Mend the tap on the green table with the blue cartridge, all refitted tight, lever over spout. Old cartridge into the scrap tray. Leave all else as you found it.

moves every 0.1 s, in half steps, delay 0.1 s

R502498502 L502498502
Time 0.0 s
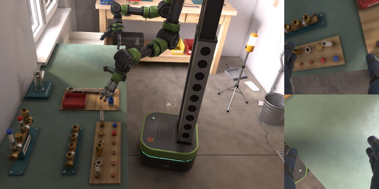C537 R458705675461587470417481553126t500425646i512574647m488574647e551649707 L471705524460589479523532592126t500575645i512426647m488426647e547649584

B501501502
B502503509
B504507519
B506511529
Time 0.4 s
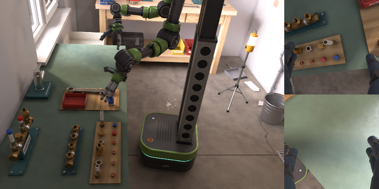C537 R457705673462587469416482551126t500425646i512574647m488574647e550648706 L473705521460589479522532592126t500575645i512426647m488426647e547649583

B509514537
B511517546
B512521554
B513524561
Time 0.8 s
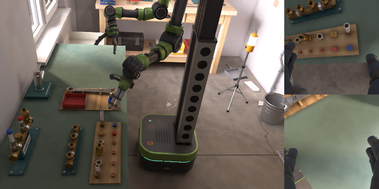C537 R451705652466587465411482541126t500425646i512574647m488574647e541648697 L484705503463589474511532594126t500575645i512426647m488426647e550649574

B515526567
B516527573
B516529578
B517531581
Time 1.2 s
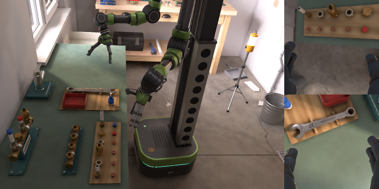C537 R446705609475587458404482520126t500425646i512574647m488574647e522648671 L512705472470589467489532594126t500575645i512426647m488426647e562649555

B518533584
B518533585
B517533586
B517532585
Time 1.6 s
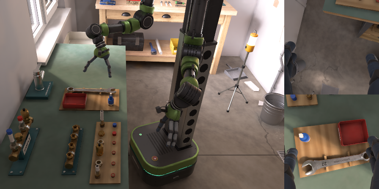C537 R452705563486587454402482496126t500425646i512574647m488574647e511648642 L549705446479589460467532589126t500575645i512426647m488426647e577649539

R504498504 B518532583
B517530579
B516529575
B515527571
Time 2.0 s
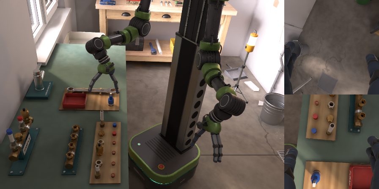C537 R468705522497587452405482473126t500425646i512574647m488574647e507649613 L590705431488589456447532579126t500575645i512426647m488426647e595649528

B514524565
B513521558
B511519550
B509516542
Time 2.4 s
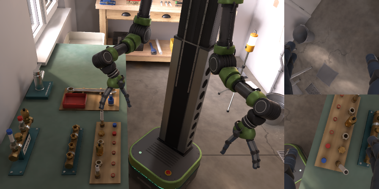C537 R484705498504587452411481459126t500425646i512574647m488574647e508649596 L618705426495589455436531570126t500575645i512426647m488426647e607649523

B507512533
B506509524
B504505514
hold
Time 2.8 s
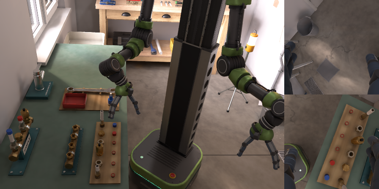C537 R495705485509587452415481451126t500425646i512574647m488574647e510649583 L635705426499589455430532564126t500575645i512426647m488426647e616649521

hold
hold
hold
hold
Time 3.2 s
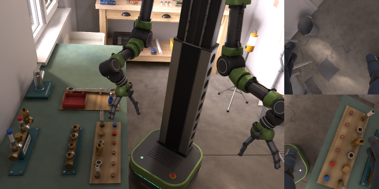C537 R495705485509587452415482451126t500425646i512574647m488574647e510649582 L635705426499589455429532563126t500575645i512426647m488426647e617649521

hold
hold
hold
hold
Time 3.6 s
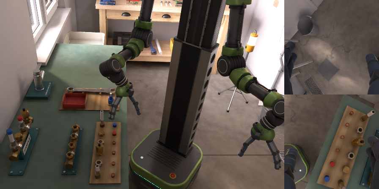C537 R495705484509587452415481451126t500425646i512574647m488574647e510648582 L635705426499589455429532563126t500575645i512426647m488426647e617649521

hold
R500506504e500506498 L500504504e500506498
R500520502e498520498 L500520502e500520498
R500540502e498538498 L500538502e500538498
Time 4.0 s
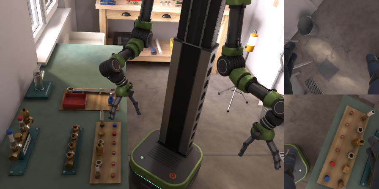C537 R495705485509587452415481451126t500425646i512574647m488574647e510649582 L635705426499589455429532563126t500575645i512426647m488426647e617649521

R500554502e498550498 L500554502e500550498
R500564502e498556498 L500562502e500556500
R500562502e500556498 L500562502e500556500
R500552504e500556498 L500552504e500556500
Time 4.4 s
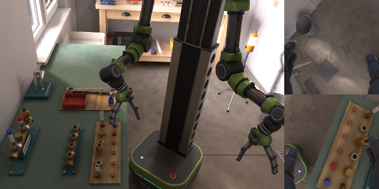C537 R495715484509587452415482451126t500425646i512574647m488574647e510657582 L635715426499589455429532563126t500575645i512426647m488426647e617658521

R500534504e500546500 L500534504e500546500
R500516504
hold
hold
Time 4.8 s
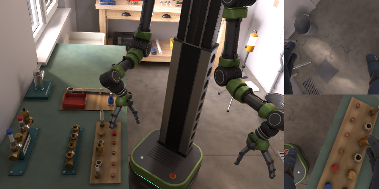C537 R495719485509587452415481451126t500425646i512574647m488574647e510663582 L635720426499589455429532563126t500575645i512426647m488426647e617663521

hold
R487460513502510498500t500506500i500494500m500494500
R474420524506520496500t500512500i500488500m500488500
R452396544510538495500t500511500i500489500m500489500
R437398563513552493500t500511499i500490499m500490499
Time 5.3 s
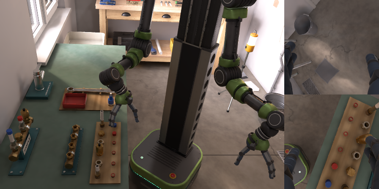C537 R493715486507588453413483454119t500431646i512567647m488567647e510663583 L635720426499589455429532563126t500575645i512426647m488426647e617664521

R422412578511564493500t500511499i500489499m500489499
R413424585509572491500t500511500i500489500m500489500
R407436591507576492500t500512500i500488500m500488500
R404446593505580492500t500513500i500487500m500487500
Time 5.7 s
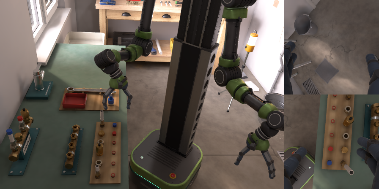C537 R482700496497590457402488482091t500445645i512554646m488554646e511665589 L635720426499589455429532563126t500575645i512426647m488426647e617664521

R402454595501582492500t500512500i500488500m500488500
R400460594497584492500t500511500i500489500m500489500
R400464596495584492500t500511499i500491500m500491500
R400468596493582491500t500502500i500497500m500497500 L500498502
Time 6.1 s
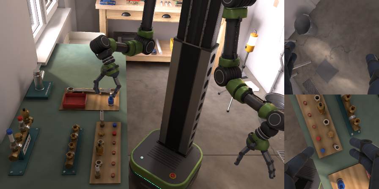C537 R467692511483591463404493526063t500459646i512540647m488540647e515666597 L635720426499589455429532563126t500575645i512426647m488426647e617664521

R400470596491582491500t500510498i500492499m500492499
R398474596489582489500t500499500i500499500m500499500
R398476596487582489500
R398480596487582489500t500496501
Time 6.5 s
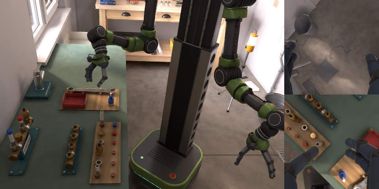C537 R451687526473591468425500566047t500468644i512533646m488533646e519666602 L635720426499589455429532563126t500575645i512426647m488426647e617664521

R398482596487582489500
R398484596485582489500i500501500m500501500
R398484596485582489500
R398484596483582489500
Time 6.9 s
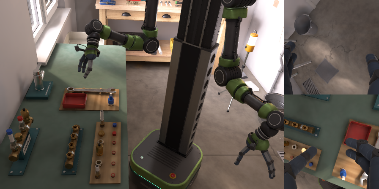C537 R435684542467591475461511591053t500464645i512534647m488534647e521666603 L635720426499589455429532563126t500575645i512426647m488426647e617664521

R396486596483582489500
R396488594483580489500
R396490594483580487500
R396490594483580485500
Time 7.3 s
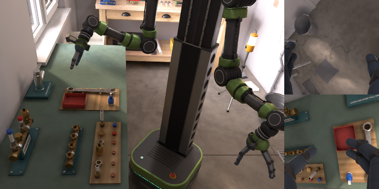C537 R417682559463591483511522597054t500464645i512535646m488535646e517666601 L635720426499589455429532563126t500575645i512426647m488426647e617664521

R396490594483580485500
R396492594483580487500
R396492594483582489500
R398494594483582491500
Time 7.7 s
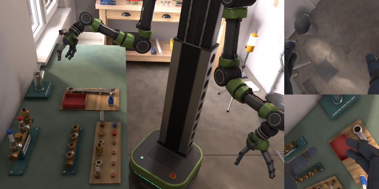C537 R403681572465593489548528583054t500464645i512535646m488535646e510665601 L635720426499589455429532563126t500575645i512426647m488426647e617664521

R398496594483582493500
R403496591484578495500
R429496567490558497500
hold
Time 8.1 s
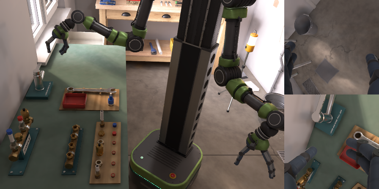C537 R387680587467594495580531551054t500464645i512535646m488535646e500664601 L635720426499589455429532563126t500575645i512426647m488426647e617664521

R485498515
hold
hold
hold
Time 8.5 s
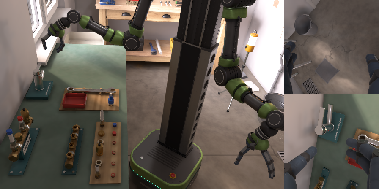C537 R382680592466594497587532538054t500464645i512535646m488535646e497663601 L635720426500589455429532563126t500575645i512426647m488426647e617664521

hold
R484502497501500486500
R467504491502500470500
R441510485503500462500
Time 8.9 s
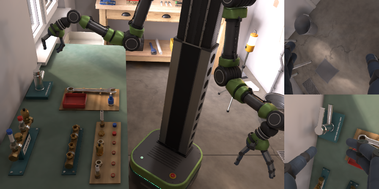C537 R382680592467594498587531538054t500464645i512535646m488535646e496663601 L635720426499589455429532563126t500575645i512426647m488426647e617664521

R421522480503500464500
R414540477501500486500
R416560477497500510500
R435586481496500526500
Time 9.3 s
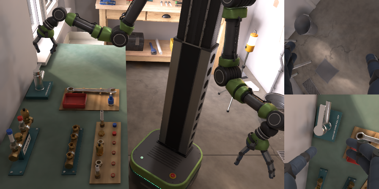C537 R371683589485599499591514539054t500464645i512535646m488535646e478656600 L635720426500589455429532563126t500575645i512426647m488426647e617664521

R455600486495500532500
R476582494
R490548497499500516500
hold
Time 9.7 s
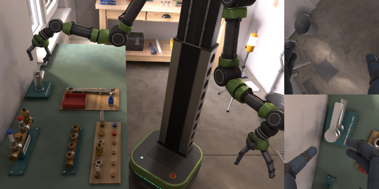C537 R361698587472596497588527539054t500464645i512535646m488535646e478657600 L635720426499589455429532563126t500575645i512426647m488426647e617664521

hold
R502502502
hold
R492506501501500492500
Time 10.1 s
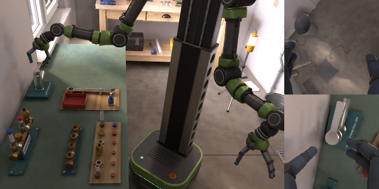C537 R361700586470595497588529539054t500464645i512535646m488535646e479657600 L635720426500589455429532563126t500575645i512426647m488426647e617664521

R476518498502500478500
R466532495503500462500
R464548495506500454500
R474558498505500456500
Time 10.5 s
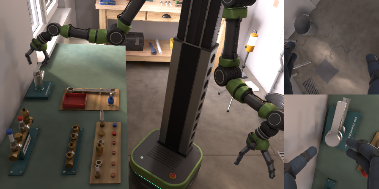C537 R358702586478598498590521539054t500464645i512535646m488535646e472653599 L635720426499589455429532563126t500575645i512426647m488426647e617664521

R486566499505500468500
R496560502502500480500
R502544500
R504526502
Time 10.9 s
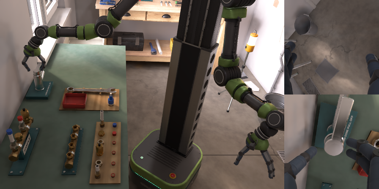C537 R355714586500600500592500539054t500464645i512535646m488535646e456642598 L635720426500589455429532563126t500575645i512426647m488426647e617664521

hold
hold
hold
Rt500508500i500492500m500492500
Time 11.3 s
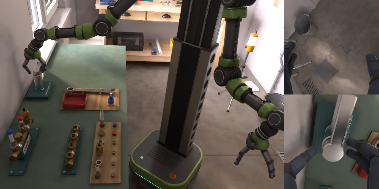C537 R355716586500600500592500539054t500464645i512535646m488535646e456641598 L635720426499589455429532563126t500575645i512426647m488426647e617664521

Rt500512500i500488500m500488500
Rt500512500i500488500m500488500
Rt500511497i500492498m500492498
Rt500522491i500483494m500482494
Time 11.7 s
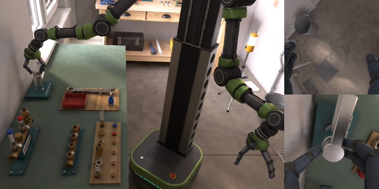C537 R355716586500600500592500539035t500474645i512526647m488526647e456641598 L635720426500589455429532563126t500575645i512426647m488426647e617664521

Rt500528486i500478491m500477491
R502492500i500479492m500477491
R502482500t500527487i500477492m500475491
R502472500t500528486i500476491m500474490
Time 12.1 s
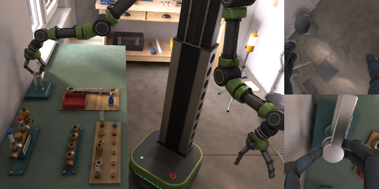C537 R355716586501600500592499539028t500478643i512523645m488524646e456641598 L635720426500589455429532563126t500575645i512426647m488426647e617664521

R502462500
R504448500
R504444500
R504450500
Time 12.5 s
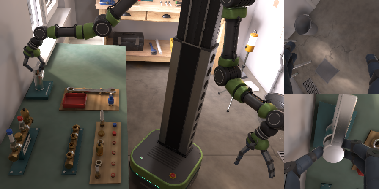C537 R355712586500600500592500539027t500479643i512521645m488525646e457642598 L635720426500589455429532563126t500575645i512426647m488426647e617664521

R502464500t500526487i500479491
hold
hold
hold
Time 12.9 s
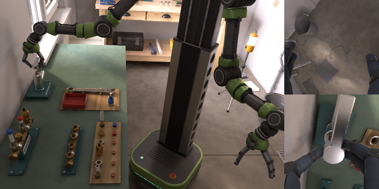C537 R355706586500600500592500539027t500479643i512521645m488525646e457643598 L635720426500589455429532563126t500575645i512426647m488426647e617664521

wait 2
R502496502m500473489
R504496502
hold
R504496502
hold
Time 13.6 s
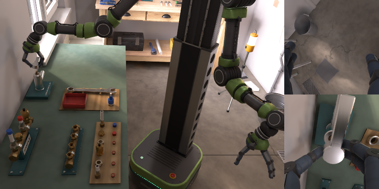C537 R355705586500600500592500539027t500479643i512521645m488525646e458643598 L635720426500589455429532563126t500575645i512426647m488426647e617664521

hold
R519498512497504514500
R538500523494510528500
R560504533493514540500
R569504540493516544500
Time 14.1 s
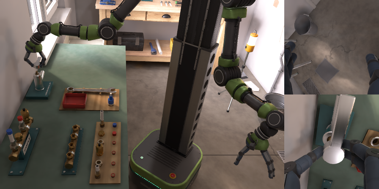C537 R359706588489599498593511535027t500479643i512521645m488525646e468651600 L635720426500589455429532563126t500575645i512426647m488426647e617664521

R583510547495520542500
R594518556497522538500
R603530562498526526500
R607540565497526512500m500472488
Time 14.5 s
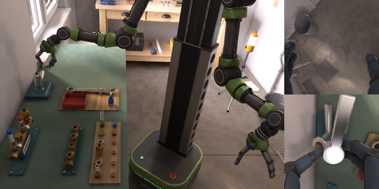C537 R370708595470595498592530526027t500479643i512521645m488525646e486660601 L635720426499589455429532563126t500575645i512426647m488426647e617664521

R603552566492526495500
R595562562487524481500
R582570557484520471500
R568576548481516462500
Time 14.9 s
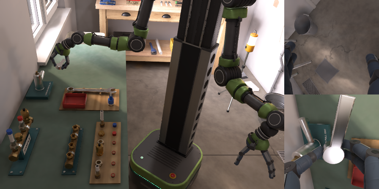C537 R387716604471596498595529512027t500479643i512521645m488525646e504665602 L635720426499589455429532563126t500575645i512426647m488426647e617664521

R555586540477512460500
R547596536477508460500
R536610529479506466500
R528618520484504475500
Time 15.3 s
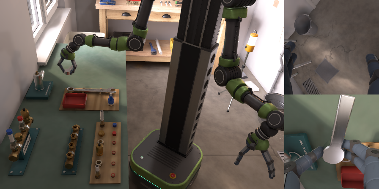C537 R397733611493599485600507502027t500479643i512521645m488525646e502664605 L635720426499589455429532563126t500575645i512426647m488426647e617664521

R517608513489504485500
R511586507
R506558502
R502534502t500521492i500483494m500478492
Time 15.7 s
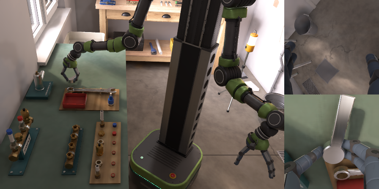C537 R399748612500598480600500501027t500479643i512521645m488525646e496663606 L635720426499589455429532563126t500575645i512426647m488426647e617664521

R502518502t500507498i500494498m500492498
Rt500499500i500501500m500501500
Rt500498500i500502500m500502500
Rt500498500i500504500m500503500
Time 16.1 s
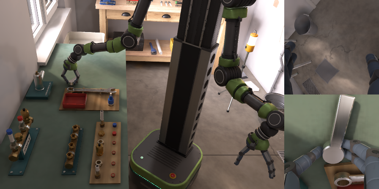C537 R399750612500598481600501500030t500476643i512521645m488526646e495663607 L635720426499589455429532563126t500575645i512426647m488426647e617664521

Rt500497500i500505501m500504500
Rt500493501i500511502m500505500
R502500500t500491501i500513502
Rt500493502i500515503
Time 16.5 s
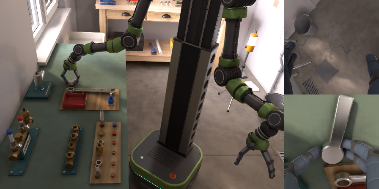C537 R399750612500598481600501501039t500471644i512524645m488530646e495663607 L635720426499589455429532563126t500575645i512426647m488426647e617664521

Rt500497501i500514502
Ri500512502
Ri500511502
hold
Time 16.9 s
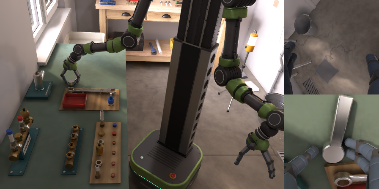C537 R399750612500598481600501501049t500466645i512533646m488532646e495663607 L635720426499589455429532563126t500575645i512426647m488426647e617664521

hold
R504474500
R504442500
R496404498504498506500i500502501
R492384493507496515500t500495500i500500499m500506500
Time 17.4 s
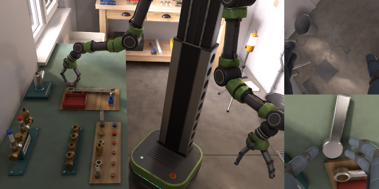C537 R399745612500598481600500501052t500466645i512540648m488532646e496663606 L635720426500589455429532563126t500575645i512426647m488426647e617664521

R485382487512494523500i500498499
R480392478518490531500
R472406474521488536500
R464418469523486538500
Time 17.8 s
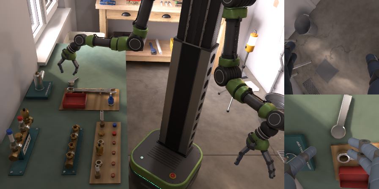C537 R396727610488599488599513505059t500462645i512539647m488537646e504665604 L635720426499589455429532563126t500575645i512426647m488426647e617664521

R453426464521482536500
R443432457522478532500
R428434450518470524500
R414440441515466515500
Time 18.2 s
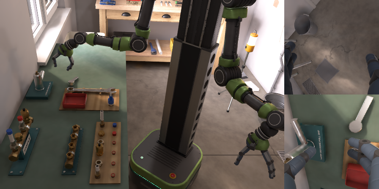C537 R386714603469595499593531520059t500462645i512539647m488537646e506665602 L635720426499589455429532563126t500575645i512426647m488426647e617664521

R405448434510460505500
R399456430508458499500
R397466430508456497500
R403476432510458497500
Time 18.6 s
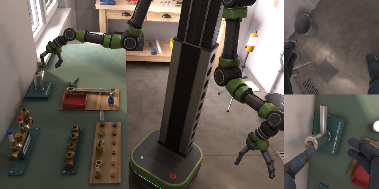C537 R373708594468595498587530539059t500461645i512539647m488537646e495663602 L635720426499589455429532563126t500575645i512426647m488426647e617664521

R430484450508470499500
hold
hold
R498496500500498500500
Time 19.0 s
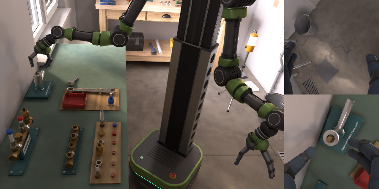C537 R361706587470595497580527553059t500461645i512539647m488537646e479657600 L635720426500589455429532563126t500575645i512426647m488426647e617664521

hold
R502498502
hold
R492508499501500492500
R476520498502500476500
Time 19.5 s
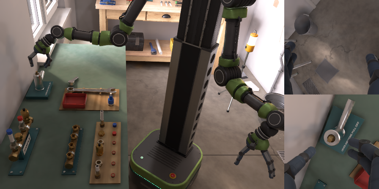C537 R361705587470595497580527554059t500461645i512539647m488537646e479657600 L635720426499589455429532563126t500575645i512426647m488426647e617664521

R466536495503500462500
R464548497506500454500
R474560498505500456500
R486566499505500468500
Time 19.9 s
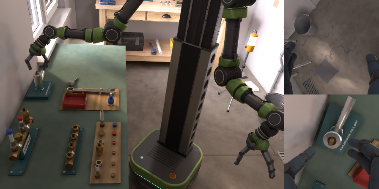C537 R357710586485599498583513554059t500461645i512539647m488537646e466650600 L635720426499589455429532563126t500575645i512426647m488426647e617664521

R496560502502500480500
R504546502
R504526502
hold
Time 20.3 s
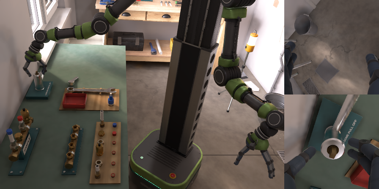C537 R355720586500600500584500554059t500461645i512539647m488537646e453639599 L635720426500589455429532563126t500575645i512426647m488426647e617664521

hold
hold
Rt500508501i500492500m500492501
Rt500512501i500488500m500488501
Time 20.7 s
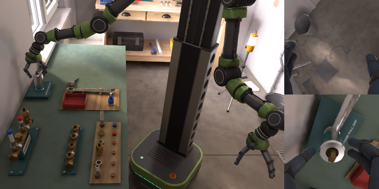C537 R356722586500600500584500554059t500461645i512539647m488537646e452638599 L635720426500589455429532563126t500575645i512426647m488426647e617664521

Rt500511500i500488500
Rt500511497i500491498m500491498
Rt500524491i500482495m500481494
Rt500532486i500477492m500474491
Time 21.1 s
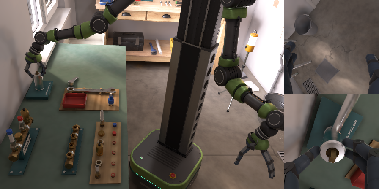C537 R356722586500600500584500554040t500471646i512528647m488529647e452638599 L635720426500589455429532563126t500575645i512426647m488426647e617664521

R502492500t500526490i500482495m500480494
R504484502t500524491i500483495
R504474502t500526490i500480494m500478493
R504464502t500530487i500478492m500475491
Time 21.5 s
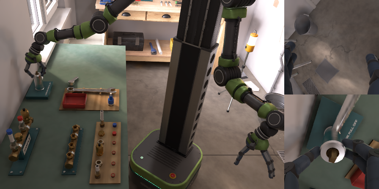C537 R356722586501600500584500554037t500473645i512527646m488528646e452638599 L635720426500589455429532563126t500575645i512426647m488426647e617664521

R504458500t500527489i500479493m500477492
R502446500t500521493i500484496m500481495
R502440500t500523491i500482494m500479493
R502434500t500527489i500479493m500476492
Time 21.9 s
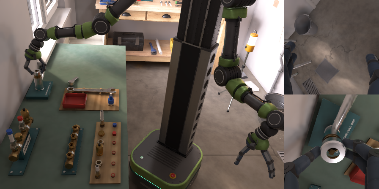C537 R356715586500600500584500554037t500473644i512527646m488528647e455641599 L635720426499589455429532563126t500575645i512426647m488426647e617664521

R502444500t500530487i500476492m500474491
R502462500
hold
Rt500529488
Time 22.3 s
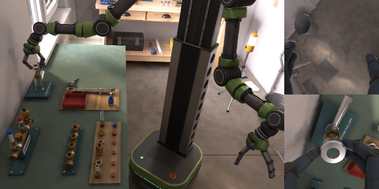C537 R356707586500600500584500554037t500474644i512527646m488528646e456642599 L635720426500589455429532563126t500575645i512426647m488426647e617664521

R502496502
hold
R508498505500498502500t500524491i500481494m500478493
R527500512499492514500t500520493i500484495m500481494
R554502524500486526500t500521493i500483495m500480494
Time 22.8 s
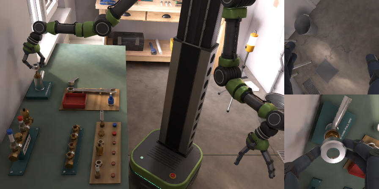C537 R356706586500600500584500554037t500473644i512527646m488528646e456642599 L635720426500589455429532563126t500575645i512426647m488426647e617664521

R578502534499480536500t500525490i500480493m500477492
R591502539501476540500t500529488i500476492m500474491
R601506544503472540500t500530487i500475491m500472490
R610512549505470537500
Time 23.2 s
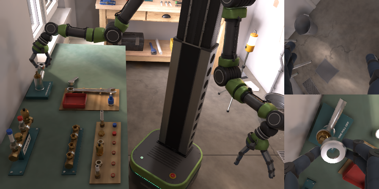C537 R365707590484599499578513562037t500473644i512527646m488529646e474654602 L635720426500589455429532563126t500575645i512426647m488426647e617664521

R618518552510466529500
R624524556513466519500
R624530556515464509500
R624536558516466501500
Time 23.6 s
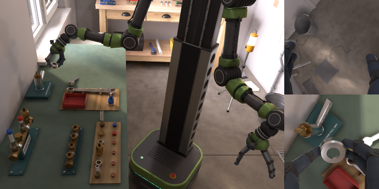C537 R382710598467595499562522575037t500474644i512527646m488528646e497663604 L635720426499589455429532563126t500575645i512426647m488426647e617664521

R620544556515466491500
R614552553514468481500
R604560550512468471500
R595568546511472463500
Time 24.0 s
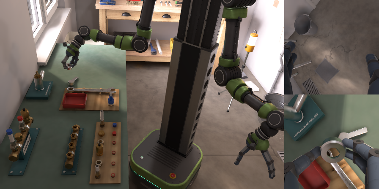C537 R402716606469595501548514587037t500474644i512527646m488528646e511665603 L635720426499589455429532563126t500575645i512426647m488426647e617664521

R585582543507474458500
R575594538505478458500
R560610531503482464500
R544618524502486472500
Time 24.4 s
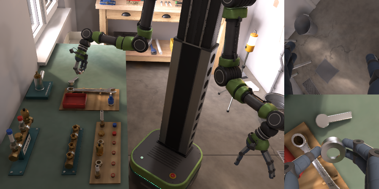C537 R416729612489599502536502593037t500474644i512527646m488528646e511665604 L635720426499589455429532563126t500575645i512426647m488426647e617664521

R529610514
R515588507
R508560503500498496500
R502536502t500522492i500481494m500479493
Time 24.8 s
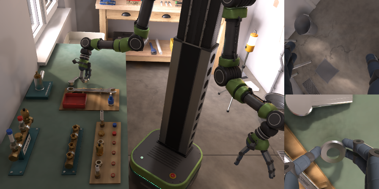C537 R422746615501600502530497595037t500474644i512527646m488528646e506665606 L635720426499589455429532563126t500575645i512426647m488426647e617664521

Rt500508498i500493498m500492498
Rt500499500i500501500m500501500
Rt500498500i500502500m500502500
Rt500497500i500502500m500502500
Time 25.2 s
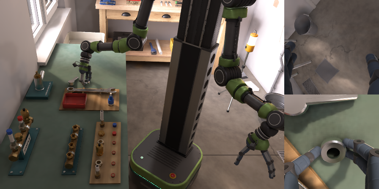C537 R423750615502600502529497596039t500473644i512529646m488530647e504664606 L635720426499589455429532563126t500575645i512426647m488426647e617664521

Rt500495500i500503500m500503500
Rt500491501i500506500m500505500
Rt500490502i500506500m500505500
Rt500489502
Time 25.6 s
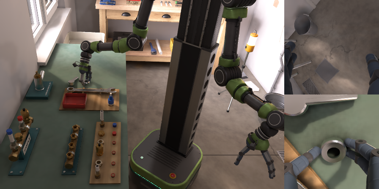C537 R422750615502600503529497596048t500469644i512534646m488534647e504664606 L635720426499589455429532563126t500575645i512426647m488426647e617664521

Rt500490502i500501500m500501500
Rt500491501
Rt500492501m500499500
hold
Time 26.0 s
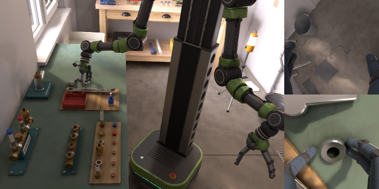C537 R422750615502600502529497596056t500462645i512536646m488536647e504664606 L635720426499589455429532563126t500575645i512426647m488426647e617664521

hold
R502472498t500495501
R504442496500500502500t500496501
R511412487501494512500t500501500
R524404476500490524500t500503499i500496500m500496500
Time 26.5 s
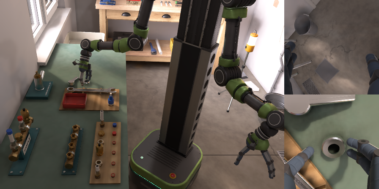C537 R423745615501600502529498596061t500457646i512536646m488536647e505665606 L635720426500589455429532563126t500575645i512426647m488426647e617664521

R541414459499482534500t500511499i500495500m500495500
R555428444497476536500t500505500m500495500
R566444425498468526500t500505500i500497500
R573456412499462512500t500503500i500498500m500497500
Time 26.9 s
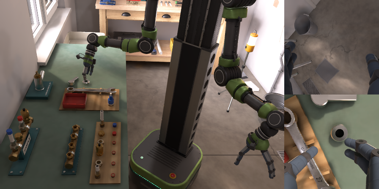C537 R428732608484599502520502598049t500465646i512532646m488531647e520666601 L635720426499589455429532563126t500575645i512426647m488426647e617664521

R574470408500460494500t500514497i500490498m500490498
R569482413501462482500t500504499i500497499m500497499
R549490440501472482500t500499500i500501500m500502500
Rt500495501i500504501
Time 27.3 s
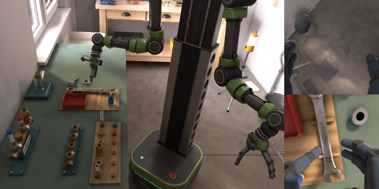C537 R440727592487599499497501600038t500472644i512527645m488527646e532665600 L635720426499589455429532563126t500575645i512426647m488426647e617664521

R511498489
hold
hold
hold
hold
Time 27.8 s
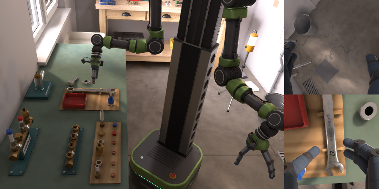C537 R441727591490599499495501600043t500469645i512529646m488530646e532665600 L635720426499589455429532563126t500575645i512426647m488426647e617664521

hold
R498502502
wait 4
R492526499499498492500
R486552495497498486500
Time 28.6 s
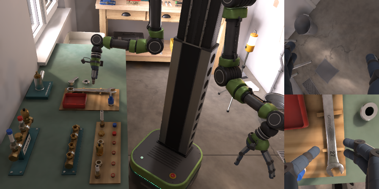C537 R441728591490599499495501600043t500469645i512529646m488530646e531665600 L635720426499589455429532563126t500575645i512426647m488426647e617664521

R484576495497496482500
R488584497497498484500
R494578500499498488500
R498564500
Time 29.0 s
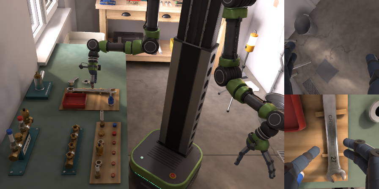C537 R439737590498600497493503600043t500469645i512529646m488530646e523666601 L635720426499589455429532563126t500575645i512426647m488426647e617664521

R502546500
R502532500
hold
hold
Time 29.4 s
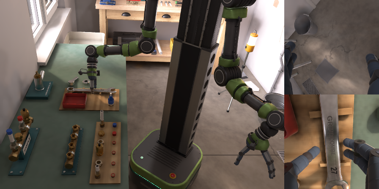C537 R439747589501600497493503600043t500469645i512529646m488530646e519666602 L635720426499589455429532563126t500575645i512426647m488426647e617664521

R500502502
Rt500503500i500497500m500496500
Rt500511500i500489500m500489500
Rm500489500
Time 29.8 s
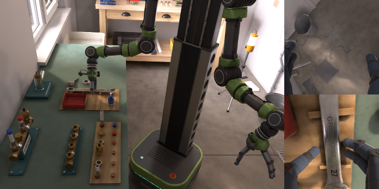C537 R439747589501600497493503600040t500470645i512528646m488528646e519666602 L635720426499589455429532563126t500575645i512426647m488426647e617664521

Rt500511500i500490500m500490500
Rt500504499i500497499m500496499
Rt500513494i500490496m500490496
Rt500522489i500483493m500483493
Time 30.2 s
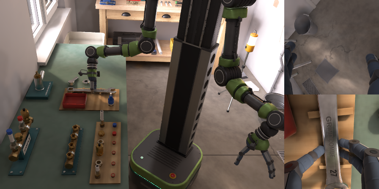C537 R439747589501600497493503600025t500479646i512521647m488521647e519666602 L635720426499589455429532563126t500575645i512426647m488426647e617664521

Rt500523488i500481492m500482492
R500494502t500524489i500479492m500480492
R500468502m500479492
R500444502
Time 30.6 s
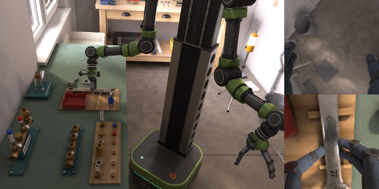C537 R439747589501600497493503600022t500481643i512520646m488520646e519666602 L635720426499589455429532563126t500575645i512426647m488426647e617664521

R500444502
R502462502
R502482502
hold
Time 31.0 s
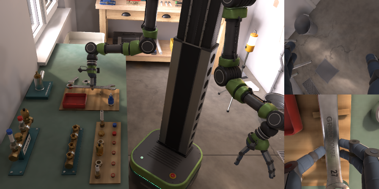C537 R439740589500600497493503600022t500481643i512520646m488520646e521666601 L635720426499589455429532563126t500575645i512426647m488426647e617664521

hold
hold
R494470500499482514500t500532482i500470486m500470486
R486446499498464526500t500536479i500468484m500467484
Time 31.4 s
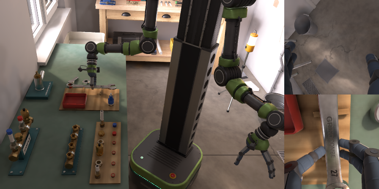C537 R439740589501600497493503600022t500481643i512520646m488520646e521666601 L635720426499589455429532563126t500575645i512426647m488426647e617664521

R480436496501446538500i500467484
R476444496503438542500
R474458496506434545500
R472468496511434543500
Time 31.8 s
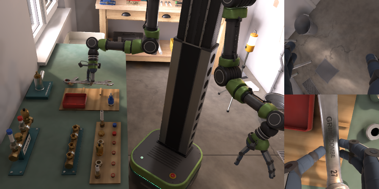C537 R435731589482598495465498594021t500481643i512520646m488520646e524666601 L635720426499589455429532563126t500575645i512426647m488426647e617664521

R470474496517432541500
R470478494521432540500
R468478493523430536500
R468482493528430532500
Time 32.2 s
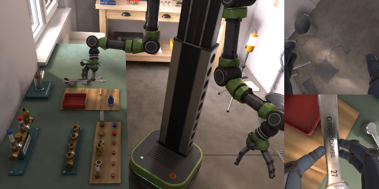C537 R430727588462592494436479574021t500481643i512520646m488520646e526666601 L635720426499589455429532563126t500575645i512426647m488426647e617664521

R466482493530430526500
R464484495534430521500
R462484495537430515500
R462486495539428511500
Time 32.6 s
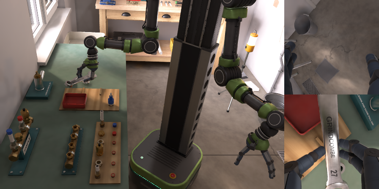C537 R423725587452587492417457535021t500481643i512520646m488519646e522666602 L635720426499589455429532563126t500575645i512426647m488426647e617664521

R462486493539428509500
R464488493540428507500
R464488493540430505500
R462488493540430503500
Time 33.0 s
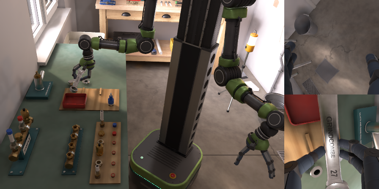C537 R418723586451587492413451496021t500481643i512520646m488519646e516666601 L635720426500589455429532563126t500575645i512426647m488426647e617664521

R462490495538430499500
R462490495539428493500
R462490495537428487500
R462492493536428481500
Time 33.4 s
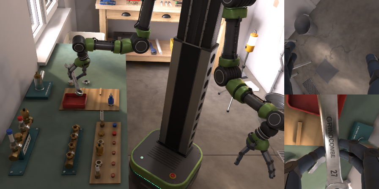C537 R412722585456589492423457453021t500481643i512520646m488519646e508665599 L635720426499589455429532563126t500575645i512426647m488426647e617664521

R462492493532430474500
R464492495528430470500
R464492495525430468500
R464492495523430466500
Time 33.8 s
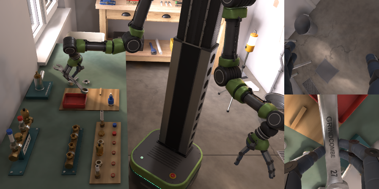C537 R406722584472596494443478421021t500481643i512520646m488519646e497663596 L635720426499589455429532563126t500575645i512426647m488426647e617664521

R464492495519430463500
R466492495515434463500
R476494496508452473500i500467483m500467483
R488494499505472484500
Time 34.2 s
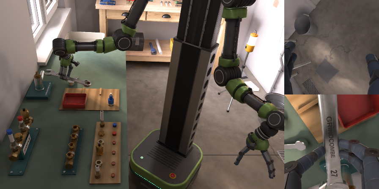C537 R401721583494600496474495404021t500481643i512520646m488519646e484659592 L635720426500589455429532563126t500575645i512426647m488426647e617664521

hold
hold
hold
hold
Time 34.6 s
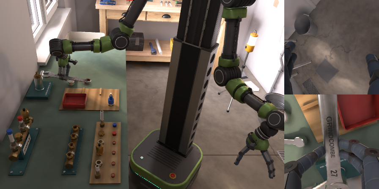C537 R400721583499600498482497402021t500481643i512520646m488519646e480657591 L635720426500589455429532563126t500575645i512426647m488426647e617664521

hold
hold
R502498500
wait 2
R486496497498500502500
R468496493
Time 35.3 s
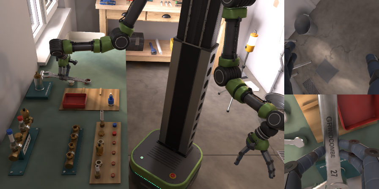C537 R400721583498600498481497402021t500481643i512520646m488519646e480657591 L635720426500589455429532563126t500575645i512426647m488426647e617664521

R454496494498502502500
R454496494498502502500
R468496497
hold
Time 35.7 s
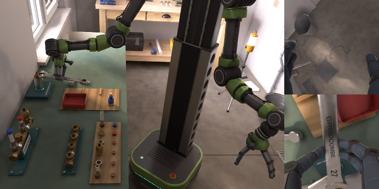C537 R393721581498600497481496402021t500481643i512520646m488519646e474654589 L635720426500589455429532563126t500575645i512426647m488426647e617664521

hold
R502496502
hold
hold
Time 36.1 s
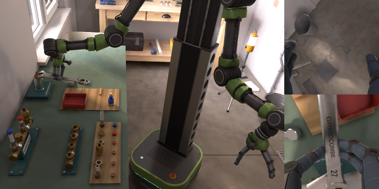C537 R392721581497600496481496402021t500481643i512520646m488519646e472653589 L635720426500589455429532563126t500575645i512426647m488426647e617664521

R504496502
R508496503500502502500
R516496503t500535480m500467482
R526496504
R532496505
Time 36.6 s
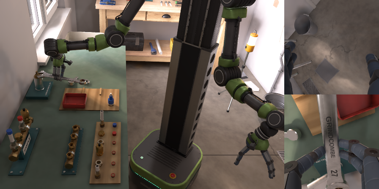C537 R392721582497600496480496402021t500481643i512519646m488520646e474653589 L635720426500589455429532563126t500575645i512426647m488426647e617664521

R536496505
R536496503
R534496503
R526496502
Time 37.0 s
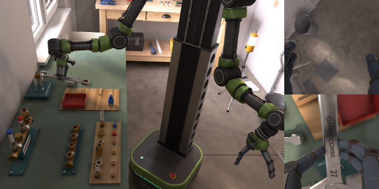C537 R397721582496600496480496402021t500481643i512519646m488519646e479656590 L635720426500589455429532563126t500575645i512426647m488426647e617664521

hold
R506496502
hold
hold
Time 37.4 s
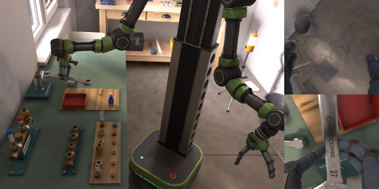C537 R400721582496600496480496402021t500481643i512519646m488519646e482657591 L635720426500589455429532563126t500575645i512426647m488426647e617664521

hold
R525500508501494514500
R551502514500490528500
R585508521501484536500
R602508526501480536500
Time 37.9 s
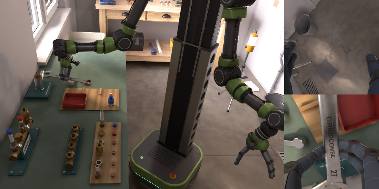C537 R403722583491600496482495402021t500481643i512519646m488519646e487660592 L635720426500589455429532563126t500575645i512426647m488426647e617664521

R616518531504476524500
R620530534505474508500
R610544531505476488500
R594558528504478472500
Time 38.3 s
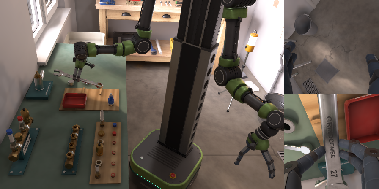C537 R419725587477597496495495400021t500481643i512519646m488519646e513666599 L635720426499589455429532563126t500575645i512426647m488426647e617664521

R574578522503482466500
R557594519503486466500
R537592511502492476500
R519578508501496486500
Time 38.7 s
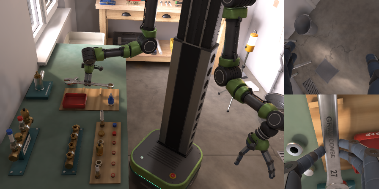C537 R433736590492600496505497400021t500481643i512519646m488519646e519666602 L635720426499589455429532563126t500575645i512426647m488426647e617664521

R510554505
R504534502t500527487i500474488m500474488
Rt500510497i500491497m500491497
Rt500499500i500501500m500501500
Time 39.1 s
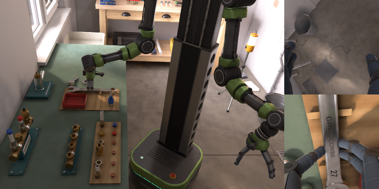C537 R435747591499600497507497400021t500481643i512519646m488519646e516666601 L635720426499589455429532563126t500575645i512426647m488426647e617664521

R502502502t500498500i500502500m500502500
Rt500497500i500503500m500503500
Rt500497500i500504500m500503500
Rt500493501i500506500m500506500
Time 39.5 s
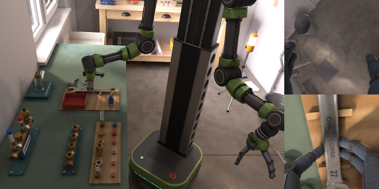C537 R436748591498600497507497400027t500478644i512522646m488522646e516666601 L635720426499589455429532563126t500575645i512426647m488426647e617664521

hold
hold
Rt500498501
hold
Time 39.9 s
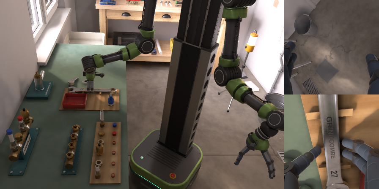C537 R436748591499600497507497400039t500471645i512528646m488528646e516666601 L635720426499589455429532563126t500575645i512426647m488426647e617664521

hold
R498496502506500498500t500498500i500502500m500502500
R498494502514500497500t500504500i500497500m500497500
R498492500t500512500i500489500m500489500
hold
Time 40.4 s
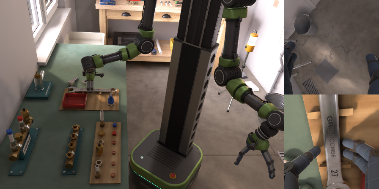C537 R435747591499600501507501400038t500472645i512527646m488527646e515666600 L635720426499589455429532563126t500575645i512426647m488426647e617664521

Rt500501500i500500501m500500501
Rt500506497i500496498m500496498
Rt500517492i500488495m500488495
Rt500528487i500478492m500478492
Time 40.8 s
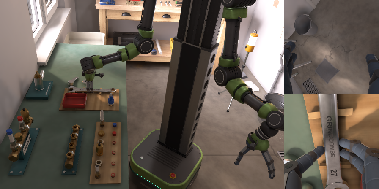C537 R435747591500600503507503400025t500479645i512522646m488521646e514666600 L635720426499589455429532563126t500575645i512426647m488426647e617664521

hold
R500494502t500524489
R500470502i500479492m500479492
R502446502
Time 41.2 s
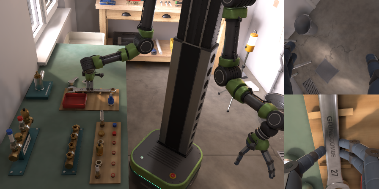C537 R435746591500600503507503400022t500482644i512521646m488521646e514666600 L635720426499589455429532563126t500575645i512426647m488426647e617664521

R502446502
R502460502
hold
hold
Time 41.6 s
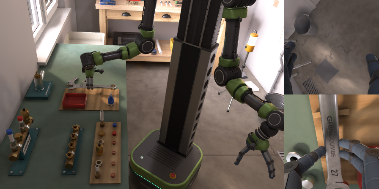C537 R435740591500600503507503400022t500482644i512521646m488521646e516666600 L635720426499589455429532563126t500575645i512426647m488426647e617664521

hold
hold
hold
R488462499497504510500t500528486i500475489m500475489
R474430496492506521500t500536479i500468485m500468485
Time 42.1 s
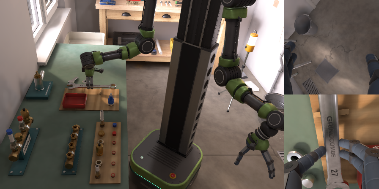C537 R435739591500600503507503400022t500482644i512521646m488521646e516666600 L635720426499589455429532563126t500575645i512426647m488426647e617664521

R455414490489510533500t500537478i500467484m500467484
R439420485487514539500t500537477m500466483
R415436479487520533500
R394448474488524521500
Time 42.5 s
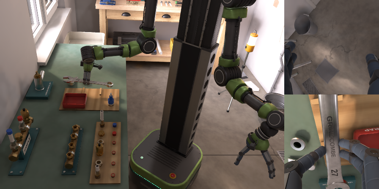C537 R429729589486599499502499400021t500482644i512521646m488521646e518666601 L635720426499589455429532563126t500575645i512426647m488426647e617664521

R382460471492526501500
R382470471495524482500
R394478476497520468500
R411484481497516460500
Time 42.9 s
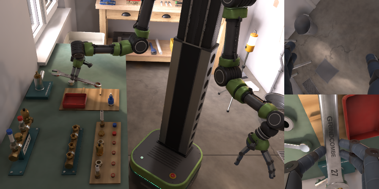C537 R412722585480598497489494401021t500482644i512521646m488521646e503664596 L635720426499589455429532563126t500575645i512426647m488426647e617664521

R443488487498512470500
hold
R494492500
hold
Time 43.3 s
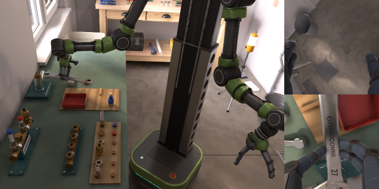C537 R400721582497600496480496402021t500482644i512521646m488521646e482657591 L635720426500589455429532563126t500575645i512426647m488426647e617664521

hold
hold
hold
R480498498
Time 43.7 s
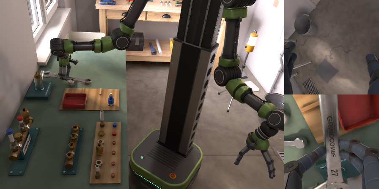C537 R400721582498600496480496402021t500482644i512521646m488521646e481657591 L635720426499589455429532563126t500575645i512426647m488426647e617664521

R462498497
R450498496500500502500
R452498496
R468496497t500536478i500466483
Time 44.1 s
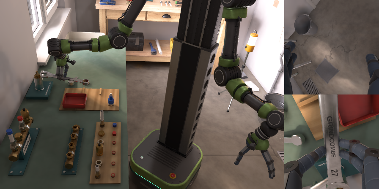C537 R395721582498600496480496402021t500482644i512521646m488521646e475654589 L635720426499589455429532563126t500575645i512426647m488426647e617664521

hold
hold
hold
R502496502
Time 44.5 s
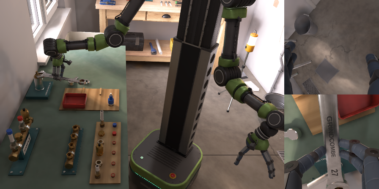C537 R391721582497600496480496402021t500482644i512520646m488521646e472653589 L635720426500589455429532563126t500575645i512426647m488426647e617664521

hold
R496498502
R488498501500502502500
R486498501
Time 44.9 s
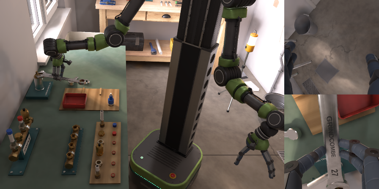C537 R391721582497600496480496402021t500482644i512520646m488521646e472652589 L635720426500589455429532563126t500575645i512426647m488426647e617664521

hold
R494496500
hold
hold
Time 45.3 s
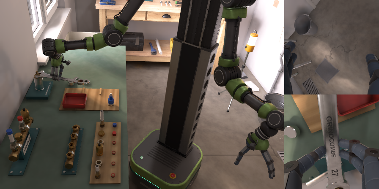C537 R389721581496600497480496402021t500482644i512520646m488521646e470651589 L635720426500589455429532563126t500575645i512426647m488426647e617664521

R502496502
hold
hold
hold
R504496504
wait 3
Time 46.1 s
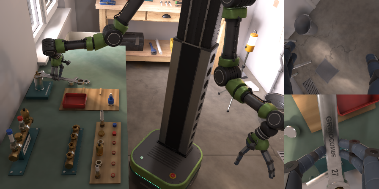C537 R389721582496600496480496402021t500482644i512520646m488521646e470651589 L635720426500589455429532563126t500575645i512426647m488426647e617664521

hold
R492496501500502500500
R484498501500504500500
R482498501
hold
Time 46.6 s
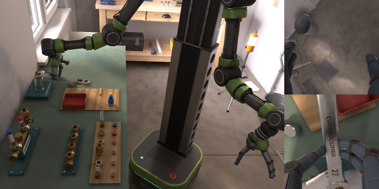C537 R387722582497600497479496402021t500482644i512520646m488521646e468650588 L635720426500589455429532563126t500575645i512426647m488426647e617664521

Rt500535479m500465482
R500496502
hold
hold
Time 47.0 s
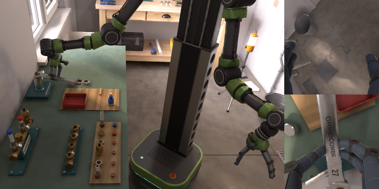C537 R387722581497600497479496402021t500482644i512520646m488521646e467649588 L635720426499589455429532563126t500575645i512426647m488426647e617664521

R501496518500488502500
R501496532500474502500
R500496546500462502500
R498496552500456500500
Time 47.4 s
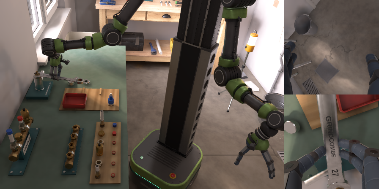C537 R387722584497600496486496401021t500482644i512520646m488521646e469650589 L635720426500589455429532563126t500575645i512426647m488426647e617664521

R496496554500454500500
R492496554500454500500
R490496551500454502500
R486496551500456502500
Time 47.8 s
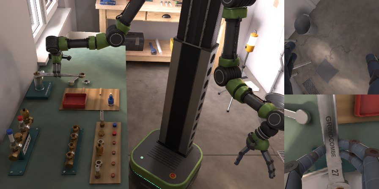C537 R387722592498600495512495401021t500482644i512520646m488521646e473654593 L635720426499589455429532563126t500575645i512426647m488426647e617664521

R484496549500456502500
R480496549500456502500
R478496546500454502500
R474496546500456502500
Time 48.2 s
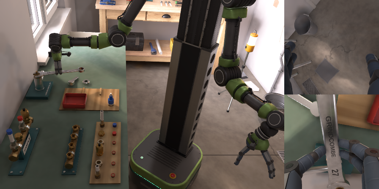C537 R384722600499600494539495408021t500482644i512520646m488521646e476656597 L635720426499589455429532563126t500575645i512426647m488426647e617664521

R472496544500456502500
R471496542500456500500
R469496540500456500500
R467496536500458502500
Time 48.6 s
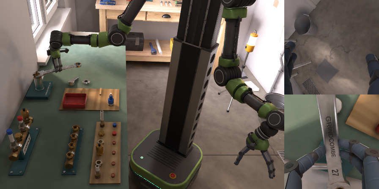C537 R380722606501600494558495419021t500482644i512520646m488521646e476655599 L635720426499589455429532563126t500575645i512426647m488426647e617664521

R476496526500470502500
hold
hold
hold
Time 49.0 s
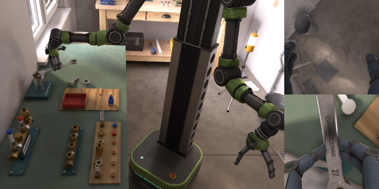C537 R376722610501600494571495430021t500482644i512520646m488521646e474654601 L635720426500589455429532563126t500575645i512426647m488426647e617664521

hold
R507496513
R514494525500500500500
R524492546
R534490557500502502500
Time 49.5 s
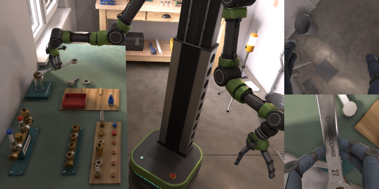C537 R377722612501600495571495430021t500482644i512520646m488521646e475655602 L635720426500589455429532563126t500575645i512426647m488426647e617664521

R547492540503510512500
R559494511506518527500
R570498483507524537500
R577498468505528541500
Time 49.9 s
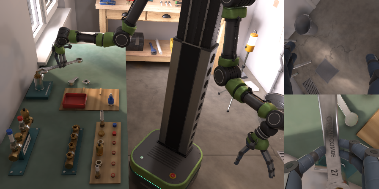C537 R384721617493600496568502426021t500482644i512520646m488520646e483659603 L635719427500589455429532563126t500575645i512426647m488426647e617664521

R583500462501530540500
R592504459497534536500
R602508454492538527500
R612512451486542519500t500535480m500465481
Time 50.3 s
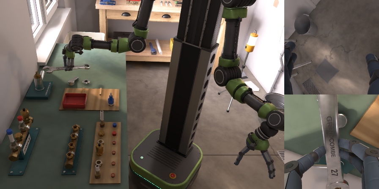C537 R396722611472596501552516416021t500482644i512520646m488520646e505665601 L635720426500589455429532563126t500575645i512426647m488426647e617664521

R619518447483544507500
R619524447480544498500
R610528449481542486500
R600532454482538474500
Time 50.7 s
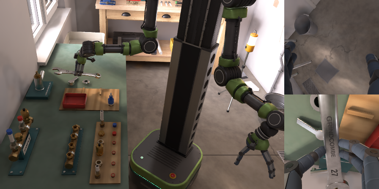C537 R414725602467594500530510405021t500482644i512520646m488520646e521666602 L635720426500589455429532563126t500575645i512426647m488426647e617664521

R588536459485534465500
R577544462489530461500
R567562465491526459500
R559578469495524461500
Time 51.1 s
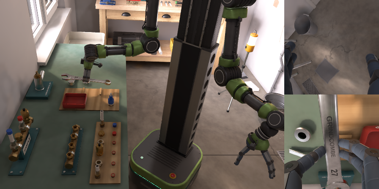C537 R429731595483598497513500401021t500482644i512520646m488520646e523666603 L635720426499589455429532563126t500575645i512426647m488426647e617664521

R542584479496516472500
R525576490499510482500
R510556497
R504536500t500527487i500474488m500473487
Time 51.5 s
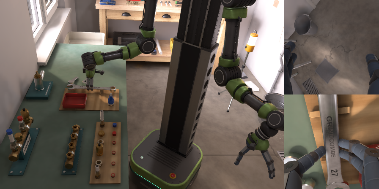C537 R435745591498600497503497400021t500482644i512520646m488520646e516666601 L635720426499589455429532563126t500575645i512426647m488426647e617664521

R502518502t500510497i500490497m500490497
Rt500499500i500501500m500501500
Rt500498500i500502500m500502500
Rt500498500i500503500m500503500
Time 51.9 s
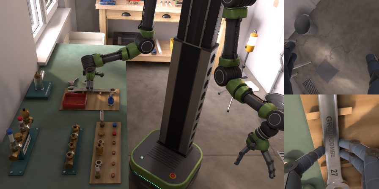C537 R435747591498600497503497400025t500480644i512522646m488522646e515666600 L635720426499589455429532563126t500575645i512426647m488426647e617664521

Rt500497500i500504500m500504500
Rt500493500i500506500m500506500
Rt500493500
Rt500495501
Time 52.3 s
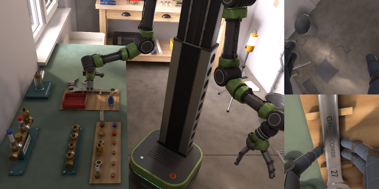C537 R435748591498600497503497400035t500475644i512527646m488527646e515666600 L635720426499589455429532563126t500575645i512426647m488426647e617664521

hold
Rt500499501
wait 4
R498500500
hold
hold
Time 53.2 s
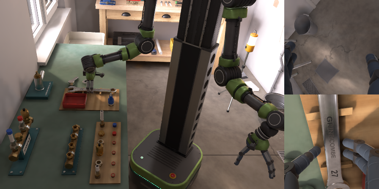C537 R435748591498600497503497400040t500471645i512529646m488529646e515666600 L635720426499589455429532563126t500575645i512426647m488426647e617664521

hold
hold
R498462502500498502500t500499500
R494426502500496504500t500495500i500504500m500504500
R480394500499488512500t500487500i500513500m500513500
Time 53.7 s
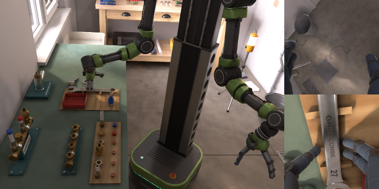C537 R435747591498600497503497400041t500471645i512529646m488529646e515666600 L635720426499589455429532563126t500575645i512426647m488426647e617664521

R464388499500480522500t500482500i500518500m500518500
R446398496504474530500
R434414495505468533500i500509500m500509500
R424430494505464533500
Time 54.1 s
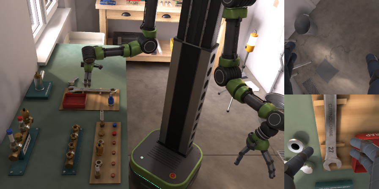C537 R430731591489599496512498401072t500455646i512544646m488544646e520666602 L635720426499589455429532563126t500575645i512426647m488426647e617664521

R418442494508462531500
R410452493508460529500
R404458492510458525500
R400464492513454519500
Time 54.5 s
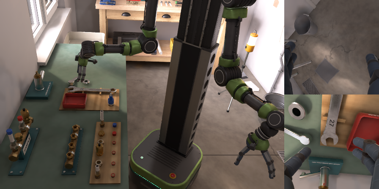C537 R417720590473596497532505405078t500452645i512547646m488547647e519666602 L635720426499589455429532563126t500575645i512426647m488426647e617664521

R396468494515452513500
R394472494515452507500
R392476493518452505500
R392480491518452501500
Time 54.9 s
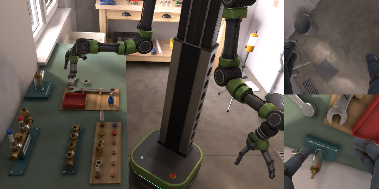C537 R401715588467594496554515417078t500452645i512547646m488547647e512666600 L635720426499589455429532563126t500575645i512426647m488426647e617664521

R394484492518454499500
R394486492520454498500
R396488492520456496500
R398492492523456494500
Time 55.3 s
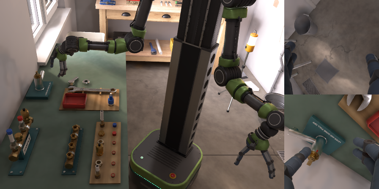C537 R384713587468595497573522436078t500452645i512547646m488547647e498663597 L635720426499589455429532563126t500575645i512426647m488426647e617664521

R400496492525458490500
R404504490527458490500
R410508491525460492500
R436508495518472495500
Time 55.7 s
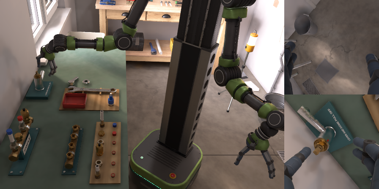C537 R367712586474596503587525458078t500452645i512547646m488547647e482658594 L635720426499589455429532563126t500575645i512426647m488426647e617664521

hold
R488500501504494500500
hold
hold
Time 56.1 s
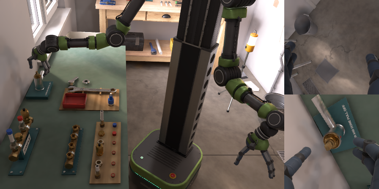C537 R359713585475597508592526471078t500452645i512547646m488547647e474654593 L635720426500589455429532563126t500575645i512426647m488426647e617664521

hold
R506520498
R510540497
R514558497
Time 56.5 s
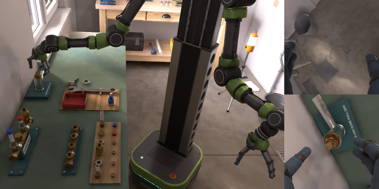C537 R359714585475597508592526471078t500452645i512547646m488547647e473654593 L635720426499589455429532563126t500575645i512426647m488426647e617664521

R516560495
R519548483
R524530470
R529512462
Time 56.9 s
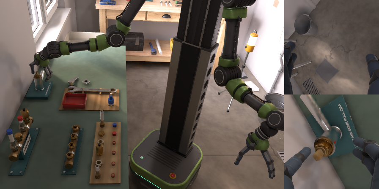C537 R361723584475597508592526471078t500452645i512547646m488547647e474654592 L635720426500589455429532563126t500575645i512426647m488426647e617664521

R535504465
R544500475
R549498490t500506500
R549498510
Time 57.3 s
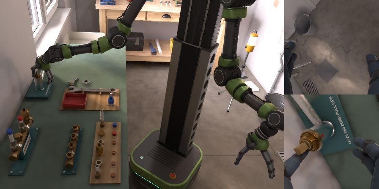C537 R365725578475596508592526472083t500447645i512547646m488547647e477655591 L635720426500589455429532563126t500575645i512426647m488426647e617664521

R546498532t500508500
R532500557500502498500
R514502575t500503501
R479504569
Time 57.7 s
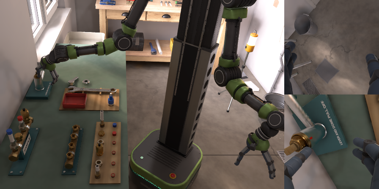C537 R372724580474596508593527473076t500454645i512547646m488547647e485659593 L635720426499589455429532563126t500575645i512426647m488426647e617664521

R450504548t500499501
R441504509t500498500
R450502472t500496500
R466506453t500487501
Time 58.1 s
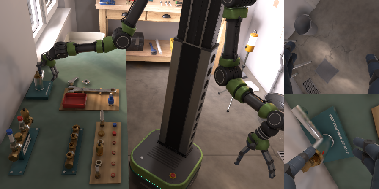C537 R368724588475596508592526472067t500463645i512547646m488547647e481658595 L635720426499589455429532563126t500575645i512426647m488426647e617664521

R480504446t500488500
R502502448t500495500
R523498458t500500499
R540494473t500504500
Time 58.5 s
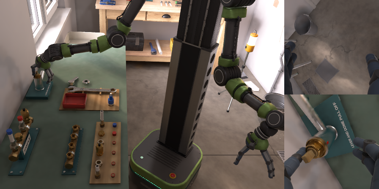C537 R363725582476597508592526471085t500445645i512547646m488547647e475655591 L634720426500589455430532563126t500575645i512426647m488426647e617664521

R549494490t500505500
R547498512t500506501
R542498531t500508501
R530500557t500507501
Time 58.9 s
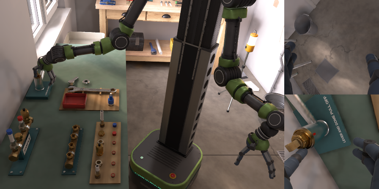C537 R369724577475597507593526473084t500446645i512547646m488547647e481657591 L635720426500589455429532563126t500575645i512426647m488426647e617664521

R514502575t500505500
R480504573
R450504550t500500501
R439504509t500498500
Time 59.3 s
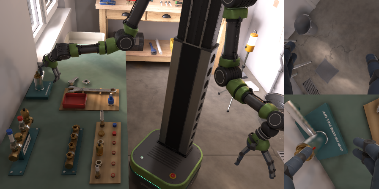C537 R372724587475597507592526472075t500455645i512547646m488547647e483659595 L635720426499589455429532563126t500575645i512426647m488426647e617664521

R450500470t500497500
R472498452
R492498449
R512498455
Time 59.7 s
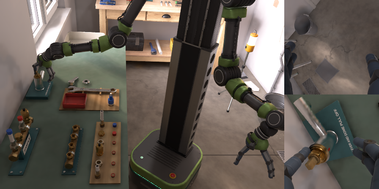C537 R364724585476597508592526471081t500449645i512547646m488547647e476655593 L634720426500589455430532563126t500575645i512426647m488426647e617664521

R525498462t500504500
R540498475t500506500
R549498488t500507500
R551498510t500508500
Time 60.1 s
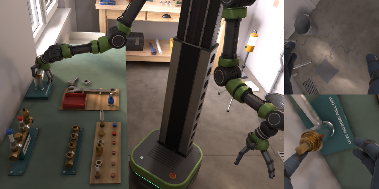C537 R365724578475597507592526472084t500446645i512547646m488547647e477655591 L635720426500589455429532563126t500575645i512426647m488426647e617664521

R546498532t500509500
R534500557t500508501
R516502576
R481504569t500501501
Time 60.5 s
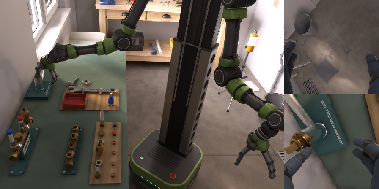C537 R372723580475597507593526473075t500455645i512547646m488547647e484659593 L635720426499589455429532563126t500575645i512426647m488426647e617664521

R452506548t500499500
R441502505t500496500
R452500472t500496500
R473498464t500496500
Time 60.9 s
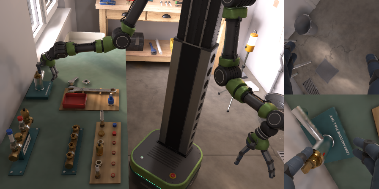C537 R367724589476597507592526472075t500455646i512547646m488547647e480657595 L635720426499589455429532563126t500575645i512426647m488426647e617664521

hold
hold
hold
Rt500503500
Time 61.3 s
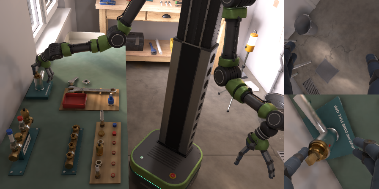C537 R363724584476597508592526471081t500449646i512547646m488547647e475655593 L635720426500589455429532563126t500575645i512426647m488426647e617664521

R504498498
Rt500504500
R505498490t500504500
R506498478t500505500
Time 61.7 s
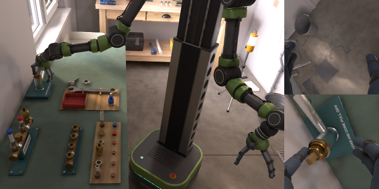C537 R363724584476597508592525471081t500449645i512547646m488547647e475655592 L635720426500589455429532563126t500575645i512426647m488426647e617664521

R513498469
R521498466t500506500
R534498471
R546498482t500508500
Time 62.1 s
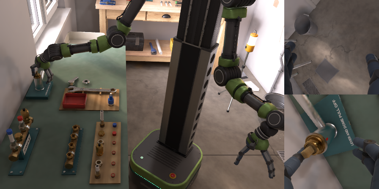C537 R363724580476597507592525471082t500448645i512547646m488547647e475654591 L635720426500589455429532563126t500575645i512426647m488426647e617664521

R552500498
R553500520t500508500
R543500546t500508500
R530502573
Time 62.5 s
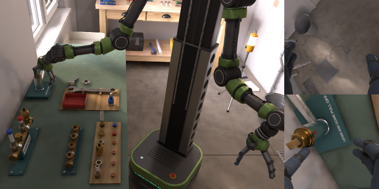C537 R370723577475597507593526473076t500454645i512547646m488547647e484658592 L635720426500589455429532563126t500575645i512426647m488426647e617664521

R500502576
R463500559t500497500
R444500524t500495500
R445500484t500495500
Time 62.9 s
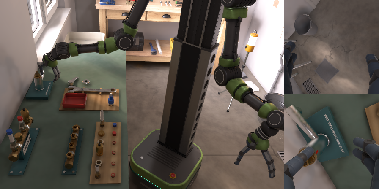C537 R371724588475597507592526472073t500457645i512547646m488547647e484659595 L635720427499589455429532563126t500575645i512426647m488426647e617664521

R463498457
R484496449t500498500
R502498452t500500501
R519498457t500503501
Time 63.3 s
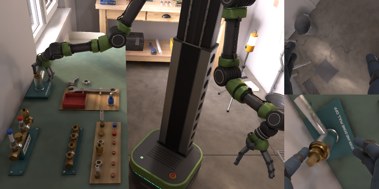C537 R363724583476597508592526471082t500448645i512547646m488547647e475655592 L635720426500589455430532563126t500575645i512426647m488426647e617664521

R533498466
R546500480t500507501
R550500498t500508500
R551500520t500509500
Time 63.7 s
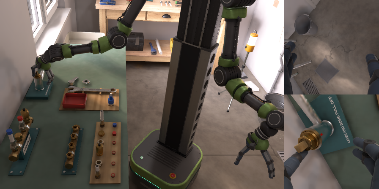C537 R366724578475597507592526472084t500446645i512547646m488547647e478656591 L635720426500589455429532563126t500575645i512426647m488426647e617664521

R543500544t500509500
R529502568t500507500
R500506574
R463506559
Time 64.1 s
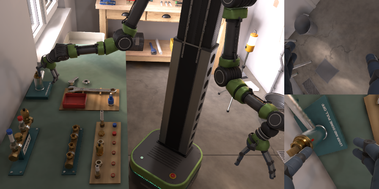C537 R372723581475596508592526473076t500455645i512547646m488547647e485659593 L635720426499589455429532563126t500575645i512426647m488426647e617664521

R446506528t500500501
R447504486t500498501
R463498459t500496500
R484496449t500497500
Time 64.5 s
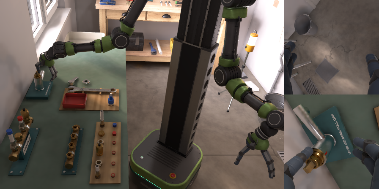C537 R366724588476597508592525472076t500455646i512547646m488547647e479657594 L635720426500589455429532563126t500575645i512426647m488426647e617664521

R504496452
R519498459
R532500470t500504500
R546500482t500505500
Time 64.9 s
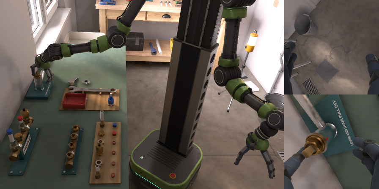C537 R364724579475597507592526472083t500448646i512547646m488547647e476655591 L635720426500589455429532563126t500575645i512426647m488426647e617664521

R550500500t500506500
R551502520
R541502545t500506500
R529504570t500504500
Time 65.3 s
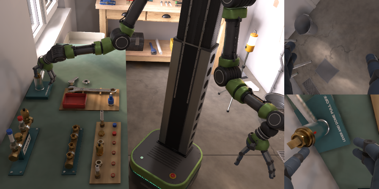C537 R369723577475597507593526473079t500451645i512547646m488547647e482658591 L635720426500589455429532563126t500575645i512426647m488426647e617664521

R496500574t500499500
R463502559t500498500
R444500526t500496500
R447500484
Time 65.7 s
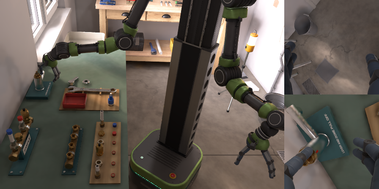C537 R371724588475597507592526472075t500455645i512547646m488547647e484659595 L635720427499589455429532563126t500575645i512426647m488426647e617664521

R463498463
hold
hold
hold
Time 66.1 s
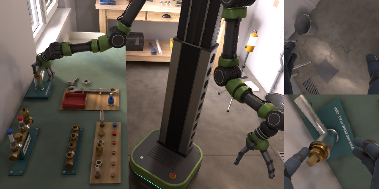C537 R363724585476597508592525471081t500449645i512547646m488547647e476655593 L635720426500589455430532563126t500575645i512426647m488426647e617664521

R504498498
Rt500504500
R502498500t500502500i500496500m500496500
R496496502498500494500t500501500i500488500m500488500
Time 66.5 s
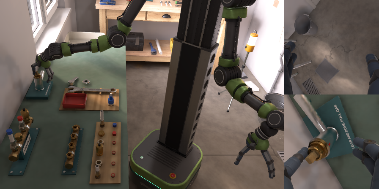C537 R363724584476597507592526471081t500449645i512547646m488547647e475655592 L635720426499589455429532563126t500575645i512426647m488426647e617664521

R488492505497500486500i500488500m500488500
R479488508493500481500i500488500m500488500
R475488510494500477500t500504500i500499500m500499500
R473488510494500477500t500510500i500498500m500498500
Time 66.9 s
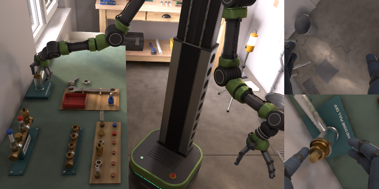C537 R362723584481598506594520471069t500449645i512536647m488536647e471652592 L635720426499589455429532563126t500575645i512426647m488426647e617664521

R473486510494500477500t500504500i500497500m500497500
R473486508492500477500t500509500i500495500m500495500
R477486508492500479500t500512500
R483488507495500484500t500512500i500497500m500497500
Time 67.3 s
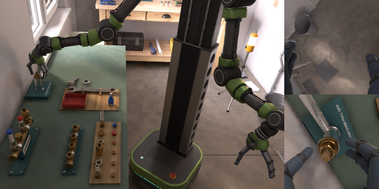C537 R358722586493600502595507471059t500456645i512533647m488533647e461645592 L635720426500589455429532563126t500575645i512426647m488426647e617664521

Rt500503500i500496500m500496500
Rt500502500i500499500m500499500
Rt500503500i500498500m500498500
Rt500507499i500496499m500496499
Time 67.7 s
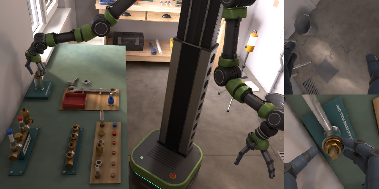C537 R355721586500600500596500470046t500466645i512529647m488529647e454639593 L635720426500589455429532563126t500575645i512426647m488426647e617664521

Rt500506500i500492500m500492500
Rt500511500i500488500m500488500
Rt500511500
Rt500509500i500495500m500499500
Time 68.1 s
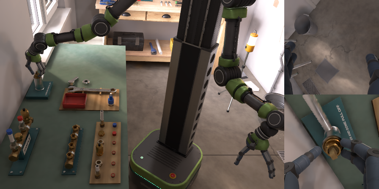C537 R355720586501600500596500470032t500474645i512522646m488523647e454639593 L635720426500589455429532563126t500575645i512426647m488426647e617664521

Ri500501500m500501500
Rt500501500i500497499m500496499
Rt500503498i500495498m500492498
Ri500494498
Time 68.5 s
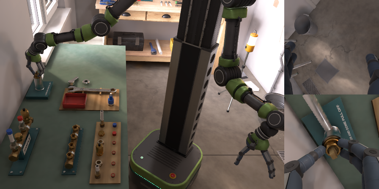C537 R355720586501600500596500470023t500480645i512520647m488521647e454639593 L635720426499589455429532563126t500575645i512426647m488426647e617664521

R502496502t500504499
R502476502t500504499i500495499
R500454502t500505499i500495499
R500434502t500506498i500494499m500494498
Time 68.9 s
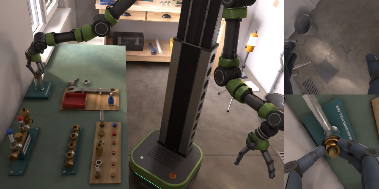C537 R356719586501600500596500471021t500480645i512518646m488519647e454640593 L635720426500589455429532563126t500575645i512426647m488426647e617664521

R502430500t500507497m500493498
R504446500t500508497i500493498m500492498
R504468500
Rt500509497i500492497m500491497
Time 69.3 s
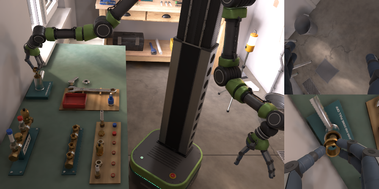C537 R355709586500600500596500470020t500481644i512518647m488519647e457642593 L635720426500589455429532563126t500575645i512426647m488426647e617664521

hold
hold
hold
hold
hold
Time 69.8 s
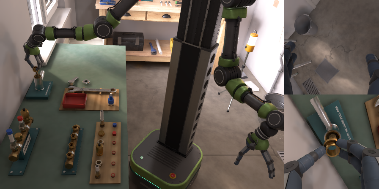C537 R356709586500600500596500470020t500481644i512517647m488519647e457642593 L635720426500589455429532563126t500575645i512426647m488426647e617664521

R504496500
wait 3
R513492519497502516500
R525488536496504530500
R538490555495508542500
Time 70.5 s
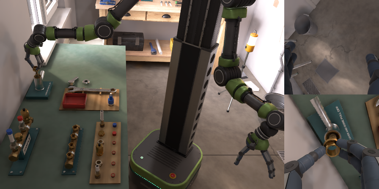C537 R356708587497600500595503470020t500481644i512517647m488519647e458643593 L635720426500589455429532563126t500575645i512426647m488426647e617664521

R547494566496510546500
R556506581499512540500
R563522593500512528500
R564540601501514510500
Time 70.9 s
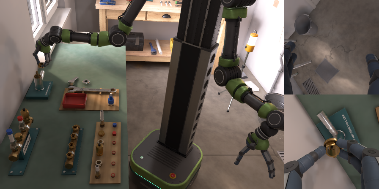C537 R364708599473596499590525464020t500481644i512517647m488519647e481658599 L635720426499589455429532563126t500575645i512426647m488426647e617664521

R560556601500514494500
R551568590500512478500
R542576576499510464500
R533586563498508456500
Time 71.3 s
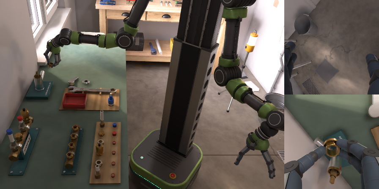C537 R372717613477597501589521459020t500481644i512517647m488519647e487660602 L635720426499589455429532563126t500575645i512426647m488426647e617664521

R526596552496506454500
R521610540495506461500
R516618529496504470500
R511608517
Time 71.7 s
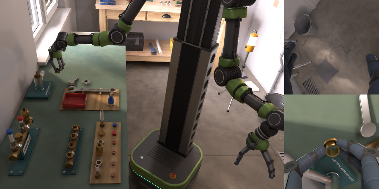C537 R377733620501600499589499455020t500481644i512517647m488519647e477656605 L635720426499589455429532563126t500575645i512426647m488426647e617664521

R507586509
R506556502
R504534500t500506498i500494498m500493498
Rt500502499i500498499m500498499
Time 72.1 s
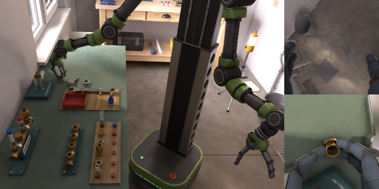C537 R378747622506600498589494455020t500481644i512517647m488519647e465649607 L635720426500589455429532563126t500575645i512426647m488426647e617664521

Rt500499500i500501500m500501500
R502500500t500498500i500502500m500502500
Rt500497500i500504500m500503500
Rt500496500i500505500m500504500
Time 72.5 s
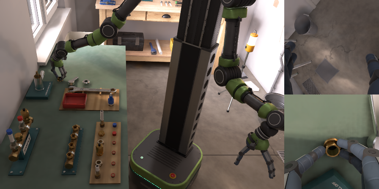C537 R378748622506600498589494455023t500479644i512519647m488521647e465649607 L635720426499589455429532563126t500575645i512426647m488426647e617664521

Rt500492501i500508500m500506500
Rt500494501
hold
hold
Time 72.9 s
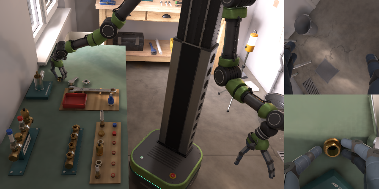C537 R378748622506600498589494455036t500472645i512526647m488526647e465649607 L635720426500589455429532563126t500575645i512426647m488426647e617664521

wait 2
R502468502
R502436500
R500402496500500506500
R499386490501498512500t500504500i500496500m500496500
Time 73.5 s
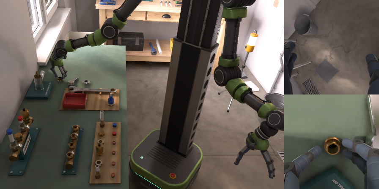C537 R378745622506600498589494455038t500472645i512527647m488527647e468650607 L635720426500589455429532563126t500575645i512426647m488426647e617664521

R496382480502498524500t500503499i500497499m500497499
R492384469503496534500t500503500i500497500m500496500
R489394457505494541500t500503499i500498499m500497499
R484404447505492543500t500506499i500495499m500495499
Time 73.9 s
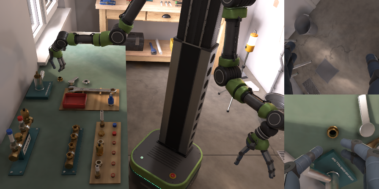C537 R376727619496600499589504455032t500475645i512524646m488524646e479657605 L635720426500589455429532563126t500575645i512426647m488426647e617664521

R475414432503490536500t500501500i500499500m500499500
R466420419500488526500t500504499i500497499m500496499
R457430404499486514500t500497501i500501501m500502501
R452442396498484506500
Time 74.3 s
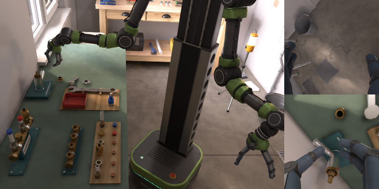C537 R372713610475597501589523460026t500478644i512522646m488521646e488661602 L635720426500589455429532563126t500575645i512426647m488426647e617664521

R449458390498484506500
R452472392497484508500
R466482421
R482490454
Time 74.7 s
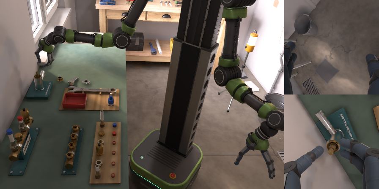C537 R364705593472596498591526468029t500476645i512523647m488523647e482658598 L635720426500589455429532563126t500575645i512426647m488426647e617664521

hold
hold
hold
R502498502
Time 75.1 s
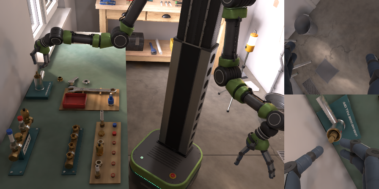C537 R361704587470595497591528470030t500476645i512523647m488523647e480657596 L635720426499589455429532563126t500575645i512426647m488426647e617664521

R492506501501500492500
R476518498504500478500
R466534497505500464500
R464548497506500454500
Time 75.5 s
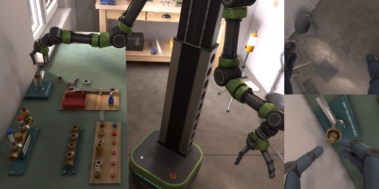C537 R360705587473596497592525470030t500476645i512523647m488523647e477656596 L635720426499589455429532563126t500575645i512426647m488426647e617664521

R474558498505500456500
R486564501503500466500
R496560502502500480500
R502544502
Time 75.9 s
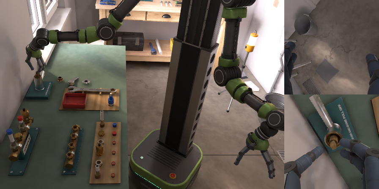C537 R355714586496600500595504470030t500476645i512523647m488523647e459644593 L635720426500589455429532563126t500575645i512426647m488426647e617664521

R504526500
R504510500
R504504500
hold
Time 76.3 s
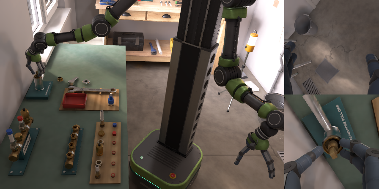C537 R356720586500600500595500470030t500476645i512523647m488523647e455640593 L635720426499589455429532563126t500575645i512426647m488426647e617664521

Rt500504500i500495500m500495500
hold
Rt500504500i500495500m500494500
Rt500504500i500495500m500494500
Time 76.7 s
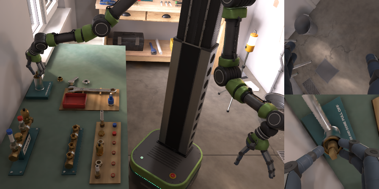C537 R356720586500600500595500470024t500478645i512520647m488520647e455640593 L635720426500589455429532563126t500575645i512426647m488426647e617664521

Rt500504500i500495500m500494500
Rt500504500i500495500m500494500
Rt500504500i500495500m500495500
Rt500501500i500499500m500498499
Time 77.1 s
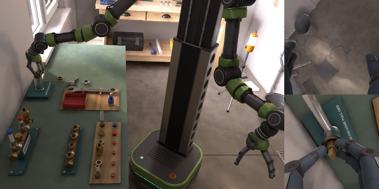C537 R356720586500600500595500470014t500483645i512514647m488514647e455640593 L635720426500589455429532563126t500575645i512426647m488426647e617664521

Rt500505498i500497498m500495497
Rt500510496i500493497m500491496
Rt500511495i500493497m500490496
hold
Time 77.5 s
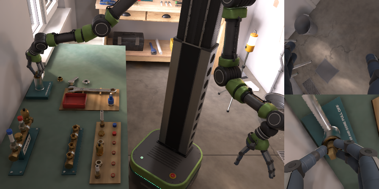C537 R356720586500600500595500470011t500484645i512512646m488513647e455640593 L635720426500589455429532563126t500575645i512426647m488426647e617664521

R502480502m500489496
R502450502t500509497
R502422502
R502404500
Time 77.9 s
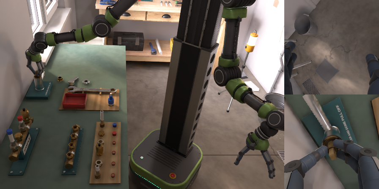C537 R356718586500600500596500470010t500485644i512511646m488513647e456641593 L635720426500589455429532563126t500575645i512426647m488426647e617664521

R502414500
R502442500t500511496i500493498m500488496
Rt500512495i500492497m500487495
Rt500514494i500491496m500486494
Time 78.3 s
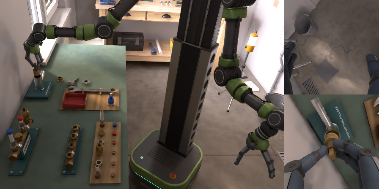C537 R356705586500600500595500470009t500485645i512511646m488513647e458643593 L635720426500589455429532563126t500575645i512426647m488426647e617664521

hold
Ri500492497
R506496500500500502500
R522492496497506512500
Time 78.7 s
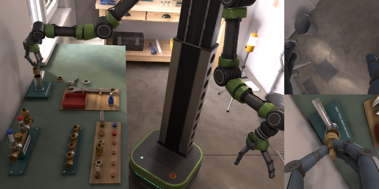C537 R355704586500600500595500470009t500485644i512510645m488513647e458643593 L635720426500589455429532563126t500575645i512426647m488426647e617664521

R545488490494514524500
R566488483491520533500
R578488478491524537500
R588492475489528537500
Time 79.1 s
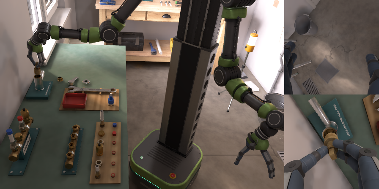C537 R361703584488599498592511463009t500485644i512511646m488513647e473653594 L635720426500589455429532563126t500575645i512426647m488426647e617664521

R599496472485532533500
R609500469484534525500
R619502465483538517500
R625506464481540507500
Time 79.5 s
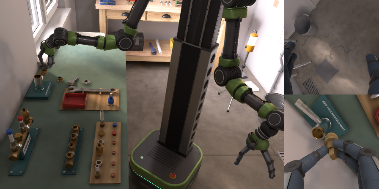C537 R374702580471596495583523449009t500485644i512511646m488513647e489660594 L635720426500589455429532563126t500575645i512426647m488426647e617664521

R629510462480542500500
R630516460481542492500
R630522460481542488500
R625530462481542486500
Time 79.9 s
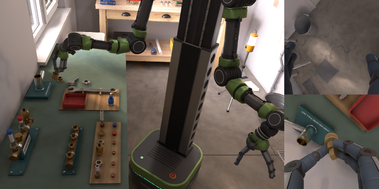C537 R394704573467594492569519430009t500485644i512511646m488513647e505665596 L635720426500589455429532563126t500575645i512426647m488426647e617664521

R621540463481540486500
R609560467485536489500
R593574471487530491500
R564562483492520493500
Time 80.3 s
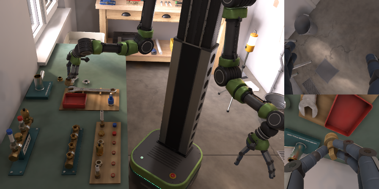C537 R413709567470595490553507415009t500485644i512511646m488513647e514666599 L635720426499589455429532563126t500575645i512426647m488426647e617664521

R535538493t500512495i500493497
Rt500510496i500495498m500488495
Rt500509497i500496499m500489496
hold
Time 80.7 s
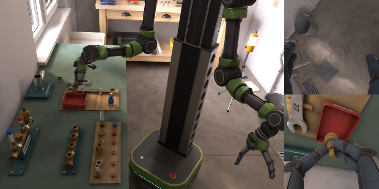C537 R421717564471595489545503411009t500485644i512511646m488513647e518666601 L635720426499589455429532563126t500575645i512426647m488426647e617664521

hold
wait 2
R498500502
hold
hold
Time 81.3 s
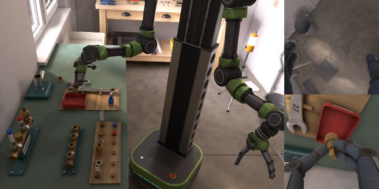C537 R421717564472595489545503411010t500485645i512511646m488513647e517666601 L635720426499589455429532563126t500575645i512426647m488426647e617664521

hold
hold
R486506497497500488500
R472512494496498474500
R462518493495496461500
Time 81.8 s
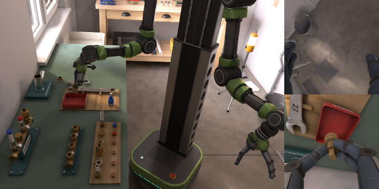C537 R419718563476596488545500411010t500485645i512511646m488513647e514666599 L635720426499589455429532563126t500575645i512426647m488426647e617664521

R462524493496496456500
R466528495496496454500m500488495
R474532496496496456500t500510496i500494498m500487495
R484538499497496460500t500512495i500493497m500486494
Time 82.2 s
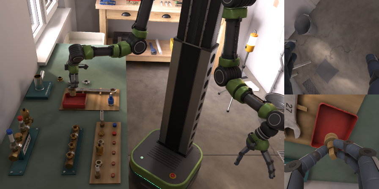C537 R414723562501599485546486412009t500485645i512511646m488513647e500663592 L635720426499589455429532563126t500575645i512426647m488426647e617664521

R494542498497496468500t500514494i500492497m500485493
R502550496498498478500
R506554494
R506546494
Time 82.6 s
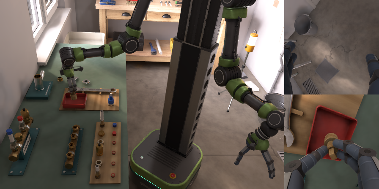C537 R414730561515597484544478413009t500485644i512511646m488513647e492661590 L635720426499589455429532563126t500575645i512426647m488426647e617664521

R506534496t500508497i500496498m500490496
R504518498t500503499i500499500m500496499
Rt500499500i500501500m500501500
Rt500498500i500502500m500502500
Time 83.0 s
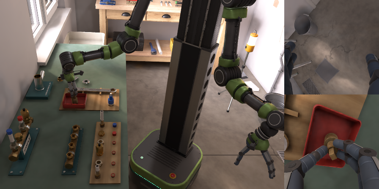C537 R415735561516597484544478413010t500485645i512511646m488514647e491661589 L635720426499589455429532563126t500575645i512426647m488426647e617664521

Rt500497500i500503500m500503500
Rt500496500i500504500m500504500
Rt500494500i500509500m500507499
Rt500496501m500505500
Rt500498501i500505501m500503500
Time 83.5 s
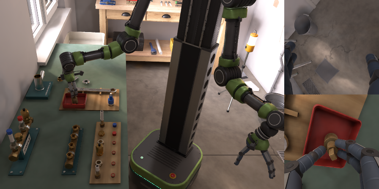C537 R415735561516597484544478413020t500480645i512516646m488518647e491661589 L635720426499589455429532563126t500575645i512426647m488426647e617664521

hold
hold
hold
R502464500
R506434498500500504500
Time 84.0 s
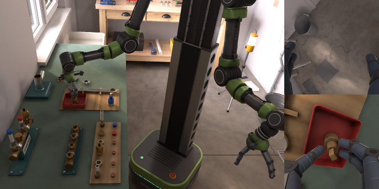C537 R415735561516597484544478413026t500478646i512521647m488521647e491661589 L635720426499589455429532563126t500575645i512426647m488426647e617664521

R521420490501498518500
R540430481499496532500t500498500i500502500m500502500
R556448472501494544500
R567460469498492548500
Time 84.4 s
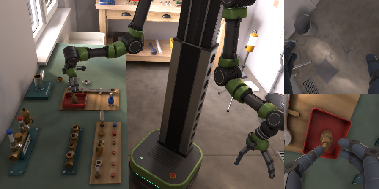C537 R418724559506599484547483413027t500477646i512522647m488522647e497663591 L635720426500589455429532563126t500575645i512426647m488426647e617664521

R579470468498490550500
R591474469498486548500
R610476475497480542500
R628478482497476532500
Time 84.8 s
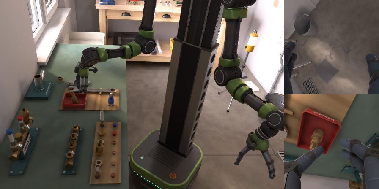C537 R429719553481597484555497416030t500476646i512523647m488523647e515666599 L635720426499589455429532563126t500575645i512426647m488426647e617664521

R639482499499472518500
R641486517499470508500
R639492541502470498500
R634498559504470494500
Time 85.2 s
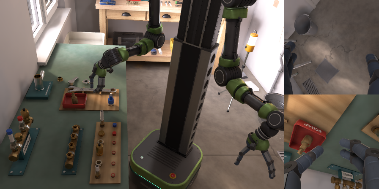C537 R451716552473594480567504426030t500476646i512523647m488523647e530664615 L635720426499589455429532563126t500575645i512426647m488426647e617664521

R624508576506472496500
R610514583508474503500
R577514566
R543508540504490502500
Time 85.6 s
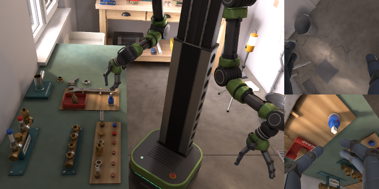C537 R472718564476595480578507438030t500476646i512523647m488523647e539655640 L635720426499589455429532563126t500575645i512426647m488426647e617664521

hold
hold
hold
hold
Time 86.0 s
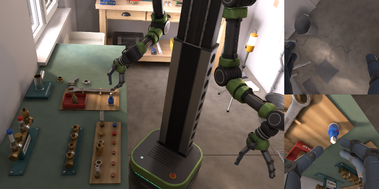C537 R474718566476595481579507439030t500476646i512523647m488523647e539654642 L635720426499589455429532563126t500575645i512426647m488426647e617664521

R487514489511496489500
R476528478520492477500
R470544472529488468500
R474556474531486464500
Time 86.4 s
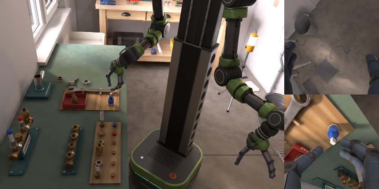C537 R472722563486598488581505442030t500476646i512523647m488523647e538658633 L635720426499589455429532563126t500575645i512426647m488426647e617664521

R481566482526488470500
R489568493520492479500
R496556500
R500538502
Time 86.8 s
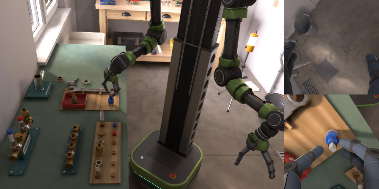C537 R470731561499600499584500446030t500476646i512523647m488523647e534662623 L635720426499589455429532563126t500575645i512426647m488426647e617664521

R502520502
hold
hold
Rt500505500i500495500m500496500
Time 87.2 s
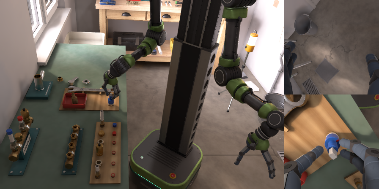C537 R470735561500600500585500447030t500476646i512523647m488523647e533663622 L635720426499589455429532563126t500575645i512426647m488426647e617664521

R500500502i500494500m500495500
Rt500506500i500494500m500495500
Rt500506500i500494500m500495500
Rt500506500i500494500m500495500
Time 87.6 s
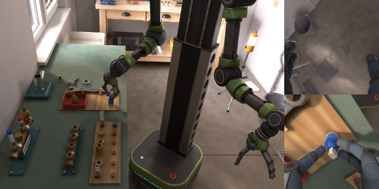C537 R470735561500600500585500447019t500481646i512517647m488518647e533663622 L635720426499589455429532563126t500575645i512426647m488426647e617664521

Rt500506500i500494500m500495500
Rt500502500m500495500
Rt500504498i500496498m500497499
Rt500510495i500492496m500493497
Rt500516492i500488494m500489495
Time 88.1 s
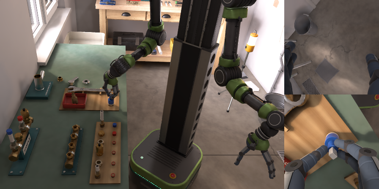C537 R470735561500600500585500447012t500485646i512513648m488515647e533663622 L635720426499589455429532563126t500575645i512426647m488426647e617664521

R500496502t500516493i500487495m500488495
R500478502i500487495
R500460502
R500462502
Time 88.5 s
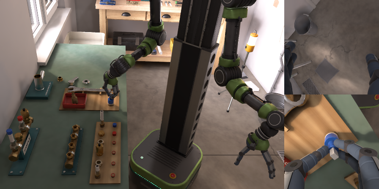C537 R470734561500600500585500447009t500487645i512513647m488514647e533663622 L635720426499589455429532563126t500575645i512426647m488426647e617664521

hold
R500490504 L500498502
hold
hold
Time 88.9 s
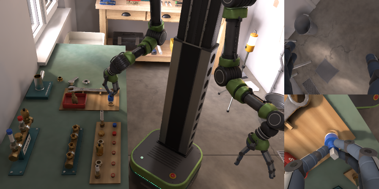C537 R470730561500600500585500447009t500487645i512513647m488514647e533662622 L635720426499589455429532563126t500575645i512426647m488426647e617664521

hold
R479464492498500502500
R455432480494500506500
R424416468491500509500
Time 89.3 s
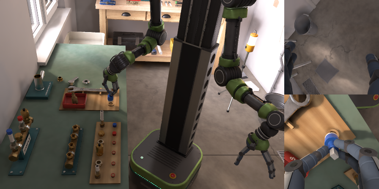C537 R468727561500600500585500447009t500487645i512513647m488514647e533662622 L635720426499589455429532563126t500575645i512426647m488426647e617664521

R403422462489500513500
R387436463491500515500
R376448464491500515500
R370458470491500515500
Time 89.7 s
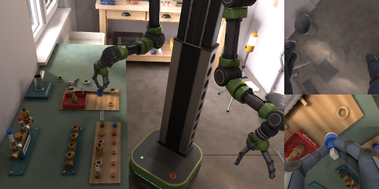C537 R451714554492599494584503447009t500487645i512513647m488514647e528665612 L635720426499589455429532563126t500575645i512426647m488426647e617664521

R368464473493500515500
R365468481495500516500
R362470489497500514500
R362474499499500510500
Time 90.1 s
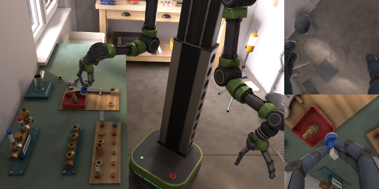C537 R432710551486599491584507447009t500487645i512513647m488514647e521666604 L635720426499589455429532563126t500575645i512426647m488426647e617664521

R361478507501500508500
R360482517
R361482527504500504500t500514494m500487494
R362484539504500502500
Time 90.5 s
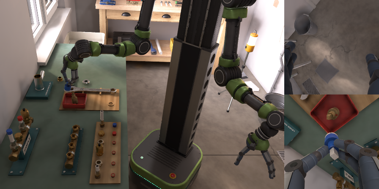C537 R410707552482598491584511447009t500487645i512513647m488514647e508665595 L635720426499589455429532563126t500575645i512426647m488426647e617664521

R366486548504500500500
R369490556504500496500
R373492564505500492500
R378494573505500488500
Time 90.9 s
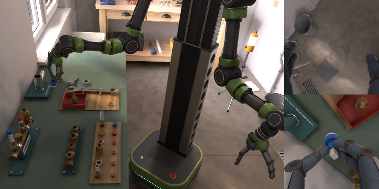C537 R388705559483598493584511447009t500487645i512513647m488514646e493661589 L635720426499589455429532563126t500575645i512426647m488426647e617664521

R381494581505500484500
R385496587505500482500
R390498594504500478500
R394504598502500476500
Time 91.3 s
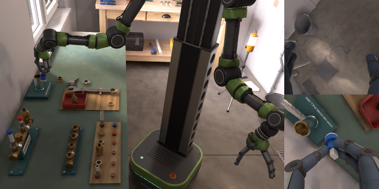C537 R370705572492600496585505447009t500487645i512513647m488514646e475654588 L635720426499589455429532563126t500575645i512426647m488426647e617664521

R404508597502500476500
R432506573
R467502541501500490500
hold
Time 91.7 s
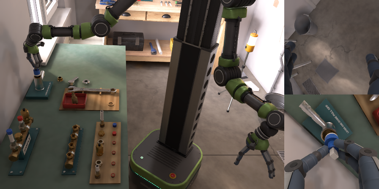C537 R356706586505600497585494447009t500487645i512513647m488514646e454639591 L635720426500589455429532563126t500575645i512426647m488426647e617664521

hold
R504496500500500502500
hold
hold
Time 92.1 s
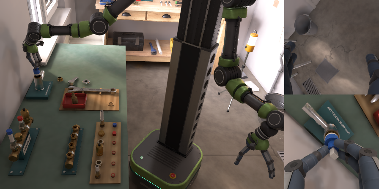C537 R355706587505600497585494447009t500487645i512513647m488514646e452637592 L635720426499589455429532563126t500575645i512426647m488426647e617664521

hold
R502508500500498500500
R502518500
R504524498502496500500
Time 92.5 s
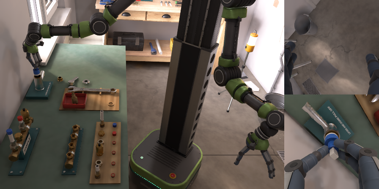C537 R355707587505600497585494448009t500487645i512513647m488514646e452637592 L635720426500589455429532563126t500575645i512426647m488426647e617664521

R504526498502496500500
R502518498502496500500
hold
hold
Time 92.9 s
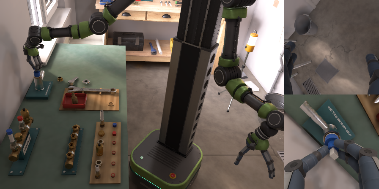C537 R355711586505600498586494449009t500487645i512513647m488514646e451637592 L635720426500589455429532563126t500575645i512426647m488426647e617664521

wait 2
Rt500513495i500487494
hold
R504496500
hold
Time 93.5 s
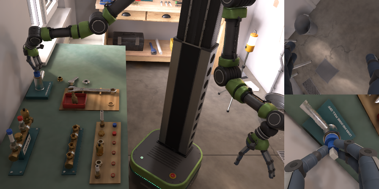C537 R355711586505600498586494450009t500487645i512512646m488513646e451636591 L635720426500589455429532563126t500575645i512426647m488426647e617664521

hold
hold
R504514502500500502500
R504532502
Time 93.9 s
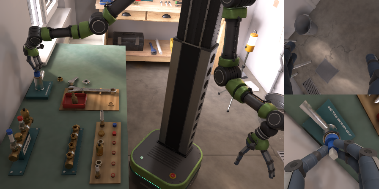C537 R355711586505600498586494450009t500487645i512512646m488513646e451637591 L635720426500589455429532563126t500575645i512426647m488426647e617664521

R506546502500500504500
R504548500502500504500
R504542500
R504530500
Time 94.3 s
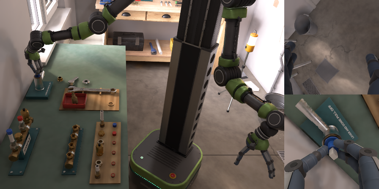C537 R356719586504600499586496450009t500487645i512512646m488513646e450635591 L635720426500589455429532563126t500575645i512426647m488426647e617664521

hold
hold
hold
hold
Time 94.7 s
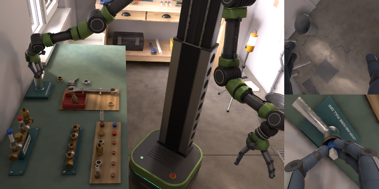C537 R356721586503600499586497450009t500487645i512512646m488513646e449634591 L635720426499589455429532563126t500575645i512426647m488426647e617664521

hold
Rt500507498i500494498m500494498
Rt500499500i500499500m500499500
Rt500498500i500501500m500501500
Rt500497500i500502500m500503500
R502502502t500496500i500504500m500504500
Rt500494500i500507500m500506500
Rt500492501i500508500m500506500
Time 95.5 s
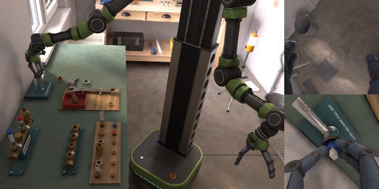C537 R356721586503600499586497450014t500485644i512515646m488517646e449634591 L635720426499589455429532563126t500575645i512426647m488426647e617664521

R502500502t500491501i500508500m500506500
Rt500490502i500507500m500505500
Rt500489502m500502500
R500484504500500502500t500489503i500499501m500499501
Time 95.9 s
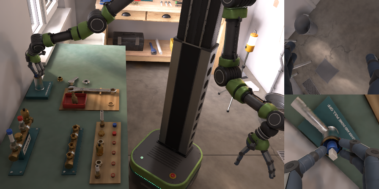C537 R356721586503600499586497450023t500482644i512523646m488523646e449634591 L635720426499589455429532563126t500575645i512426647m488426647e617664521

R500454506t500489503
R505440510499500510500t500499501i500497500m500498500
R519446520498498524500t500504500
R534466533499498538500t500496499i500508500m500508500
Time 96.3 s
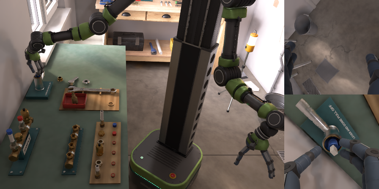C537 R355716587502600499586498450032t500472646i512522647m488522647e453638591 L635720426500589455429532563126t500575645i512426647m488426647e617664521

R545482544498498546500t500495499
R554490558500498546500i500507500
R564498577503498542500
R575510594504498530500
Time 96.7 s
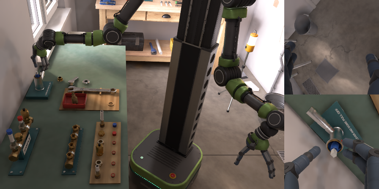C537 R361712592481598499585516451042t500470646i512529647m488529647e472653596 L635720426499589455429532563126t500575645i512426647m488426647e617664521

R582522603507496519500
R582536607508496505500
R578552603508496497500
R569572592508498495500
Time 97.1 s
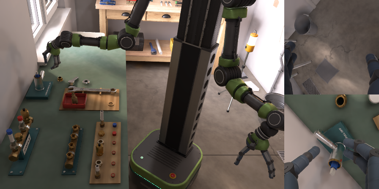C537 R372715607468595501583529453043t500469645i512530647m488530647e491662601 L635720426499589455429532563126t500575645i512426647m488426647e617664521

R556596573
R540594549504500500500
R522566528
hold
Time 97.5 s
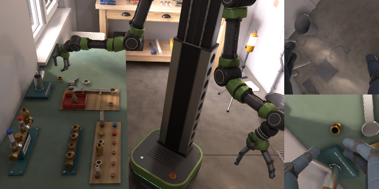C537 R382728620470595504584528455043t500469645i512530647m488530647e498663603 L635720426499589455429532563126t500575645i512426647m488426647e617664521

hold
hold
hold
hold
R502498500
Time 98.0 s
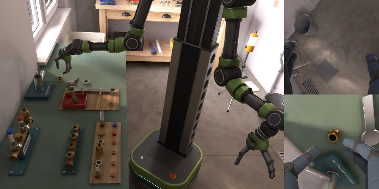C537 R383732621470595504584529455043t500469645i512530647m488530647e499664603 L635720426499589455429532563126t500575645i512426647m488426647e617664521

R492506501499500492500
R478518504498500476500
R465534507495500461500
R463550507494500453500
R473560506493498457500
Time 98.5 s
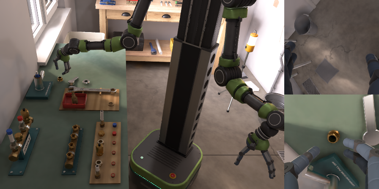C537 R381734621479598503587521454043t500469645i512530647m488530647e491662604 L635720426499589455429532563126t500575645i512426647m488426647e617664521

R486566503495498467500
R496560502498500480500
R502544500
R504524500
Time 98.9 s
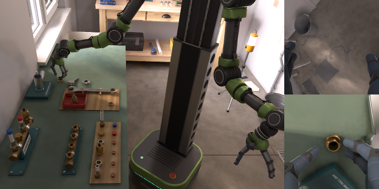C537 R378745622499600500589501455043t500469645i512530647m488530647e473654606 L635720426500589455429532563126t500575645i512426647m488426647e617664521

R504510500
hold
hold
R500500500t500508500i500491500m500491500
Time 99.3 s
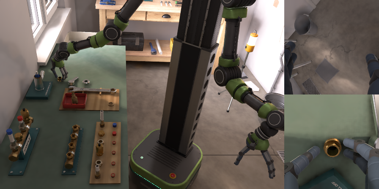C537 R378748622500600500589500454043t500469645i512530647m488530647e469652606 L635720426499589455429532563126t500575645i512426647m488426647e617664521

Rt500512500i500488500m500487500
Rt500512500i500488500m500488500
Rt500503499i500497499m500497499
Rt500503498i500498499m500497498
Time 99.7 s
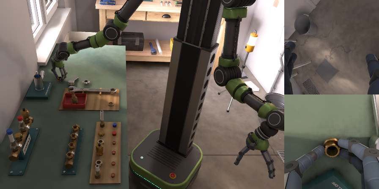C537 R378748622500600500589500454024t500479646i512519647m488521647e469651606 L635720426500589455429532563126t500575645i512426647m488426647e617664521

hold
R502488502t500506499i500496499m500495499
R500466502
R502458502
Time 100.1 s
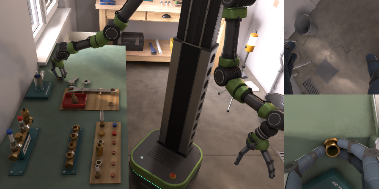C537 R378748622500600500589500454021t500480645i512518646m488520646e469652606 L635720426500589455429532563126t500575645i512426647m488426647e617664521

Rt500505499i500496499m500494499
R504482500t500506498i500495499m500493498
Rt500507498i500494499
Rt500508497i500493498m500492497
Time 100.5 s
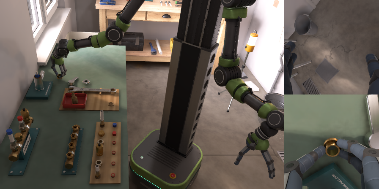C537 R378743622500600500589500454021t500481645i512518646m488519647e473654606 L635720426500589455429532563126t500575645i512426647m488426647e617664521

Rt500509497m500491497
Rt500510497i500492497
hold
R500474500500498502500
R498432494500498506500
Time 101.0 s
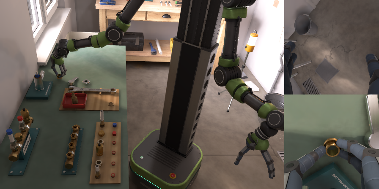C537 R378743622500600500589500454020t500481645i512518646m488519647e473654606 L635720426500589455429532563126t500575645i512426647m488426647e617664521

R493396483501498516500
R488376469502496526500
R480380454503494536500
R473390442503492542500
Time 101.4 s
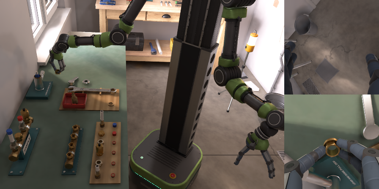C537 R376730620493600501589506455020t500481645i512518646m488519647e480657605 L635720426500589455429532563126t500575645i512426647m488426647e617664521

R462404425501490540500
R451418412500486530500
R441434403499486512500
R438452401499484492500
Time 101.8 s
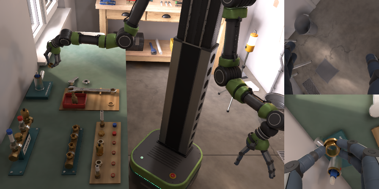C537 R370714609473596501588526460020t500481645i512518646m488519647e487660602 L635720426499589455429532563126t500575645i512426647m488426647e617664521

R441468407498486474500
R450482422499488462500
R459492437499490456500
R466502447502492452500
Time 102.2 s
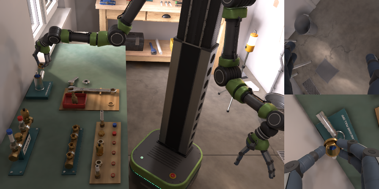C537 R360708594481598499593517467020t500481645i512518646m488519647e473654597 L635720426500589455429532563126t500575645i512426647m488426647e617664521

R475504462501494460500
R486502477502496474500
hold
R502498498500500496500
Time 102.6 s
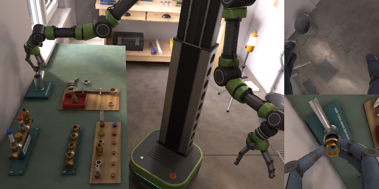C537 R356709587504600499595496470020t500481645i512518646m488519647e456641593 L635720426500589455429532563126t500575645i512426647m488426647e617664521

Rt500505498i500494497m500493498
hold
R502500500i500494498
R502516500t500506498m500494498
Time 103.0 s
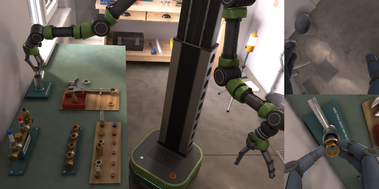C537 R356709587506600499595494470020t500481645i512518646m488519646e454640593 L635720426499589455429532563126t500575645i512426647m488426647e617664521

R502534500
R504550500
R504554500
R504544500498500500500
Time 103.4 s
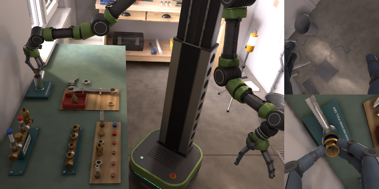C537 R356714586506600499595494470020t500480645i512517646m488519646e453639593 L635720426500589455429532563126t500575645i512426647m488426647e617664521

R504532500
R502516500
R502506500500500500500
hold
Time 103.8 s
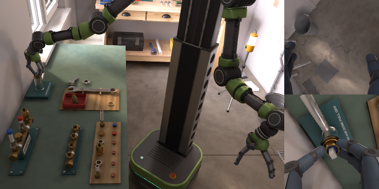C537 R356720586506600499595494471020t500480645i512517646m488519646e451636593 L635720426500589455429532563126t500575645i512426647m488426647e617664521

Rt500508498i500493497m500493498
Rt500506499i500494498m500494499
Rt500507498
Rt500504499i500497499m500497499
Rt500500499i500499500m500500499
Rt500498500i500502500m500502500
Rt500497500i500503500m500503500
Rt500497500i500504500m500503500
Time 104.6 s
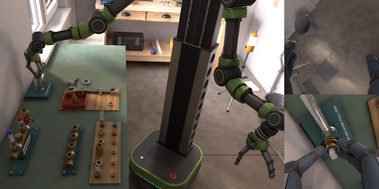C537 R356720586506600499595494471022t500479645i512517646m488520646e450636593 L635720426500589455429532563126t500575645i512426647m488426647e617664521

hold
hold
hold
Rt500490500i500509500m500509500
R504498502500500502500t500481500i500518500m500517500
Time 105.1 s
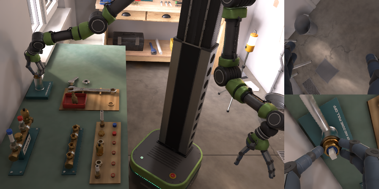C537 R356720586506600499595494471028t500476645i512521646m488523647e450636593 L635720426500589455429532563126t500575645i512426647m488426647e617664521

R504500500502500504500t500476501i500525501m500523500
R508502499501500508500t500483501m500518500
R510502497503500512500t500491500i500511500
R512502497503500514500
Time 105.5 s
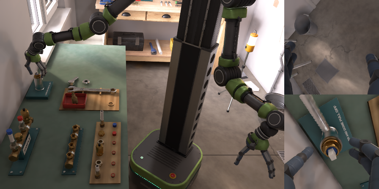C537 R356721586505600500595495471072t500454646i512543647m488543647e452637593 L635720426500589455429532563126t500575645i512426647m488426647e617664521

R514502497505500516500
R516502497505500518500
R516504495505500518500
R516504497504500520500
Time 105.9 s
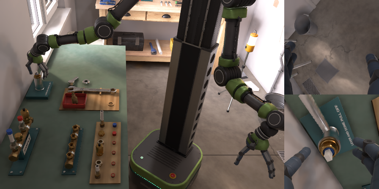C537 R358721585495600502595505470079t500451645i512547647m488547647e461646592 L635720426500589455429532563126t500575645i512426647m488426647e617664521

R516506497506500521500
R516506497506500521500
R516506495504500520500
R516504495504500520500
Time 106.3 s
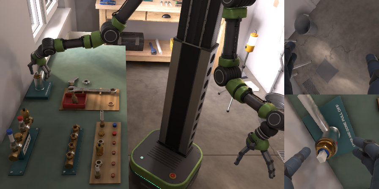C537 R360722585486599505594515471079t500451645i512547647m488547647e467650592 L635720426500589455429532563126t500575645i512426647m488426647e617664521

R522504502503500516500
R533504511503500510500
R543504517
R549504518
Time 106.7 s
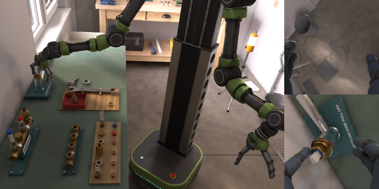C537 R362723585476597507593525471079t500451645i512547647m488547647e475654593 L635720426500589455429532563126t500575645i512426647m488426647e617664521

R549502510
R550502496t500505501
R544500479t500507501
R531500462t500508501
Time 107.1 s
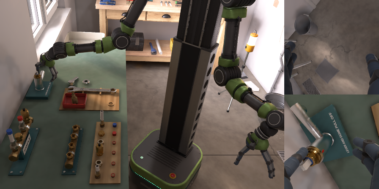C537 R369724587476597508592526471083t500446645i512547647m488547647e483658594 L635720426500589455429532563126t500575645i512426647m488426647e617664521

R510498445t500509501
R486500429t500508500
R459500441
R438502473t500498500
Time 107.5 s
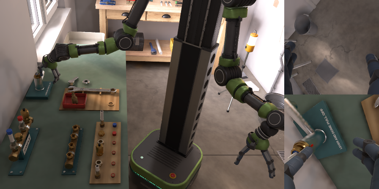C537 R373724580475597508592526470075t500455646i512547647m488547647e484659592 L635720426499589455429532563126t500575645i512426647m488426647e617664521

R441500511t500496500
R464498547t500496500
R493498560
R513498559t500498500
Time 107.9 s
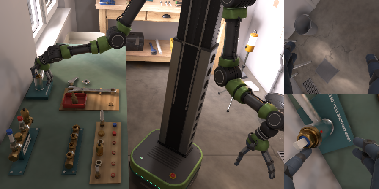C537 R363724579476597508592526472078t500451646i512547647m488547647e475654591 L635720426500589455429532563126t500575645i512426647m488426647e617664521

R528500548t500501500
R539500533t500504500
R547502514t500506500
R550500496t500507500
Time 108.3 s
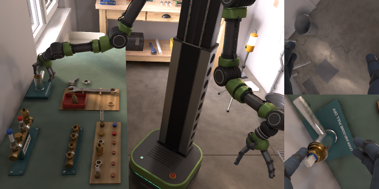C537 R366724586476597508593525472084t500446645i512547647m488547647e479656594 L635720426500589455429532563126t500575645i512426647m488426647e617664521

R544500477t500508500
R533500462t500508500
R512500445t500508501
R488500429t500507501
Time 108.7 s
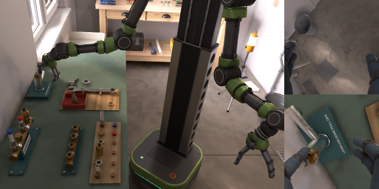C537 R372724586476597509592526470081t500449645i512547647m488547647e485659594 L635719426499589455430532563126t500575645i512426647m488426647e617664521

R461500441
R440502473t500498500
R441500511t500496500
R464500547t500495500
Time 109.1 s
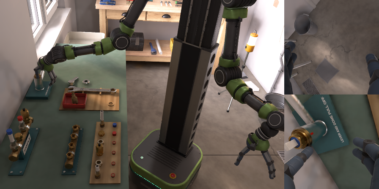C537 R368724576476597508592526471074t500456646i512547647m488547647e479656590 L635720426500589455429532563126t500575645i512426647m488426647e617664521

R488498555
R503498542
R508500525
Rt500503500
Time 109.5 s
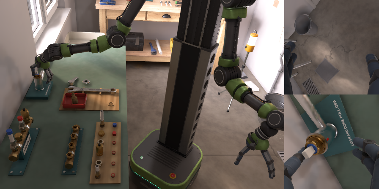C537 R363724582476597508593526472082t500448646i512547647m488547647e475655592 L635720426500589455429532563126t500575645i512426647m488426647e617664521

Rt500504500
Rt500505500
R508500505
R513500513t500506500
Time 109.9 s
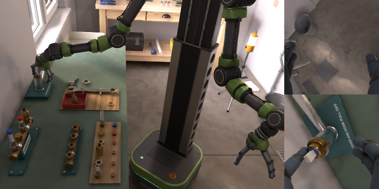C537 R363724583476597508593525472082t500448645i512547647m488547647e476655592 L635720426500589455429532563126t500575645i512426647m488426647e617664521

R522500524t500506500
R534500525t500507500
R545500520t500508500
R550500504
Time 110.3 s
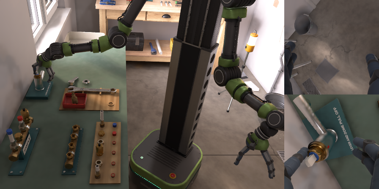C537 R365724586476597508592525472082t500448645i512547647m488547647e478656593 L635720426500589455429532563126t500575645i512426647m488426647e617664521

R549500486t500509500
R539500467
R522500452t500507500
R499500438
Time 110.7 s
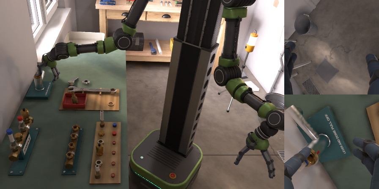C537 R372724586476597508592525470077t500453645i512547647m488547647e485659594 L635720426499589455429532563126t500575645i512426647m488426647e617664521

R475500438t500501501
R453502462t500498501
R438502493t500497501
R451502530t500497500
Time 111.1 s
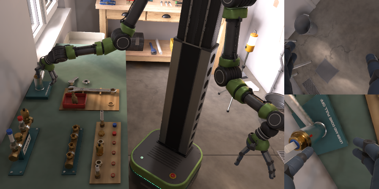C537 R369724576475597508592526471074t500456646i512547647m488547647e481657590 L635720426499589455429532563126t500575645i512426647m488426647e617664521

R475502556t500497500
R503502560t500497500
R519502558t500498500
R535500543
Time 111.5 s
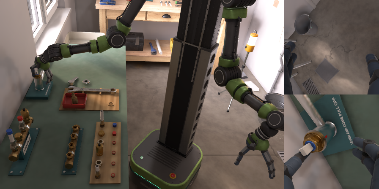C537 R363724581475597508593526472080t500449646i512547647m488547647e475655591 L635720426500589455429532563126t500575645i512426647m488426647e617664521

R544500526
R550500506t500506500
R549500488t500507500
R539498469t500508500
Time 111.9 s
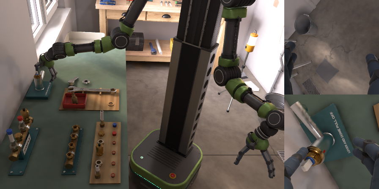C537 R368725587476597508592525471083t500446645i512547647m488547647e481658594 L635719427499589455429532563126t500575645i512426647m488426647e617664521

R524498454t500508500
R499498438t500509500
R473500432
R449502458t500499501
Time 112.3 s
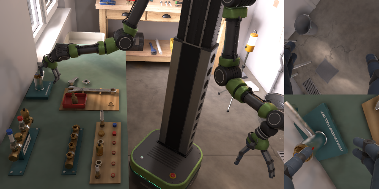C537 R373724582476597508592526470075t500455645i512547647m488547647e485659593 L635720426499589455429532563126t500575645i512426647m488426647e617664521

R437502491t500497501
R451502530t500497501
R476502554t500497500
R494504552t500494500
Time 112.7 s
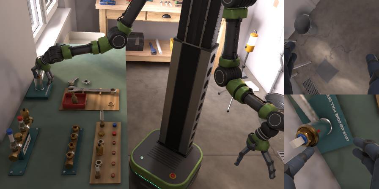C537 R365724577475597508592526471073t500457646i512547647m488547647e476654590 L635720426499589455429532563126t500575645i512426647m488426647e617664521

Rt500496500
hold
Rt500503500
Rt500504500
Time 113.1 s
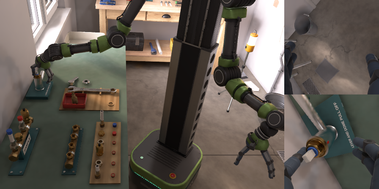C537 R363725583476597508593526472082t500447646i512547647m488547647e476655592 L635720426500589455429532563126t500575645i512426647m488426647e617664521

Rt500505500
Rt500506500
R509500509t500507500
R517500519t500507500
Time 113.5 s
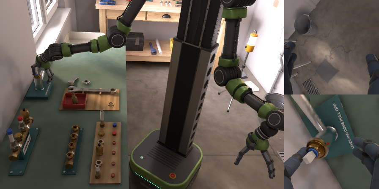C537 R363725583476597508593525472082t500447645i512547647m488547647e475655592 L635720426500589455429532563126t500575645i512426647m488426647e617664521

R528500524t500507500
R538500523t500508500
R547500512t500509500
R550498496t500510500
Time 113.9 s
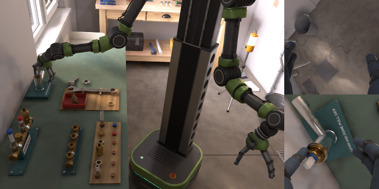C537 R366725586476597508592525472082t500447645i512547647m488547647e478656594 L635720426500589455429532563126t500575645i512426647m488426647e617664521

R550498478t500510500
R545500461
R525500444t500508501
R493502433
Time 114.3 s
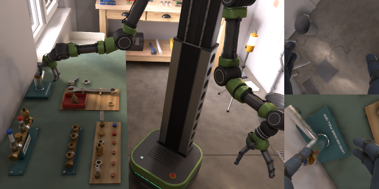C537 R373724585476597508592526470076t500454645i512547647m488547647e485659594 L635720426499589455429532563126t500575645i512426647m488426647e617664521

R458502445t500502501
R426498474t500496500
R425498514t500494500
R446496552
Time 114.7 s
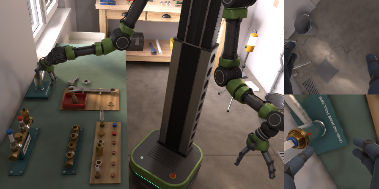C537 R369725575476597508592526471073t500457646i512547647m488547647e479656590 L635720426500589455429532563126t500575645i512426647m488426647e617664521

R473498562t500496500
R492498548t500497500
R500500526
R501498508
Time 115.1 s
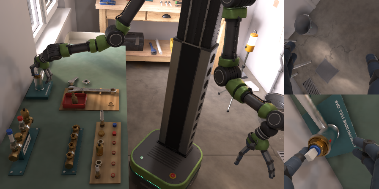C537 R362725583476597508592525472080t500450646i512547647m488547647e473653592 L635720426499589455429532563126t500575645i512426647m488426647e617664521

Rt500501500
hold
hold
hold
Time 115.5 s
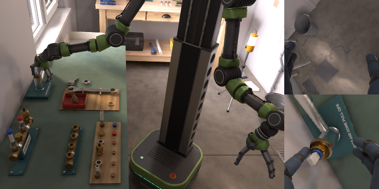C537 R362725584476597508592525471080t500450646i512547647m488547647e473654592 L635720426500589455429532563126t500575645i512426647m488426647e617664521

R517498509t500501500
R533498517
R544500522
R547500520
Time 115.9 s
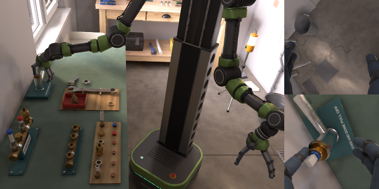C537 R364725585476597508592526472081t500449646i512547647m488547647e475655593 L635720426500589455429532563126t500575645i512426647m488426647e617664521

R543498519500500500500t500505500
R537492517t500508500
R523472514t500507500
R509452509t500503500
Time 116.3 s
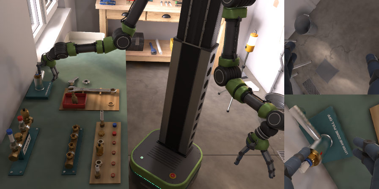C537 R370724588476597508592526471078t500452645i512547647m488547647e483658595 L635720426499589455429532563126t500575645i512426647m488426647e617664521

R492432503496500500500t500499500
R474424498492498499500t500505500i500496500m500496500
R446432492486498501500t500512500i500488500m500488500
R431450488482498503500t500512500
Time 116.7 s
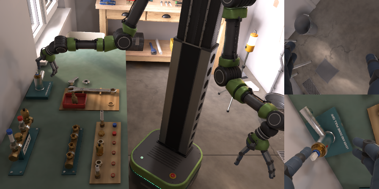C537 R369714588475597505592525471073t500455645i512545647m488546647e484659595 L635720426499589455429532563126t500575645i512426647m488426647e617664521

R439470491484498503500t500505500i500490500m500490500
Rt500504500
Ri500498500m500498500
Rt500507499i500496499m500496499
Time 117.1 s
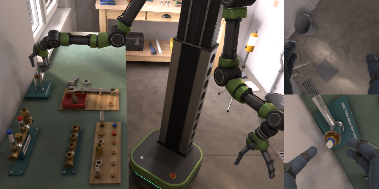C537 R360710587474597498592524470052t500464645i512534647m488534647e476655595 L635720426500589455429532563126t500575645i512426647m488426647e617664521

R502498500t500502500i500498500m500498500
R502498500500500500500t500499500i500499500m500499500
hold
R520500502498508502500t500502500i500499500m500499500
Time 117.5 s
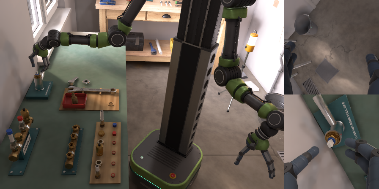C537 R360709587474597497592524470048t500467645i512532647m488533647e476655595 L635720426499589455429532563126t500575645i512426647m488426647e617664521

R556500506494522504500t500506499i500496499m500496499
R590502509488536505500t500501500i500499500m500499500
R609502511485546507500t500505499i500495499m500495499
R617502511483548509500t500499501i500500501m500500501
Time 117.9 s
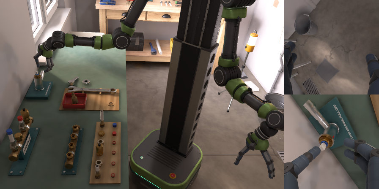C537 R368710587472596497588524459043t500470645i512530646m488531646e482658596 L635720426500589455429532563126t500575645i512426647m488426647e617664521

R619504511483550509500
R619506511483550507500
R617508511482550503500t500499500
R617510511482548501500
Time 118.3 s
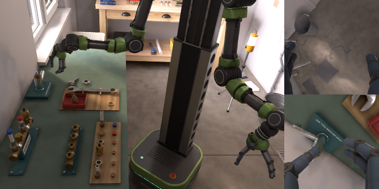C537 R389711588466594496570522432044t500469646i512530647m488530647e504665598 L635720426499589455429532563126t500575645i512426647m488426647e617664521

R617512511482548499500
R617514511482548495500
R617516511483550493500
R615518511485550487500
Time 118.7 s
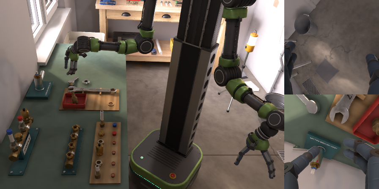C537 R405712589466594496552515416044t500469645i512530647m488531647e515666600 L635720426499589455429532563126t500575645i512426647m488426647e617664521

R611522511487548483500
R606526510490546477500
R602532510492544473500
R594546509494542469500
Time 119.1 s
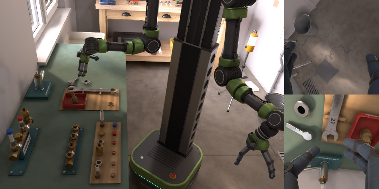C537 R423716590473596497529505404044t500469645i512530647m488531647e524666603 L635720426499589455429532563126t500575645i512426647m488426647e617664521

R586564507496538470500
R568564507498530474500
R542546505
hold
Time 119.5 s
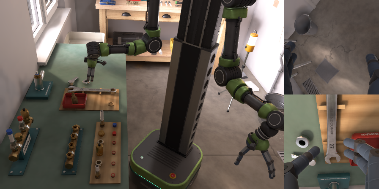C537 R437726591488599499509500400044t500469645i512530647m488531647e526666604 L635720426499589455429532563126t500575645i512426647m488426647e617664521

hold
hold
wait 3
R498500502
R498502502
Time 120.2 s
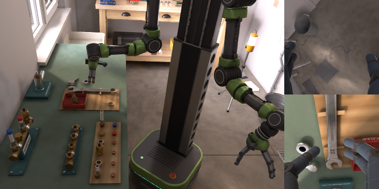C537 R438727591489599499507500400044t500469645i512530647m488531647e526666604 L635720426499589455429532563126t500575645i512426647m488426647e617664521

hold
hold
hold
R494526502503504492500
R488554501505506486500
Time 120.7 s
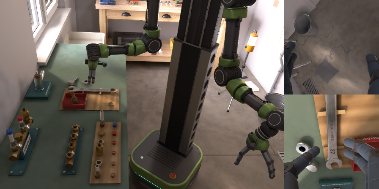C537 R437727591490599499508500400044t500469645i512530647m488531647e525666604 L635720426499589455429532563126t500575645i512426647m488426647e617664521

R486576499507508483500
R488584499507506483500
R494576502
R500564504502502494500
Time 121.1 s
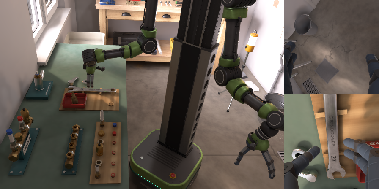C537 R436739591499600503504503400044t500469645i512530647m488531647e516666600 L635720426499589455429532563126t500575645i512426647m488426647e617664521

R502546504
R502532502
hold
hold
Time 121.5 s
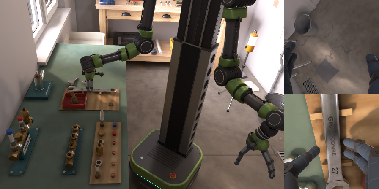C537 R436746591500600504503504400044t500469645i512530647m488531647e514666600 L635720426499589455429532563126t500575645i512426647m488426647e617664521

R500502502
Rt500504500i500495499m500495499
Rt500512500i500487499m500487499
R502500502t500512500i500487500m500487500
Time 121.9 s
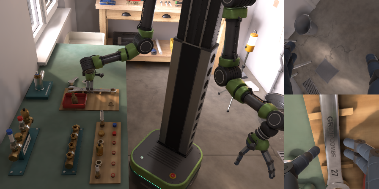C537 R435747591500600504503504400043t500470645i512530647m488530647e513666600 L635720426499589455429532563126t500575645i512426647m488426647e617664521

Rt500502500i500499500m500499500
Rt500504498i500497499m500497499
Rt500514494i500490496m500490496
Rt500527488i500478492m500478492
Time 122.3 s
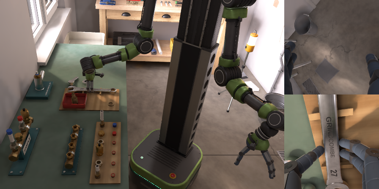C537 R436747591500600504503504400026t500479645i512522646m488522646e513666600 L635720426499589455429532563126t500575645i512426647m488426647e617664521

Ri500478492
R500494502m500479492
R500470502
R500446502
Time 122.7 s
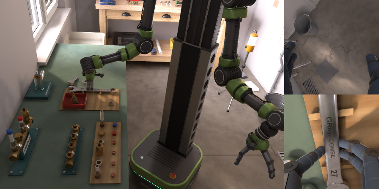C537 R436746591500600504503503400022t500481644i512520646m488520646e514666600 L635720426499589455429532563126t500575645i512426647m488426647e617664521

R500444502
R502460500
hold
hold
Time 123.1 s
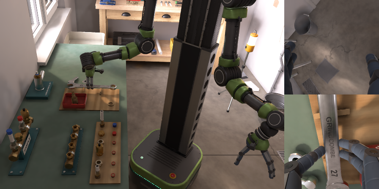C537 R436740591500600503503503400022t500481644i512520646m488520646e515666600 L635720426499589455429532563126t500575645i512426647m488426647e617664521

R500496502
hold
R491482507498498506500t500534481i500471487m500471487
R481452515497492514500t500537477i500468484m500468484
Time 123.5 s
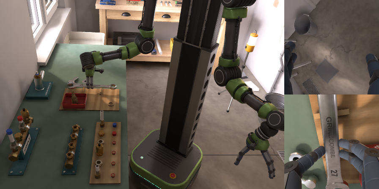C537 R436739591500600504503504400022t500481644i512520646m488520646e515666600 L635720426499589455429532563126t500575645i512426647m488426647e617664521

R466434523496484524500i500467484
R455434531495478532500m500467484
R447446536497474536500
R441456539501472538500
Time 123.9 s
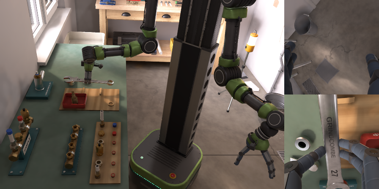C537 R429730595485599500513502401021t500482643i512520646m488520646e522666602 L635720426499589455429532563126t500575645i512426647m488426647e617664521

R430464543505470535500
R420468546510466529500
R410472551514462521500
R401474556517460513500
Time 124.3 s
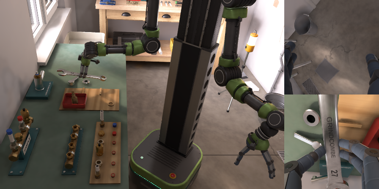C537 R417725602469595500530510405021t500482643i512520646m488520646e523666602 L635720426499589455429532563126t500575645i512426647m488426647e617664521

R397478558518458505500
R397480560518460497500
R401484556515460487500
R410484553512464479500
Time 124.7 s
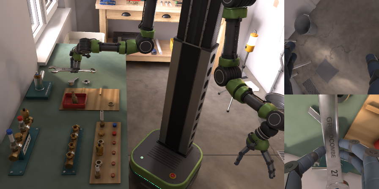C537 R403723610468595502548517414021t500482643i512520646m488520646e516666601 L635720426499589455429532563126t500575645i512426647m488426647e617664521

R418488548506468470500
R426490542503470466500
R431490539499472464500
R435492537497472462500
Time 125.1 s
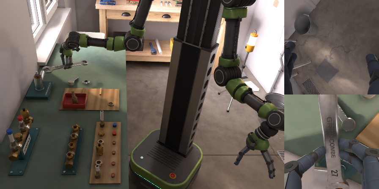C537 R390722618484599501565511425021t500482643i512520646m488520646e499664602 L635720426499589455429532563126t500575645i512426647m488426647e617664521

R447490530497478468500
R468492520t500536479i500466483m500466483
hold
R500494504498498498500
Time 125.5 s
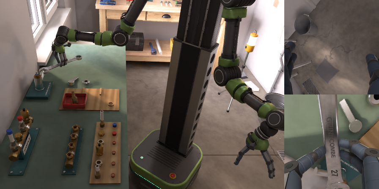C537 R382721622501600498574498432021t500482643i512520646m488520646e481658605 L635720426500589455429532563126t500575645i512426647m488426647e617664521

hold
hold
hold
hold
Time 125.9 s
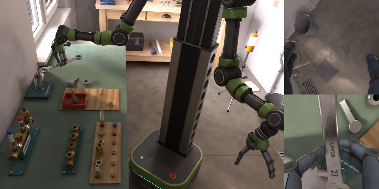C537 R382721622501600497574497433021t500482643i512520646m488520646e480657605 L635720426499589455429532563126t500575645i512426647m488426647e617664521

hold
hold
R504494500
hold
hold
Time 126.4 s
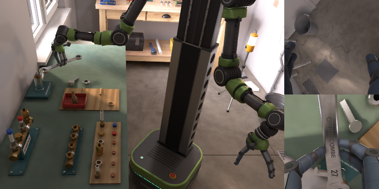C537 R382721622501600497574497433021t500482643i512520646m488520646e480658605 L635720426500589455429532563126t500575645i512426647m488426647e617664521

hold
hold
R493496483498500500500
R485496467498500498500
R480496454
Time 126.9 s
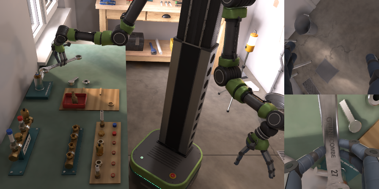C537 R382721622501600497574497433021t500482643i512520646m488520646e480658605 L635720426500589455429532563126t500575645i512426647m488426647e617664521

R479496456
R488496469498500500500
hold
hold
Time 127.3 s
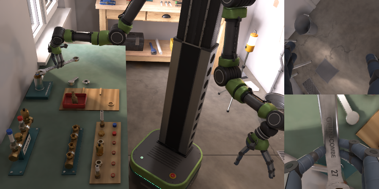C537 R379721615502600496574496433021t500482643i512520646m488520646e477656603 L635720426500589455429532563126t500575645i512426647m488426647e617664521

hold
hold
R498498494
R495498486
R493498485
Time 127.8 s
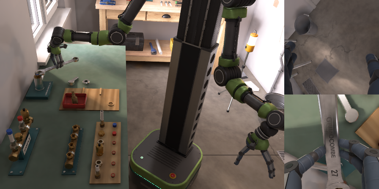C537 R378721614502600496574496433021t500482643i512520646m488520646e476655603 L635720426500589455429532563126t500575645i512426647m488426647e617664521

hold
hold
Rt500535480i500466482
hold
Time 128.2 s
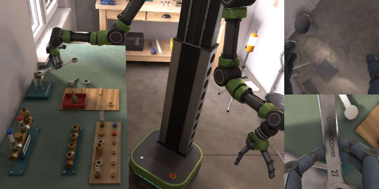C537 R377721613502600496574496433021t500482643i512520646m488520646e475655602 L635720426500589455429532563126t500575645i512426647m488426647e617664521

hold
R499498492
R495498486502502502500
R495498484
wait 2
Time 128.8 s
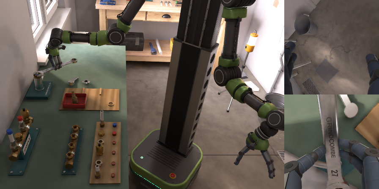C537 R376722611502600496574496432021t500482643i512520646m488520646e475655601 L635720426500589455429532563126t500575645i512426647m488426647e617664521

hold
hold
R513496491500516500500
R526496478500532500500
R537496467500544500500
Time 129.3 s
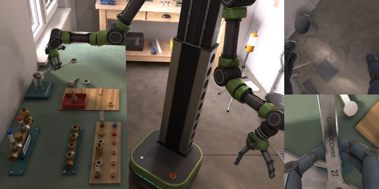C537 R377722610501600497571497430021t500482643i512520646m488520646e475655601 L635720426500589455429532563126t500575645i512426647m488426647e617664521

R539496461500548500500
R537496459500550500500
R534496455500552500500
R530496454500552500500
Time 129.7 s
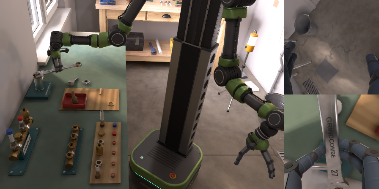C537 R382722604500600496554497416021t500482643i512520646m488520646e477656598 L635720426500589455429532563126t500575645i512426647m488426647e617664521

R526496452500552500500
R522496450500550500500
R518496449500550500500
R516496447500550500500
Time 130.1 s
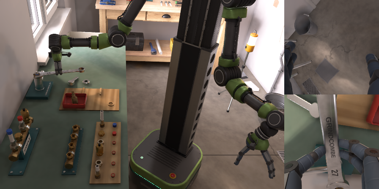C537 R386722597499600497528497404021t500482643i512520646m488520646e476655595 L635720426500589455429532563126t500575645i512426647m488426647e617664521

R512496449500548500500
R507494462500536500500
hold
hold
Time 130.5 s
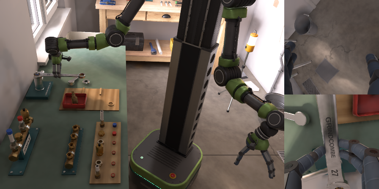C537 R388722589498600497503497400021t500481644i512520646m488520646e473653591 L635720426500589455429532563126t500575645i512426647m488426647e617664521

R502496498
R502496500498502500500
Rm500466482
hold
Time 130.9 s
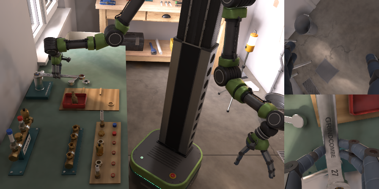C537 R388722588498600497499497400021t500481644i512519646m488520646e472653591 L635720426500589455429532563126t500575645i512426647m488426647e617664521

hold
R501496482500516500500
R501496464500532500500
R498496450500546500500
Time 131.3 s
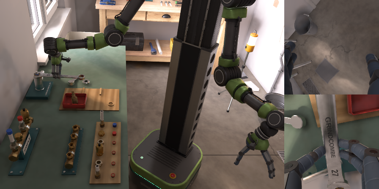C537 R388722586498600497495497400021t500481644i512519646m488520646e471652591 L635720426500589455429532563126t500575645i512426647m488426647e617664521

R494496443500552500500
R491494441500554500500
R488494445500552500500
R489494459500538500500
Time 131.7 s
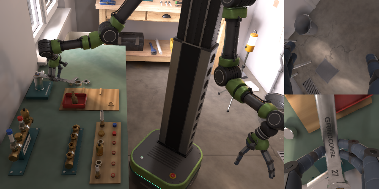C537 R387722578498600498469497405021t500481644i512519646m488520646e465647586 L635720426499589455429532563126t500575645i512426647m488426647e617664521

hold
R497494488
R498494494498504502500
R498494494
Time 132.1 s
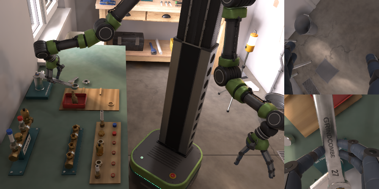C537 R386722575498600499457498410021t500480644i512518645m488519646e459642584 L635720426500589455429532563126t500575645i512426647m488426647e617664521

hold
R500494500498496502500
R503494510498488500500
R511496513498484500500
R521494512
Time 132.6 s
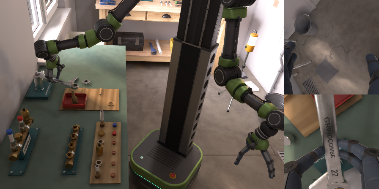C537 R386722575498600498460497408021t500480644i512518646m488519646e460643584 L635720426500589455429532563126t500575645i512426647m488426647e617664521

R542494505
R564490501
R580492504497502514500
R587494513493510534500
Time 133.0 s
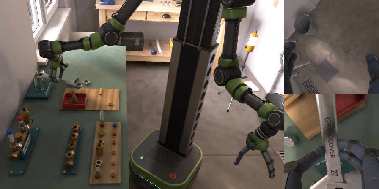C537 R392721576498600498464497407021t500481644i512519646m488519646e467648586 L635720426500589455429532563126t500575645i512426647m488426647e617664521

R592498523488522551500
R590500527482540555500
R584500529474554548500
R574502528471566532500
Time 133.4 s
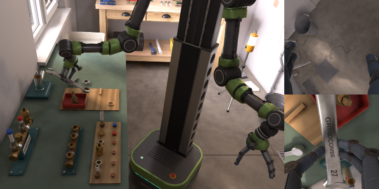C537 R407721579469595493452478415021t500480644i512519646m488519646e498663595 L635720426499589455429532563126t500575645i512426647m488426647e617664521

R566506525469572518500
R558508523467574505500
R553510520466576497500
R549510518466576493500
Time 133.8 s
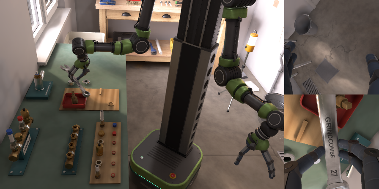C537 R416723582458591492426461445021t500480644i512519646m488519646e510665599 L635720426499589455429532563126t500575645i512426647m488426647e617664521

R545508518467576491500
R541508515467576489500
R539508515469576487500
R537510515469576484500
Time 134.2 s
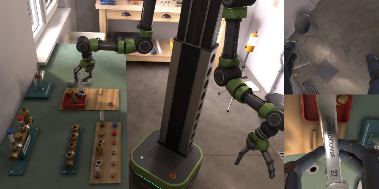C537 R422724584459591492411458482021t500480644i512519646m488519646e514666601 L635720426499589455429532563126t500575645i512426647m488426647e617664521

R533510513471576482500
R531512513474576478500
R529512512478578476500
R527512512480578476500
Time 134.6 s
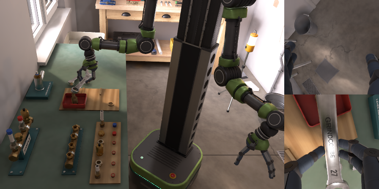C537 R428727586465594494409468527021t500480644i512519646m488519646e517666601 L635720426499589455429532563126t500575645i512426647m488426647e617664521

R527512512482578474500
R527514510484578475500
R525516510488578473500
R525518510490578473500
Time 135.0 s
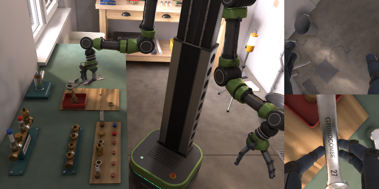C537 R432729587476597497426484565021t500480644i512519646m488519646e518666602 L635720426499589455429532563126t500575645i512426647m488426647e617664521

R523522510494578473500
R523526510496580474500
R521532508500580476500
R521544508502580476500
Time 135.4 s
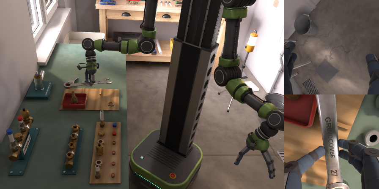C537 R436733589491600501459495591021t500480644i512519646m488519646e519666602 L635720426499589455429532563126t500575645i512426647m488426647e617664521

R519556508504568480500
R514564505503546486500
R508560505502524494500
R502544502
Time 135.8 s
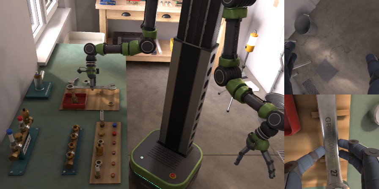C537 R439744589503600504493496600021t500480644i512519646m488519646e520666602 L635720426499589455429532563126t500575645i512426647m488426647e617664521

R500528502t500522491i500481492m500480492
Rt500502500i500498500m500498500
Rt500499500i500501500m500501500
Rt500498500i500502500m500502500
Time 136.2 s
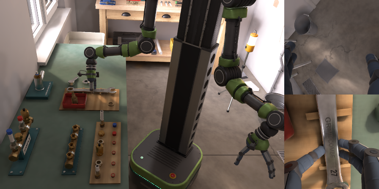C537 R438747590502600504495496600024t500479645i512520646m488520646e519666602 L635720426499589455429532563126t500575645i512426647m488426647e617664521

Rt500497500i500503500m500503500
Rt500494500i500506500m500506500
Rt500493500i500507500m500506500
Rt500495500i500505500
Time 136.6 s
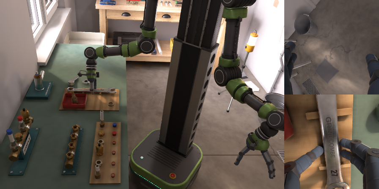C537 R439747589502600504494496600033t500474645i512524646m488525646e519666602 L635720426499589455429532563126t500575645i512426647m488426647e617664521

hold
hold
Rm500501500
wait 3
R500470504498502504500t500500501
R499444510497504508500
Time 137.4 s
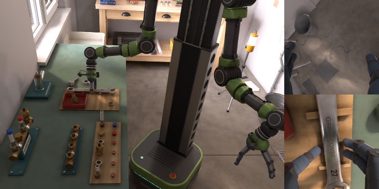C537 R439747589502600504494496600040t500471645i512528646m488528646e519666602 L635720426499589455429532563126t500575645i512426647m488426647e617664521

R494434522495508518500
R489442537492514527500t500495500i500505500m500505500
R479456559490522529500t500490500i500510500m500510500
R470466578492530525500
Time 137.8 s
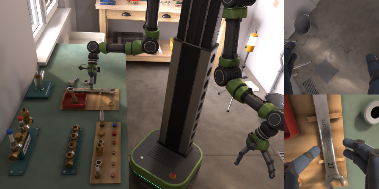C537 R437738593492600501500499600045t500468646i512530646m488530646e524666601 L635720426499589455429532563126t500575645i512426647m488426647e617664521

R461474593494536520500
R458482599499540516500
R463488591500536522500
R470494576500530528500
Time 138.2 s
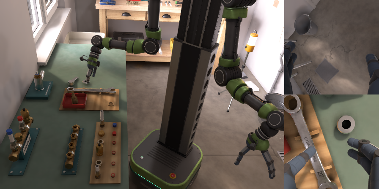C537 R431734607481598501519503598059t500461646i512537646m488538646e527665599 L635720426499589455429532563126t500575645i512426647m488426647e617664521

R484496549500518524500
R492498527501510516500
R497498510
hold
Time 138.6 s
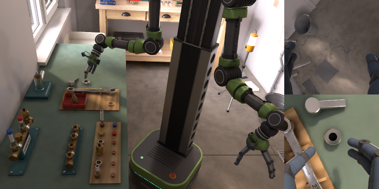C537 R428733614470595503528505596060t500461646i512538646m488538646e528665598 L635720426499589455429532563126t500575645i512426647m488426647e617664521

hold
hold
hold
hold
R502500502
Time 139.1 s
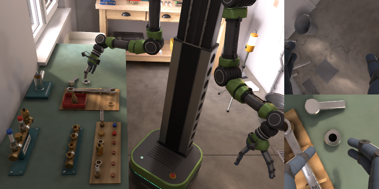C537 R428733614469595504529505596060t500461646i512538646m488538646e529665598 L635720426499589455429532563126t500575645i512426647m488426647e617664521

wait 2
R484514505499500484500
R469528508497500468500
R461546511496500456500
R467558509494500451500
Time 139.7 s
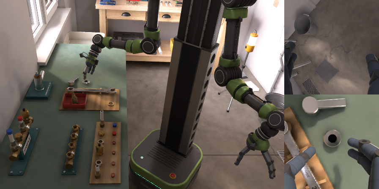C537 R426736615478598503529503596060t500461646i512538646m488538646e524666599 L635720426499589455429532563126t500575645i512426647m488426647e617664521

R479566506495500461500
R490566503496500474500
R498554502
R502536502
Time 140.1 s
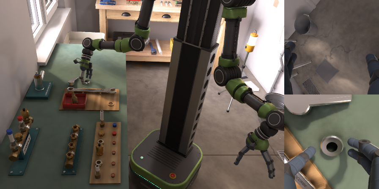C537 R423747616499600500529500596060t500461646i512538646m488538646e508665605 L635720426500589455429532563126t500575645i512426647m488426647e617664521

R502520502500500498500
hold
hold
Rt500504500i500496500m500496500
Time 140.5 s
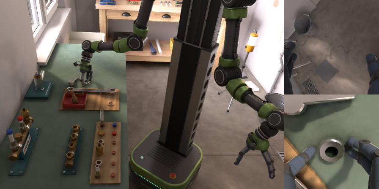C537 R423750616500600500529500596060t500461646i512538646m488538646e504665607 L635720426499589455429532563126t500575645i512426647m488426647e617664521

Rt500512500i500488500m500488500
Rt500512500
Rt500508498i500494499m500494499
Rt500525491i500481495m500481495
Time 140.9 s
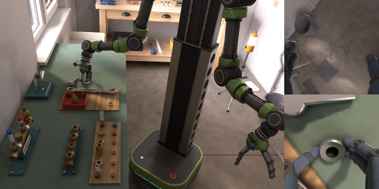C537 R423750616500600500529500596041t500470646i512528646m488529646e504665607 L635720426499589455429532563126t500575645i512426647m488426647e617664521

Rt500538481i500470489m500470489
R502496500t500540479i500467487m500466487
R502478500i500466486m500465486
R502460500t500537482i500466487
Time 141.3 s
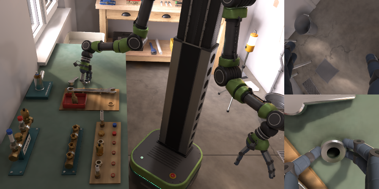C537 R423750616500600500529500596036t500474643i512528646m488528646e505665606 L635720426500589455429532563126t500575645i512426647m488426647e617664521

R502460502t500536482i500467487m500466487
hold
hold
hold
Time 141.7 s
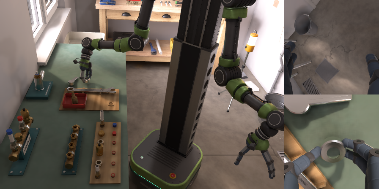C537 R423745616500600500529500596036t500474643i512527646m488528646e506665606 L635720426499589455429532563126t500575645i512426647m488426647e617664521

hold
R492454497500502504500t500535483m500467487
R483410493499506510500
R463378483500512520500
R450376474500520530500
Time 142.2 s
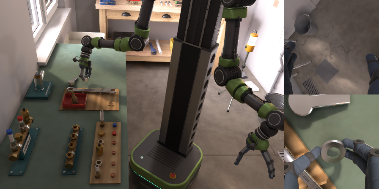C537 R422740615499600500530500595036t500474643i512527646m488528646e508665605 L635720426500589455429532563126t500575645i512426647m488426647e617664521

R432390467499526536500
R421406462495530540500
R405420456491532537500
R394432451487534533500
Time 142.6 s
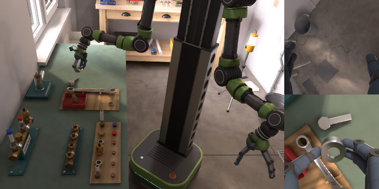C537 R412722611481598502541506591036t500474643i512527646m488528646e512666603 L635720426499589455429532563126t500575645i512426647m488426647e617664521

R382442446484538523500
R374452442483540515500
R370462440482542503500
R368472439482542495500
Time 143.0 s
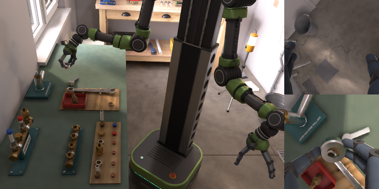C537 R394712603468595500557519580036t500474643i512527646m488528646e507665604 L635720426499589455429532563126t500575645i512426647m488426647e617664521

R374480444485540483500
R382488448488536473500
R395494454493534465500
R405500456497530462500
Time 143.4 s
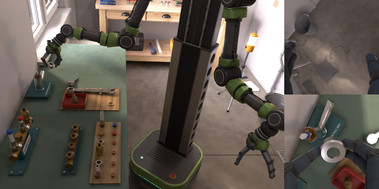C537 R373709594474597499574520564036t500474643i512527646m488528646e487660603 L635720426499589455429532563126t500575645i512426647m488426647e617664521

R415510461501528458500
R424520466503524460500
R450516476504518470500
R475510488
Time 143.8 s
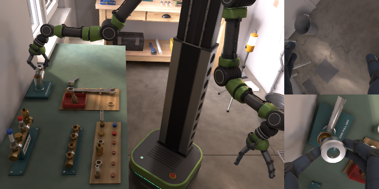C537 R357711587499600500587501549036t500474643i512527646m488528646e457642599 L635720426500589455429532563126t500575645i512426647m488426647e617664521

hold
hold
Rt500535484
hold
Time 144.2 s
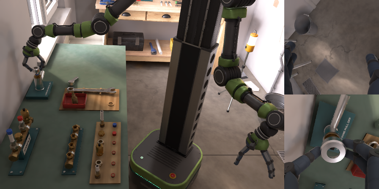C537 R355712586504600501588496547036t500474643i512527646m488528646e454640598 L635720426500589455429532563126t500575645i512426647m488426647e617664521

R502508500
R502524498
R502540498500500498500
R504548498
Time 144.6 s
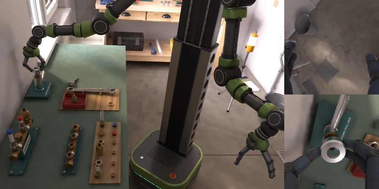C537 R355713586504600502588496547036t500474643i512527646m488528646e453639598 L635720426500589455429532563126t500575645i512426647m488426647e617664521

R504546498
R504536500
R502522500t500520493i500481494m500481494
R502510500t500502500i500498500m500498500
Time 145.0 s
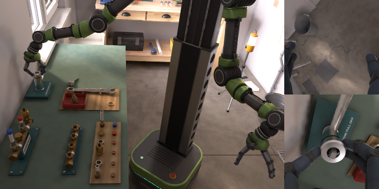C537 R356721586505600502588495547036t500474643i512527646m488528646e450636598 L635720426500589455429532563126t500575645i512426647m488426647e617664521

Rt500499500i500501500m500501500
Rt500498500i500503500m500503500
Rt500497500i500503500m500503500
Rt500497500i500503500m500503500
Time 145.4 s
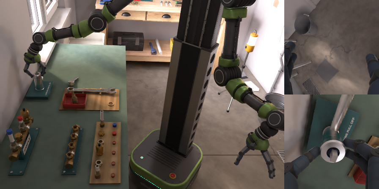C537 R355722586505600502588495547041t500471644i512530646m488530646e449635598 L635720426499589455429532563126t500575645i512426647m488426647e617664521

hold
Rt500498500i500502500
Rt500497501i500502500m500501500
Rt500497501m500501500
R502490502500500502500t500497501
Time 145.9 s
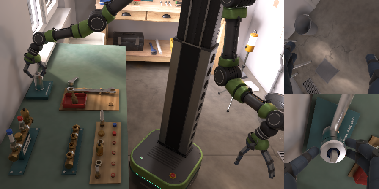C537 R355722586505600502588495547049t500467644i512533646m488533646e449635598 L635720426500589455429532563126t500575645i512426647m488426647e617664521

R504476502497500508500i500501501
R506462502495500510500
R508460501
R506466500
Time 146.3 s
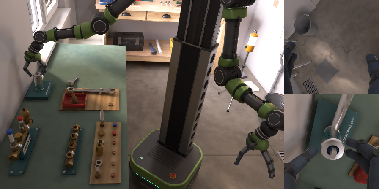C537 R356719586501600500588499547052t500465645i512534647m488534646e453639598 L635720426500589455429532563126t500575645i512426647m488426647e617664521

R504480500
hold
hold
Rt500507501i500492500m500493501
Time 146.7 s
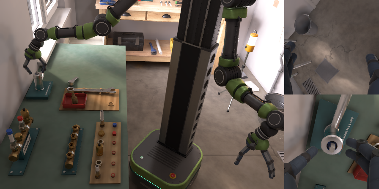C537 R356716586500600500588500547052t500465645i512534647m488534646e456641599 L635720426500589455429532563126t500575645i512426647m488426647e617664521

Rt500512501i500488500m500489501
Rt500512500i500488499m500488500
Rt500509500i500492500
Rt500511497i500491498m500491498
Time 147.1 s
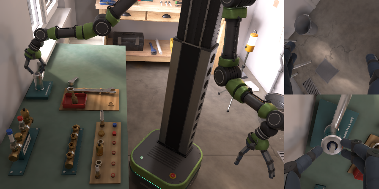C537 R356716586500600500588500547030t500476646i512523647m488523647e456641599 L635720426500589455429532563126t500575645i512426647m488426647e617664521

Rt500503500i500498500m500498500
Rt500508498i500494499m500494499
Rt500520491i500484494m500484494
Rt500502500i500498500m500498500
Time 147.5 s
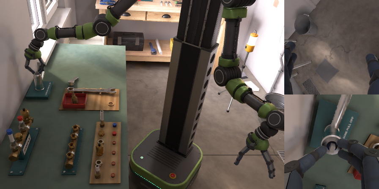C537 R356716586500600500588500547015t500484644i512517646m488517646e456641599 L635720426500589455429532563126t500575645i512426647m488426647e617664521

Rt500494503i500503502m500503502
R506504502t500489505
R504512502
R502522500t500498500
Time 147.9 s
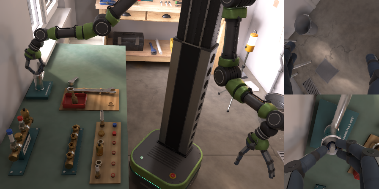C537 R356716586500600500588500547017t500482646i512516647m488516646e456641599 L635720426500589455429532563126t500575645i512426647m488426647e617664521

R502530500
R502540500
R504550500
R502544502t500496500i500503500m500503500
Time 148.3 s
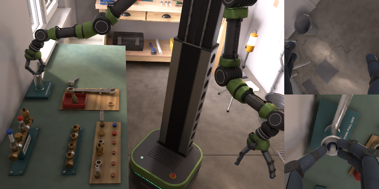C537 R356717586499600500588501547018t500482645i512518646m488518646e453639598 L636720426499589455429531563126t500575645i512426647m488426647e617664521

R504524502t500495501i500503501
R502504504t500488501i500510501m500510501
R497486510t500486501i500514502m500514502
R492474523t500488501i500516503m500516503
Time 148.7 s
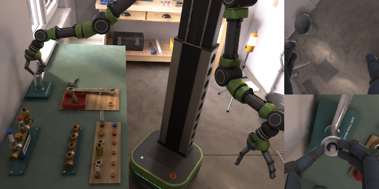C537 R355717586500600500588500547027t500475645i512519645m488519645e453639598 L635720426499589455429532563126t500575645i512426647m488426647e617664521

R487466541t500497500i500514502m500514502
R484464545t500502500i500503501m500503501
R489474535i500497500m500497500
Ri500495500m500495500
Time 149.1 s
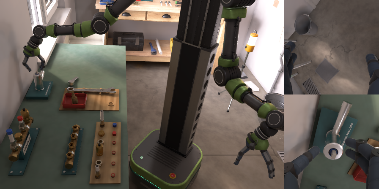C537 R353713591500600500588500547046t500469646i512533647m488533647e453640600 L635720426500589455429532563126t500575645i512426647m488426647e617664521

hold
hold
R500498500
hold
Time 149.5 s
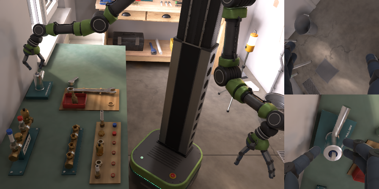C537 R352713592500600500588500547041t500471646i512529647m488529647e452638601 L635720426500589455429532563126t500575645i512426647m488426647e617664521

hold
hold
R504494500
hold
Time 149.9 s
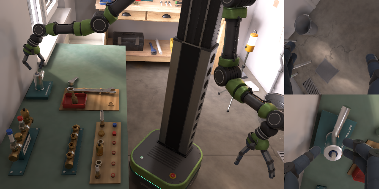C537 R352712592500600500588500547041t500471646i512529647m488529647e452638601 L635720426500589455429532563126t500575645i512426647m488426647e617664521

hold
hold
R519500508499504514500t500497500i500502500m500502500
R539500515498508528500t500493500i500506500m500506500
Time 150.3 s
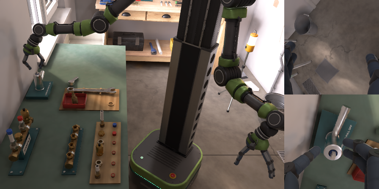C537 R352712592500600500588500547041t500471646i512529647m488529647e453639601 L635720426500589455429532563126t500575645i512426647m488426647e617664521

R560504523497512540500
R574500526497514544500
R592502531495518542500
R605506536493522538500
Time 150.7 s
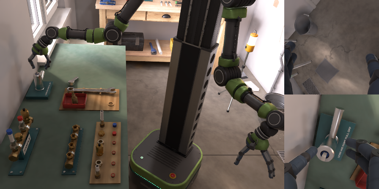C537 R360713595480598499589518541053t500464646i512534647m488534647e470652602 L635720426500589455429532563126t500575645i512426647m488426647e617664521

R617512543494524526500
R623518546493526515500
R625524548494528506500
R623532548494528498500
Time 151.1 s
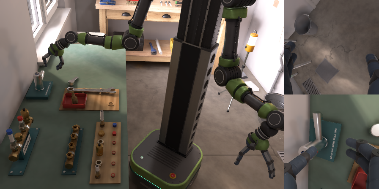C537 R378715601467594499590532529053t500464646i512534647m488535647e496663603 L635720426499589455429532563126t500575645i512426647m488426647e617664521

R619542548496528494500
R613554545496526494500
R597576538496522496500
R578588530496516498500
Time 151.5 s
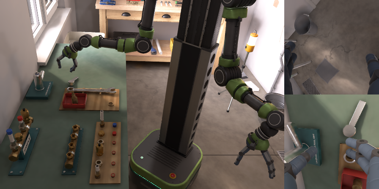C537 R399723609469595502594530512053t500464646i512534647m488535647e518666602 L635720426499589455429532563126t500575645i512426647m488426647e617664521

R549572520498510500500
R525544510
hold
hold
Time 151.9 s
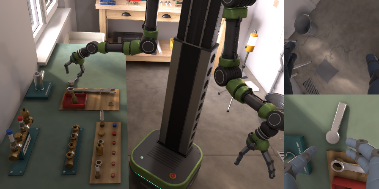C537 R405732611469595502595531508053t500464646i512534647m488535647e522666601 L635720426499589455429532563126t500575645i512426647m488426647e617664521

hold
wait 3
R498502504
hold
hold
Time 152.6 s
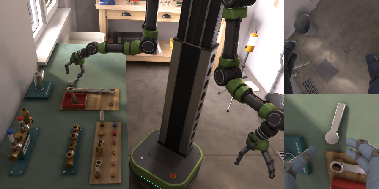C537 R405732611469595502595530508053t500464646i512534647m488535647e522666601 L635720426499589455429532563126t500575645i512426647m488426647e617664521

R500500502
hold
hold
R490508505493498489500
R477518508486498479500
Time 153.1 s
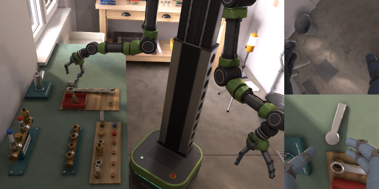C537 R404733611469595502595530508053t500464646i512534647m488535647e522666601 L635720426499589455429532563126t500575645i512426647m488426647e617664521

R469530512478496472500
R469538512476496468500
R475546510476494468500
R483550509478494470500
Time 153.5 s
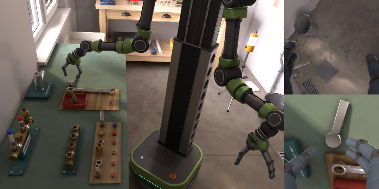C537 R400739612486598490599515507053t500464646i512534647m488535647e507665604 L635720426499589455429532563126t500575645i512426647m488426647e617664521

R492552503484496479500
R496550498491498487500
R498542496
R498530496
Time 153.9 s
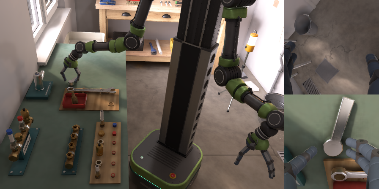C537 R399746612495598483599506509053t500464646i512534647m488535647e499664606 L635720426499589455429532563126t500575645i512426647m488426647e617664521

hold
hold
hold
R502500500t500504500i500495500m500495500
Rt500512500i500487500m500487500
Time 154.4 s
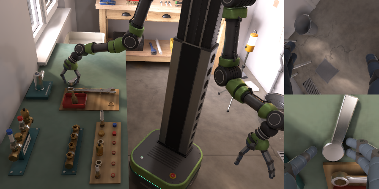C537 R399749612496598482599506508053t500464646i512535647m488535647e497663606 L635720426499589455429532563126t500575645i512426647m488426647e617664521

Rt500512500
Rt500506499i500495499m500495499
Rt500518493i500486495m500486495
Rt500523491i500483494m500482494
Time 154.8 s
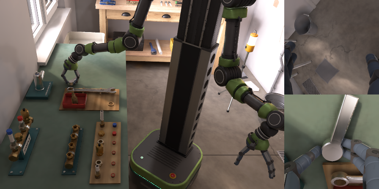C537 R399749611496598483599506508034t500474646i512525647m488525647e497663606 L635720426499589455429532563126t500575645i512426647m488426647e617664521

R500494502t500525490i500480493m500479493
R500476502t500528487i500476491m500475490
R502456502t500528487
R502458502t500527488m500475491
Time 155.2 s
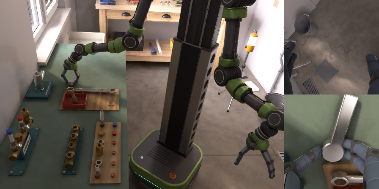C537 R399748611496598482599506508029t500477644i512523646m488524646e497663606 L635720426500589455429532563126t500575645i512426647m488426647e617664521

R504470500t500521492i500481494m500480493
Rt500522491i500480493m500479492
R500494502t500525489i500478492m500476491
Rt500528487i500475490m500474490
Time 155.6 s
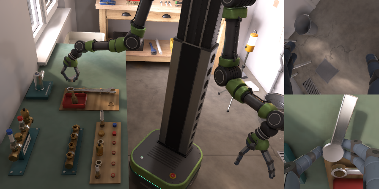C537 R399743611496598483599506508029t500477644i512523646m488524646e499664606 L635720426499589455429532563126t500575645i512426647m488426647e617664521

hold
hold
R494458496504500504500
R487420491507498511500
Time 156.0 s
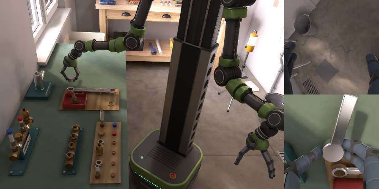C537 R399743612496598482599506508029t500477644i512523646m488524646e499664606 L635720426500589455429532563126t500575645i512426647m488426647e617664521

R475394482514496521500
R466396473520494530500
R455408466523494534500
R443420459523492538500
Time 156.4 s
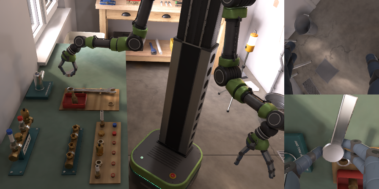C537 R395730610487599489598514511029t500477644i512523646m488524646e504665604 L635720426500589455429532563126t500575645i512426647m488426647e617664521

R428430452517488533500
R414438445514484527500
R402446440509482517500
R396456440506482504500
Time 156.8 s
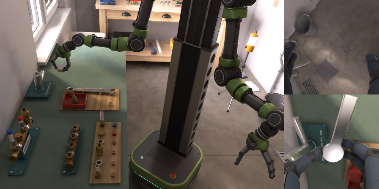C537 R382717602469595499593531520029t500477644i512523646m488524646e500664602 L635720426499589455429532563126t500575645i512426647m488426647e617664521

R398464442503482488500
R404472444502482474500
R417480453503484462500
R431484460503486458500t500527489
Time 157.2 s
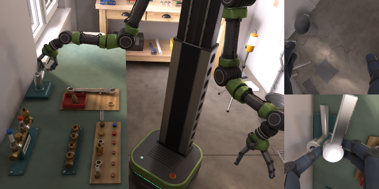C537 R368713593472596498592527529029t500477644i512523646m488524646e485660601 L635720426499589455429532563126t500575645i512426647m488426647e617664521

R442488467505490456500
R452490472507492458500
R468490479507494468500
hold
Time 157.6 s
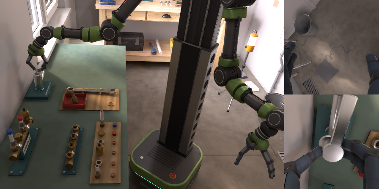C537 R357711588496600499594504535029t500477644i512523646m488524646e462647599 L635720426500589455429532563126t500575645i512426647m488426647e617664521

Ri500477491
hold
hold
Rt500526489m500475490
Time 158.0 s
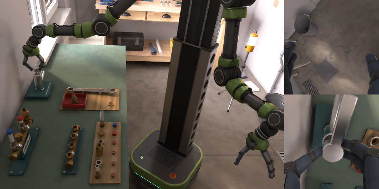C537 R355711586504600501593496537029t500477644i512523646m488523646e455641598 L635720426500589455429532563126t500575645i512426647m488426647e617664521

hold
hold
hold
hold
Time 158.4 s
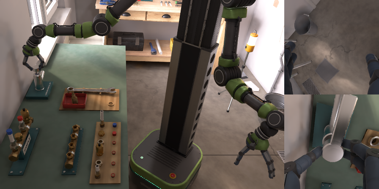C537 R355711586504600501593496537029t500477644i512523646m488523646e455641598 L635720426500589455429532563126t500575645i512426647m488426647e617664521

R504506500
R504514498
R504522498
R504524498
R504522498
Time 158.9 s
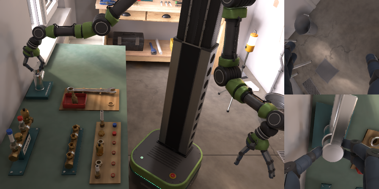C537 R355713586504600501593496537029t500477644i512523646m488523646e455640598 L635720426500589455429532563126t500575645i512426647m488426647e617664521

R504518500
R504512500
hold
R504502500
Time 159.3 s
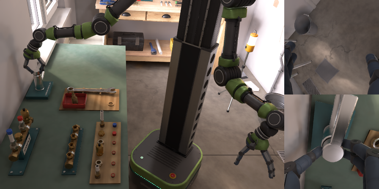C537 R355716586504600501593496537029t500477644i512523646m488524646e454640597 L635720426500589455429532563126t500575645i512426647m488426647e617664521

R504502500498500498500
hold
hold
hold
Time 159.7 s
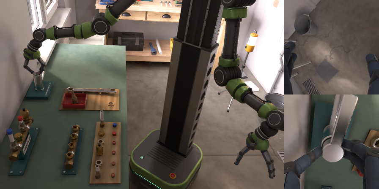C537 R355716586504600500593496537029t500477644i512523646m488523646e454639598 L635720426499589455429532563126t500575645i512426647m488426647e617664521

R504502500500516500500
R502502500500528500500
R502502500500528500500
hold
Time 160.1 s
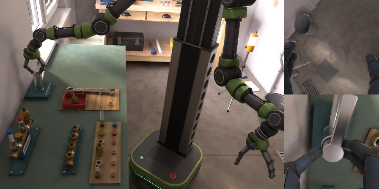C537 R355716586504600500595496531029t500477644i512522646m488524646e454640597 L635720426499589455429532563126t500575645i512426647m488426647e617664521

hold
hold
hold
hold
R502500496500492500500
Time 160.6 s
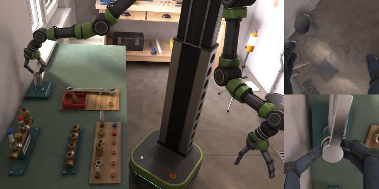C537 R355716586504600500597496525028t500477644i512521645m488524646e454640597 L635720426499589455429532563126t500575645i512426647m488426647e617664521

R502500496500482500500
R502500496500474500500
R502502496500472500500
R504504498500478500500
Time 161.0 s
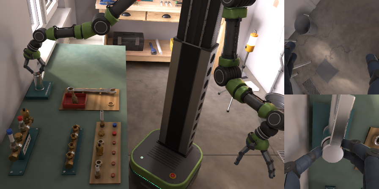C537 R355716586504600501595496532028t500477644i512522645m488523646e454640597 L635720426499589455429532563126t500575645i512426647m488426647e617664521

R504508498
R504516498
R504524498
R504534498
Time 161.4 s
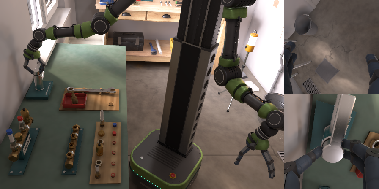C537 R355716586504600501591496540028t500477644i512522645m488523646e453639598 L635720426499589455429532563126t500575645i512426647m488426647e617664521

R506540498m500473490
R506542498t500529487i500477491m500474491
Rt500530485i500475490m500472490
Rt500531484i500474490m500471489
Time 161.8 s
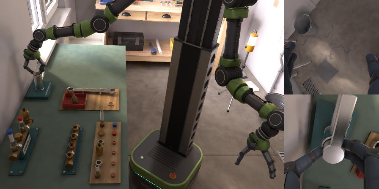C537 R355717586503600501591497540027t500478643i512522645m488524645e451637598 L636720426499589455429531563126t500575645i512426647m488426647e617664521

Rt500531484i500473489m500469489
Rt500532484i500471489m500468488
Rt500533483i500471488m500467487
R508530499i500470488
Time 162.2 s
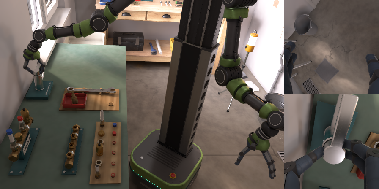C537 R355717586503600501591497540026t500480642i512522645m488525645e450636598 L636720426499589455429532563126t500575645i512426647m488426647e617664521

R508520499
R508508499
R508498497
R508492497t500529486i500474490m500470489
Rt500525489i500478492m500474491
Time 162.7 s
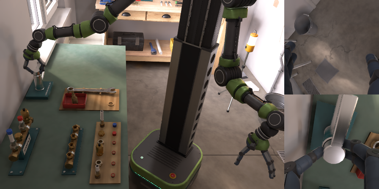C537 R355717586504600501591496540027t500480642i512522645m488525645e452638598 L635720426499589455429532563126t500575645i512426647m488426647e617664521

Rt500513496i500488497m500486497
Rt500501500i500499500m500499500
Rt500499500i500501500m500501500
Rt500499499i500502499m500502499
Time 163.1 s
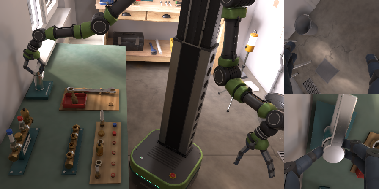C537 R355717586504600501591496541029t500478643i512523646m488526646e453639598 L635719426500589455429532563126t500575645i512426647m488426647e617664521

hold
hold
Rt500499500i500502500m500503501
Rm500502501
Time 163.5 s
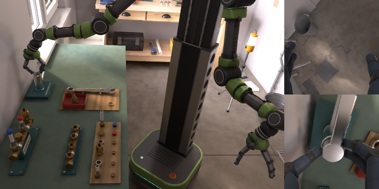C537 R355716586504600501591496541034t500475643i512526646m488527645e453639598 L635719426500589455429532563126t500575645i512426647m488426647e617664521

hold
hold
Rt500491501i500508500m500506500
Rt500487502i500509501m500507500
R502498502
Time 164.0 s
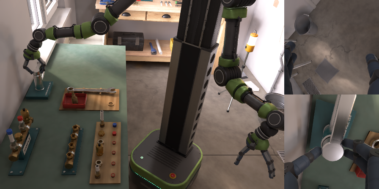C537 R356716585504600501591496541044t500470644i512530646m488531646e453639598 L635720426500589455429532563126t500575645i512426647m488426647e617664521

Rt500495501
Ri500502500m500502500
hold
hold
hold
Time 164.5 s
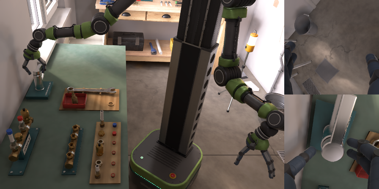C537 R356716586504600501591496541057t500462645i512536647m488536646e453639598 L635720426500589455429532563126t500575645i512426647m488426647e617664521

R502496502498500504500t500502500i500498500m500498500
R502494502497500508500t500510499i500492499m500492499
R502494502497500508500t500507500i500493500m500493500
Rt500511500i500488500m500489500
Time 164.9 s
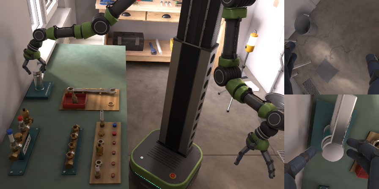C537 R355716586503600500591497541052t500465645i512535646m488534646e454640598 L635720426500589455429532563126t500575645i512426647m488426647e617664521

Rt500509498i500493499m500493499
R502498502t500525491i500480494m500481495
Rt500500501i500501500m500501500
Rt500513497i500488498m500489498
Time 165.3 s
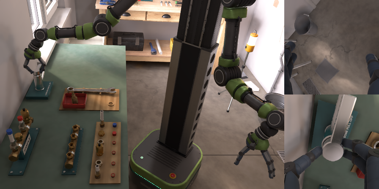C537 R355716586500600500591500541032t500476643i512525646m488525645e456641598 L635720426500589455429532563126t500575645i512426647m488426647e617664521

Rt500528488i500476492m500477492
Rt500538478i500466486m500467486
R502490500t500536479i500469486m500469487
R502480500t500535481i500469487
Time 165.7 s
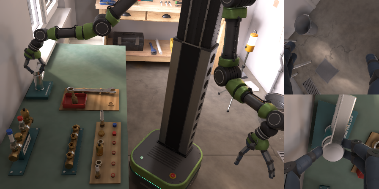C537 R355716586500600500591500541029t500478644i512523646m488524646e456641598 L635720426500589455429532563126t500575645i512426647m488426647e617664521

R504468500t500533483i500470488m500470488
R504462500
R502444500
R502430500t500532484i500471488m500470488
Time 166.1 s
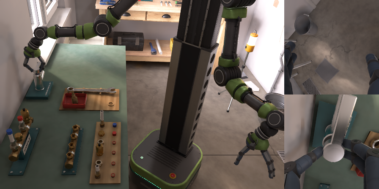C537 R355713586500600500591500541028t500479643i512523646m488524646e457642598 L635720426500589455429532563126t500575645i512426647m488426647e617664521

R502440502
R502462502t500531485m500471489
hold
hold
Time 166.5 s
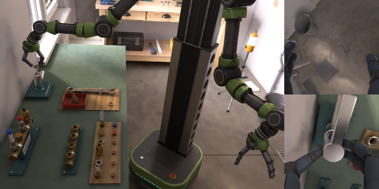C537 R355704586500600500591500541028t500478643i512523646m488524646e458643598 L635720426500589455429532563126t500575645i512426647m488426647e617664521

R502496500
Rt500530486i500472489
R502502500
R502514500502500500500
R502524500502502498500
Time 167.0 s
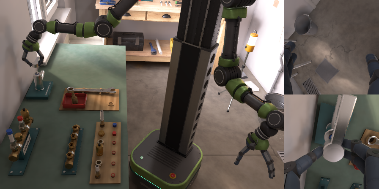C537 R355704586501600500591500541028t500478643i512523646m488524646e457643598 L635720426500589455429532563126t500575645i512426647m488426647e617664521

R502532500i500473489m500472489
R502534500502502498500
R502534500502502498500t500529486
R502534500502502498500
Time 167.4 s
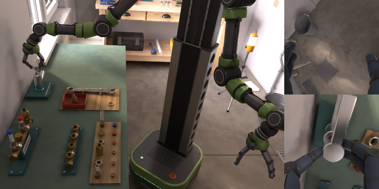C537 R355708586501600501592498540028t500478643i512523646m488524646e456642598 L635720426500589455429532563126t500575645i512426647m488426647e617664521

R504534500502502498500
R504532502
R502524502
R502518500
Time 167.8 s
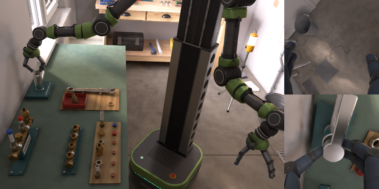C537 R355714586503600502592497539028t500478643i512523646m488524646e455640597 L635720426500589455429532563126t500575645i512426647m488426647e617664521

R502508500
hold
hold
hold
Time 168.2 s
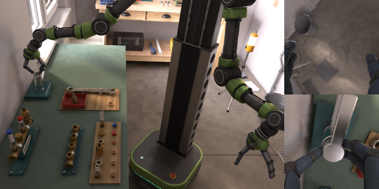C537 R355716586503600502592497539028t500478643i512523646m488524646e454640597 L635720426499589455429532563126t500575645i512426647m488426647e617664521

R502502500500502500500
R502504500
R502508500
R504516500
R504526500
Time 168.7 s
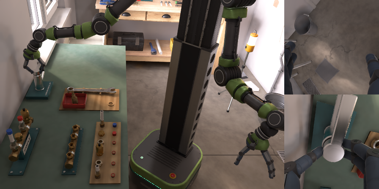C537 R355716586503600502592497538028t500478643i512523646m488524646e454639597 L635720426499589455429532563126t500575645i512426647m488426647e617664521

R504534500
R504542500t500531484
R504542500500500498500
Rt500532483i500471488m500470489
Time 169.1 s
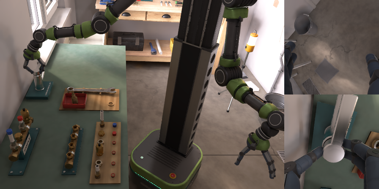C537 R355716586502600502592497538028t500479643i512523645m488525645e452638597 L636720426499589455429532563126t500575645i512426647m488426647e617664521

Rt500534481i500469487m500468487
Rt500535481i500468487m500466487
hold
R508536501t500534481i500467486
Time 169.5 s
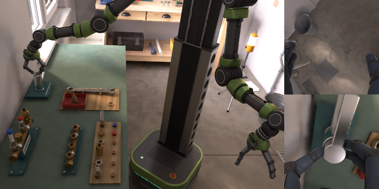C537 R355717586502600503592497538027t500481642i512524645m488526645e451637597 L636720426499589455429532563126t500575645i512426647m488426647e617664521

R508530501
R506520500
R506508500
R506498500
R508492501
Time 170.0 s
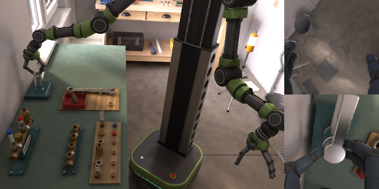C537 R355717586503600503592496538027t500480642i512523645m488526645e452638597 L635720426499589455429532563126t500575645i512426647m488426647e617664521

hold
hold
hold
R506494498
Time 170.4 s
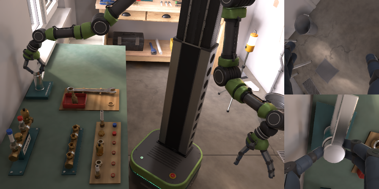C537 R355717586503600503592496538027t500480642i512523646m488525646e454640597 L635719426500589455429532563126t500575645i512426647m488426647e617664521

Ri500469487m500468487
Rt500534482i500470487m500469488
R504494498
R502494500t500531484i500473488m500471489
Rt500527488i500476491m500475492
Rt500519493i500483495m500482495
Rt500507498i500494499m500494499
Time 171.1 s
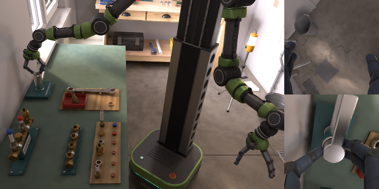C537 R355717586503600503592496538027t500479643i512523646m488525646e454639597 L635719426500589455429532563126t500575645i512426647m488426647e617664521

R502496500t500499500i500501500m500501500
hold
Rt500501499i500499499m500499499
Rt500500499i500500499m500500499
Rt500498500i500502500m500502500
Rt500497500i500503500m500503500
hold
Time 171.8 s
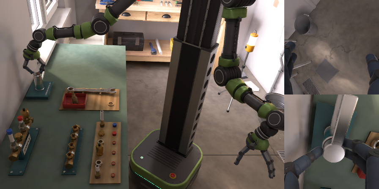C537 R355716586503600503592496538035t500475643i512527646m488529646e453639597 L635720426500589455429532563126t500575645i512426647m488426647e617664521

Rt500499500i500501499m500501500
Rt500498501i500503500m500501500
Rt500496501i500503500m500501500
Rt500495502
Rt500495501i500502500m500501500
Rt500494501i500504500m500504500
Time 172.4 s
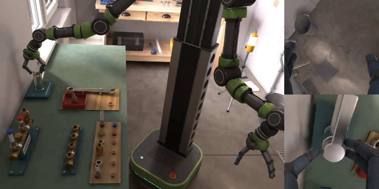C537 R355716586503600503592496538043t500470644i512531646m488531646e453639597 L635720426500589455429532563126t500575645i512426647m488426647e617664521

Rt500493501i500506501m500506501
hold
Ri500503500
hold
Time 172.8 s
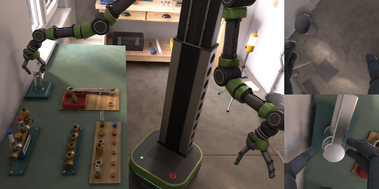C537 R355716586503600503592496538056t500463646i512536647m488536647e453639597 L635720426500589455429532563126t500575645i512426647m488426647e617664521

Rt500499500
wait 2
R504468500
R504438500500500502500
R508406503497500510500
R514392503496500522500t500496500i500504500m500504500
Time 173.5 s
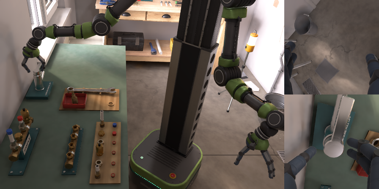C537 R355711586502600503592497538057t500462646i512536647m488536647e455640597 L635720426500589455429532563126t500575645i512426647m488426647e617664521

R524392506493500532500t500494500i500507500m500507500
R536402507491500537500i500506500
R558414509493498536500
R571426510493498532500
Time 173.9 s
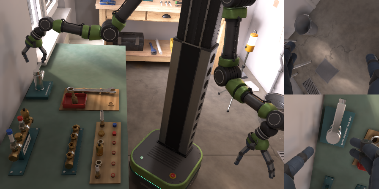C537 R359693586483599499591516538068t500457646i512542647m488543647e470652599 L635720426500589455429532563126t500575645i512426647m488426647e617664521

R569446510495500534500t500499500
R556468508495500536500
R534486505496500528500
hold
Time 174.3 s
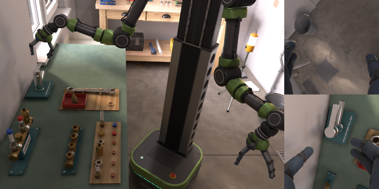C537 R367687587468595497587531538069t500456646i512543647m488543647e483659600 L635720426500589455429532563126t500575645i512426647m488426647e617664521

R506498502
R502500502500500502500
hold
hold
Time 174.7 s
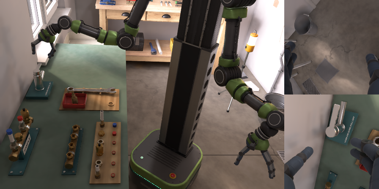C537 R368686587463593496586535538069t500456646i512543647m488543647e488661600 L635720426500589455429532563126t500575645i512426647m488426647e617664521

hold
hold
hold
hold
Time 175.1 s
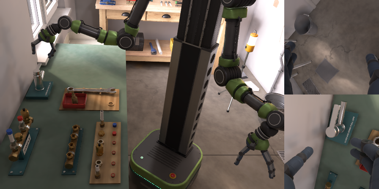C537 R368686587463593496585535538069t500456646i512543647m488543647e488661600 L635720426499589455429532563126t500575645i512426647m488426647e617664521

hold
hold
hold
hold
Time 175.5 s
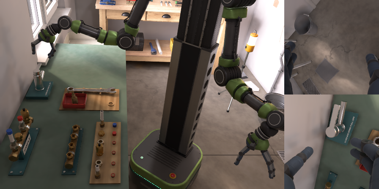C537 R368686587463593496585535538069t500456646i512543647m488543647e488661600 L635720426500589455429532563126t500575645i512426647m488426647e617664521

done
